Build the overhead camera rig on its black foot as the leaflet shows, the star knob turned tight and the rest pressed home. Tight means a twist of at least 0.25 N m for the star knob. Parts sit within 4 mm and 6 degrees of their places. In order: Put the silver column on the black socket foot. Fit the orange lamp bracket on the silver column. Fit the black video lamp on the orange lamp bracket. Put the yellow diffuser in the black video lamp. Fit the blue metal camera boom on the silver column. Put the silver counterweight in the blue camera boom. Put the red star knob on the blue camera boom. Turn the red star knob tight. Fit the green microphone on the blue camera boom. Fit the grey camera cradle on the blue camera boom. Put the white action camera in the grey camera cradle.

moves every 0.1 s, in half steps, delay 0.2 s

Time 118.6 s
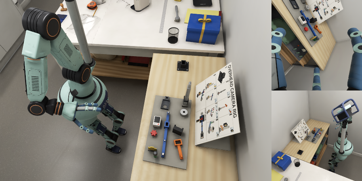C555 R431700356588547499518464409142t500418647i571541647m429541647e402602403

hold
R502494500e500494500
R502480498e496480499
R504468499500500498500e492464498
R504468499e491462496
R500480500500500502500e492474498
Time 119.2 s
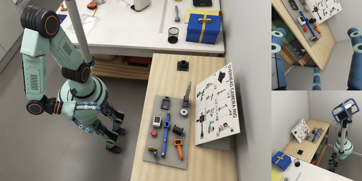C555 R431696356589546499518463409142t500418647i571541647m429541647e402598403

R494496501
R493502503
hold
hold
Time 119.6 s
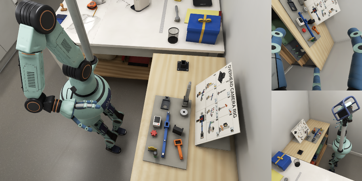C555 R431694356588547499518464409142t500418647i571541647m429541647e400595402

hold
R512482503493500511500t500509500i492495500m508495500
R519462508483498521500t500512500i490494500m510494500
R537448518475494531500t500511500i491495500m510495500
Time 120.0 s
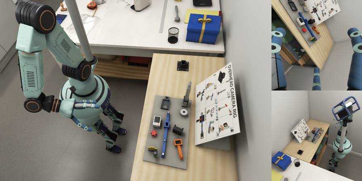C555 R432691356586551497520461410137t500423647i566538647m434538647e402594407

R539456517477494528500t500508499i491495499m509495499
R523478509489496514500t500506500i491495500m509495500
Rt500505500i491495500m509494500
Rt500506500i491495500m509495500
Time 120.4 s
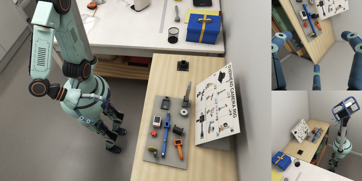C555 R438685359577564493530454416111t500435647i554531647m446531647e410594431

Rt500507500i496498500m504498500
Rt500508500i496498500m504498500
Rt500501500i499499500m501499500
Rt500508500i483490498m517490498
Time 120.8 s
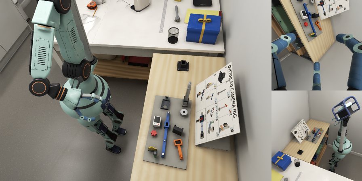C555 R438685359577563493530454416097t500442647i549528647m452528647e410594430

Rt500501500i498499500m501499500
Rt500501500i499500500m501500500
Rt500501500i507504501m493504501
Ri504502500m496502500
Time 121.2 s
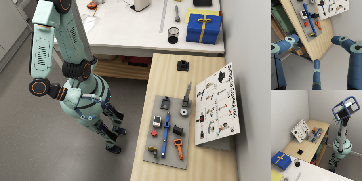C555 R438685359577563493530454416086t500445647i542525647m458525647e410594430

Rt500502500
hold
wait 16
R525504491495500503500
R553510483490500506500
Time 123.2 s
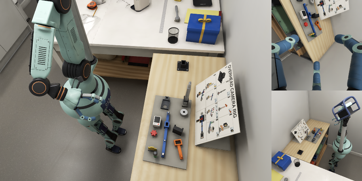C555 R438685359577563493530454416091t500447647i546527647m454527647e410594430

R577516478486498509500
R592520471481496510500
R606524464481496512500
R617526462478498516500
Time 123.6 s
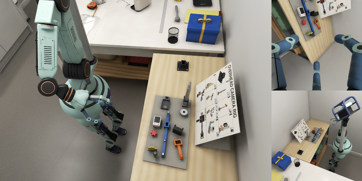C555 R450687355574567489534450421091t500447647i546527647m454527647e407594431

R624524468476496517500
R626522479478492518500
R626520493477486520500
R627518508477482521500
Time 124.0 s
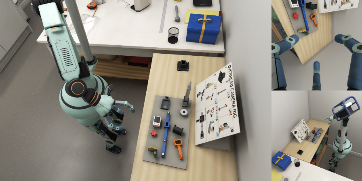C555 R478694347564574480546442432091t500447647i546527647m454527647e407593420

R618514522481480520500
R603510533484480519500
R591506541485476519500
R585502552487474520500
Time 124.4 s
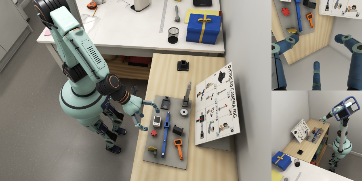C555 R503698351554581477564443449091t500447647i546527647m454527647e417595411

R587500569491468523500
R590498583490464525500
R586496591492460525500
R585496597495458523500
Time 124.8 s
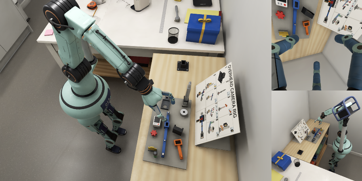C555 R519698363546587481580450467091t500447647i546527647m454527647e427598410

R583496598497456522500
R583496598500456520500
R578498593500458518500
R571500587502460517500
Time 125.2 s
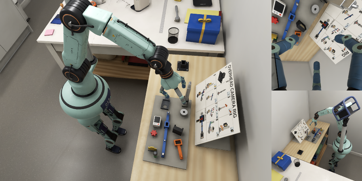C555 R537698384534593490594465497091t500447647i546527647m454527647e441603411

R563502575503466513500
R552508561502472509500
R534520542503480505500
R519526525503488503500
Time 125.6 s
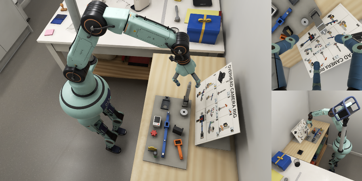C555 R551698402524597499595477523091t500447647i546527647m454527647e455611414

R510518510
hold
hold
hold
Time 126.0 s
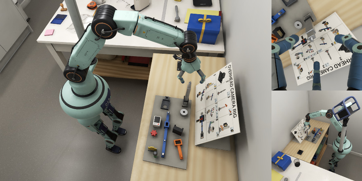C555 R555702407522598502593479530091t500447647i546527647m454527647e459614414

R494522499500498500500t500512500i490494500m510494500
R488546499
R492556500t500512500i490494500m510494500
R498558500t500512500i489494500m511494500
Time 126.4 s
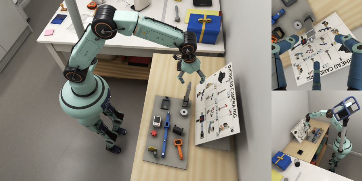C555 R554707407522598502593479531075t500456647i540523647m460523647e460614414

R500564498t500512500i489494500m511494500
R500562498t500513500i489494500m511494500
R498552500t500513500i489494500m511494500
R500538500t500513500i489494500m511494500
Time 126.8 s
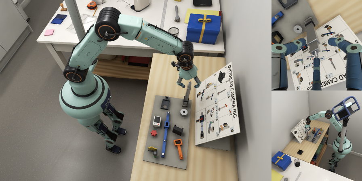C555 R554718407522598502593479531050t500468647i529517647m471517647e464618413

R500522500t500512500i489494500m511494500
Rt500506500i493496500m507496500
Rt500501499i495497499m501499499
Rt500507497i494496497m508494496
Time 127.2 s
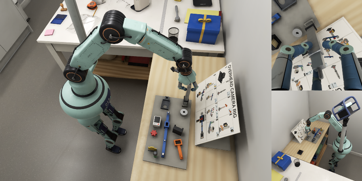C555 R554725407522598502593479530022t500483648i516510647m482511648e466619413

Rt500517491i483490489m520487488
Rt500524487i474486482m529483481
Rt500519490i479488487m523485485
Ri481489488
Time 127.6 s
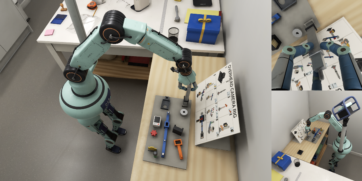C555 R553726407522598502593479530018t500485646i514508646m484511647e466619413

Rm522483485
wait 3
R500498500
hold
hold
R500474498i482490489m521482485
R502450498
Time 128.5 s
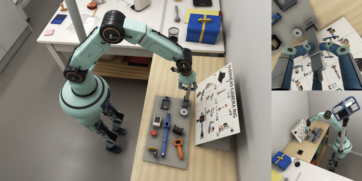C555 R553725407522598502593479530017t500485646i513508645m484511647e466619413

R501432513499500494500
R503426533500500484500t500519490i481489488m523481483
R504430566500500471500t500522488i478488486m526480481
R506440593500500461500t500524486i476487483m528479478
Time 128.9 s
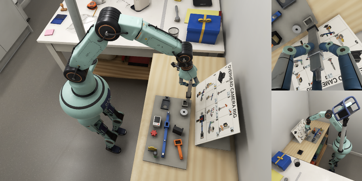C555 R554712410527596502591473530017t500485646i513508645m484510647e459614415

R509452608503498460500t500525485i475486482m530478476
R511464615505498466500
R513476618507498477500
R513486616509496486500
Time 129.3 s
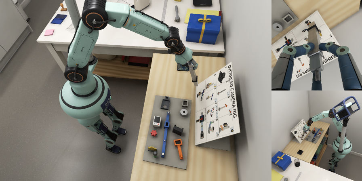C555 R557701432552585504581449530016t500485646i512507645m484510647e448606423

R514496620510496494500
R514504620507496504500
R517512618503498515500
R517518616499498524500
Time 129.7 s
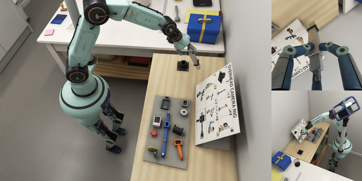C555 R560700458556582509578444529016t500485646i512507645m484510647e451608431

R516524604493498531500
R514530593490500537500t499525485i476486483m530477475
R512534574491500533500
R510536557492500525500
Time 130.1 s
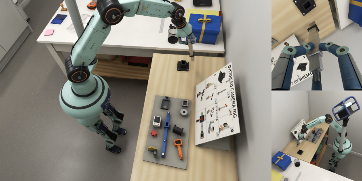C555 R563707483532595504589468532016t500485646i512507645m483509647e464622444

R505536534495500515500
R502534517498500508500
R501520506t499525485i477487484
hold
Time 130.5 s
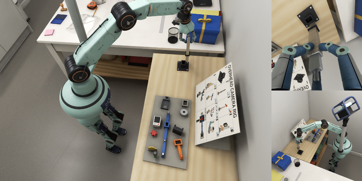C555 R564714490522598501592479533016t500485646i512507645m483509647e473635452

hold
Rt499526484i478487484
R500500500500500502500
R496504501496496509500
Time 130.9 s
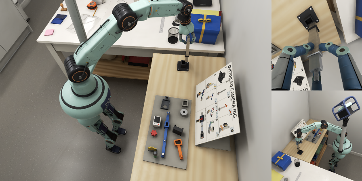C555 R563715490522598501592479533016t500485646i512507645m483509647e473636452

R490508500493490515500
R492506500493492511500
Rt499526484i479487485m531477474
hold
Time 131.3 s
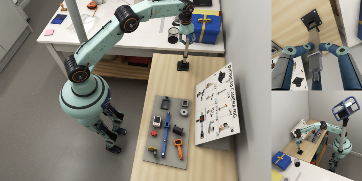C555 R562716490514599498592488538016t500485646i512507645m483509647e476640454

hold
hold
Rt499526484i479487486m530477474
Rt499526484
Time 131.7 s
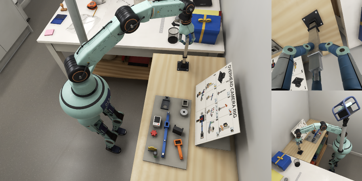C555 R562716490514599498592488538016t500485646i512507645m483509647e476640454

R500500500t499526484i480487486m530477475
Rt499525484
Rt499525484
Rt499525484i480488486
Rt499525485
R500500498t499525485i480488487
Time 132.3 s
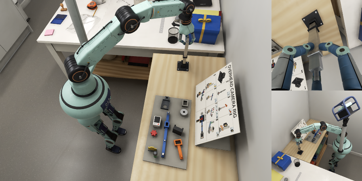C555 R562716490514599498592488538016t500485646i512507645m484509646e476640454

R502502498502502502500t499525485
R500504500t498525484
R500508500t498525484
R500508502t498525484i481488487
R500510500t498525485
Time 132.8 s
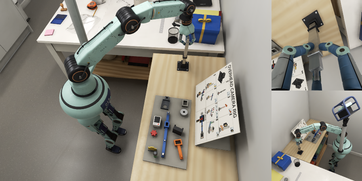C555 R562717490513599498592488537016t500485646i512507645m484509646e476641454

R500510500t498525485
R500510500t498525485i481488488
R500508500t498526485
R500508500t498526485
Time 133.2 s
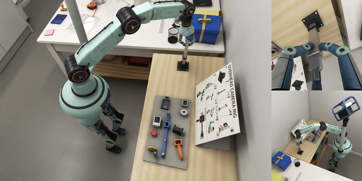C555 R562719490513599498592488537016t500485646i512507645m484509646e477642454

R500510500t498526484
R500510500t498526484
R500510500t498526484i482488488m530477474
R500510500t498526484
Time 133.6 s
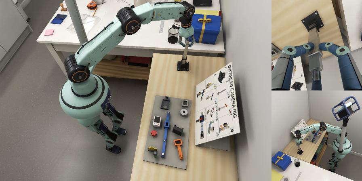C555 R562722490513599498592488537016t500485646i512507645m484509646e477643454

R500510500t498526484
R500508500t498526484
R500508500t498526484i482489489
R500510500t498526484
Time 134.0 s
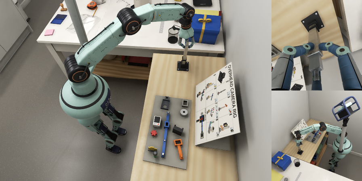C555 R562724490513599498592488537016t500485646i512507645m484509646e477643454

R500510500t498526484
R500510500t498526484i483489489
R500510500t498526484
R498512500t498526484
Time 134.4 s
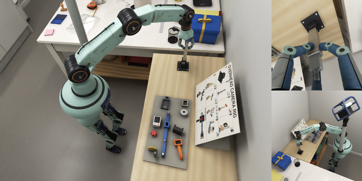C555 R562726490513599498592488537016t500485646i512507645m484509646e478644454

R500516500t498526484
R500520500t498525484
R500524498t498525485i484489490m529476475
R500528498500500502500t498525485
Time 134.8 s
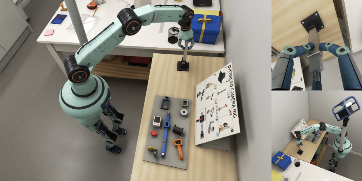C555 R562727490514599499592488537016t500485646i512507645m484510646e478644454

R502530498t500524486i474484480m530482478
R502534498
R504500499500500500500
Ri477485483
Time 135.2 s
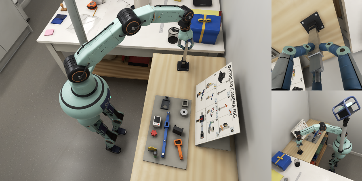C555 R562728491514599499592488537013t500487645i509507643m486513646e478645455

R505498495500500500500
hold
hold
hold
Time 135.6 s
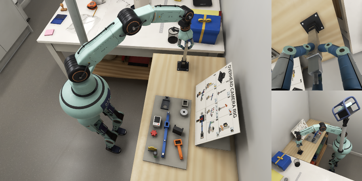C555 R562728491513599499592488536013t500486645i509507643m486512646e478645455

R504494493
R504492493
R504490493
R504488493
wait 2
R502490492500500500500t500513493i487493492m515489491
R502492492t500501500i499500500m500500501
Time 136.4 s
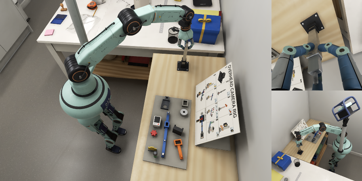C555 R562727491513599499592489536013t500486646i509506643m487512646e478644454

Rt500498500i502501500m498501500
Rt500496500i503502500m496502500
Rt500489499i509505500m490504499
R502494498t500475499i522513501m479509500
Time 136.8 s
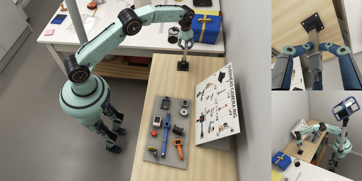C555 R562727490512599499593489536022t500481646i514509645m484514646e478644454

R500472500t500472499i528516501m480508500
R500446500t500483500i518510501
R500418500t500495501i507504501m493502500
R497402495500498498500t500501501
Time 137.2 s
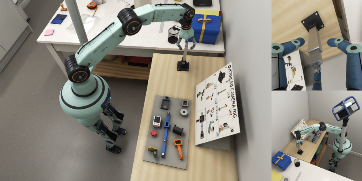C555 R562718490513599499593489536072t500454646i538523646m464522646e477643454

R493408474499494494500
R490426444499490485500t500501500
R485458409499482477500
R479486381498478471500
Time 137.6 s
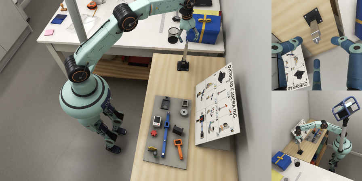C555 R561700482521598500589481542072t500456647i538522647m462522647e471631449

R476500370497476469500
R476504370494476470500
R476504370490476473500
R476504368484476478500
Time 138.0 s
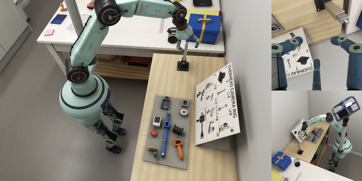C555 R557700454542591503573464558072t500456647i538522647m462522647e455611433

R478502368481478484500
R480502371480480487500
R480502369477482491500
R480502369476482497500
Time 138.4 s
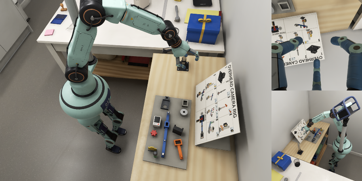C555 R553701425553585500558464573072t500456647i538522647m462522647e445604422

R480502371473482500500
R481504373472482504500
R482510371474482508500
R482520369475482511500
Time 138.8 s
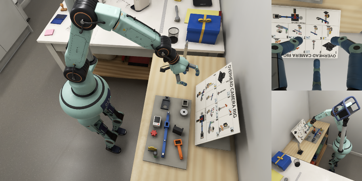C555 R548701397553584492546479586072t500456647i538522647m462522647e442603414

R482532371476480515500
R482544377480478518500
R485554382483478523500
R487564384486478526500
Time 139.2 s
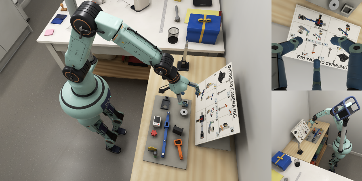C555 R544709369545588487533497594072t500456647i538522647m462522647e446606405

R487574391490478528500
R486580398494478529500
R487588401495476530500
R490588406497476530500
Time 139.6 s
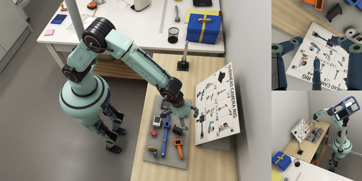C555 R541723348530595487517508598072t500456647i538522647m462522647e458618392

R489588411499478531500
R490584418502480529500
R491574430501482523500
R494566445500486516500
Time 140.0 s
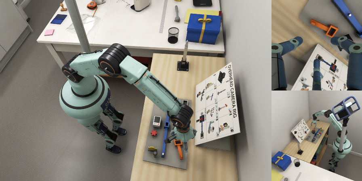C555 R539742329510599492497509600072t500456647i538522647m462522647e469639377

R497556467500492510500
R498544481501496506500
R500524492500498502500
hold
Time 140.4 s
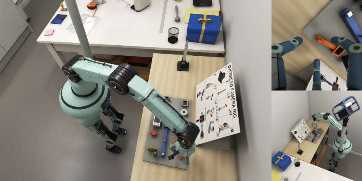C555 R537755320501600493489507599072t500456647i538522647m462522647e473654371

hold
hold
hold
R499518506t500506500i495497500m505497500
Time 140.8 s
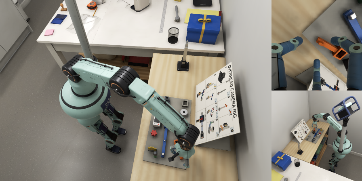C555 R537756320501600493489507599072t500456647i538522647m462522647e473655370

R498534510t500512500i490494500m510494500
R498542508t500512500i490494500m510494500
R499542504t500512500i489493500m510494500
R500538502t500512500i489493500m510494500
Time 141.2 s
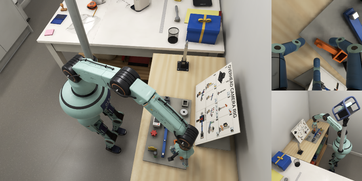C555 R537762322501600493489507599053t500466647i530518647m470518647e474657370

R500530500t500512500i489493500m510494500
R500514500500500500500t500513500i489493500m511494500
Rt500506500i494497500m510494500
R500500500t500505500i494497500m505497500
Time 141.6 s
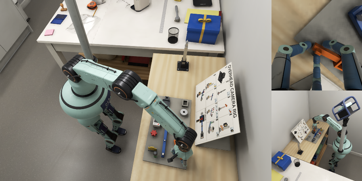C555 R537768322501600493489507599022t500483647i517509647m483510647e475661370

Rt500503499i495498498m503498498
Rt500512495i485491492m513493492
Rt500519490i476487484m523487485
Rm522488485
Rt500512492i478490486m521490487
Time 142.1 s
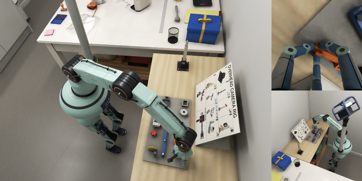C555 R537768322501600493489507599013t500487646i513507646m486507646e475661370

R500496500t500509495i476492485m523493486
R500474500t500510493i469490478m530491480
R500446502498502498500t500510494i468490477m531491479
R498420508494510489500i468491477m531491478
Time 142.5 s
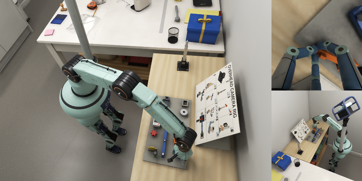C555 R537767322501600493489507599004t500496641i512502645m487502644e475660370

R497402514492518480500t500511493i471489479m528489480
R498382520488524469500t500511494i474488480m525488481
R497378524487528464500t500491508i500503504m499503504
R496424518493518476500t500492508
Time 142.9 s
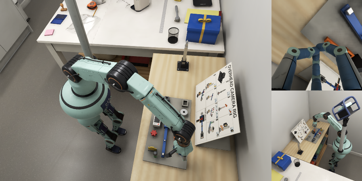C555 R537745324515598486503514599000t500500639i509501643m491502643e467638376

R499474506t500494506i497502502m502502502
Rt500500502i493499499m505500500
Rt500503500i494498499m505498500
Ri495498499m505498500
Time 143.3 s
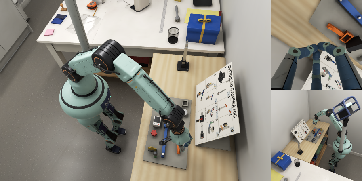C555 R537735326524595481512516598002t500493646i509504647m491505647e462629380

Rt500501499i496498498m504498499
R500500500502510498500t500496500i501501499m499500499
R500504500507522495500t500480501i515509500m485509500
R500506502511536494500t500467501i527516500m472516500
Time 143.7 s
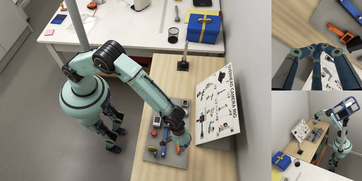C555 R537735326524595481515516598001t500493647i508504648m492504648e462629380

R498508502514548493500t500468499i528516499m472516499
R498508502516556493500m481511499
R498508500516562491500
R500510500516564491500
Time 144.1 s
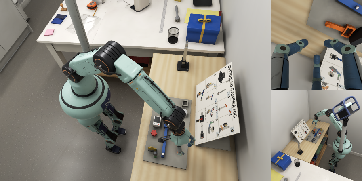C555 R536737327522596483548505588065t500458647i534520647m465520647e463630380

R500510502518566492500
R500510502518566492500
R498508502516566491500
R498508502516566491500
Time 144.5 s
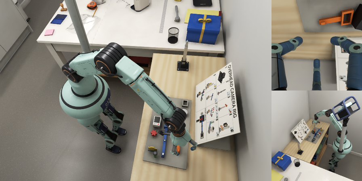C555 R536739327520597485580493559072t500456646i538522647m462522647e464631379

R498510502518566494500
R498510502518566494500
R498510502516566493500
R498510502513566495500
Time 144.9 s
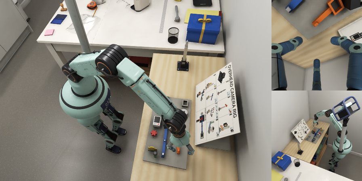C555 R536741327518598487598483512072t500456646i538522647m462522647e465633378

R500510502513566495500
R500508502515566495500
R498508502515566495500
R498510502513566495500
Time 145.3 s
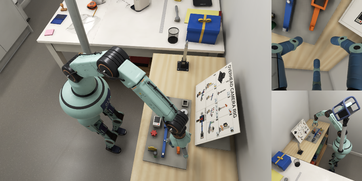C555 R535743328516598490588481456072t500456646i538522647m462522647e466635377

R498510502513566497500
R498510502513568497500
R500510500513566497500
R500510502513568497500
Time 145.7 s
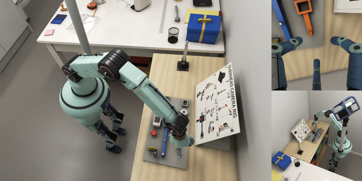C555 R535745328514599492554486417072t500456646i538522647m462522647e466637376

R498510502511568498500
R498508502511566498500
R500508502511566498500
R498510502511566498500
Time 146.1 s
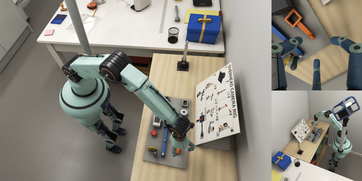C555 R534747329512599494506493400072t500456646i538522647m462522647e467639375

R498510502511568498500
R498508502510568500500
R498508502510568500500
R500510502510566500500
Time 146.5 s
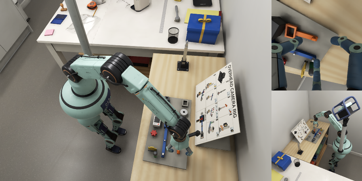C555 R534749329510599496462500407072t500456646i538522647m462522647e468641375

R500510502508562502500
R498512502506554501500
R498514502506546501500
R500520500504534501500
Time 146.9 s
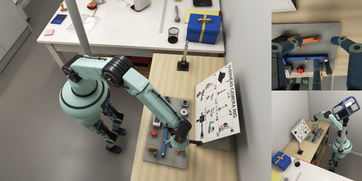C555 R534751329508600499421505439072t500456646i538522647m462522647e469643374

R500530500502524500500
R500526500502512500500
R500512500
hold
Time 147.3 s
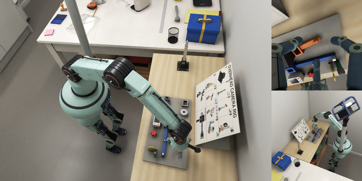C555 R533757330507600500410506456072t500456646i538522647m462522647e470646373

hold
R500514498t500502500i498499500m502499500
R501530496498500498500t500512500i490494500m510494500
R501540496i490494500m510494500
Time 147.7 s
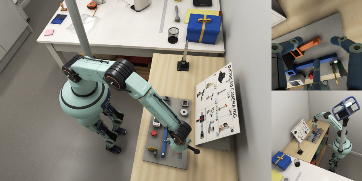C555 R533757330507600500410506456072t500456646i538522647m462522647e471647372

R500538498500502500500t500512500i490494500m511494500
R500534500t500512500i489494500m511494500
R502526500t500512500i490494500m511494500
R500514500t500512500i489494500m511493500
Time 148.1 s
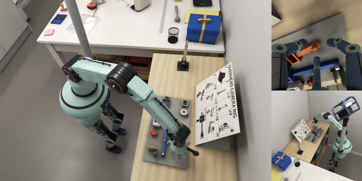C555 R533765329507600499410506457046t500469647i528516647m473516647e472652371

R500504500t500508500i492495500
Rt500507497i491495496m510494495
Rt500504500i496498500m504498500
Rt500507497i491495496m510494495
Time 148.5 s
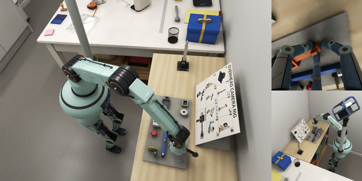C555 R534768329507600499410506457018t500483646i515508646m485509647e473653371

Rt500517492i481489488m521487487
Rt500525484i471483476m531481475
Ri472484478m529482476
R500496500t500518490i481489487m521484484
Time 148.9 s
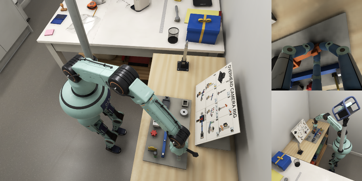C555 R534768329507600499410506457013t500485646i512507645m488508646e473653371

R500474500t500516491i487494492m516484487
R498448502500496500500m516483487
R497422503497484497500i487494493m516482487
R499404506493468494500
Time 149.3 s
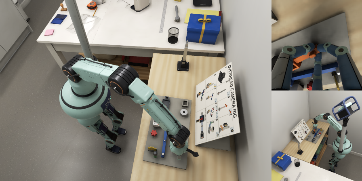C555 R534762329508600499411506455009t500485645i509504643m490509645e471649372

R500388510487452493500t500518490i486493491m517481485
R499378512483442492500t500519489i484492490m518479484
R497374512483440492500t500522487i481491487m521478480
R498376510483438494500t500524485i479490485m523476478
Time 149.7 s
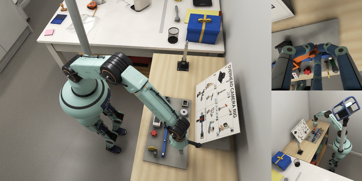C555 R534738331515599494431506428009t500485645i508504643m490509645e464632378

R500376510480438496500
R499376512479440495500i480490486m523476477
R499372512476440497500m523475477
R497376512474440498500
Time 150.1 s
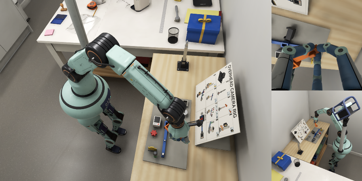C555 R534711333524596488470495405008t500485645i508504643m489508645e453617387

R499376512474440498500t500525484i481491487
R501380515473442500500
R500384520471440502500i482492488m523475477
R500392529471440502500
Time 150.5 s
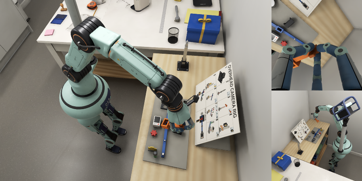C555 R534684335532593481514476404008t500485645i507504642m489508645e443607395

R502404539472442504500
R503414552474442505500i483492489m523474476
R503436570474442507500
R503454589476440507500
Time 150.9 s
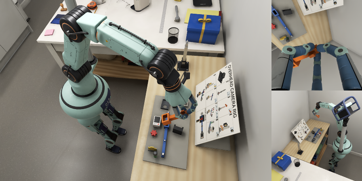C555 R534665342539589478549460423008t500485645i507504643m489508645e435601402

R505478608479440510500
R507498618481440512500i484493489m523473476
R508512623480442514500
R508520623480442516500i485493490
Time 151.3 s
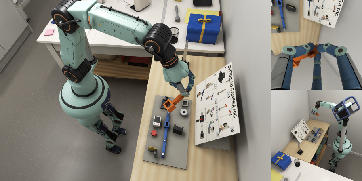C555 R535656363543588481579453461008t500485645i507504643m489508645e427598411

R509526625480442518500
R508532621480442518500
R509538619481442520500i486493491
R509540619481442522500i486494492m522472476
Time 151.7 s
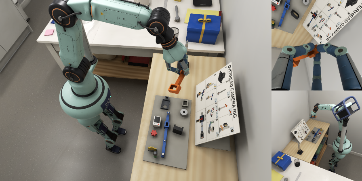C555 R536661390540590485592460506008t500485645i507504643m489508645e426597416

R509542619483442523500
R509542617485442523500
R509544617487442524500i487494492m523472475
R509544619487440524500
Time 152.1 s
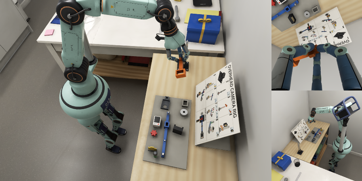C555 R538671419530595487581482555009t500485645i506504643m487507645e433599421

R509544619489438522500t499525484i489494493
R509544619491440523500
R507544616491440521500
R509544619493438521500t499525484i490493494m524473475
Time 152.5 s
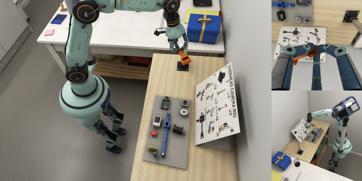C555 R539681445518598489550501587009t500485645i506505643m487507645e445604429

R509542617495438521500
R509544615498440520500
R506542610500444518500
R506540602500446516500
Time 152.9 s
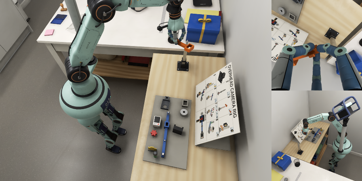C555 R540690471507599490504510599009t500485645i507504643m487507645e457615442

R506540583501456515500t499525483i491494494
R504544566502464511500t499525483
R503544542503478507500t499525483
R500536520502490502500t499525484i492494495
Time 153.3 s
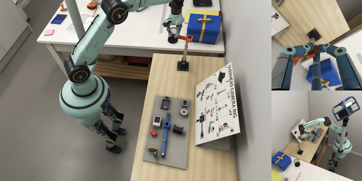C555 R541698488499600491472509596009t500485645i507504643m487507645e466627453

R501522506502496500500t499526484
Rt499526484
Rt499526484
Rt498526483i493494495
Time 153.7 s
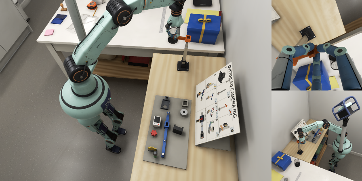C555 R541705492498600492464507593009t500485645i507504643m487507645e468630455

Rt498526483
R496506499507492497500t498526484m525474475
R494512501513486495500t498526484i493494496
R496520499512490503500t498526483
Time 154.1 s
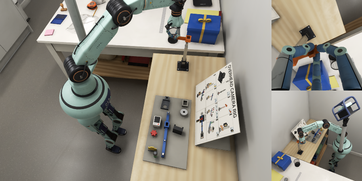C555 R540706492499600495461504592009t500485645i507504643m487507645e467629454

R500530500506496511500t498526483i494494496
R504536501503498515500t498526483
R504534501503500513500t498526483
R502526498t498526483
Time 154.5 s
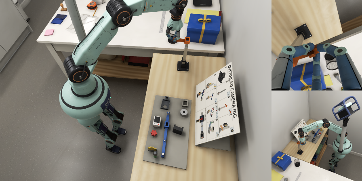C555 R540712493492600500458497591009t500485645i507504643m488507645e469631453

R500522498t498526483
R498520500t498526483i494494496
R500518502t498526483
R500518500t498526483i495494496
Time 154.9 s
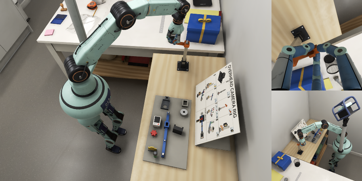C555 R540717492490599501458495591009t500485645i507504643m488507645e471634453

R500518500t498526483
Rt498526483
Rt498526483
Rt498526483
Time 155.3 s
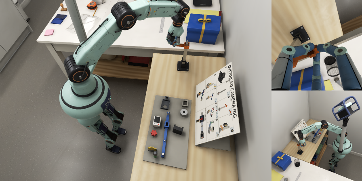C555 R540720492490600501458495591009t500485645i508504643m488507645e472635453

Rt498526483i495494497
R500502500t498526483
R498516502t498526483
R497530503500498502500t498526483
R498536502t498526483
R500538502t498526483i495493496
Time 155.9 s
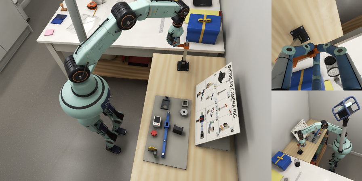C555 R540722493490599500458495591009t500485645i508504644m487507645e473636454

R500538502t498526483
R498538500t498526483
R498540500t498526483
R500538502t498526483
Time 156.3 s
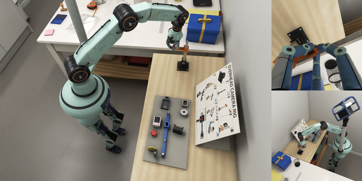C555 R540730493489599500458495591009t500485645i508504644m487507645e474639455

R500538502t498526483
R500540500t498526483
R498540500t498526483
R498538502t498526483m525475474
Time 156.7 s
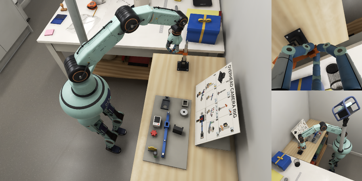C555 R540740493489599500458495591009t500485645i508504644m487507645e476642456

R500538502t498526483
R500540502t498526483
R498538502t498526483m525475475
R498546502t500523487i477488480m529484479
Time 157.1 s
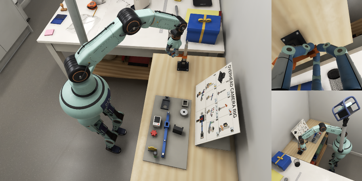C555 R540746493490600500458495591009t500485644i508504644m488507644e478645456

R500542502
hold
Rt500517490i481491485m521487483
hold
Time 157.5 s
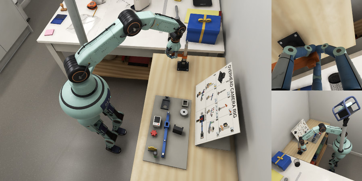C555 R540753493489599500458495590000t500492642i504500640m495504641e479649457

Rt500496502i503504503m498500502
Rt500493504i508507506m492503505
Rt500500501i500502502m501498500
R500500500t500511495i487494493m514492491
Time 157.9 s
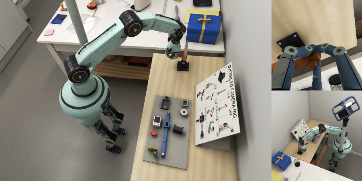C555 R540752493489599500458495590003t500488644i507503643m493505644e479649457

R500504500t500516491i480489487m520489486
R500510500t500510494i488494492m513493491
R500514502t500506497i493497496m509496495
R500516502t500503499i497500499m505499498
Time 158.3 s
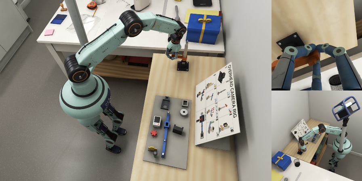C555 R540753493489599500458495590000t500491644i505501642m494502643e479649457

R500516500t500501500i499501500m503500499
R500516500t500500501i501502501m500502500
R500516500t500496502i506505503m494504503
R500516500
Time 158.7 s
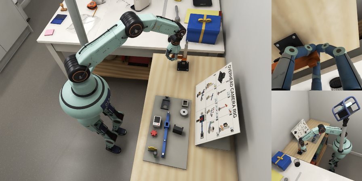C555 R540757493489599500458495590001t500490645i507503643m493503644e480651457

R500510500
hold
Rm499501500
Rt500489500i510506501m490506500
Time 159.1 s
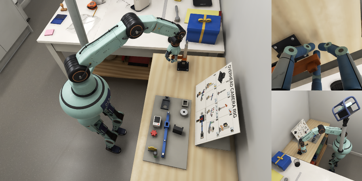C555 R540759493489599500458495590011t500486646i512507646m488507647e480653458

R500498500
R500496500t500491500
R500496500
R500492500498502498500
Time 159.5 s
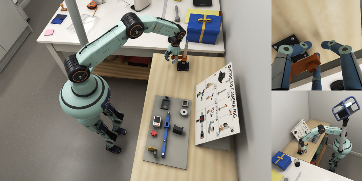C555 R540759493489599500458495590032t500476646i521512647m479512647e480652458

R502482500497504495500
R504476501496506491500
R504474501494508489500
R504472501492510488500
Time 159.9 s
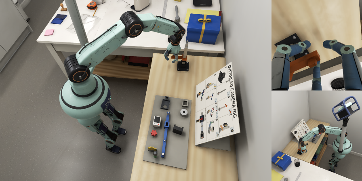C555 R540756493493600499460498592034t500475646i522513647m478512647e479649458

R504474501492510488500
R504478501496506491500
R500490500497502495500
hold
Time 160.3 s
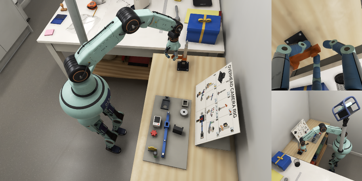C555 R541750493502600494466506594034t500475646i522513647m478512647e476644458

R502500500500500500500
R502500500
hold
Rt500510500i495497500m509495500
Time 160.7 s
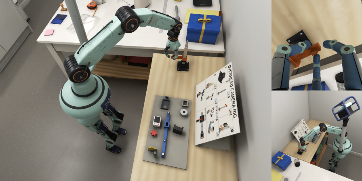C555 R542750493502600494466506594034t500475646i522513647m478512647e475644459

Rt500511500
Rt500505500i495497500m505497500
Rt500499500i495497500m504498500
Rt500505498i495497497m505497497
Rt500516493i483490490m518490490
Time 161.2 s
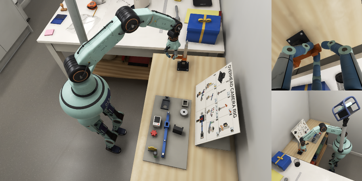C555 R542750493502600494466506594020t500482647i517510647m485509647e475644459

Rt500525487i474485481m527484480
Rt500527484i472484478m529482476
Ri473484479m528482477
Ri474485480m527482478
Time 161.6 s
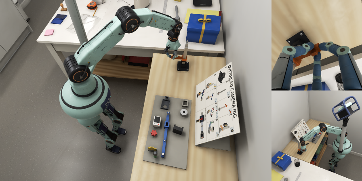C555 R541750493502600494466506594012t500485646i512507645m489508645e475644458

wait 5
Rm526481478
hold
hold
R502500500502500511500
R502504498504500519500
R502508498503500515500
R502512498501500506500m526480478
hold
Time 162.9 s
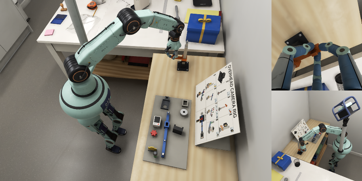C555 R542750492493600495466502594012t500485646i512507645m489508645e478648458

R500504500502500502500
hold
R500502500t500525484m525479478
Rt500520489i480488486m521485485
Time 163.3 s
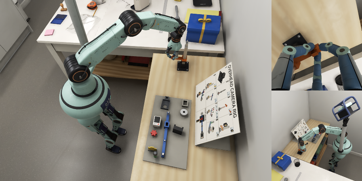C555 R542751492492600496466501594012t500485646i511508645m489508645e479649458

Rt500507497i493495496m507494496
R500500498t500499500i501500500m499500500
Rt500497500i503501500m497501500
Rt500495500i504502500m496502500
Rt500482500i516509500m483508500
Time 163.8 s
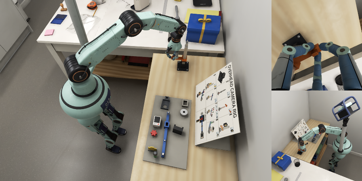C555 R542752492492600496466501594016t500483646i513509646m488510646e479649458

R500494500t500471500i525514501m472514500
R500472500t500474500i524513501m475512501
R498448498500498498500t500485500
R498430479502496492500t500495500
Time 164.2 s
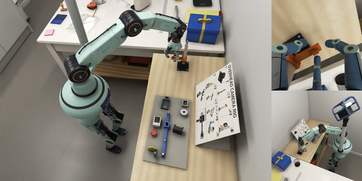C555 R542748492492600496466501594072t500454646i537522647m462522647e478648458

R498422452503492484500
R495428419506488473500
R493440392506484462500
R490446377505480458500
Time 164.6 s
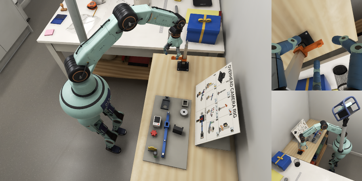C555 R542734483504600499461503592079t500452647i541524647m459524647e470630449

R490454377502480462500
R493464375499480469500
R494472372493482474500
R496480372490484481500
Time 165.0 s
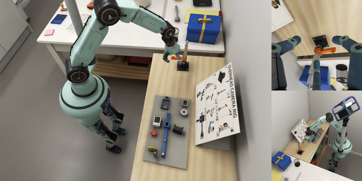C555 R541723452534594505448514584080t500452647i541524647m459524647e455611433

R496486368487484487500
R496494368483484494500
R496500372480484500500
R498508372479484502500
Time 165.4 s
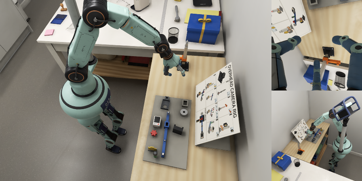C555 R540720427542591502441525577080t500452647i541524647m459524647e449606421

R498516370478486505500
R498526370477486509500
R499534375479486514500
R499546377478486516500
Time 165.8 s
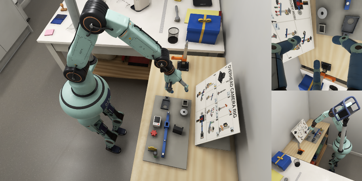C555 R540724396538592492430534563080t500452647i541524647m459524647e451608413

R500554381477486520500
R500558391479486520500
R499560402481486520500
R500558418484490519500
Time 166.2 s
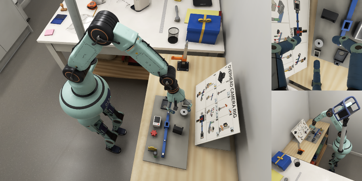C555 R539734373528595483421533551080t500452647i541524647m459524647e460617403

R500554434486492515500
R501548457492494508500
R501540478495498505500
R500524492
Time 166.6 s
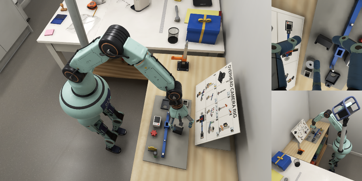C555 R539746359519595477414527543080t500452647i541524647m459524647e468626396

R500508498
hold
hold
R499514504500490500500t500506500i495497500m505497500
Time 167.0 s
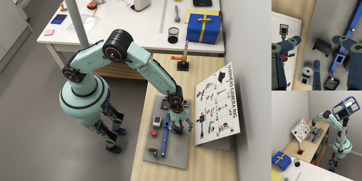C555 R539749357518595475414527542080t500452647i541524647m459524647e470629395

R501530506500482500500t500512500i490494500m510494500
R501540504500486500500t500512500i490494500m510494500
R500542502t500512500i489494500m511494500
R500536502t500512500i489494500m511494500
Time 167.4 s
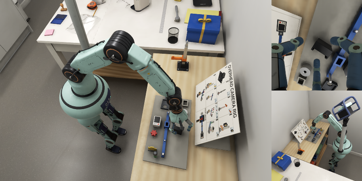C555 R539756358520595477410527534058t500463647i533519647m467519647e471631394

R500528500t500512500i489494500m511494500
R500514500t500512500i489494500m511493500
R500506500t500511500i489494500m511493500
Rt500505498i493496497m507496497
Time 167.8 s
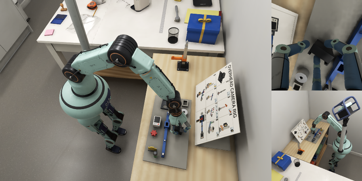C555 R539761358520595477410527534029t500478647i520512647m480512647e474635393

Rt500512494i484491491m515491491
Rt500519490i476486484m523487484
Rt500519490i475486484m525487484
Rm524488485
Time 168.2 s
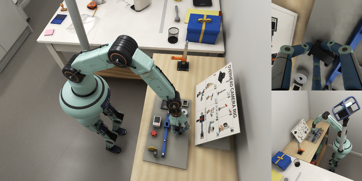C555 R539761358520595477410527534020t500483645i516509645m484508645e474635393

hold
R500496500
R500474500
R501448504500502498500
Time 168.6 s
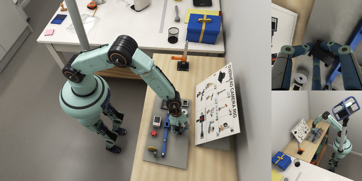C555 R539760358520595477410527534019t500484645i516509645m484508645e474635393

R499428522506516491500
R498418545514532485500
R499412561519542478500t500516492m525489485
R500410572522550474500
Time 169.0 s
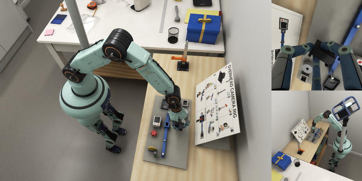C555 R539744365525595479420532550019t500484644i516509645m484508645e467625397

R498410575526554475500
R497412577528552475500
R499416580530552476500
R500420582533552479500
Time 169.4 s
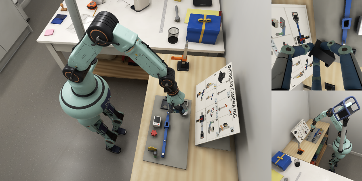C555 R539724381536592485453532582019t500484644i516509645m484508645e454611406

R499430588535552481500
R500438592536552483500m525490485
R499448596538552488500
R500458602539552490500
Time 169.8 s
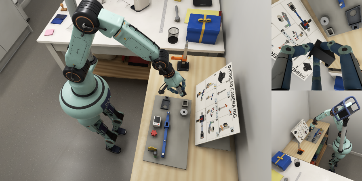C555 R539709401544589492493512599019t500484644i516509645m484508645e442603414

R500472609541552493500
R502482613540550495500
R501492617541552499500
R500500619540552505500
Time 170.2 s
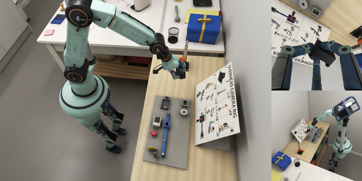C555 R539704421547588499528487595019t500484644i516509645m484509645e437600420

R503510617539550511500
R503520615537550516500
R502528609534550522500t500515492i475487484m525491485
R503534607530552529500
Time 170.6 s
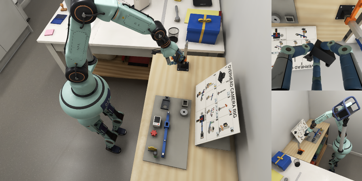C555 R538706446542591506563467571019t500484644i516509645m484509645e441602426

R505538599525550534500
R504544593520548537500
R503550587516546540500
R504552583513546544500
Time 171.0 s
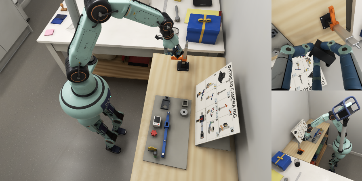C555 R538715471518598511593479530019t500484644i516509645m485509645e454611436

R505552579509544543500
R505550571503538540500i474488483
R502548558501532533500
R502550548500528527500
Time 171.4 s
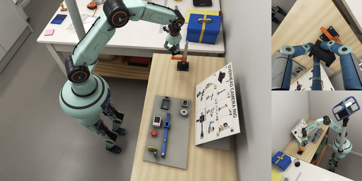C555 R538726487491599513600509499019t500484644i516509645m484509645e469627446

R501548531500518516500
R501542515500508508500
R501522504
R500508500
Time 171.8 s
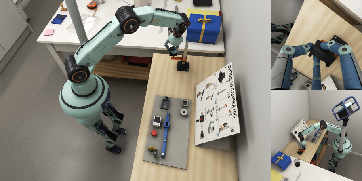C555 R538736493481597514597521487019t500485644i516509645m484509645e477640451

hold
hold
R500500500500502500500
R500504500497504495500
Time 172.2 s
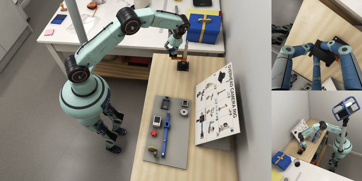C555 R538736493481597514597520487019t500485644i516509645m484509645e477641451

R498506500493506492500
R498508500495504495500
R500510500
R500512498498500500500
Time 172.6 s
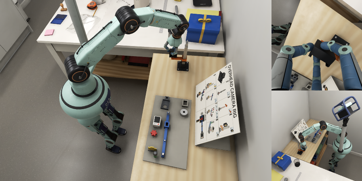C555 R538738493485598512597516484019t500485644i516509645m484509645e476639452

R500510498t500514493i473488483m526491485
R500508500
R502510500
R502510500
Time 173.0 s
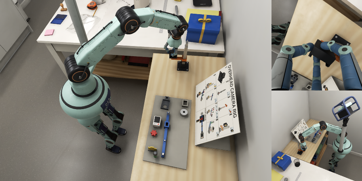C555 R538740493485598511597516484019t500485644i516510645m484509645e476640452

R500510500
R500510500
R500512500
R500516500
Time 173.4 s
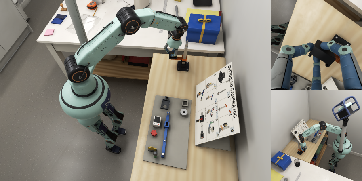C555 R538741493486598511597516484019t500485644i516509645m484509645e477641452

R502520500
R502522500
R502524500t500516491i476487485m523487485
R502528500
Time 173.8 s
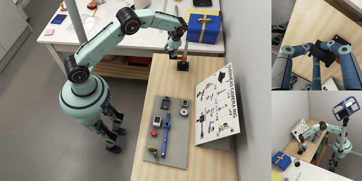C555 R538742493486598511597516484018t500484645i516508645m484508645e477642452

R502500500
R502492500500500500500
hold
hold
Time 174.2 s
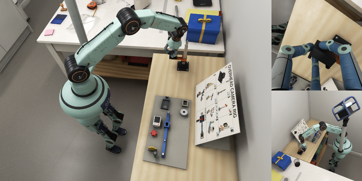C555 R538742493486598511597516484016t500485644i516506644m484505644e477642452

hold
hold
R500496500
R498494500
R498494500
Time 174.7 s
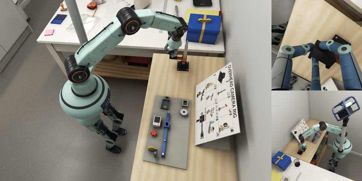C555 R538742493486598511597516484016t500485644i516506644m484505644e477641452

R498494502
hold
Rt500513493i477488485m524490485
hold
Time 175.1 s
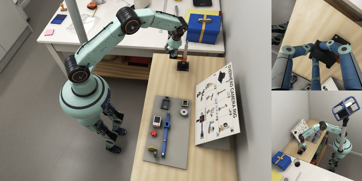C555 R538741493486598511597516484016t500486644i516507644m484506644e477641452

R498498500
hold
hold
R498500502t500507497i487493494m513494494
R498502502t500501500i499500500m501500500
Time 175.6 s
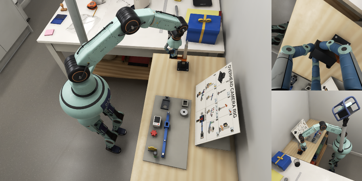C555 R538741493486598511597516484016t500486644i516506644m484506644e477641452

Rt500498500i502501500m498501500
Rt500496500i503502500m497502500
R500500500t500492500i504504500m495504500
R500496500t500491501i505505501m494506501
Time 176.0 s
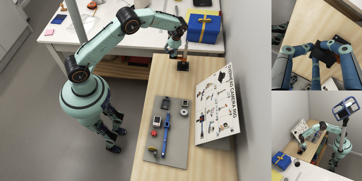C555 R538741493486598511597516484023t500483644i519508645m481507645e477641452

R500474500t500493502m496505502
R499446496t500496502i502503501
R495428478500494492500t500498501
R488422454500488484500m500501500
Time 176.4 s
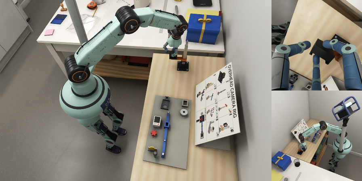C555 R538735493486598511597516484036t500474646i523512646m476513646e475638451

R477432421499480469500t500499500
R467444392497474458500
R461454381493470456500
R462458377491468457500
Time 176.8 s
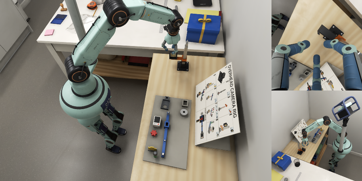C555 R533720473510599510599489500038t500473646i523513646m477513646e460617441

R464464377486470462500
R466470378483470467500
R464476375481470475500
R464482375477472483500
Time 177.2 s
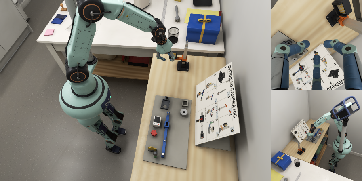C555 R526712446536593507590464526038t500473646i523513646m477514646e439601427

R467488374474472490500
R467494372473472494500
R467498372473474500500
R467502370472474504500
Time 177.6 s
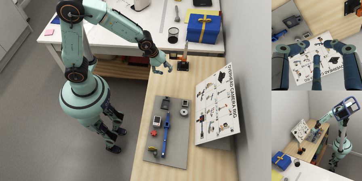C555 R519709419543590499578463550038t500473646i523513646m477514646e427597420

R467508370474472507500
R467516370475472511500
R467526370477472513500
R470534375480472514500
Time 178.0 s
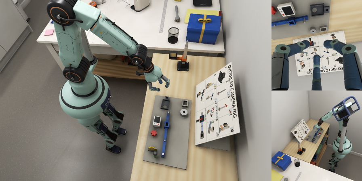C555 R512711391539592492566478571038t500473646i523513646m477514646e424596415

R470542375484470517500
R470550379488470518500
R471562381491468521500
R474568386495468521500
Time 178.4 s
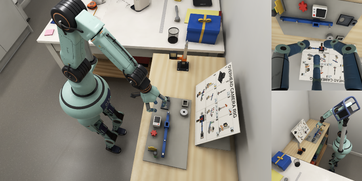C555 R505721365531595491549492587038t500473646i523513646m477514646e432600406

R475568392497470522500
R477566401500472520500
R480564416500476516500
R484558433499482512500
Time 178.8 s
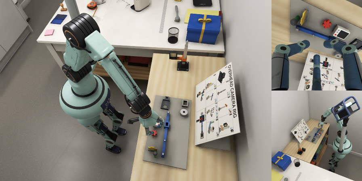C555 R500733345519598495531498595038t500473646i523513646m477514646e443609389

R491550459498488508500
R495542478499494504500
R498524491
R499506496500500500500
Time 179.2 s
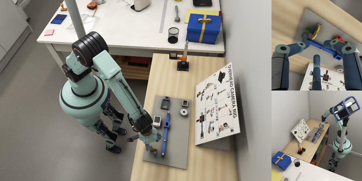C555 R497745335513599497521500598038t500473646i523513646m477514646e448618379

R500500500
hold
R500504500t500504500i496498500m504498500
R502516500
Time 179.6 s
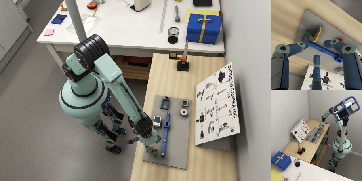C555 R497745334513599497521500598038t500473646i523513646m477514646e449618378

R503530503t500504500i496498500m504498500
R503536503t500503499i495497498m505497498
R502538502t500515493i481489490m519489490
R500532500t500505498i493496497m507496497
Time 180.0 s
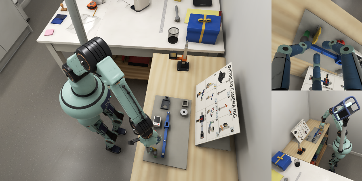C555 R498752335513599497521500598025t500478646i517510645m482510645e451621376

R500526500t500513494i484491491m516491491
R500514500498502500500t500493505i510506506m490506506
Rt500492504
R500502500500500500500t500490505i513507506
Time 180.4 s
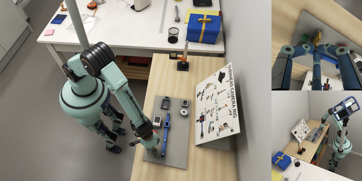C555 R498756335513599497522500598003t500487642i507504641m493504641e453624374

Rt500496501i506503502
Rt500499500
Rt500501500
Rt500505500i496498500m504497500
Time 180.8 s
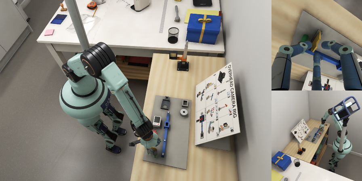C555 R498756335513599497521500598026t500478647i518511647m482511647e453625374

hold
Rt500505500i496497500m505497500
Rt500505500i496497500m505497500
Rt500505500i496497500m505497500
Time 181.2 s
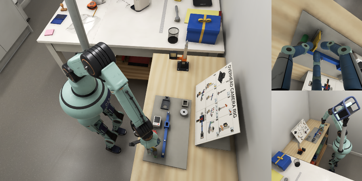C555 R498756335513599497522500598017t500484647i515508647m486508647e453625374

Rt500505500i495498500m505497500
Ri495498500m505497500
Rt500500499i495497500m505497500
R500500502i495497499m506497499
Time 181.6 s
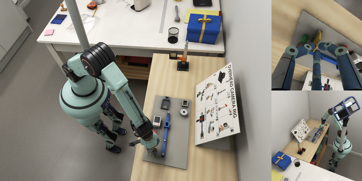C555 R498756334513599497522500598006t500488647i510506647m491505648e453624374

Rt500500499i495497499
Rt500507497i494496496m507495495
Rt500517492i483490487m518489486
Rt500525486i473485477m528484476
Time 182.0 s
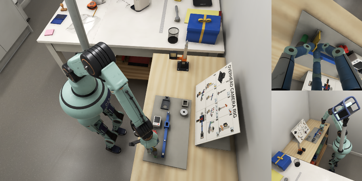C555 R498756335513599497522500598002t500487647i507504646m494503647e453624374

Rt500525484i472484475m529483473
hold
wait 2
R500472500
R499444504
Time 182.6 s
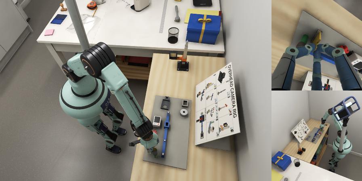C555 R498756335513599497522500598000t500489646i506503645m495503646e453624374

R502420519497500495500
R508408537494500490500t500523485
R512400558489502485500
R514400575485502482500
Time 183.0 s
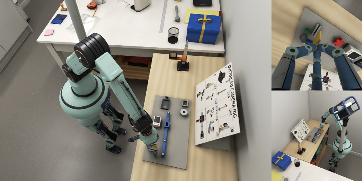C555 R499738340519598493522503597000t500490646i506503645m495503646e446614383

R518402586486500480500
R521410591490500481500
R523422599494500482500
R527438610500500484500
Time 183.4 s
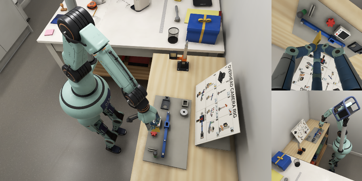C555 R503717359532593483524509597000t500490646i506503645m495503646e432600402

R529464619505498489500
R532484626510498494500
R533502626513498497500
R533512626515498499500
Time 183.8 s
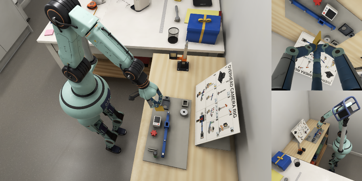C555 R509710385539591486524505597000t500490646i506503645m495503646e423596414

R531518620514498503500
R530522615511498505500
R527524600509498504500
R521522582509498506500
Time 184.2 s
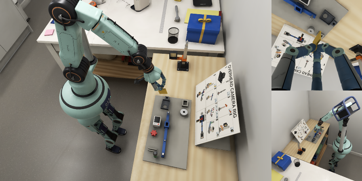C555 R515714410538592493523498597000t500490646i506503645m495503646e427597417

R516518565507498506500
R512514546505500503500
R507508526504500501500
hold
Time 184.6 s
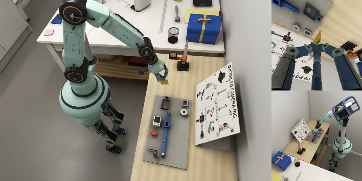C555 R518717422535594497523495597000t500490646i506503645m495503646e433599420

R500502500
hold
hold
B501503501
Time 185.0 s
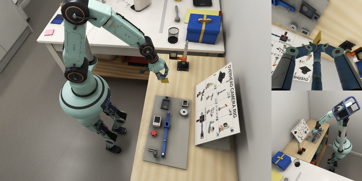C555 R518717423535594497523494597000t500490646i506503645m495503646e433599420

B502508502
B503515504
B505520505
B506525507
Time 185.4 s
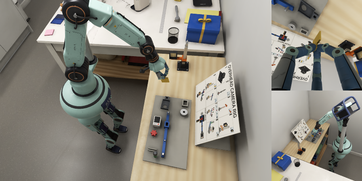C555 R520717428535594498522494597000t500490646i506503645m495503646e435599424

B507529508
B507533509
B508535509
B508536509
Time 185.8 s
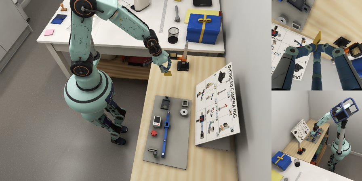C555 R525717440535594499520494598000t500490646i506503645m495503646e441599435

B508535509
B508534509
B507532509
B507530508
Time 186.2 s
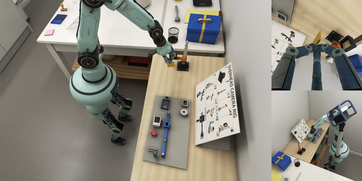C555 R533717460535594500517494598000t500490646i506503645m495503646e447599451

B506526507
B505521506
B504516504
B502510502
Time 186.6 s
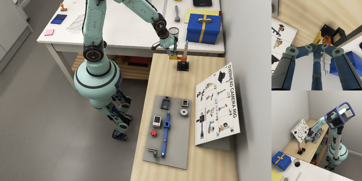C555 R537718472535594500515494599000t500490646i506503645m495503646e452599462

hold
hold
hold
hold
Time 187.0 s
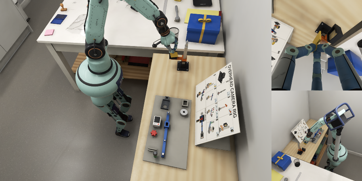C555 R538717474535594500515494599000t500490646i506503645m495503646e453599465

hold
hold
hold
R505494524498500508500
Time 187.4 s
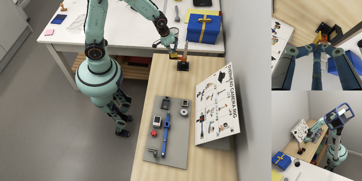C555 R538717474535594500515494599000t500490646i506503645m495503646e453599465

R511490552498500516500
R515494569498502520500
R516504567498502520500
R513516550498500516500
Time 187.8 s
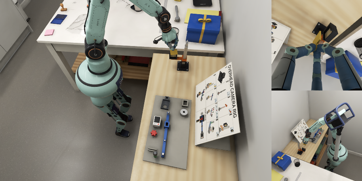C555 R540716485524597498516498599000t500490646i506503645m495503646e457601468

R508526530500500510500
R501520513
hold
hold
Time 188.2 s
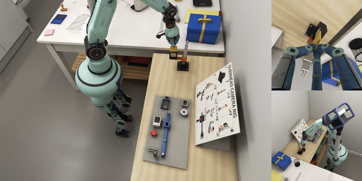C555 R541720491518598498516500599000t500490646i506503645m495503646e464604472

hold
hold
R500504498
R501508496502502500500
R499508496
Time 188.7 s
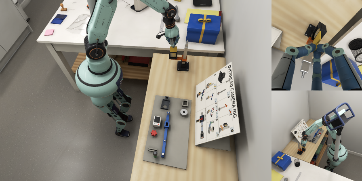C555 R541720491518598498516499599000t500490646i506503645m495503646e464604472

R498508498500502500500
R498510498
R500510500
R502510500
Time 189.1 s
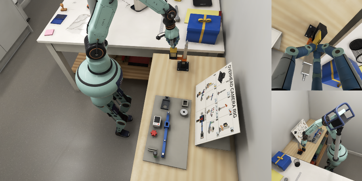C555 R540722490518598498518499598000t500490646i506503645m495503646e465605472

R502510500
R500512500
R500512500
R500510500
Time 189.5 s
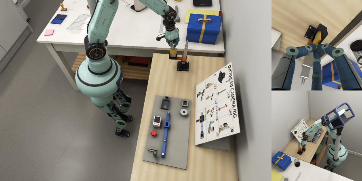C555 R541725490518598498518499598000t500490646i506503645m495503646e467606472

R500510500
R500512500
R500512500
R502510500
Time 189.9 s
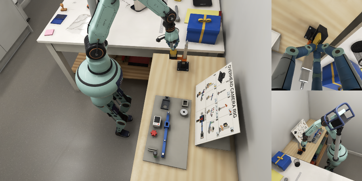C555 R541727490518598498517499598000t500490646i506503645m495503646e468607473

R502510500
R500512498
R500512498
R500512500
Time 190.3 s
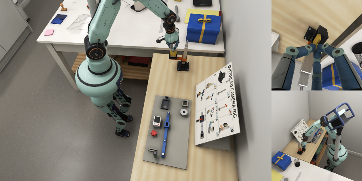C555 R541729490518598498517499598000t500490646i506503645m495503646e470608473

R500510500
R500510500
R500510500
R500512500
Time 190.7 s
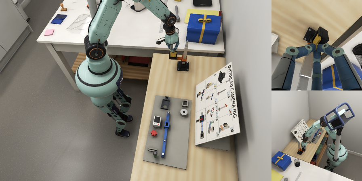C555 R541732490518598498518499598000t500490646i506503645m495503646e471609473

R502512500
R500512500
R500510500
Rm528483474
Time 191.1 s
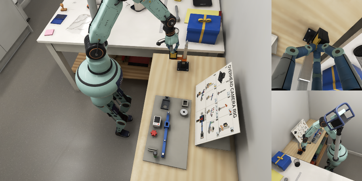C555 R541734490518598498518499598000t500490646i506503645m496503646e473610474

R500500500
hold
R502500500
hold
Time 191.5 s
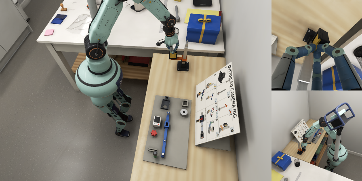C555 R541735490518598498518499598000t500490646i505503645m496503646e473610474

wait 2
R500502498t500516491i481489486m520488485
R500504498t500504498i495497497m505497497
Rt500498500i501501500m499501500
Rt500497500i503501500m497501500
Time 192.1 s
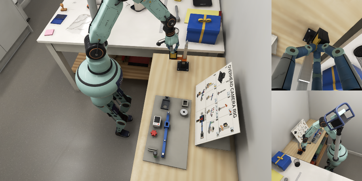C555 R541734490518598498518499598000t500489646i506504645m495504646e473610474

Rt500494500i507503500m493504500
Rt500490500i509505500m490505500
Ri511506501
R500498500t500498501i511506502
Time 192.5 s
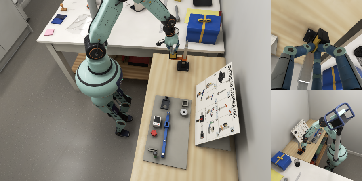C555 R541735490518598498518499598009t500484646i509506645m491506646e473610474

R500484502i509505502m497501500
R500468502i507503502
R498458500i501500501
R498454500i497498500
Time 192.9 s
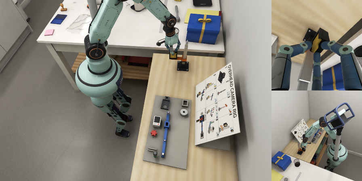C555 R541732490518598498518499598026t500480647i520512646m484510646e471608473

R500470500
hold
hold
hold
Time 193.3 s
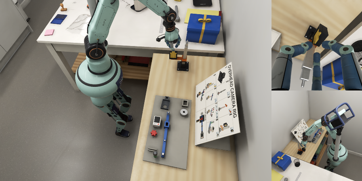C555 R541725490518598498518499598024t500480647i518510647m483510646e467606472

R498474498500500498500t500494500i504503500m495503500
R496450489t500489499i509506500m490506500
R490446455500500492500
R484458416500502484500t500494500i506503500
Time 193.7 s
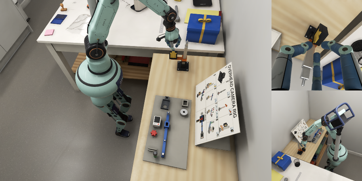C555 R541720489519598498517498598033t500475647i521512646m479512646e464604471

R480468389499502477500
R476474378497500477500
R475480374494500480500
R476484370491502486500
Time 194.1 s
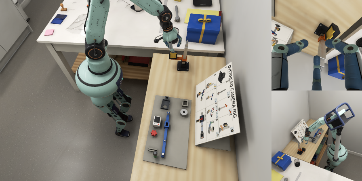C555 R537712467533594498518496598046t500469647i527515647m473516646e449598463

R476490370490504492500
R478494370489504495500
R478500368488504499500
R478506370489504504500
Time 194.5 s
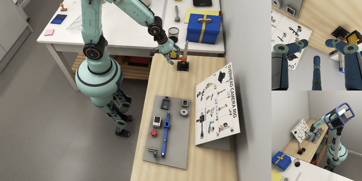C555 R533709442541591493519499598046t500469647i527515647m473516646e442596458

R480518371490504510500
R479532372490504516500
R482548377493504521500
R483564382496504526500
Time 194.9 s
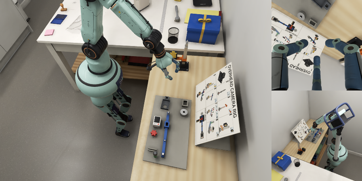C555 R528712415537592486521507598046t500469647i527515647m473516646e448598451

R485578392499504531500
R487586401501504533500
R489588410503504533500
R490586416503504531500
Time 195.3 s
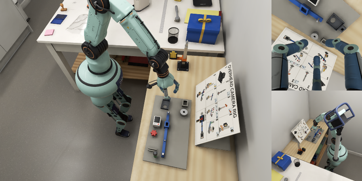C555 R524726390517597485521511597046t500469647i527515647m473516646e464608435

R491580430502502527500
R493570447502502521500
R495558468501502515500
R498546483
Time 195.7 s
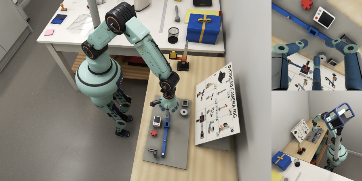C555 R521745372494599488520513597046t500469647i527515647m473516646e476624421

R499526494500500502500
hold
hold
hold
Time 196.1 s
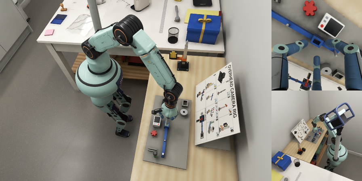C555 R521751370491599489520513597046t500469647i527515647m473516646e479629418

R503518495498500502500
R502536490498498502500
R501548494
R500546498
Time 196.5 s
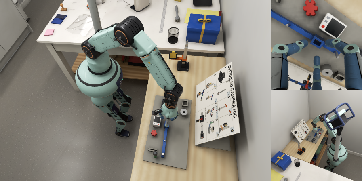C555 R521755369490599488519514597046t500469647i527515647m473516646e481631417

R500540500
R500530500
R500516500
hold
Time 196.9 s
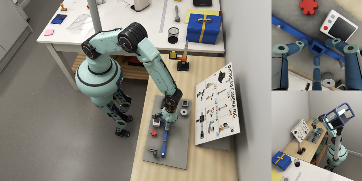C555 R522764369490599487519514597045t500469647i526515646m473516646e484637414

hold
R500500500
Rt500506500i496497500m505497500
Rt500512500i491494500m510494500
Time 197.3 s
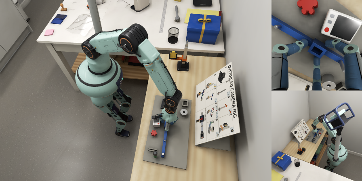C555 R521765369490599487519514597045t500469647i526515646m473516646e484637414

Rt500511500i491494500m510494500
Rt500506498i493496498m507496498
Rt500512493i484491491m516491491
Rt500520489i474486483m526486483
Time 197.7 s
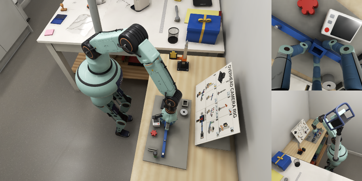C555 R521765369491599487519514597030t500478647i520511647m480511647e484637414

Rt500520489i472486482m527486482
Rm527488484
Rt500514493i472490484
Rm527490485
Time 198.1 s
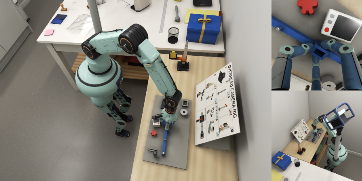C555 R521765369491599487519514597022t500484644i519507645m481508644e484637414

hold
Rm527490484
hold
R500498500i471491484m528491484
hold
R500498500
Rt500513493i470491483
hold
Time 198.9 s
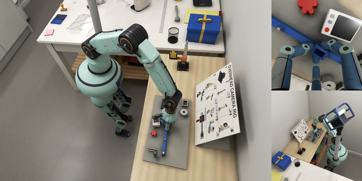C555 R521765369491599488519514597022t500485644i519508645m481509645e484637414

Rt500512493i470491482m529491483
R500484500
R500460500
R502438509499500496500
R507420526496498489500t500511494i469491481m530491482
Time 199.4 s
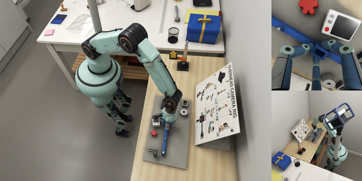C555 R521761369491599488519514597022t500485644i519509645m481509645e483635415

R511408543496498481500
R516400557495498474500
R517396561494498472500t500510495i470492482m529492483
R519394564494498470500
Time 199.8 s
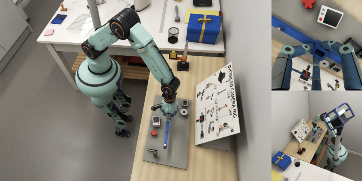C555 R524742377504599484520514597022t500485644i519509645m481509645e473618426

R520398566494496470500i469492482m530492483
R522400568494496470500
R522406575496498472500m530493483
R525410581497498475500t500509495
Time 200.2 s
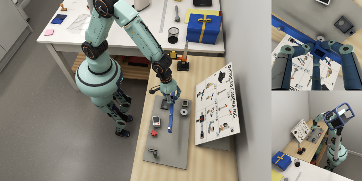C555 R530716393530593479521515597022t500485644i519509645m481509645e458603441

R529420590499496477500i469493482
R532434597502496480500
R537450602505496485500m530494483
R539468609507496489500t500508496
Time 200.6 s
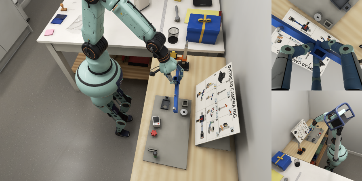C555 R536701411544588479522512597022t500485644i519509645m481509645e444596454

R542484616510496494500
R541494618510496500500
R543498618511498507500
R545500619509498514500t500507496
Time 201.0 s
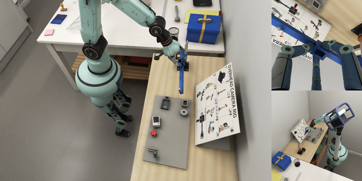C555 R544697435548586485520506598022t500485644i519509645m481509645e442596459

R547498621505500524500i469493482m530495483
R547498621503500533500t500507497
R547498613502502539500
R544500606500502545500t500506497m531495483
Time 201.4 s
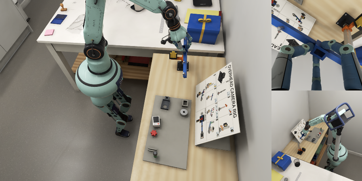C555 R554696464529595488519506598022t500484644i519509645m481509645e454599463

R538504595498502545500
R533512583500502539500i469494482
R523522561500502529500
R513532534500500518500
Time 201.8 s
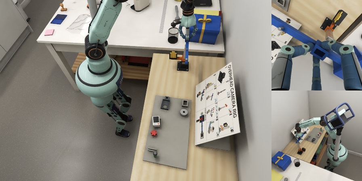C555 R560697482502599487518512598022t500484644i519509645m481509645e477612472

R505528513500500508500i468494481
R501512504t500505498m531495483
R500502502
R500500500
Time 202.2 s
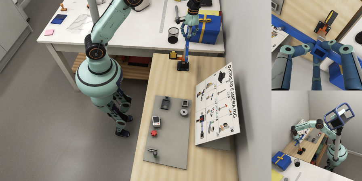C555 R562702487493599487517514597022t500484644i519509645m481509645e484619475

hold
hold
hold
R500502500496500501500
R502506500494498501500
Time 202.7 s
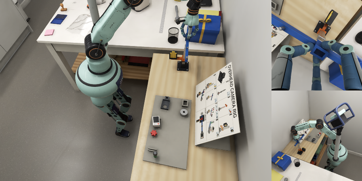C555 R562702487493599487517514597022t500484644i519509645m481509645e484619475

R502508502493498503500
R500508502493500503500
R500508500
R500510500498500500500
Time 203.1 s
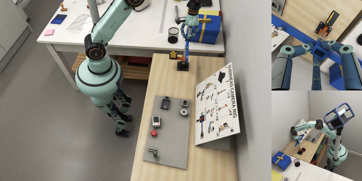C555 R562704487492598482516519597022t500484644i519509645m481509645e485620477

R500510500
R500510500
R500512500
R500512500
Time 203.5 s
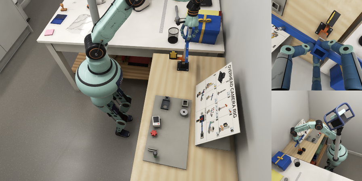C555 R562706487492598482516519597022t500484644i519509645m481509645e486621477

R500510500
R500510500
R500510500
R500510500
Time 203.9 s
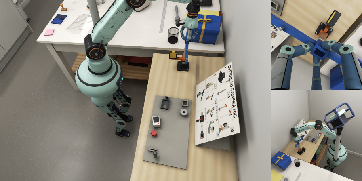C555 R562709487492598482516520597022t500484644i519509645m481509645e486621477

R500510500
R500510500
R500510500
R500510500
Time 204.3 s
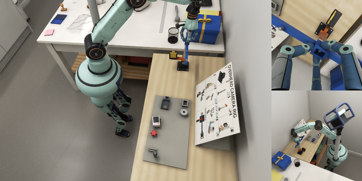C555 R562711487492598482516520597022t500484644i519509645m481509645e487622477

R500510500m531495482
R500512500
R500512500
R500510500
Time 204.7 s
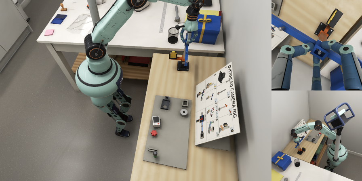C555 R562714487492598482516520597022t500484644i519509645m481509645e488623477

R500510500
R500510500
R500510500t500504498
R500510500
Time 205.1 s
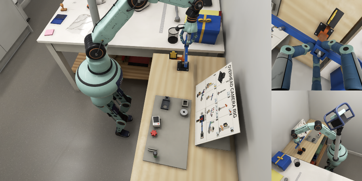C555 R562716487492598482516519597022t500484644i519509645m482509645e488623477

R500500500i468495481m531495483
R500498500
hold
hold
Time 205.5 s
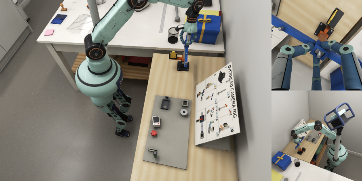C555 R562716487492598482516519597022t500484644i519509645m481509645e488623477

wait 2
R500502500t500503498i475492486m524492487
R500504500t500501500i491498497m509499497
Rt500499500i501501500m499501500
Rt500497500i502503500m498503500
Rt500495500i503503500m496503500
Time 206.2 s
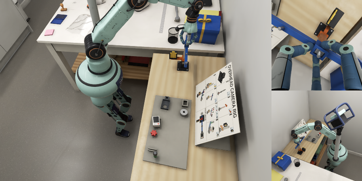C555 R562716487493598482516519597024t500483645i520509645m480509645e488623477

R500498500t500479501i515511501m485511501
R500474500t500467501i529519500m473517501
R498446498t500469501i525516501m476515501
R497426487501498494500i515509500
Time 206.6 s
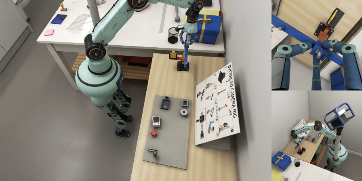C555 R562714487492598481516520597060t500463646i534519646m467519646e488623477

R494424470503494484500m494504500
R488450434507490467500i501501500
R481482402508486453500
R477498380505482448500
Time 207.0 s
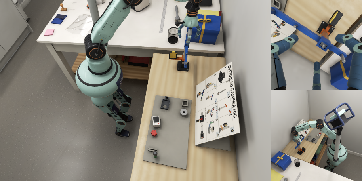C555 R561701480506599484515515598095t500445646i548528646m452528646e476612472

R477502374502482453500
R479504372496484462500
R482504371492486474500
R482508371489488485500
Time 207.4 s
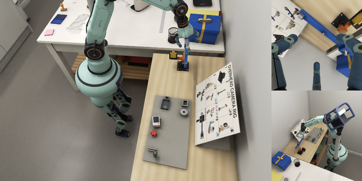C555 R558700453541591490505508599095t500444646i548528646m452528646e457600461

R482514371487488493500
R484534378487488501500
R487558384490488508500
R490578397495486513500
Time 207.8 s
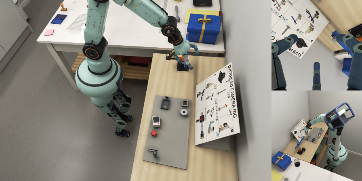C555 R554704426548587488496516599095t500444646i548528646m452528646e455600453

R489592410498486518500
R489602420502486521500
R491606428504486519500
R494606433504486519500
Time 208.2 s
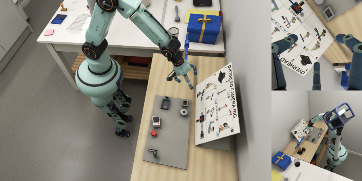C555 R552723406538592491484516597095t500444646i548528646m452528646e469609441

R495598441504488517500
R494590452505490515500
R496576462504492511500
R497560477501494506500
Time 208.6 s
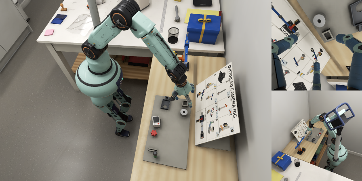C555 R550745393525597499473509596095t500444646i548528646m452528646e481624428

R499546487499498504500
R499524494
R498508500500500500500
hold
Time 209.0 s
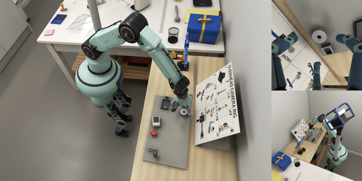C555 R550755389522598500470507595095t500444646i548528646m452528646e485632423

R500500500
R500502500t500507500i495497500m505497500
R496514499t500513500i489494500m511494500
R495530497i489494500m511494500
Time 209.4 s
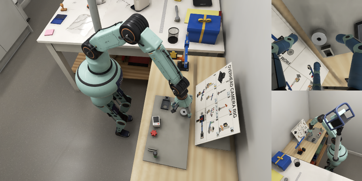C555 R550755389522598500470507595090t500448646i546527646m454527646e485632423

R495538497t500511500i490494500m510494500
R498538498t500511500i490494500m510494500
R500532500t500511500i490494500m510494500
R500526500t500512500i490494500m510494500
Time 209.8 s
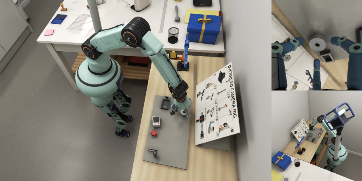C555 R549762389522598500470507595064t500461646i535520647m465520647e488636421

R500514502t500507500
Rt500504499i494497498m506497498
Rt500508497i489493496m511493496
R500500500t500514494i483490492m517490492
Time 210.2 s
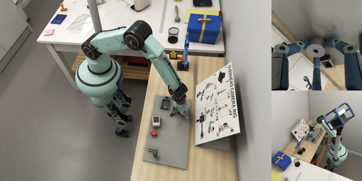C555 R549766389522598500470507595041t500471646i524514646m475515646e489638420

Rt500514495m517490493
Rm516491493
hold
Rm515490493
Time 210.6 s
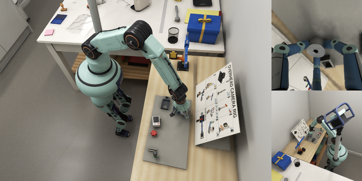C555 R549766389522598500470507595038t500473646i523513645m477514645e489638420

R500494500
R500472500
R501446504
R502422521497500495500
R504404538494498489500
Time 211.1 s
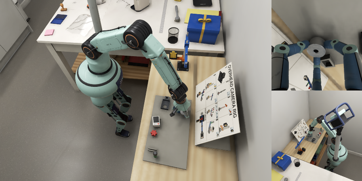C555 R549761389522598500470507595038t500473646i523513645m477514645e487634422

R506392555493498484500
R506390565491498484500
R508386567492498482500
R507388569492498482500
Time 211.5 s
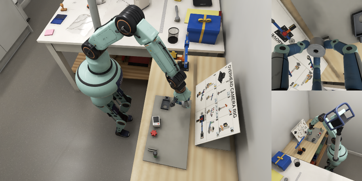C555 R550741398531595496470514594038t500473646i523513645m477514645e477617434

R509392572491498484500
R509394578493498484500
R512404587495498485500
R512414595499496485500
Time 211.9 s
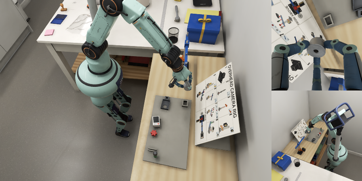C555 R552714416545589489471526592038t500473646i523513645m477514645e462604448

R513430605503496488500
R515444616504494491500
R519466625507494495500
R521484628512494501500
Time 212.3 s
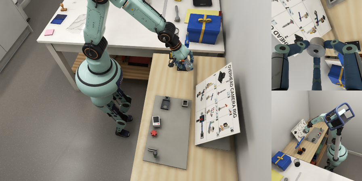C555 R555700435552585490472528592038t500473646i523513645m477514645e451598457

R521496628513494505500
R520498631512494509500
R520496629509494514500
R520496631508494520500m514489493
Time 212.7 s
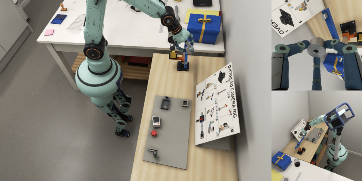C555 R559697466551586499467520592038t500473646i523513645m477514645e453599463

R521496626505496526500
R520498615502496529500
R517504598502496529500
R514512583503496525500
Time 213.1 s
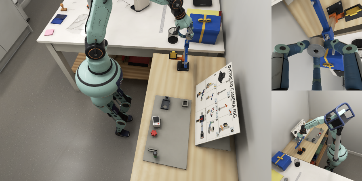C555 R563696493534594502462512592038t500473646i523513645m476513645e464604471

R511524554502498517500
R506530528
R502522511502500502500
hold
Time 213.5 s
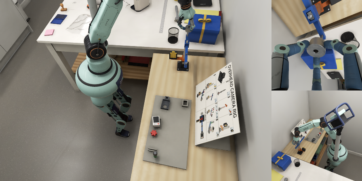C555 R565701506521598503459506591038t500473646i523513645m476513645e474611477

hold
hold
R498500500
R496504501498500500500
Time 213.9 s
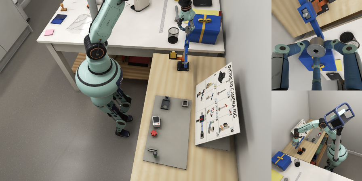C555 R565702506521598503459506591038t500473646i523513645m476513645e474611477

R496506501
R498508500
R500508500
R500508500
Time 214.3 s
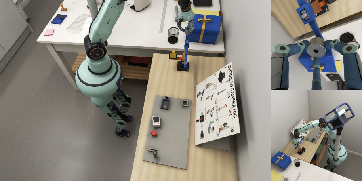C555 R564704506521598502459506591038t500473646i523513645m476513645e474611478

R500508500
R500508500
R498508500
R498508500
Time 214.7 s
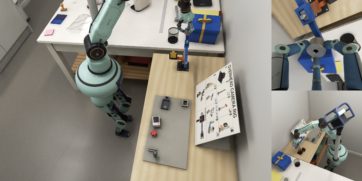C555 R565706506521598503459506591038t500473646i523513645m476513645e475612478

R500510500
R500510500
R500508500
R500508500
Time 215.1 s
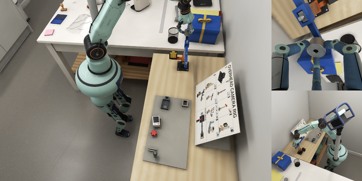C555 R564709506521598503459506591038t500473646i523513645m476513645e476613478

R500508500
R500508500
R500508500
R500508500
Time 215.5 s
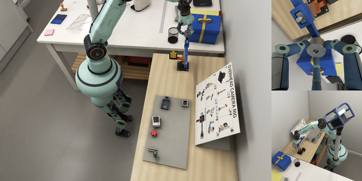C555 R565711506521598502459506591038t500473646i523513645m476513645e477613478

R500508500
R500508500
R498506500i486490494
hold
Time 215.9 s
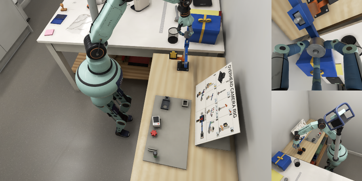C555 R565713507521598503459507591038t500473646i523513645m476513645e477614479

hold
hold
R500498500
hold
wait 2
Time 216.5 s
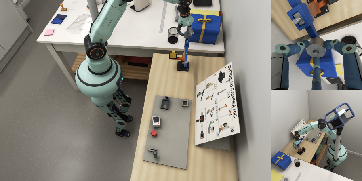C555 R565712507521598502459507591038t500473646i523513645m476513645e477614479

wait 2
R500502498t500507498i493495497m507494497
R500504498t500499500i499500500m501500500
Rt500498500i502501500m498501500
Rt500496500i504502500m497502500
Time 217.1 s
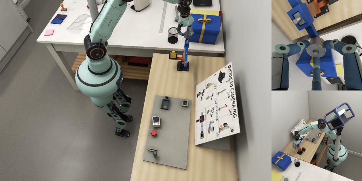C555 R565713506521598502459507591040t500471646i523514645m475514646e477614479

Rt500490500i510505500m491505500
R500496500t500481500i519511501m481511500
R500474500i516509501m485509500
R497450497t500490500m491506500
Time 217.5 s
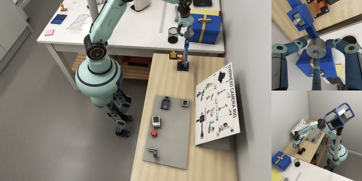C555 R565712506521598502459506591069t500457646i536521646m463521646e477614479

R490436479499502496500
R481438457500504492500i501501500
R466462423501508486500
R452488395500510480500
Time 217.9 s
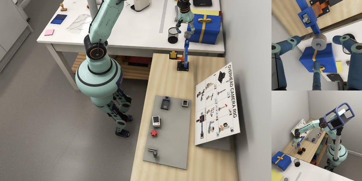C555 R563701502524597502461508592082t500451646i542524646m458525646e470608475

R446500382501512478500
R446502382500512480500
R448504384498512483500
R448504384497512485500
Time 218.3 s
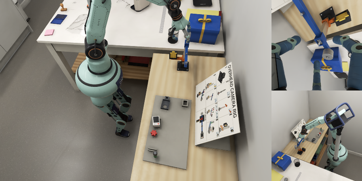C555 R551699474541591500471513595082t500451646i542524646m458525646e453599465

R448502382496514489500
R448502382495514495500
R448502382493514496500
R450502382492514498500
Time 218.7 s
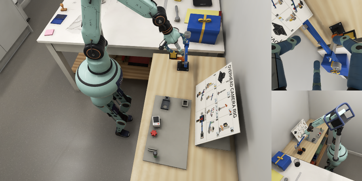C555 R541700452548588495481516597082t500451646i542524646m458525646e440595460

R450502382491514502500
R450504382491516504500
R450512382492516507500
R451522380496514509500
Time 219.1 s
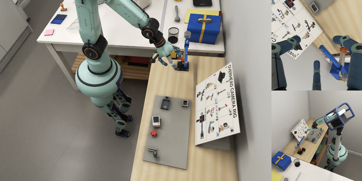C555 R529701423546587485492521597082t500451646i542524646m458525646e435594459

R454536385500514510500
R455546388503514513500
R456558392505514515500
R459568397508514518500
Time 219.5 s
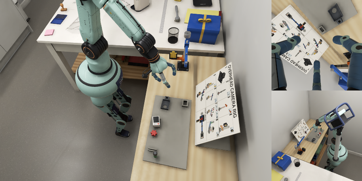C555 R518709399538591482500520598082t500451646i542524646m458525646e440596452

R462578403512514521500
R465584408512512521500
R467590411514512521500
R468592415515512524500
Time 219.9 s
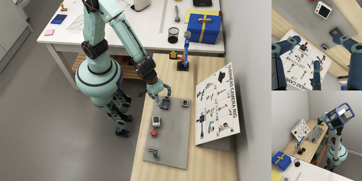C555 R510726378522597488507511599082t500451646i542524646m458525646e453603435

R468590421513512523500
R471586426512512521500
R477574439511508517500
R481564455507506514500
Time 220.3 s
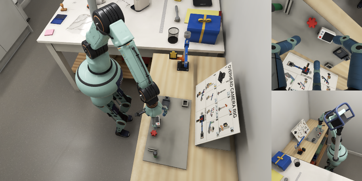C555 R503745362506600497514502599082t500451646i542524646m458525646e463618415

R488556471504504509500
R495542485501502504500
R497524493
hold
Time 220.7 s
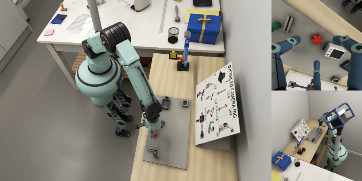C555 R500756356500600501517499599082t500451646i542524646m458525646e467629405

hold
hold
R505514505500504500500t500506500i495497500m505497500
R508528510498506500500t500512500i490494500m510494500
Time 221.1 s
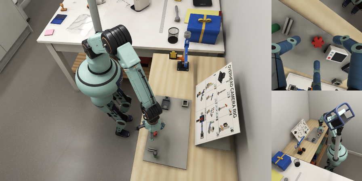C555 R500756356500600500517500599082t500451646i542524646m458525646e467629405

R507536508t500512500i490494500m510494500
R501538504500502500500t500512500i490494500m510494500
R500534502t500511500i490494500m510494500
R500526500t500511500i490494500m510494500
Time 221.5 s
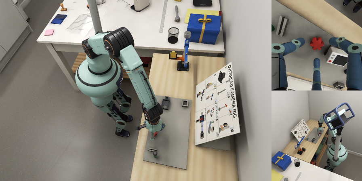C555 R501763357500600500520500598058t500464646i532519646m468519646e470633403

R500512500t500511500i490494500m510494500
R500504500t500511500i490494500m510494500
Rt500502499i497498499m503498499
Rt500509496i488493494m512493495
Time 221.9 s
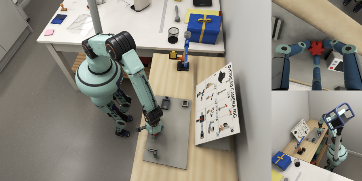C555 R501766357500600500520500598029t500478647i520512647m480512647e471635402

Rt500517491i478487486m521488487
Rt500523488i473484482m526485483
Ri474485484
Rt500521489m524486485
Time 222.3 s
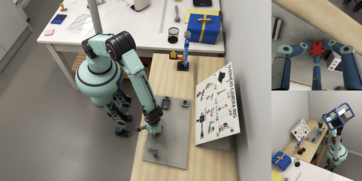C555 R501766357500600500520500598025t500480645i518511645m482511645e471635402

R500496500
R500476498i475484484
R502450500500498500500
R508428518495490495500
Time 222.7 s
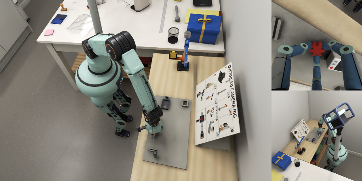C555 R502763357500600500520500598025t500480645i518511645m482511645e470634403

R516416540492482488500
R524404557487474483500
R528402566485470482500
R530398570484466482500
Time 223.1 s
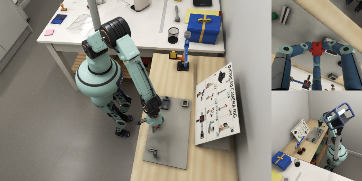C555 R506744366511599493505507600025t500480645i518511645m482511645e465619414

R530400570482466482500
R531400572479466483500
R532404577481468484500
R537410584483466486500
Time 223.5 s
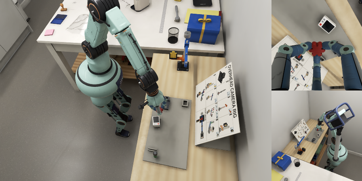C555 R513722382527595482482523596025t500480645i518511645m482511645e454604435

R538420586482466488500
R543432592484466490500i476484484m523485485
R547442601485466493500
R550454607489464495500
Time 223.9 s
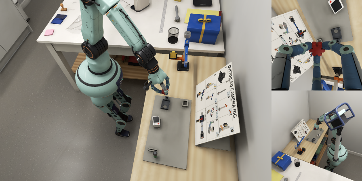C555 R520707398538590478464536586025t500480645i518511645m482510645e441596452

R551468610493464496500
R555484613496466499500
R555494613500466502500
R557498613501466504500
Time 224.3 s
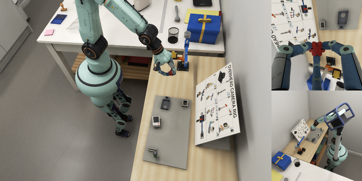C555 R533699425546587484442543569025t500480645i518511645m482510645e436595458

R556500617500468508500
R556500617499468514500i476483484m523485485
R558500617498466520500
R558500615498466526500
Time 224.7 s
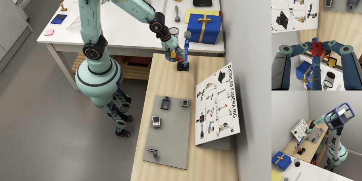C555 R544698450542591493424539552025t500480645i518510645m482510645e443596460

R559500613499468531500
R556498609500470535500
R553500602502470537500
R546508588503474533500
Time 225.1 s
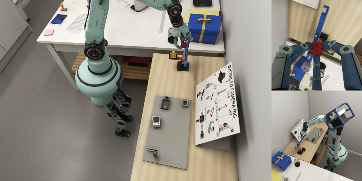C555 R555698475519598499407519531025t500480645i518510645m482510645e460602465

R536518567505480526500
R523526544504486517500
R513532525502492509500
R504522509i477483485m523484485
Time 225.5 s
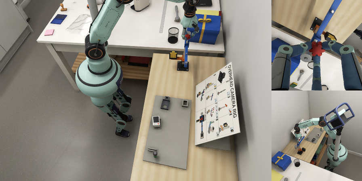C555 R561701487503600502402502518025t500480645i518510645m482510645e478613471

hold
hold
hold
hold
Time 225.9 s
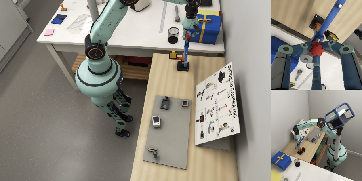C555 R562704489502600502401501517025t500480645i518510645m483510645e480614471

R502502502
R502506502
R500508502500500502500
R500506502
R502506500
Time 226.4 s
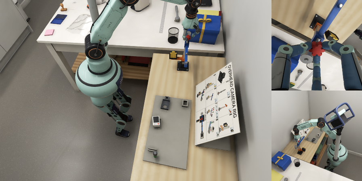C555 R562705489501600502401501517025t500480645i518510645m483510645e480615472

R500508500
R500510500
R500510500
R500512500i477483485m521484486
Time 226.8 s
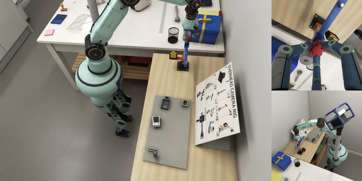C555 R562707489501600502401501517025t500480645i518510645m483510645e481615472

R500510500
R500510502
R500510502
R500500500
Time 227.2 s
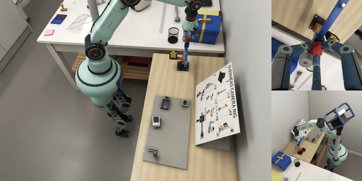C555 R562708489501600502401501517025t500480645i519510645m483510645e481616472

hold
hold
hold
hold
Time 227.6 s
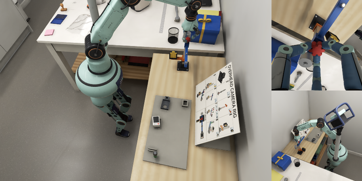C555 R562708489501600502401501517025t500480645i518510645m483510645e481616472

hold
R500500502500520502500
R500500502500544502500t500528483i471479478m528480479
R502498502500574502500t500529482i469479476m529479477
R500498502499600504500
R500498500500610502500i468479476
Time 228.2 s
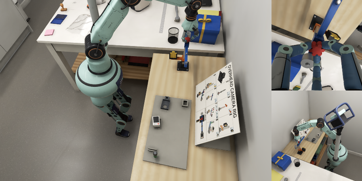C555 R562708489501600501412500548024t500480645i519509645m483510645e482616472

R500498500500614500500
R500498502502612500500
R500498502502614500500
R500498500502614502500
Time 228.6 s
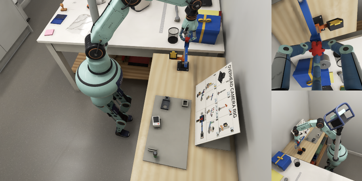C555 R562708489500600500466500594024t500480645i518509645m483510645e482616472

R500498502502614502500
R500498502500614500500
R500498502500612500500
R500498502502616500500
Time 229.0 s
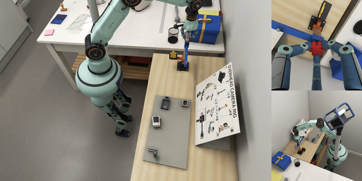C555 R562708489499600500549500587024t500480645i518509645m483510645e482617472

R500498502502614500500
R500498502500614500500
R500498502500616500500
R500498502500614498500
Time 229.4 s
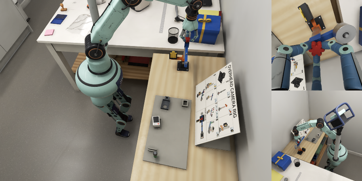C555 R562708489499600500598501521024t500480645i518509645m483509645e482617472

R500498502500614498500
R500498502500614500500
R500498502500614500500
R500498502500612500500m528479478
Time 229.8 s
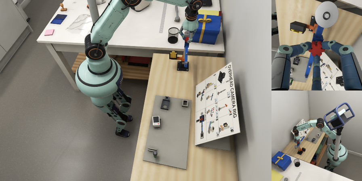C555 R562708489499600500572501431024t500480645i518510645m483510645e482617472

R500498502500614500500
R500498502500614500500
R500498502500614500500
R500498502500612500500
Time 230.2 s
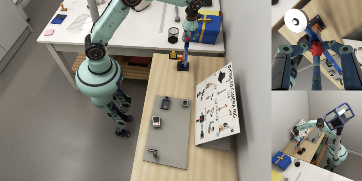C555 R562708489499600500495500400024t500480645i518510645m483510645e482617472

R500498502500612500500
R500498502500614500500
R500498502500606500500
R502498502500566500500
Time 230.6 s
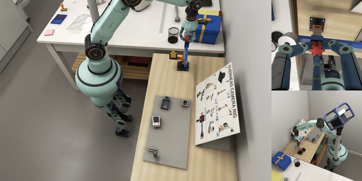C555 R562708489499600501429500430024t500480645i518510645m483510645e482617472

R502498502500524500500
hold
hold
R500500500500500500500
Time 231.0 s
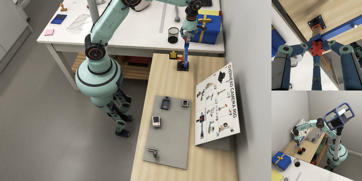C555 R562709489500600501407500464024t500480645i518510645m483510645e482617472

hold
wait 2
R500498502500492500500t501525485i473482480m524481482
R500498502500480500500t500511495i488491494m511491494
R500498502500460500500t500499500i501500500m500501500
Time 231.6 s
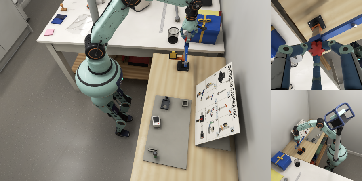C555 R562709489500600501407500462024t500480645i518510645m483509645e482617472

R500498502500440500500t500497500i502501500m498502500
R500500502500414500500t500496500i504502500m497502500
R500500500500394500500t500493500i506503500m493504500
R500500500500384500500t500492501i507503500m493504501
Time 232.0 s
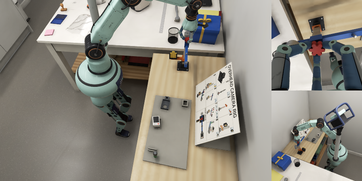C555 R562708489499600501441500419033t500475645i522513646m479511645e482616472

R500500500500382500500i507503500m494504501
R500500500500382498500t500498501i503502501m497502501
R500500500500382498500i500500501
R500500498500382500500
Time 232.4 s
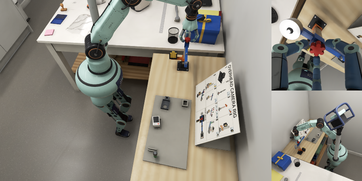C555 R562708489500600501515501401047t500469646i528516646m473515646e482616472

R500500500500382500500
R500500500500382500500
R500500500500380500500
R500500500500382500500
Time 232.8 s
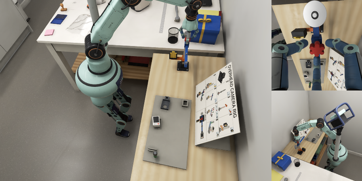C555 R562708489500600501592501460046t500469647i527515647m473516646e482616472

R500500500500384500500
R500500500500382500500
R500500500500380500500
R500500500500380498500
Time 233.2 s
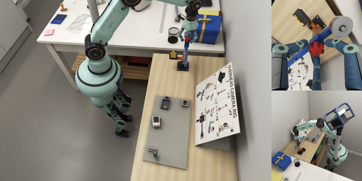C555 R562708489499600501594500535046t500469647i527515647m473516646e482617472

R500500500500382498500
R500500500498380500500
R500500500498382500500
R500500500500382500500
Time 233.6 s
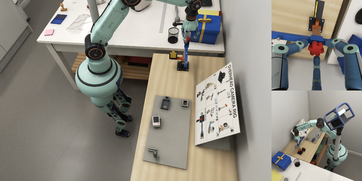C555 R562708489500600501530500595046t500469647i527515647m473516646e482616472

R500500500500380500500
R500500500500380500500
R500500500500388498500
R500500500500430498500
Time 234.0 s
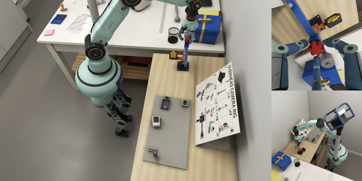C555 R562708489499600501445499583046t500469647i527515647m473516646e482617472

hold
R500500500500496500500
hold
hold
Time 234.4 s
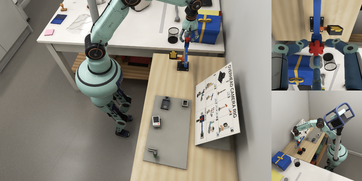C555 R562708489500600501422499562046t500469647i527515647m473516646e482616472

R500500500500510500500t500506500i494497500m505497500
R500500500500522500500t500512500i489494500m510494500
R500500500500538500500t500512500i489494500m510494500
R500500500500558500500t500501499i498499499m505497500
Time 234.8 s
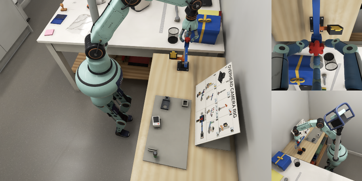C555 R562708489500600501427499568037t500473647i523513647m477513647e482616472

R500502500500584502500t500512494i484491491m514492493
R500502502500608502500t500524486i470483479m527484481
R500500500500616500500t500530483i465481474m532481475
R500500500500620500500t500531482i463480472m534479473
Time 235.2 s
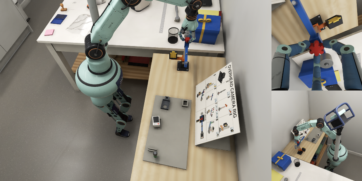C555 R562708489499600500478500598033t500475647i521511647m480512647e482617472

R500498500500618500500
R500498502500618500500m533478474
R500498502502620500500
R500498500502620500500
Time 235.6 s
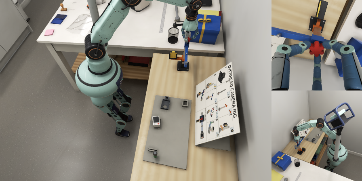C555 R562709489500600500571500570031t500476646i520512646m480513646e482617472

R500498500500618500500
R500498502500620500500
R500498502500618500500
R500498500500618500500
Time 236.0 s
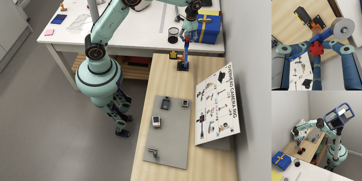C555 R562709489500600500599500488031t500476646i520512646m480513646e482617472

R500498500502618500500m533477474
R498498502502620500500
R498498502500620500500
R500498502500620500500
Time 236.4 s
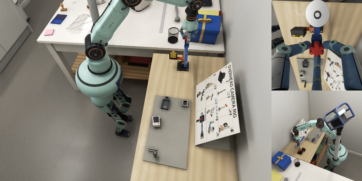C555 R562709489499600501562501422031t500476646i520512646m480513646e482617472

R500498502500618500500
R498498502500618500500
R500498502500618500500
R500498502500618500500
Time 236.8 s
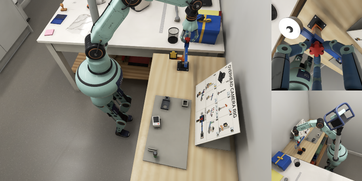C555 R562709489500600500467500406031t500476646i520512646m480513646e482617472

R500498502500620500500t500529484m533476474
R500498502500612500500
R500498502500568500500
R500498502500524500500
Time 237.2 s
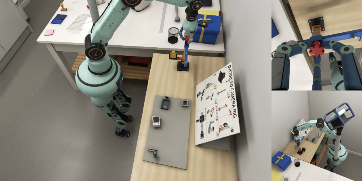C555 R562709489499600500411500455031t500476646i520512646m480513646e482617472

hold
hold
R500498502500490500500t500523489i472483482m527481482
R500498502500480500500t500508497i489494496m510493496
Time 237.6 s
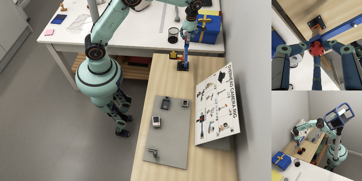C555 R562709489499600500406499465031t500476646i520512646m480513646e482617472

R500498502500462500500t500499500i501500500m500501500
R500498502500440498500t500497500i503501500m498502500
R500498502500412498500t500496500i504502500m497502500
R500500500500392500500
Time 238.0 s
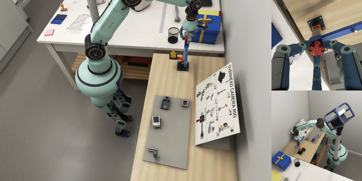C555 R562709489500600500419500441036t500474646i522514647m478514647e482617472

R500500500500384500500i503501500m497501500
R500500500500380500500t500499500
R500500500500380500500t500499500m498501500
R500502500500380500500t500499500
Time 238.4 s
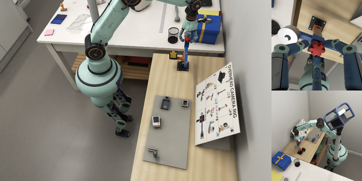C555 R562708489500600500491500400043t500471646i526515647m475515646e482616472

R500500500500382500500t500499500m499500500
R500500498500382500500m499500500
R500500498500380500500t500499500
R500500500500382500500
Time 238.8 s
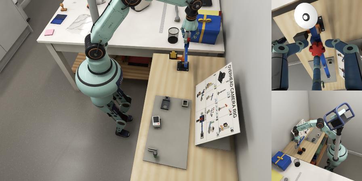C555 R562709489500600501580501440045t500470646i526515647m474516647e482617472

R500500500500382500500
R500500500500382500500
R500500500500380500500
R500500500500382500500
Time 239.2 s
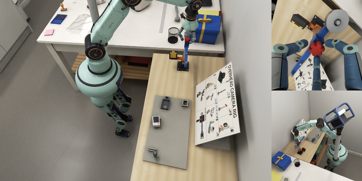C555 R562709489499600501597500525045t500469646i526515647m473516647e482617472

R500500500500382498500
R500500500500384498500
R500500500498382500500
R500500500498382500500
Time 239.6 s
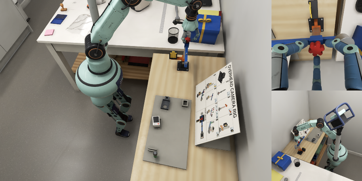C555 R562709489500600501552499586045t500469646i526515647m473516647e482616472

R500500500500380500500
R500500500500382500500
R500500500500380500500
R500500500500388500500
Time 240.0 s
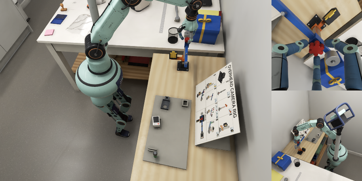C555 R562709489499600501456499590045t500469646i526515647m473516647e482617472

R500500500500430500500
R500500500500476498500
R500500500500496498500
hold
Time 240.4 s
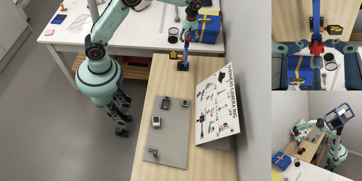C555 R562709489500600501423499563045t500469646i526515647m473516647e482617472

hold
R500500500500510500500t500505500i494497500m505497500
R500500500500522500500t500511500i489494500m510494500
R500500500500540500500t500511500i489494500m510494500
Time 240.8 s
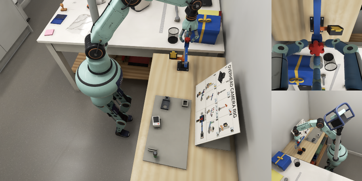C555 R562709489500600501426499567040t500472646i524514647m475514647e482616472

R500500500500558500500t500505501i498498500m509495500
R500500500500582502500t500510495i485491492m513492493
R500500500500604502500t500521488i472484480m526484481
R500500500500618500500t500529481i463480470m533480471
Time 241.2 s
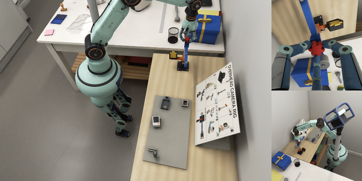C555 R562709489499600500468499595027t500478647i519510647m482511647e482617472

R498498500500620500500t500527483i465481472m532481474
R500496500500618500500
R500496502500620500500
R498496502500618500500t500526485
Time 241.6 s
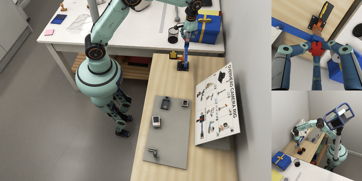C555 R562709489499600500545500589024t500479645i518510646m483510645e482617472

R498496500502618500500
R498496500500620500500
R500496502500620500500
R500496502500620500500
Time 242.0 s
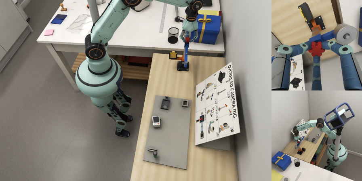C555 R562709489499600500598500521024t500479645i518510646m483510645e482617472

R498496502500618500500
R498496502500618500500
R500496502502618500500
R500496502502620500500
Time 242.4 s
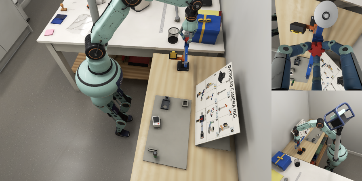C555 R562709489500600500578500437024t500479645i518510646m483510645e482617472

R500496502500618500500
R500496502500618500500
R500496502500618500500
R500496502500620500500
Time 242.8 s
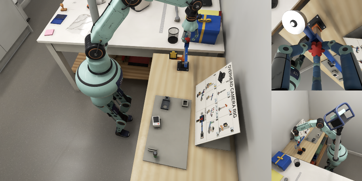C555 R562709489500600500500500400024t500479645i518510646m483510645e482617472

R500496502500620500500
R500496502500620500500
R500496502500610500500
R500496502500570500500
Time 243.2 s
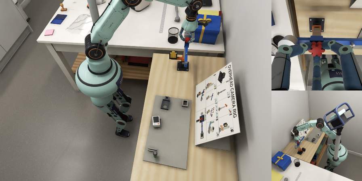C555 R562709489499600500422499438024t500479645i518510646m483510645e482617472

hold
hold
hold
R500496500500492498500t500514493i481490489m518490489
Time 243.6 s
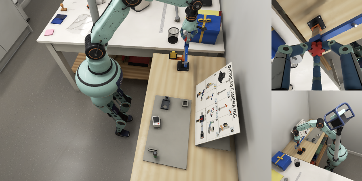C555 R562709489499600500406499465024t500479645i518510646m483510645e482617472

R500496500500482498500t500499500i499500500m501500500
R500496502500462500500t500498500i502501500m499501500
R500496502500440500500t500496500i503501500m497502500
R500498500500414500500t500493500i507503500m493504500
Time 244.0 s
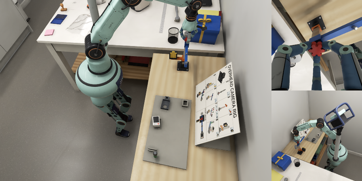C555 R562709489500600500416500446030t500477645i520512646m481511646e482617472

R500500500500392500500t500491501i508503500m492505500
R500502500500382500500i507503500m493505500
R500502500500382500500t500498501i503502500m497502501
R500500500500382500500
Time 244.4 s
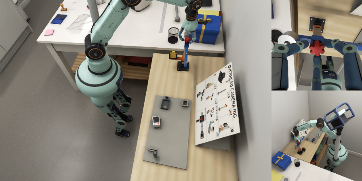C555 R562709489500600500470500405046t500468646i527515646m474515646e482617472

R500500500500382500500i499500500
R500500500500382500500
R500500500500382500500
R500500498500380500500
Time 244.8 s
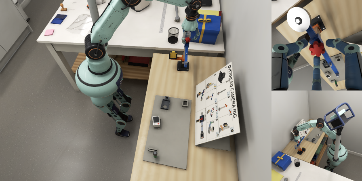C555 R562709489500600500555500416047t500469647i528516646m473516647e482617472

R500500498500380500500
R500500500500382500500
R500500500500380500500
R500500500500380500500
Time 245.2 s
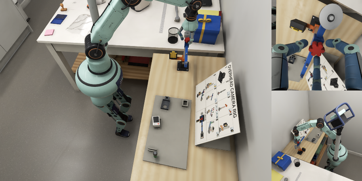C555 R562709489500600501600500490047t500469647i527516646m473516647e482617472

R500500500500380500500
R500500500498382500500
R500500500498382500500
R500498500500380500500
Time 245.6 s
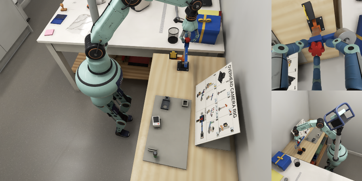C555 R562709489500600500561500579047t500469647i527516646m473516647e482617472

R500500500500382500500
R500500500500382500500
R500500500500382500500
R500500500500382500500
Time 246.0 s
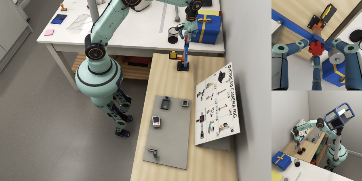C555 R562709489499600501477499597047t500469647i527516646m473516647e482617472

R500500500500390500500
R500500500500432498500
R500500500500476498500
R500500500500496500500
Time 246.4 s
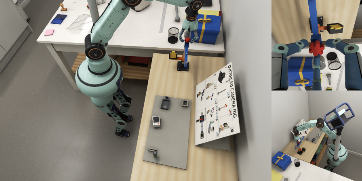C555 R562709489500600501423499564047t500469647i527516646m473516647e482617472

hold
hold
R500500500500510500500t500506500i495497500m506497500
R500500500500522500500t500512500i490494500m511494500
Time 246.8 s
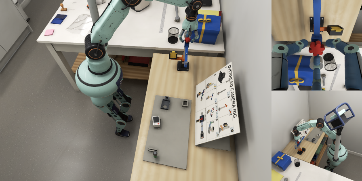C555 R562709489499600501423499563047t500469647i527516646m473516647e482617472

R500500500500538500500t500512500i490494500m511493500
R500500500500556500500t500505500m504497499
R500500500500584500500t500511494i486492492m514491492
R500502502500606500500t500523487i472484481m528483481
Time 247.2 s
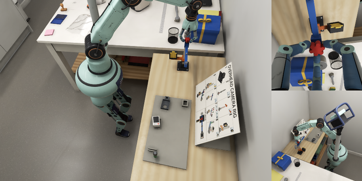C555 R562709489500600501451499587033t500476648i522513648m479512648e482617472

R500500502500616500500t500531480i464479470m537479470
R500498500500618500500t500530482i465480473m536480472
R500498500502618500500i467481475
R500496500502620500500t500526485i469483478m532481475
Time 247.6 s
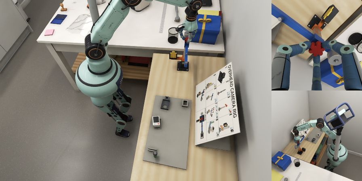C555 R562709489500600500523500597024t500480645i518509644m483510645e482617472

R500496502500620500500
R500496502500620500500
R500496502502618500500
R500496502502620500500
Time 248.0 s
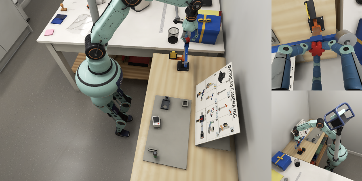C555 R562709489500600500595500532024t500480645i518510644m483510645e482617472

R500498502500620500500
R500498502500618500500
R500496502500616500500
R500496502500618500500
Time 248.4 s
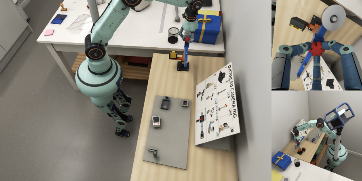C555 R562709489500600500584500446024t500480645i518510644m483510645e482617472

R500498502500618500500
R500498502502620500500
R500496502502620500500
R500496502500620500500
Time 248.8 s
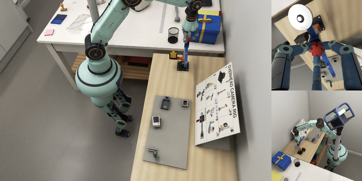C555 R562709489499600500522501402024t500480645i518510644m483511645e482617472

R500498502500620500500i468484478m531480475
R500498502500620500500
R500496500500618500500
R500496502500610500500
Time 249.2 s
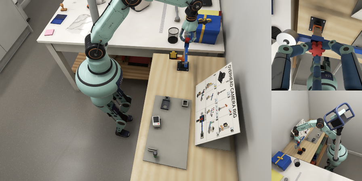C555 R562709489499600500429500429024t500480645i518510644m483510645e482617472

R500496502500570500500
R500496502500524500500
hold
hold
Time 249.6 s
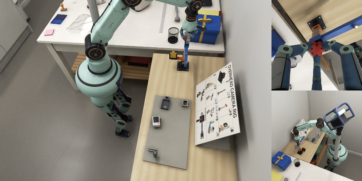C555 R562709489499600500406500465024t500480645i518510644m483510645e482617472

R500496500500492500500t500520489i475487484m525483482
R500496500500480500500t500507497i491495496m509494496
R500496502500462500500t500499500i501500500m500501500
R500498502500440500500t500497500i503501500m498502500
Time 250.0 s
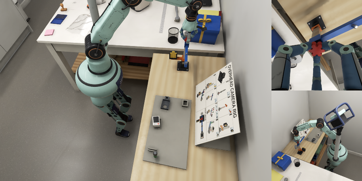C555 R562709489499600500409499459025t500480645i518510644m482510645e482617472

R500498500502414500500t500495500i504502500m497502500
R500500500502394500500t500492501i506503501m493504500
R500500500500384498500t500491501i507503501m492505500
R500500500500382498500t500495501i507503501m493505500
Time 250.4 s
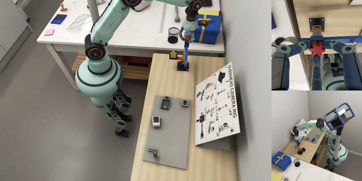C555 R562709489499600501459500409039t500472646i524514646m476514646e482617472

R500500500500380500500i503502501m497502501
R500502500500382500500i500500501m500500501
R500500500500382500500
R500500498500382500500m501499500
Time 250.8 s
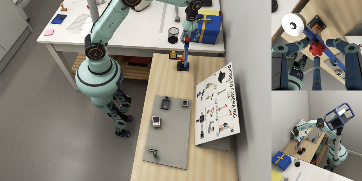C555 R562709489499600501545501411048t500469646i528516647m472517647e482617472

R500500498500380500500
R500500500500380500500
R500500500500380498500
R500500500500380498500
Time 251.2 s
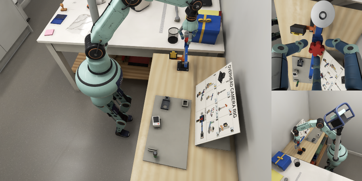C555 R562709489499600501595501469047t500469646i527515647m473516647e482617472

R500500500500382500500
R500500500498384500500
R500500500498380500500
R500500500500382500500
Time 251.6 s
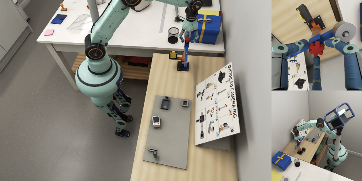C555 R562709489500600500577500564047t500469646i527515647m473516647e482617472

R500500500500382500500
R500500500500382500500
R500500502500380500500
R500500500500380500500
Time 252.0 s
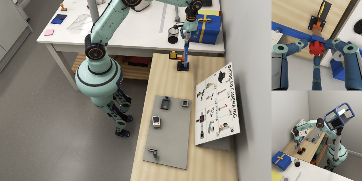C555 R562709489499600501499499600047t500469646i527515647m473516647e482617472

R500500500500380498500
R500500500500390498500
R500500500498432500500
hold
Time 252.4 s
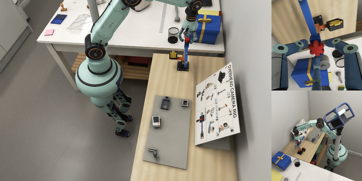C555 R562709489500600501429499571047t500469646i527515647m473516647e482617472

R500500500500496500500
hold
hold
R500500500500512500500t500505500i494497500m505497500
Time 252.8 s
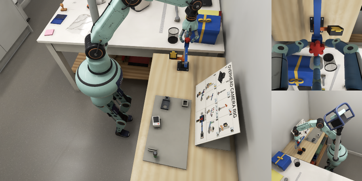C555 R562709489500600500422499563047t500469646i527515647m473516647e482617472

R500500500500524500500t500512500i489494500m511494500
R500500500500538500500i489494500m511494500
R500500500500556500500t500506500i498499499m505497499
R500500500500584500500t500511495i483491491m513491492
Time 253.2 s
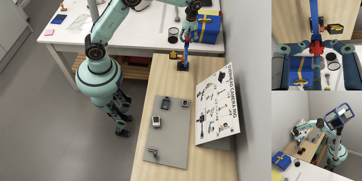C555 R562709489500600500438500578034t500475648i522513649m479513648e482617472

R500502500500608500500t500522487i470483479m527483481
R500500502500618500500t500527483i464479473m533480475
R500498500502618500500t500529482i463478471m535480473
R500498500502618500500i464478472m534481474
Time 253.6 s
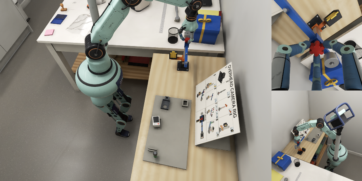C555 R562709489500600500512500599031t500476646i520512646m480511646e482617472

R500498500500620500500t500529484
R500496502500620500500
R500496502500618500500
R500498502500620500500
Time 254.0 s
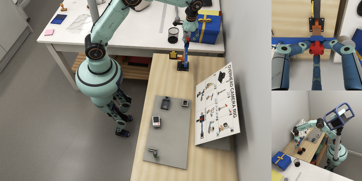C555 R562709489500600500585500553031t500476646i520513646m480511646e482617472

R500498502502620500500
R500496502502620500500
R500496502500618500500
R500498502500618500500
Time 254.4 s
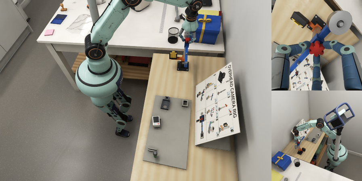C555 R562710489500600501597501477031t500476645i520513646m480511646e482617472

R500498502500618500500i465476472m535482475
R500496502500618500500
R502498502500618500500
R502498502502618500500
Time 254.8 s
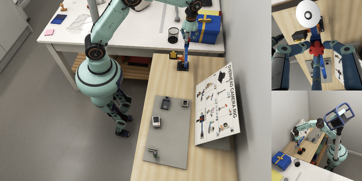C555 R562710489499600500543500410031t500476645i521512646m480512646e482617472

R502496502502620500500
R502498502500620500500
R502498502500620500500
R502496500500618500500
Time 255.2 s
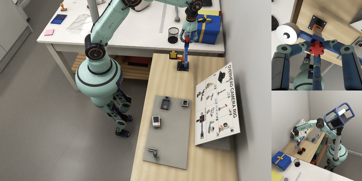C555 R562710489499600500447500415031t500476645i521512646m481512646e482617472

R502496500500612500500
R502498500500570500500
hold
R500496500500504498500
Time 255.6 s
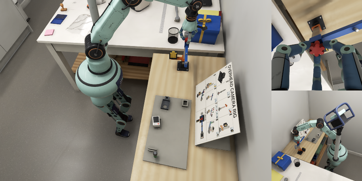C555 R562710489499600500407499463031t500476645i521512646m481512646e483617472

hold
Rt500526486i467478475m531482478
Rt500521490i473481482m524485485
Rt500520491i474481483m524486486
R502498500500496500500t500511496i486490493m513493494
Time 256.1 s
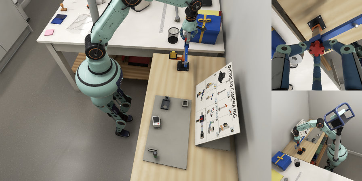C555 R562710489500600500406500465032t500476646i521512646m481512646e482617472

R502498500500488500500t500501500i499500500m501500500
R500498500500472500500t500498500i501501500m499501500
R500498500500452500500t500496500i503501500m497502500
R500500500500432500500t500496499i503501499
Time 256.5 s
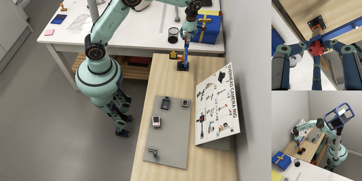C555 R562709489500600500411500455036t500475646i523514647m478513647e482617472

R500500500500416500500t500498500
R500500500500406500500t500499500i502501500m497502500
R500500500500404500500t500499500i502501500
R500500500500424500500t500498500m497501500
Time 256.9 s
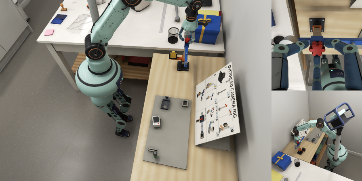C555 R562709489500600500460500408042t500471646i526515646m476515646e482617472

R500500500500464500500
Rt500499501
R500500500500500500500
hold
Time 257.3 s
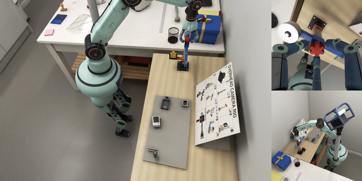C555 R562709489500600500484500401046t500469647i527515646m473516646e482617472

R500500500500504500500t500511500i490494500m510494500
R500500500500512500500t500512500
R500500500500518500500t500513500i490494500m510494500
R500500500500518500500t500505497i493496496m507495496
R500502500500518500500t500517491i477488487m522486487
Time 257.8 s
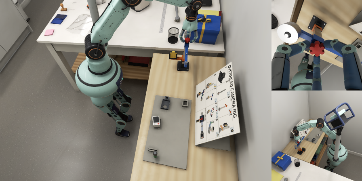C555 R562709489500600500478500402034t500476648i523512648m478513648e482617472

R500502500500518500500t500527483i465481474m534479474
R500500500500540500500t500530482i462480472m536478472
R500500500500576500500i462481472
R500498500500602500500m535479473
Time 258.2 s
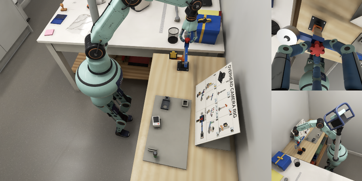C555 R562709489500600500464500407031t500478646i522511646m479512646e482617472

R498498500500610500500
R498498500500586500500
R498498500500540500500
Ri461484473m533477474
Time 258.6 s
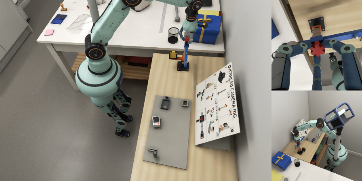C555 R562710489500600500409500459031t500478646i523510646m481513646e482617472

R498498500502502500500
hold
R498498500500500500500
R498498500500496500500t500515493i478491490m519487490
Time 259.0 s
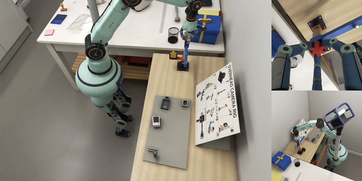C555 R562710489500600501407500464031t500478646i523510646m481513646e482617472

R498498500500488500500t500501500i500499500m501500500
R498498500500486500500t500498500i502501500m498501500
R500500500500488500500t500497500i503502500m497502500
R500500500500476500500t500494500i504503500m495503500
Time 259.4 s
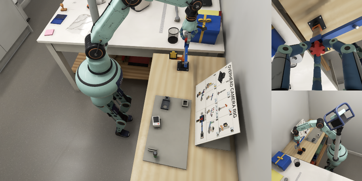C555 R562709489500600500409500458035t500475647i525511647m479514647e482617472

R500500500500454500500t500494500i503504500m495503500
R500500500500434500500i501503500m496501500
R500500500500420500500i499502500
R500500500500412500500
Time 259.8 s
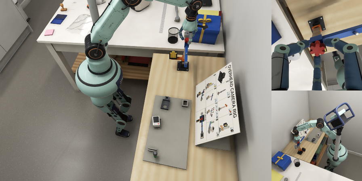C555 R562709489500600500422500437045t500470647i528514647m474516646e482617472

R500500500500408500500
R500500500500428500500
R500500500500466500500
hold
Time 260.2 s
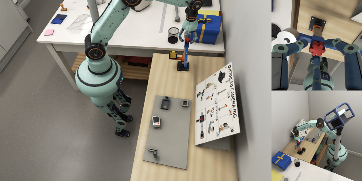C555 R562709489500600500481500402047t500469647i527515647m473516646e482617472

hold
R500500500500508500500t500506500i495497500m505497500
R500500500500516500500t500512500i489494500m510494500
R500500500500518500500t500512500m510494500
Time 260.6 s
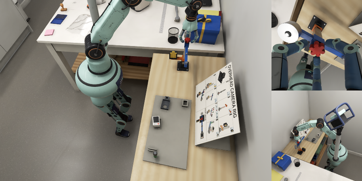C555 R562709489500600500483500402045t500470647i526515647m474516646e482617472

R500500500500518500500i495498500
R500500500500518500500t500509495i485492492m514492493
R500502498500526500500t500520487i470484480m527484481
R500502498500558500500t500528481i461480469m536479470
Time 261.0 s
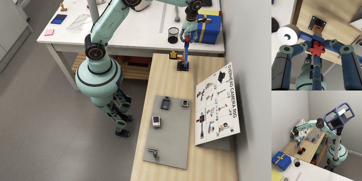C555 R562709489500600500471500404032t500478648i523512648m479513648e482617472

R500498500500592500500t500527483i462482472m534480473
R498496502500608500500t500524486i463485474m532482475
R500496500500602500500i466483475m528479477
R502496498500566500500i464485475
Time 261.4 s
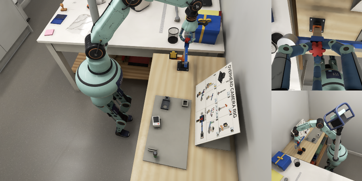C555 R562710489499600500428500431024t500481644i520509645m485513644e482617473

Rm525477478
hold
R500500498500498500500i462487474m524475478
hold
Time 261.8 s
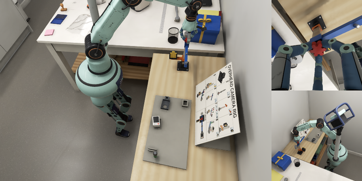C555 R562710489500600500407500463024t500481644i522507645m487514644e483617473

Ri462488474
hold
Rt501524486i461489474m523474478
R500500498500500500500t500514493i477491488m515485489
R500500498500492500500t500501499i497499499m502498499
R500500498502488500500t500498500i501501500m499501500
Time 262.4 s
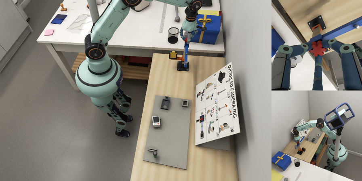C555 R562710489500600500408500461025t500481644i522508645m486513644e482617473

Rt500497500i503502500m497502500
Rt500497500
hold
R500488500
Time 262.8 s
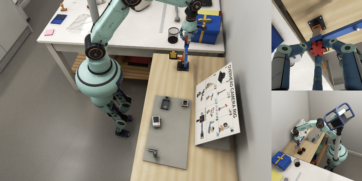C555 R562710489500600500410500456031t500478644i524509645m483515645e482617472

R500464500
R491440496499500496500t500501500
R473422484500498484500t500499501i500501501m497500501
R452418469500496471500t500497502i500503501m495500502
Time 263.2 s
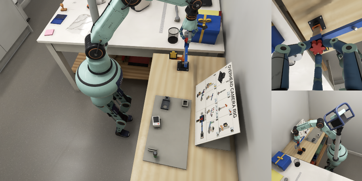C555 R562703489501600500410501456033t500476644i525510645m483515645e479614472

R429418449500496461500t500496502i500503501m494500502
R417434432498494461500t500496501i500503500m495499501
R413454419495494468500
R416474410491494475500
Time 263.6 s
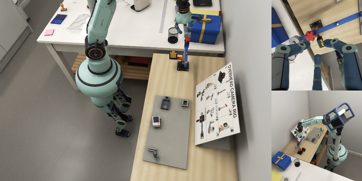C555 R551688481524597501414522454038t500473646i525513646m478515646e451598465

R421490405487496483500m499500500
R424502399486496489500
R431512395486496491500
R440522390485496493500
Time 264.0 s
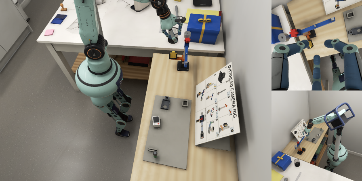C555 R534683460541591496421534449041t500471646i525514646m475514646e425593461

R449530388485496495500
R456538386484496497500
R462544383484496498500
R468548386484498498500
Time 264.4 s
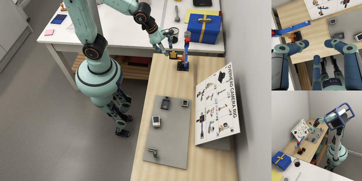C555 R521688437547587489425533443041t500471646i525514646m475514647e417593465

R473550390484498500500
R477548399485498501500
R482546408488498499500
R484542416488498499500
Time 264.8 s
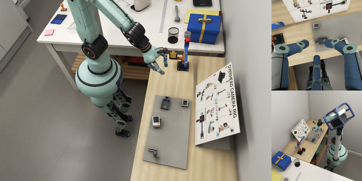C555 R515697413549585481427528437041t500471646i525514646m475514647e426593462

R486540423488498499500
R487538428490498500500
R487536430490500500500
R488534432490500500500
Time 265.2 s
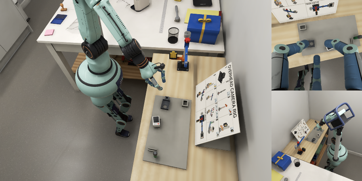C555 R511707393550583475429523434041t500471646i525514646m475514647e435595454

R487534430490498500500
R485538419488498499500
R482544408486498499500
R480550397484496500500
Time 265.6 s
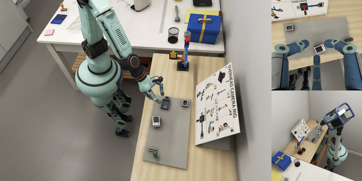C555 R508714380550581471429519432041t500471646i525514646m475514647e443598442

R479552391484496500500
R478552387484498500500
R477554384484498498500
R479552391484498498500
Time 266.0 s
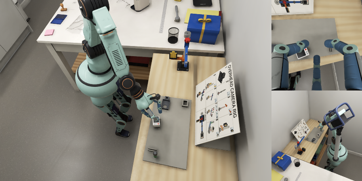C555 R503727354551577463431511428041t500471646i525514646m475514647e449607423

R478550395484498500500
R482546406485498501500
R486544423488498499500
R490542444490498500500
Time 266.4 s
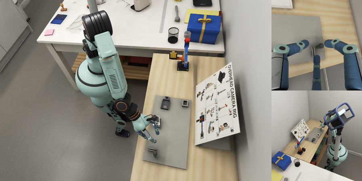C555 R499737334552574457432504427041t500471646i525514646m475514647e450619405

R495538466
R498530481
hold
hold
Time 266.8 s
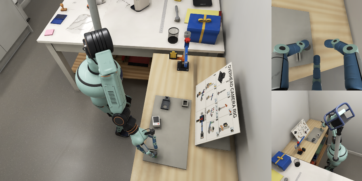C555 R497746323552571454433500426041t500471646i525514646m475514647e451628396

R502500500
R502500500
hold
Rt500502500i498499500m502499500
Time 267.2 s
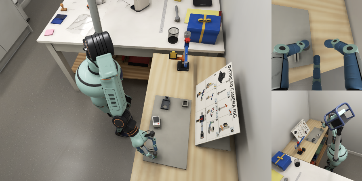C555 R497747322552571453433500426041t500471646i525514646m475514647e451628396

R504490493498500500500t500507498i491495497m510494497
R509480486t500502500i498499500m502499500
R509492488t500510497i488493495m513493495
R506510491500498500500t500498501i503502501m496502501
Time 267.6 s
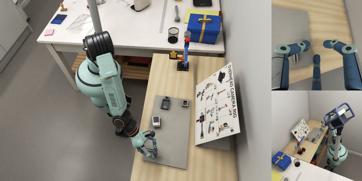C555 R498744321553571453433500426030t500476645i520511645m481511645e451627397

R503514495i503502502
hold
hold
hold
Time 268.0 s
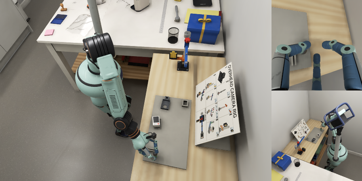C555 R499746319553571453434500425035t500474646i522512646m478513646e452629395

R500492500i501501500
R498486500
R498496500
R500510500
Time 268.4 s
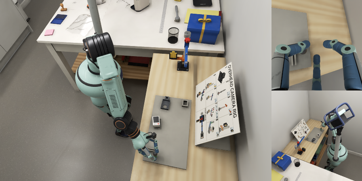C555 R499745320553571453434500425036t500474646i523513647m477513646e451628396

hold
R500504500
hold
hold
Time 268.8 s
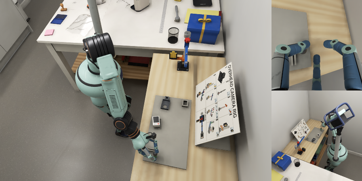C555 R499746320553571453434500425037t500474646i523513647m477513646e451629395

R500492500
R500486498
R500496500
R500512500
hold
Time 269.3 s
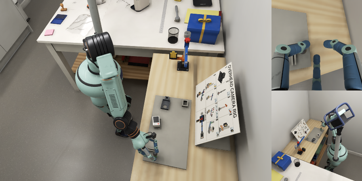C555 R499745319553571453434500425037t500474646i523513647m477513646e451628396

hold
R500500500
hold
hold
hold
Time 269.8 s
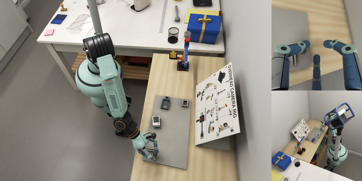C555 R499746319553571453434500425037t500474646i523513647m477513646e451629395

R500490502500502498500
R499482504500504498500
R499494504
R502512502
hold
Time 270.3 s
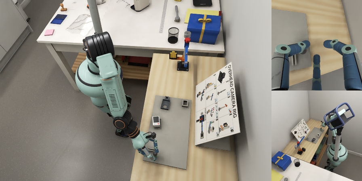C555 R498744320553570452432501426037t500474646i523513647m477513646e451628396

R500504498
hold
hold
R500490500500502502500
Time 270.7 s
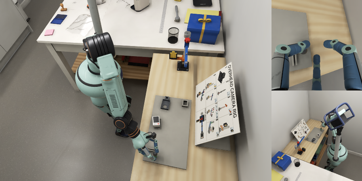C555 R499746320553570452432501426037t500474646i523513647m477513646e452629395

R500482502
R502494502
R502512500
R500514498
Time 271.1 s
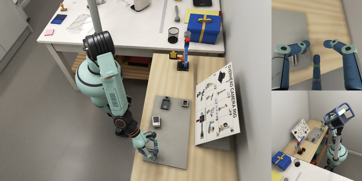C555 R498744320552571452432500427037t500474646i523513647m477513646e452627397

hold
hold
hold
R500490500500502500500
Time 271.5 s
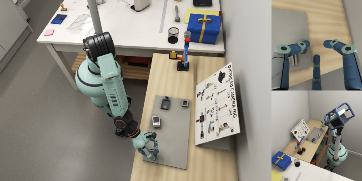C555 R499746320552571452432500427037t500474646i523513647m477513646e452629396

R500486500
R500498500
R500512500
R500512498
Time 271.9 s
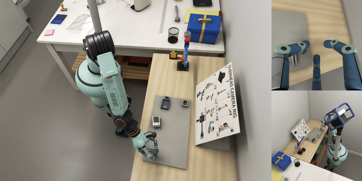C555 R498744320551571451431500427037t500474646i523513647m477513646e452628397

hold
hold
hold
Rt500476501i489494502m511494502
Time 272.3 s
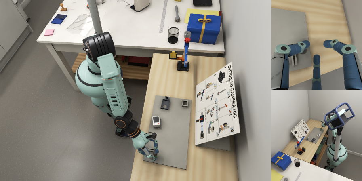C555 R499746320551571451431500427037t500474646i523513647m477513646e452629396

Rt500474501
Rt500479500i488493500m511494501
Ri490494498m510494498
hold
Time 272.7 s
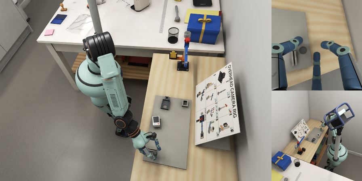C555 R499746320551571451431500427038t500450647i514508649m486508648e452629396

hold
hold
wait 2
R499512512508502508500t500504500i496498500m504498500
R497526522517504516500
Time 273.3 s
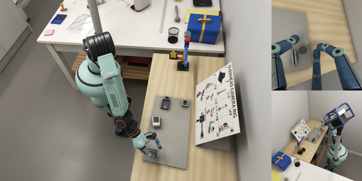C555 R499746320551571451431500427030t500448647i507504647m492504647e452629396

R498540516513504513500t500505500
R499552506t500505500
R498558500t500505500
R500554500t500505500
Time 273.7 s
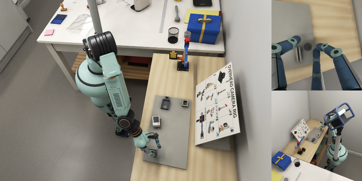C555 R498754323544579457430500429025t500453647i507503648m493503648e455632395

R503542503500500502500t500505500
R505530505t500506500
R503516505t500506500
Rt500506500
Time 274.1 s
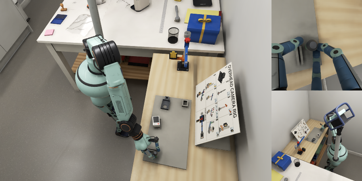C555 R498763323544579457430500429021t500459647i507503648m493503648e457638391

Rt500506500
Rt500506500
Rt500507500
Rt500507500
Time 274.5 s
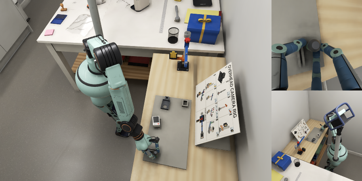C555 R498764324543579457430500429015t500467647i507503648m493503648e457639391

Rt500502499i496498498m504499498
Rt500513495i482490488m518491488
Rt500524488i469482473m530483474
Rt500532483i462479461m537479462
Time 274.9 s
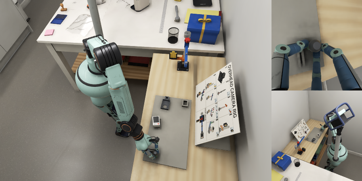C555 R498764324543579457430500429013t500471647i506503648m494503648e457639391

hold
hold
R500474500
R501446504
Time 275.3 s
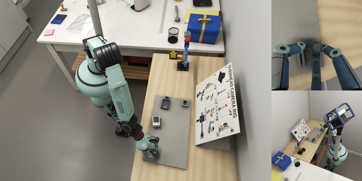C555 R498764324543579456430500429009t500473646i505502647m495502647e457639391

R506432530498494502500
R512428556496488501500
R517424580495482503500
R520422595495480503500
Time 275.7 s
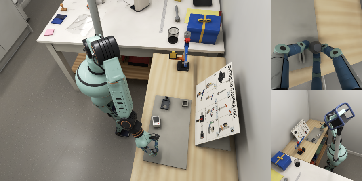C555 R500751330545578457433498426009t500473646i505502647m495502647e456627399

R521422599495478503500
R521424601495476503500
R521426601495476503500
R523424601495478503500
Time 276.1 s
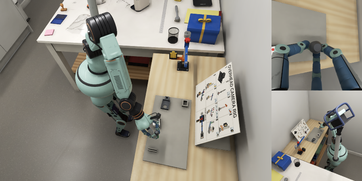C555 R504734350549577461445493417009t500474646i505502647m495502647e453611417

R523424601493478503500
R520424603493476503500
R520424603494476501500
R521424601494478501500
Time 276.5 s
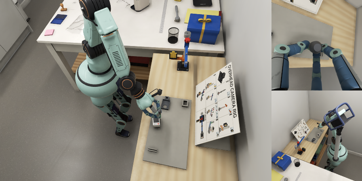C555 R508717372554576465460487409009t500474645i505502647m495502647e445600438

R523424601494478501500
R519428598493478503500
R518432592494478501500
R518436584494480501500
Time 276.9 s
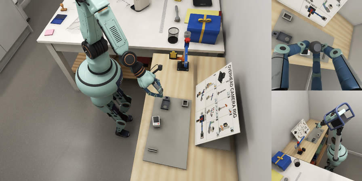C555 R512702391558575469473482406009t500474645i505502647m495502647e431594458

R518444576494482501500
R520448574496484501500
R522448577496484501500
R526448584496482501500
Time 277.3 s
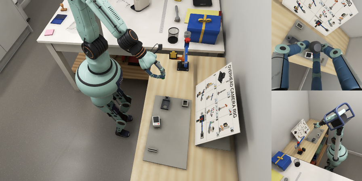C555 R516689409562573473486476404009t500474645i505502647m495502647e417593468

R535448594496478501500
R543450602496476501500
R556464607498474502500
R567484605502472502500
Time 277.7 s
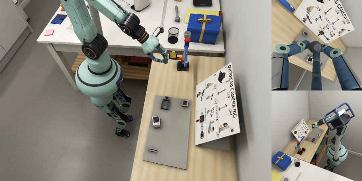C555 R523677431565573480502471404009t500474645i505502647m495502647e407594468

R579508597505470503500
R585528588511468507500
R579546569514470509500
R571558549518472510500
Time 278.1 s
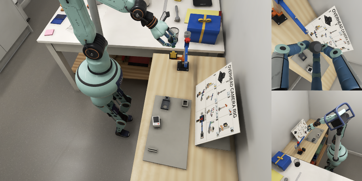C555 R539677452565576495523474406009t500474645i505502647m495502647e420593462

R565568529520474511500
R562576518520476511500
R553574512519480508500
R541570509515484505500
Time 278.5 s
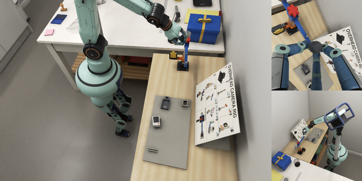C555 R551689459558580514540487409009t500474645i505502647m495502647e443596459

R523558505510490502500
R512544503506494501500
R504524501
hold
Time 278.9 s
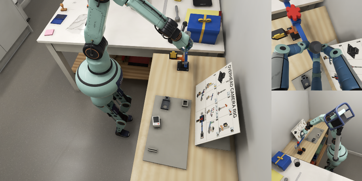C555 R558703461553581527549497413009t500474645i505502647m495502647e457601456

R500502500
hold
hold
hold
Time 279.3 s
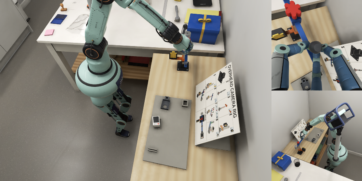C555 R559705461552581528550498413009t500474645i505502647m495502647e458601456

R498502500498500498500
R498506502495500497500
R498510502494500499500
R500510502
R500510500
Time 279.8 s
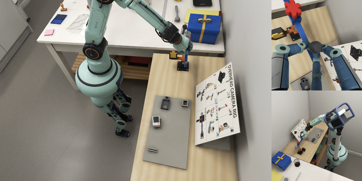C555 R558706462553580526550495413009t500474645i505502647m495502647e458601456

R500510498
R500512500
R500512502t500529485
R500510502
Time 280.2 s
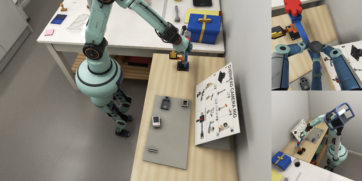C555 R558709461553581526550495413008t500474645i505503647m495502647e459602456

R500510502
R500512502
R500512502
R500514502500500500500
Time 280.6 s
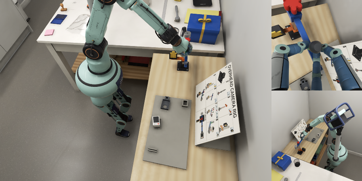C555 R558710461553581526550495413008t500474645i505503647m495502647e460602456

R502518502
R502522502
R502524502
R502500502
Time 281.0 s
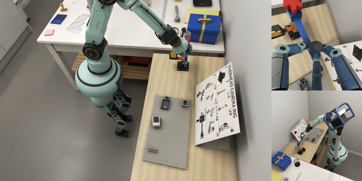C555 R558711461554580526549495413008t500474645i505503647m496503646e461602456

hold
hold
hold
hold
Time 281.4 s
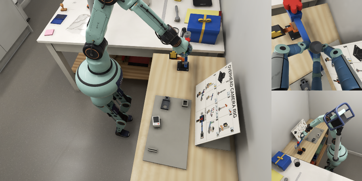C555 R558711461553581526549495413008t500474645i505503647m495503647e461602456

hold
R502500502
R502496502
R500494502
R500492502
hold
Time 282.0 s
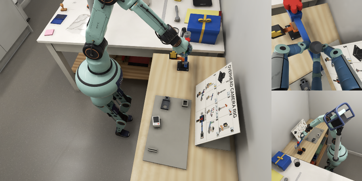C555 R558711461553581526550495413008t500474645i504503647m495503647e460602456

hold
Rt500510495i476485479m524487480
Rt500482500i508504501m493504500
Rt500483499i508504500
Rt500482499i507504500
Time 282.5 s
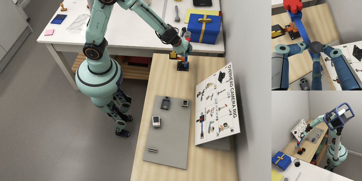C555 R558710461553581525550494413011t500471645i505503647m494503647e460602456

Rt500494500m496503500
Rt500503501m499501500
Rt500506502
hold
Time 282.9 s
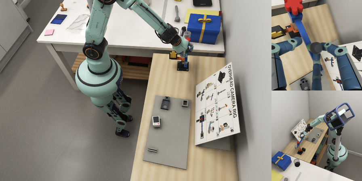C555 R558710462553581526550495413030t500458645i512507647m488507647e460602456

hold
Rt500500501
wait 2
R500492498
R503482497
R501470496
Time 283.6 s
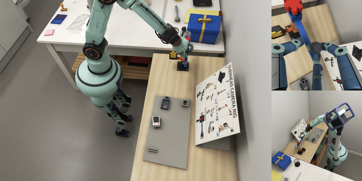C555 R558709462553581526550495413028t500461647i512507647m488507647e460602456

R500464500
R500460500
R500462500
R500476500
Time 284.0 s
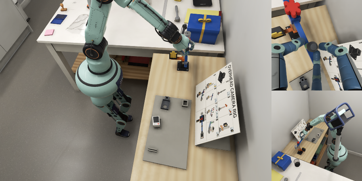C555 R558702461553581526550495413028t500461647i512507647m488507647e456600457

hold
hold
hold
hold
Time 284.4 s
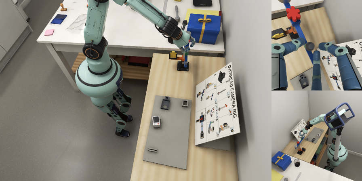C555 R559699461553581526550495413028t500461647i512507647m488507647e454599457

R477500491490496500500t500507500i513507500m487508500
R452502483479494502500t500495500i526515500m474515500
R432508475472490504500t500482500i535520500m466520500
R420516466466482507500t500473500i534519500m467519500
R412530452459474509500i522513499
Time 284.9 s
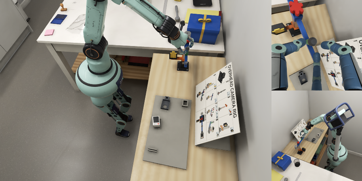C555 R552699459552583519553486416053t500460647i527516648m472516647e447597458

R413544442456466513500
R427560433459460518500
R442576428464454523500
R462588424472450526500
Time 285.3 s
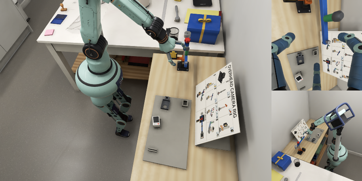C555 R531709445542590503574467441110t500437647i554532647m446532647e441595458

R476594425479448528500
R488600424488446528500
R496600425492444527500
R497596430494448525500
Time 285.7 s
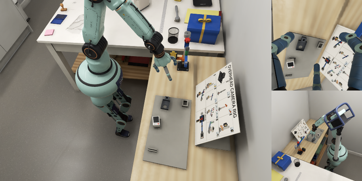C555 R525726432526596501593475474111t500437647i555532647m445532647e457602450

R497588438497452522500
R499578451500462516500
R500566463501472513500
R499554477500482508500
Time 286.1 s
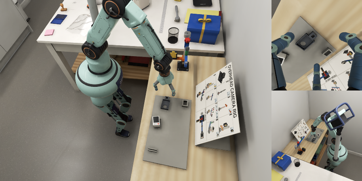C555 R524748416506600506599493515111t500437647i555532647m445532647e475615437

R499542487499490504500
R499522496
hold
R500500500
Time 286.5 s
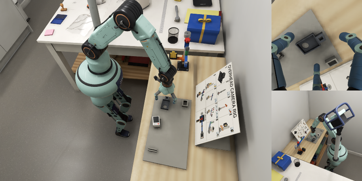C555 R524757413501600507597497524111t500437647i555532647m445532647e481622432

hold
R502502500t500509500i496497500m504498500
R503514505t500515500i491494500m509495500
R505528507i490494500m509495500
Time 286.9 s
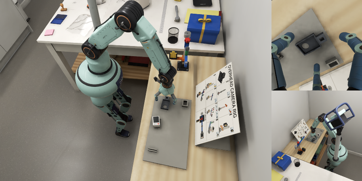C555 R524757413502600507597497524109t500438647i554532647m446531647e481622432

R503538505t500506500i490494500m509494500
R502538500i490494500m509494500
R500532500t500501500i490494500m510494500
R500524500t500504500i490494500m510494500
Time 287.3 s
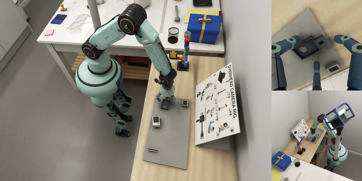C555 R525764414502600507597497524083t500450647i542524647m457525647e485626431

R500514500t500511500i489494500m511494500
Rt500512500i491495500m510494500
Rt500512500i495497500m505497500
Rt500503499i496498499m504498499
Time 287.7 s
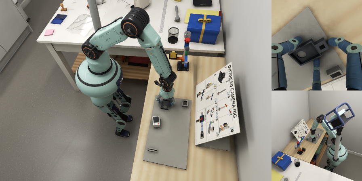C555 R525768414502600507597497524058t500460647i530517647m469518647e487629430

Rt500512496i483491493m517490493
Rt500521492i472483485m529483485
Rt500527490i468481482m533480481
Rt500527490i476486487m530478482
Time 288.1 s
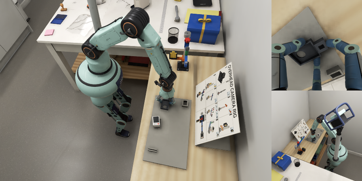C555 R525767414502600507597497524047t500463646i522513644m474518646e487629430

R500496500t500527489i486494493m525474483
R500474500t500516495i492496499m513488494
R502446500498500498500t500509498i499500503m506491499
R508424510495500493500t500505500i503503505m501494501
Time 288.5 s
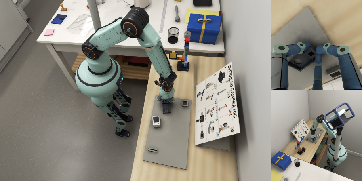C555 R525764414502600506597496523014t500476644i506503638m490511641e486627431

R516408520491498486500t500502499i506504504m498495500
R524394530488498479500t500499500i508506504m495497501
R531388538487498475500t500497500i510506504m492499502
R536388541489496477500m495500502
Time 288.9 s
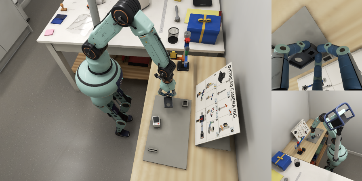C555 R528746417512599501596488525021t500474645i511506642m487510643e474613439

R541392544491496484500t500501501i502501502m500500501
R550396550497496493500t500497501i511506502m491506502
R554404553503496505500
R546428543504496509500
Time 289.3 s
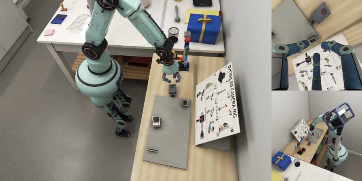C555 R539719429524597495593478529036t500471646i521512646m479512646e461603451

R524466522503498507500
Rm498501500
hold
hold
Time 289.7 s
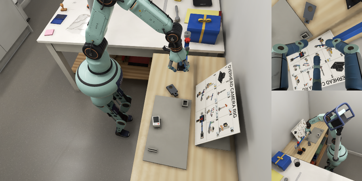C555 R544712433520598497594482530046t500469646i527516646m473516646e461603453

R490520506502498498500t500497500i502502500m497501500
R479542510507494497500t500485500i513507500m487507500
R475564511510490500500
R477578511513488505500t500489500
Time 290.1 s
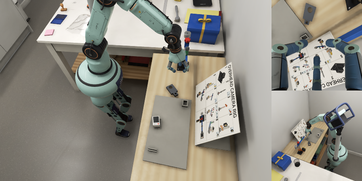C555 R541718434521598501593480532062t500460646i533519647m467519647e461603452

R487596512521486515500i504503500
R498602508527484525500
R514592501530484531500
R527574498530486533500
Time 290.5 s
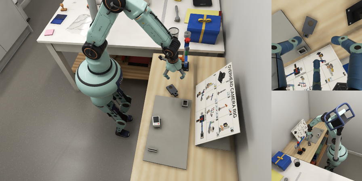C555 R538739437506598519591487539076t500454646i540523647m460523646e475612446

R528562496524490530500
R523558497521492525500
R517548498515494516500
R511540498507498508500
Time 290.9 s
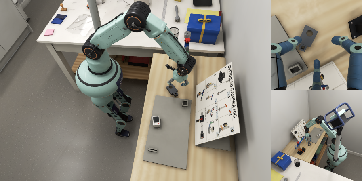C555 R543751437485593534590498544076t500454646i540523647m460523646e493632437

R502522500502500502500
hold
R500500500
hold
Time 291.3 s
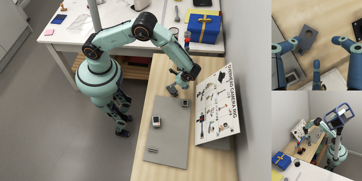C555 R544756437481591537589500545076t500454646i540523647m460523646e497639436

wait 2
Rt500480500i484490500m516491500
Rt500481500i490494504m510494504
Rt500483500i490494504m510494504
Rt500488500i489493502m511494502
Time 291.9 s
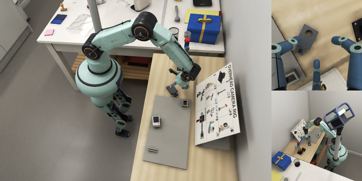C555 R544756437482591537589500545073t500443647i533519647m467519647e497639436

Ri485491499m515492499
Ri483490498m516491498
Rt500498500i485491497m515491497
Ri490494497
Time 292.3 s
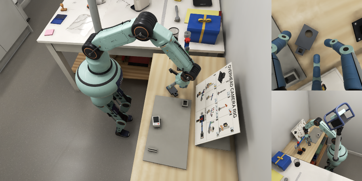C555 R544756437482591537589500545059t500427647i517510649m483510649e497639436

hold
hold
R504518499
R508538500502502500500
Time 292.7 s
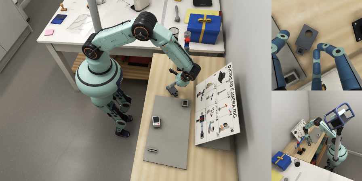C555 R544756437482591537589500545045t500426647i508504647m492504647e497639436

R506548501
R502546500500500500500
R500540500
R500532500
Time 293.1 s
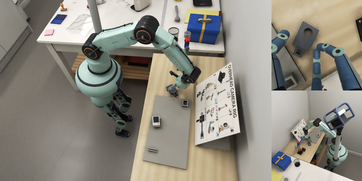C555 R545765437481591538590500544045t500426647i508504647m492504647e500645434

R500516500
hold
hold
hold
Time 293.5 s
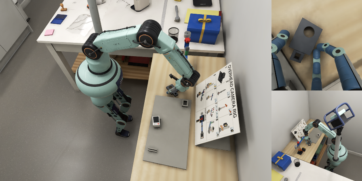C555 R545769437482591537590500545045t500426647i508504647m492504647e501648434

R502502498
R502504498498500500500
R500506500
hold
R500504500
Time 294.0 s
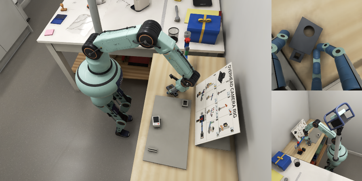C555 R545770437482591537590500545044t500426647i508504647m493504647e502649434

R500506500i499500500
R500506500m500501500
R500500500
Rm497502501
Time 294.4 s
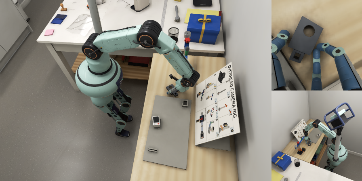C555 R545771437482591536590500545044t500426647i508504647m494503646e502649434

Rm497502502
Rm498501501
R500500500m498501502
hold
R498500500t500515500i496498499m503498500
R494500499
R494500499t500513500
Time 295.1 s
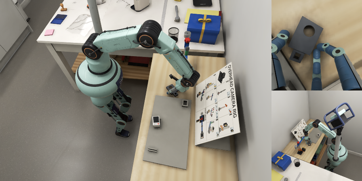C555 R545770437482591537590500545042t500430647i508504647m493504647e502649434

R497500497
Rt500517499i483491488m516491489
Rt500534495i467482470m531481471
Rt500548487i458476449m541476449
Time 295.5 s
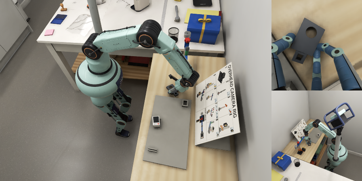C555 R544770436482591537590500545034t500440647i507504648m494504647e501648434

Rt500547487
Rt500548487i458476450m541476450
Rt500547487
Rm541475450
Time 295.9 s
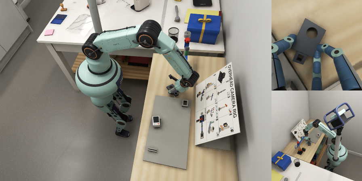C555 R544770436482591537590500545029t500444646i505504646m496504646e501648434

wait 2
R500476500
R500450502498500500500
R493442503485500493500
R489446506471500483500
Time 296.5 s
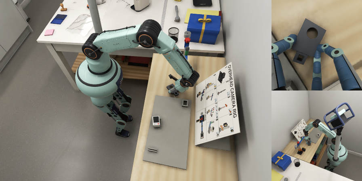C555 R545767436482591536590500545029t500444646i505504646m496504646e500644434

R482458508458498476500
R479474510451498473500
R481484510453498473500
R486488509458498476500
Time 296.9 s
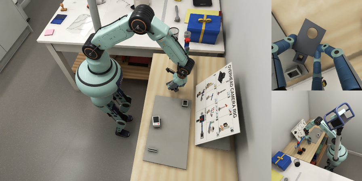C555 R541756437498600508589498546029t500444646i505504646m496504646e490626445

R490492508465498482500
R494494507474498486500
R495498505478500489500
R495498503480500489500
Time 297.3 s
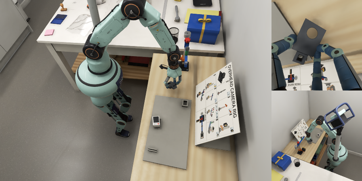C555 R539755438512598485588497548029t500444646i505504646m496504646e485619454

R495498503480500489500
R495498503480500489500
R495498505476500487500
R493500505472500486500
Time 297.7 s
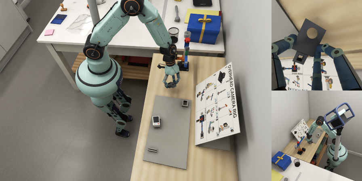C555 R538754438521593469587497549029t500444646i505504646m496504646e485618459

R495500505464500480500
R494502507454500476500
R494502509451500473500
R494504509451498473500
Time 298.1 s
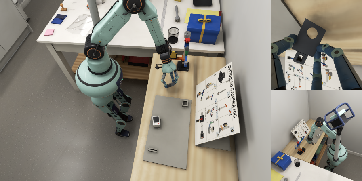C555 R537754438533578447587498550029t500444646i505504646m496504646e489622467

R496506507456498476500
R495514505464500480500
R495524503472500486500
R496530501483500492500
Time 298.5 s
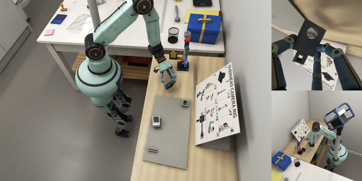C555 R536754439544553428586498552029t500444646i505504646m496504646e498636480

R496522501491502496500
hold
R500500500500500500500
hold
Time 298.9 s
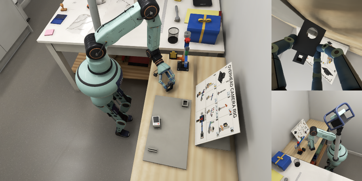C555 R536758439547542422586499551029t500444646i505504646m496504646e502645484

R500502498
R500506500
R500508500
R500510498
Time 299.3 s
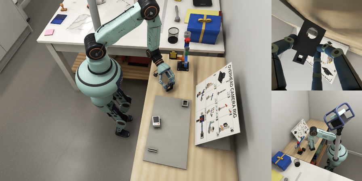C555 R536759439547542422586499551029t500444646i505504646m496504646e502645484

R500510498
hold
hold
hold
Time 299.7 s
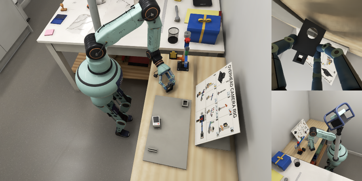C555 R536760439547542422586499551029t500444646i505504646m496504646e503647484

R500502500
R500504500
R500506500
R500508500
R500506500
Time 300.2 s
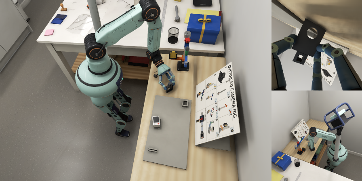C555 R536761439547543422586499551029t500444646i505504646m496504646e503648484

R500506500
R500500500
hold
hold
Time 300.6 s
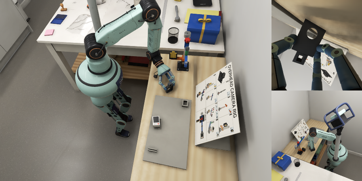C555 R536762439547542422586500551029t500444646i505504646m496504646e504648484

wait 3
Rt500501501i483489486m517489486
Rt500480498i507503500m493503500
Rt500476496
Rt500476494
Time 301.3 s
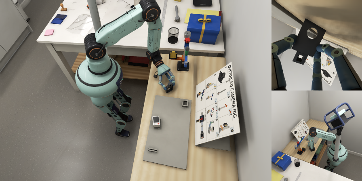C555 R536762439547542422586500551031t500441646i505502646m495502646e504648484

Rt500489498m496503501
Rt500504503
Rt500511505
Rt500510503
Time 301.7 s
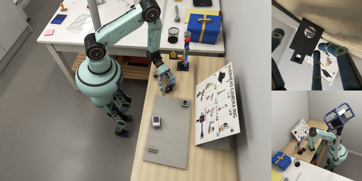C555 R536762439547543422586499551057t500416642i511507646m489507646e504648484

Rt500506501
hold
hold
R502488500
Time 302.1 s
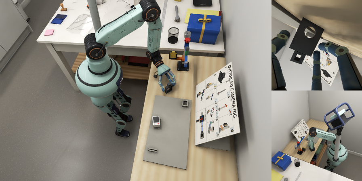C555 R536762439547543423586499551050t500429646i512507646m488507646e504648484

R504476501
R502466500
R500462500
R500474500
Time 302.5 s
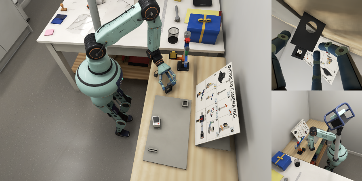C555 R536756439547543423586499552049t500429646i512507646m488507646e502644483

hold
R500498500
hold
R500496500502500500500t500510501i513508501m487508501
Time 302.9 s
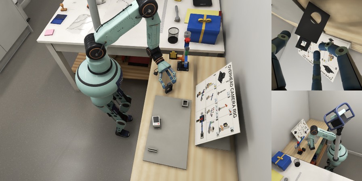C555 R536754439547543423586499551049t500429646i512507646m488507646e500640483

R500474500511500507500t500522500i517510500m483509500
R500450498522500513500t500521500
R499432494533500520500t500516500
R498430489539500525500t500512500m497502500
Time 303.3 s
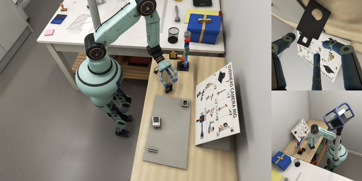C555 R536748439545551426586499551058t500447647i525515647m475514647e494631479

R498440489545500528500t500512500
R498460489543500528500t500512500
R500474490539500525500t500504499i494496498m506497498
R502482490535500520500t500515495i478487491m521488491
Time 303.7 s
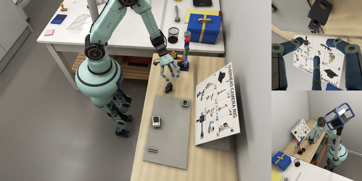C555 R535737438532578446586500551053t500462647i529517646m472516646e476611466

R500486490529500517500t500505499i495497499m505497499
R500488492525500516500t500515496i488493495m512493495
R500490492525500516500t500495503i513508505m487508505
R500488492527500516500m488507504
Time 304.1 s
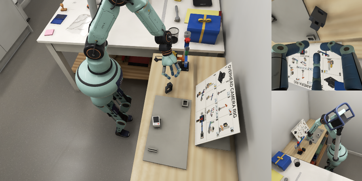C555 R535734436519593467586500551023t500476643i515509642m485509642e470607460

R498488489529500519500
R496488489534498522500
R497486487543498526500i502501500
R499486485551500530500
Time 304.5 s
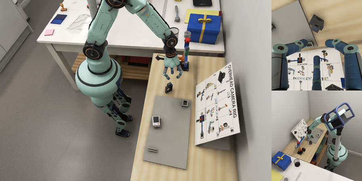C555 R534732435507599486586501551048t500467647i527516647m472516647e470607454

R501494488556500533500
R502506492558498533500
R503516497558498533500
R503524497558500535500
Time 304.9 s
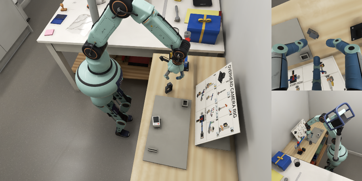C555 R534730434485596525586500552049t500467647i528517647m472516647e479616442

R500528498554500534500
R500528498550500532500
R500524500543500526500
R498522500536500522500
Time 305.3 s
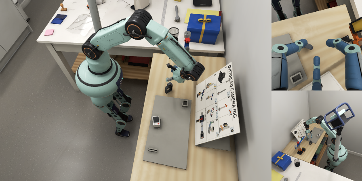C555 R534734434462569562585500552049t500467647i528517647m472516647e493638429

R498518502529500519500
R498514502522500513500
R498508502513500507500
hold
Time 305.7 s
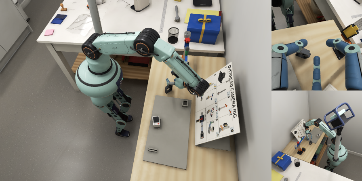C555 R534736435456552573585500552049t500467647i528517646m472516647e499654422

R498502500500500502500
hold
Rt500488500i491495500m509495500
Rt500473500i490494503m510494503
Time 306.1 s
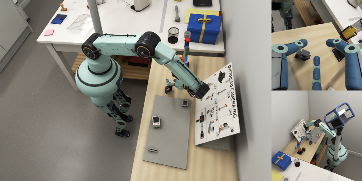C555 R534737435455550574585500552049t500467647i528516647m472516647e499656422

Ri490494502m511494502
Ri488493500m512493500
Ri487492497m513492497
Ri490494498
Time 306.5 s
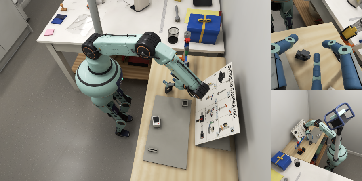C555 R534737435455550574585500552049t500442647i517510649m483510649e499656422

hold
hold
hold
Rm501500500
hold
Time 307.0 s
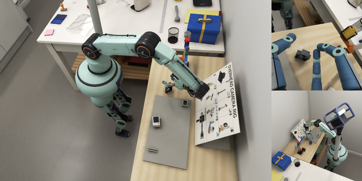C555 R534737435455550574585500552035t500440647i508504647m492504647e499656422

hold
R507520504t500508500i496498500m504498500
R511542507498498500500
R509556506
R502556500t500504500
R497548497t500505500
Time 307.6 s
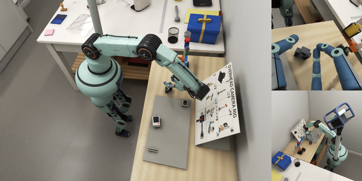C555 R536746436454551573585501553028t500448647i507503648m493503648e502661422

R495534497t500505500
R497518497t500505500
Rt500505500
Rt500505500
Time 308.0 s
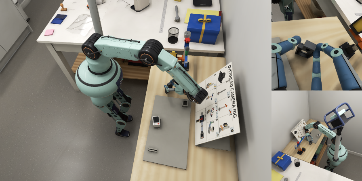C555 R535752435454551573585501553024t500454647i507503648m493503648e503667421

Rt500505500
Rt500505500
Rt500506500
Rt500506500
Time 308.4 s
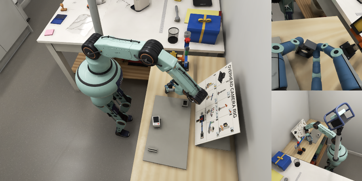C555 R535752435454551573585501553020t500460647i507503648m493503648e503667421

Rt500506500
Rt500508498i488494493m511494493
Rt500523491i471484476m529484476
Rt500536482i459477455m540477456
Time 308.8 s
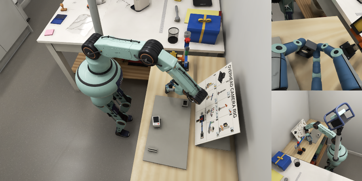C555 R535752435454551573585501553017t500464647i506503648m494503648e503667421

Rt500539478i458476447m542476448
R500496500t500539478i457476447m543476448
R500474500t500538479i458476448
R502450500496500499500
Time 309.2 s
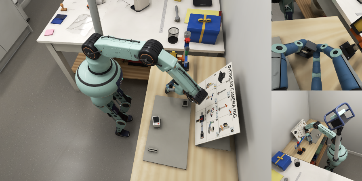C555 R535751435454551573585501553012t500468645i504503647m495503647e503666421

R503430503481506494500
R505422505464512488500
R508420508453518481500
R510424510446520478500
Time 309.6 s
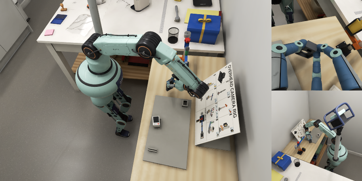C555 R536739435460563567587504548012t500468645i504503647m495503647e498648425

R510424510444524475500
R510424510444526475500
R510426510446528474500
R513428513448528474500
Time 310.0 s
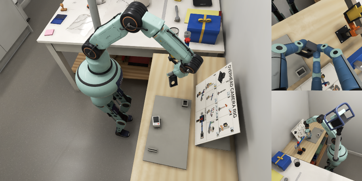C555 R538724437484590540595503530012t500468645i504503647m495503647e481619439

R519432516448528476500
R525440518447528480500
R530452521450528487500
R538464525452528495500
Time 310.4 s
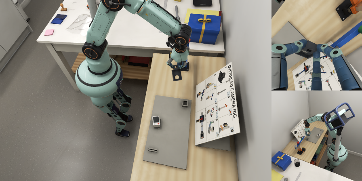C555 R543709439506600503599494510012t500468645i504503647m495503647e465605453

R547476527452526504500
R553488528452526512500
R550502525458524515500
R542514522464520513500
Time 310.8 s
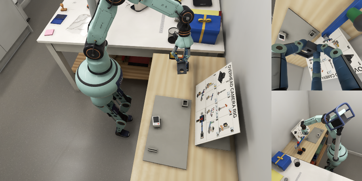C555 R552703443502594467600496493012t500468645i504503647m495503647e472608462

R528528514475512509500
R513536507487506505500
R503524503
R502508500498502500500
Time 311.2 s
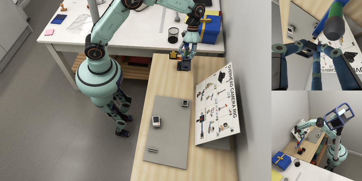C555 R558708446491586450599501483012t500468645i504503647m495503647e485619468

R500500500
hold
hold
R500504500500498500500
R500508502498498498500
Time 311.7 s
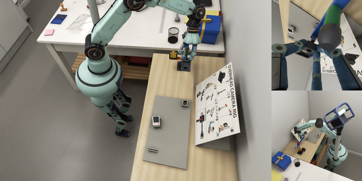C555 R558709446491586449598501482012t500468645i504503647m495503647e486619468

R500508502498498498500
R498506502498498500500
R500508500498498500500
R500510500
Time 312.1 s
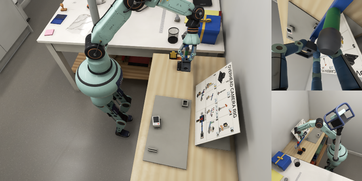C555 R558711447492585449599499484012t500468645i504503647m495503647e486619469

R500512500
R500510500
R500512500
R500516502
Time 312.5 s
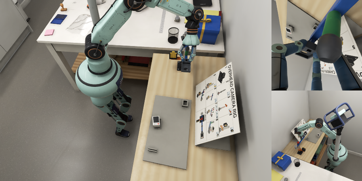C555 R558712447493585448599499485012t500468645i504503647m495503647e486620469

R500516502
R500512502
R500512502
R502512502
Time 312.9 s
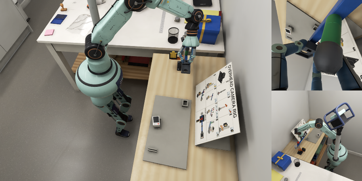C555 R558715446493585448599499485012t500468645i504503647m495503647e487621469

R502514502
R502518502
R502522502
R502526502
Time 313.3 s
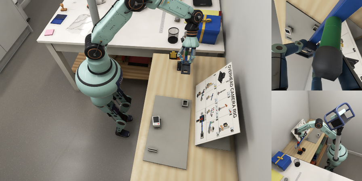C555 R558716446493585448599499485012t500468645i504503647m495503647e487621469

R502528502
R502500502
hold
hold
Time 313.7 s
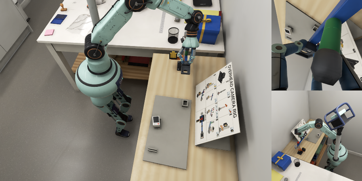C555 R558716446492585448599500485012t500468645i504503647m495503647e487621469

hold
hold
hold
R499500504
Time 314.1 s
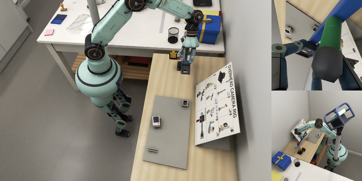C555 R558716446493585448599499485012t500468645i504503647m495502647e487621469

R499498504
R500496502
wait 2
Rt500499499i482489484m519490484
Rt500474499i508504500m493504500
R499496504t500471498
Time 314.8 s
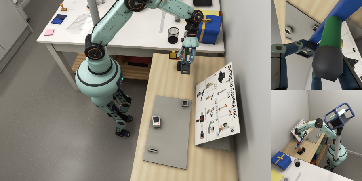C555 R558716446493585448599499485013t500467645i504503647m495503647e487621469

Rt500473498
R498500502t500500501i504503501m496503501
Rt500513502
Rt500516502
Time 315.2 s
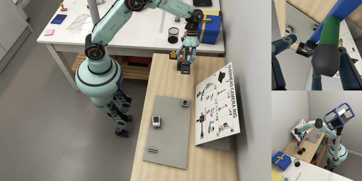C555 R558715447493585448599499485042t500438643i511506647m489506647e487621469

Rt500509501
hold
hold
Rm500500499
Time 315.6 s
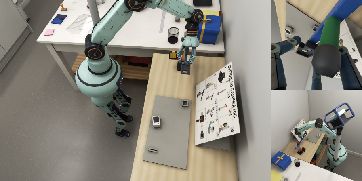C555 R558715447493585448599499484033t500454646i512507647m488507646e487621469

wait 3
R503494505m500500501
R505488507t500499501
R503490505
hold
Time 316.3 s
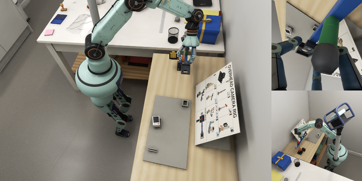C555 R559714448493585448599499485033t500454646i512507647m488507647e487621469

hold
hold
R493474492507496489500t500510500i520511500m480511500
R485448482511492480500
R468436460514490472500
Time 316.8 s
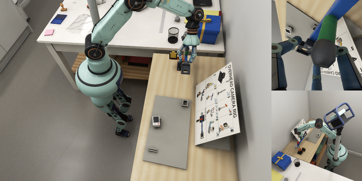C555 R559713448494585448599498485034t500453647i513507647m488507647e484618469

R454440441517488469500
R442450418515486469500
R433464403512486472500
R427482396509488477500
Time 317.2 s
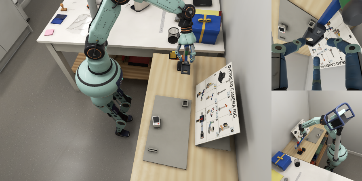C555 R551699435519590460597476493057t500463647i532518647m469518647e462602461

R427496396508490481500
R429512396505492487500
R432526399499494494500
R437544404496496501500
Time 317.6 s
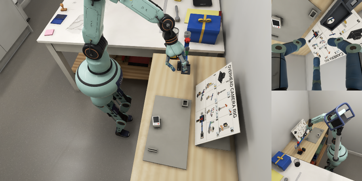C555 R535698413536588468592462498057t500463647i532518647m468518647e444596456

R440562409494496509500
R450580421490498516500
R457590433489502522500
R467596446486502526500
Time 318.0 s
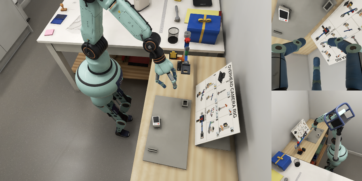C555 R524708395534588467593464502057t500463647i532518647m468518647e447598450

R474594453486502528500
R477598458486504528500
R478596460484504527500
R485586468485504523500
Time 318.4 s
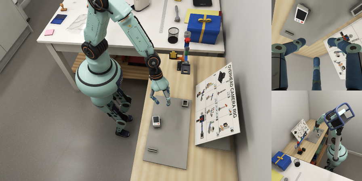C555 R516729383517589459598483504057t500463647i532518647m468518647e462606439

R489574475490502518500
R493558484493502511500
R498544491495500505500
R498524498
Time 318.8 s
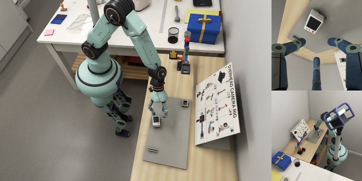C555 R511746377503588452600498502057t500463647i532518647m468518647e475617431

R500508500
hold
hold
Rt500478500i486492501m513493501
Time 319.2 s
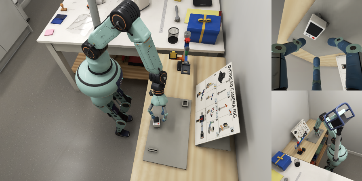C555 R511751376502587450600500503057t500463647i532518647m468518647e477619430

Rt500473500i489494503m511494503
Rt500478499i489494502m511494502
Ri486492499m513492499
Ri485491497m515492497
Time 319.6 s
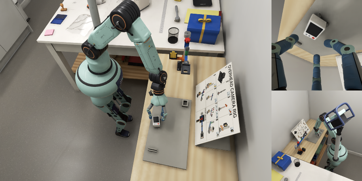C555 R511751376502587450600500503057t500438647i521512650m479512649e477619430

Ri488493497
hold
hold
Rm501499500
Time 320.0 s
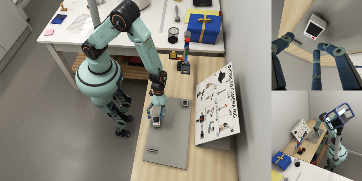C555 R511751376502587450600500503038t500437647i508504647m492505647e477619430

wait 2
R505518497
R509536496500502502500
R509546498
R502544500
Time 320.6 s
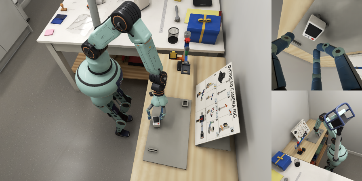C555 R512755376501587450600500502037t500437647i507504647m492504647e480622429

R496536499
R494524501
R496512501
hold
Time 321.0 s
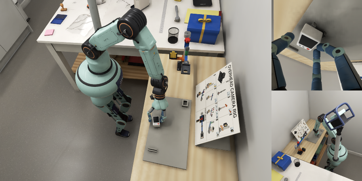C555 R512762376500587450600501502037t500437647i507504647m492504647e484628426

hold
Rt500511500i496498500m504498500
hold
Rt500509500
Rt500506500i498499499
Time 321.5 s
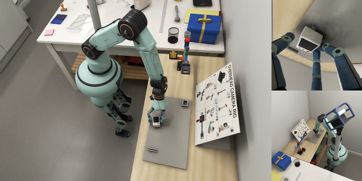C555 R512763376500587450600501502031t500445647i507503648m493504648e484628426

Rt500501500
Rt500510499i486492491m515492491
Rt500521497i475486481m525486480
Rt500529494i467482471m532482470
hold
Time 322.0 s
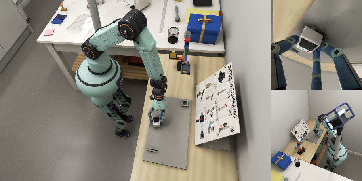C555 R511763376500587450600500502026t500448646i506502647m495502648e484628426

Rt500529493m532483471
hold
hold
R500476500t500528494
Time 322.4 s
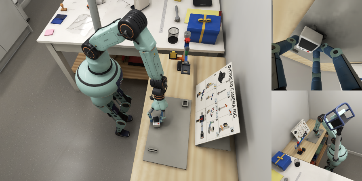C555 R512763376500587450600500502024t500450646i505502647m496502647e484628426

R502448500
R505424507503500495500
R509410516507500489500
R517398524510500482500
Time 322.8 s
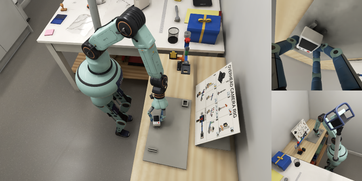C555 R512755376501587450600500502024t500450646i505502647m496502647e478621429

R524392532514500474500
R524396532514498474500
R526400532514498474500
R529406535513500476500
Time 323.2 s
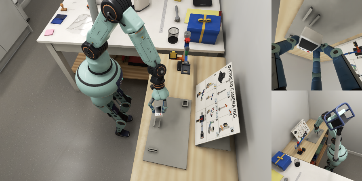C555 R517731383517589458598482501024t500450646i505502647m496502647e462606439

R534408540513500480500
R545410555509502488500
R557416568508506493500
R567434578503508503500
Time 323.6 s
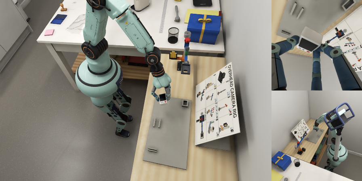C555 R524713390529589465595468499024t500450646i505502647m496502647e449599449

R573452586497510512500
R580472592493512523500
R582486594490514528500
R579496589488514528500
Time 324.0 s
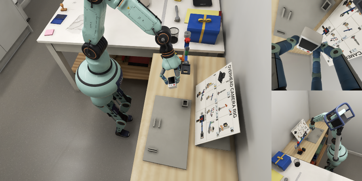C555 R540699410519590462597476492024t500450646i505502647m496502647e455600454

R572500582488512528500
R558508570489510524500
R549518558490508518500
R531526536493506513500
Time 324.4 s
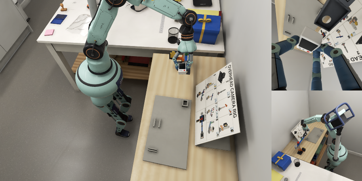C555 R553699426498589454599494485024t500450646i505502647m496502647e476611460

R516532518496504507500
R507520508
R502506502
hold
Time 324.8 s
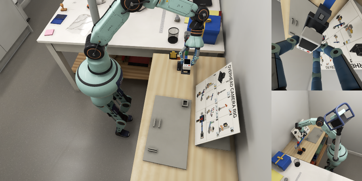C555 R559704433489586450598501481024t500450646i505502647m496502647e485619463

hold
hold
R498502500
R496506499
R496508499
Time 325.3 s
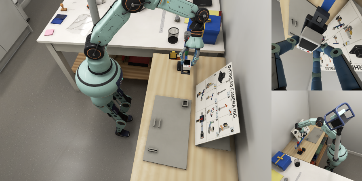C555 R559705433489586450598501481024t500450646i505502647m496502647e485618463

R498510500
R498510500
R498510502
R500510502
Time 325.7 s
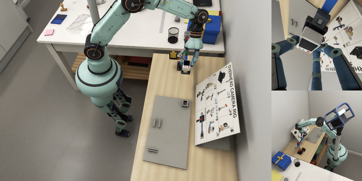C555 R558707433489586450598501481024t500450646i505502647m496502647e485619463

R500510500
R500508500
R500508500
R500510500
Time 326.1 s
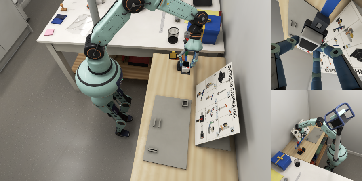C555 R558709433489586450598501481024t500450646i505502647m496502647e486619463

R500510500
R500510500
R500508500
R500500500m532482471
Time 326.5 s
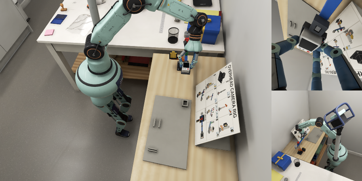C555 R558711433489586450598501481024t500450646i505502647m495502647e486620463

hold
hold
hold
hold
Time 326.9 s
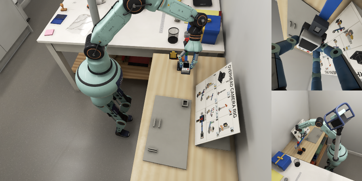C555 R558711433489586450598501481024t500450646i505502647m495502647e486620463

hold
Rt500527494i469483473m531483473
R500502500t500513498i484491489m516491489
Rt500499500i500500501m500500501
R500504500t500498500i502501500m498501500
Rt500496500i504502500m497502499
Rt500490500i518510499m487509498
R500498500t500476500i543525498m467520499
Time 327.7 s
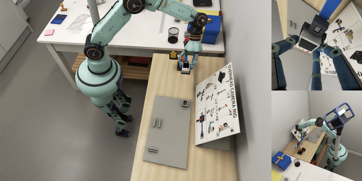C555 R558711433490586450598501481029t500447646i505502646m492503648e486620463

R500480500t500475501i561535495m456526500
R498458500502500498500t500484500i556532494m461523499
R494434501503498495500t500493499i524514498
R483422502508496490500i502501502
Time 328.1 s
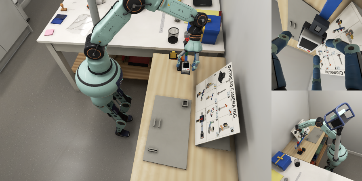C555 R558707433490586450598501481118t500420647i557533644m452527648e485618462

R462428506518494475500t500501500i493496505
R443440508527492461500t500504500
R431446507531490454500t500508500
R428452509531490454500t500509500
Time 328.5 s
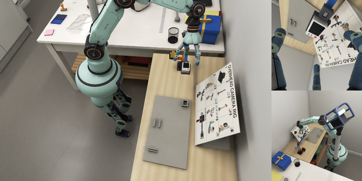C555 R551692435508592461598485484127t500421647i560535646m442533646e465604460

R432462512526490457500t500509500
R436470512522490458500
R438478513516492463500
R443486510511494468500
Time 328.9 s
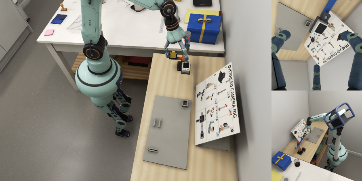C555 R539684437538590479590459486120t500431647i559534647m442533646e432594461

R453494508506496475500
R464498506502498480500
R480500506500500490500
R494500501
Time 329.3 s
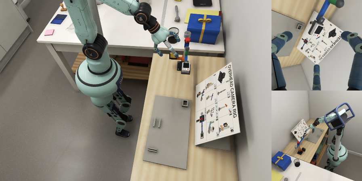C555 R528681439559580487579440486119t500433647i559534647m442533646e413593465

hold
hold
hold
hold
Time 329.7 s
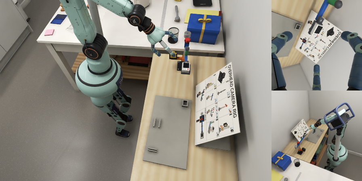C555 R527681440561578487577438485119t500433647i559534647m442533646e412594465

R500502502
hold
hold
hold
hold
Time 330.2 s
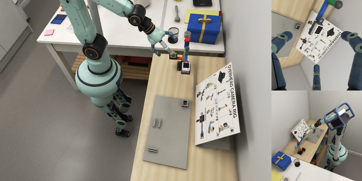C555 R526681440561578487577438485119t500433647i559534647m442533646e412594465

hold
hold
hold
hold
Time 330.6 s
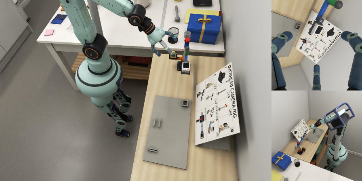C555 R526681440561578487577438485119t500433647i559534647m442533646e412594465

hold
hold
hold
hold
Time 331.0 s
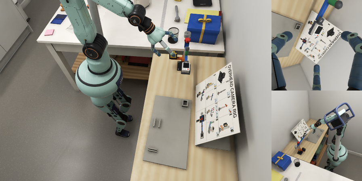C555 R526681440561578487577438485119t500433647i559534647m442533646e412594465

done
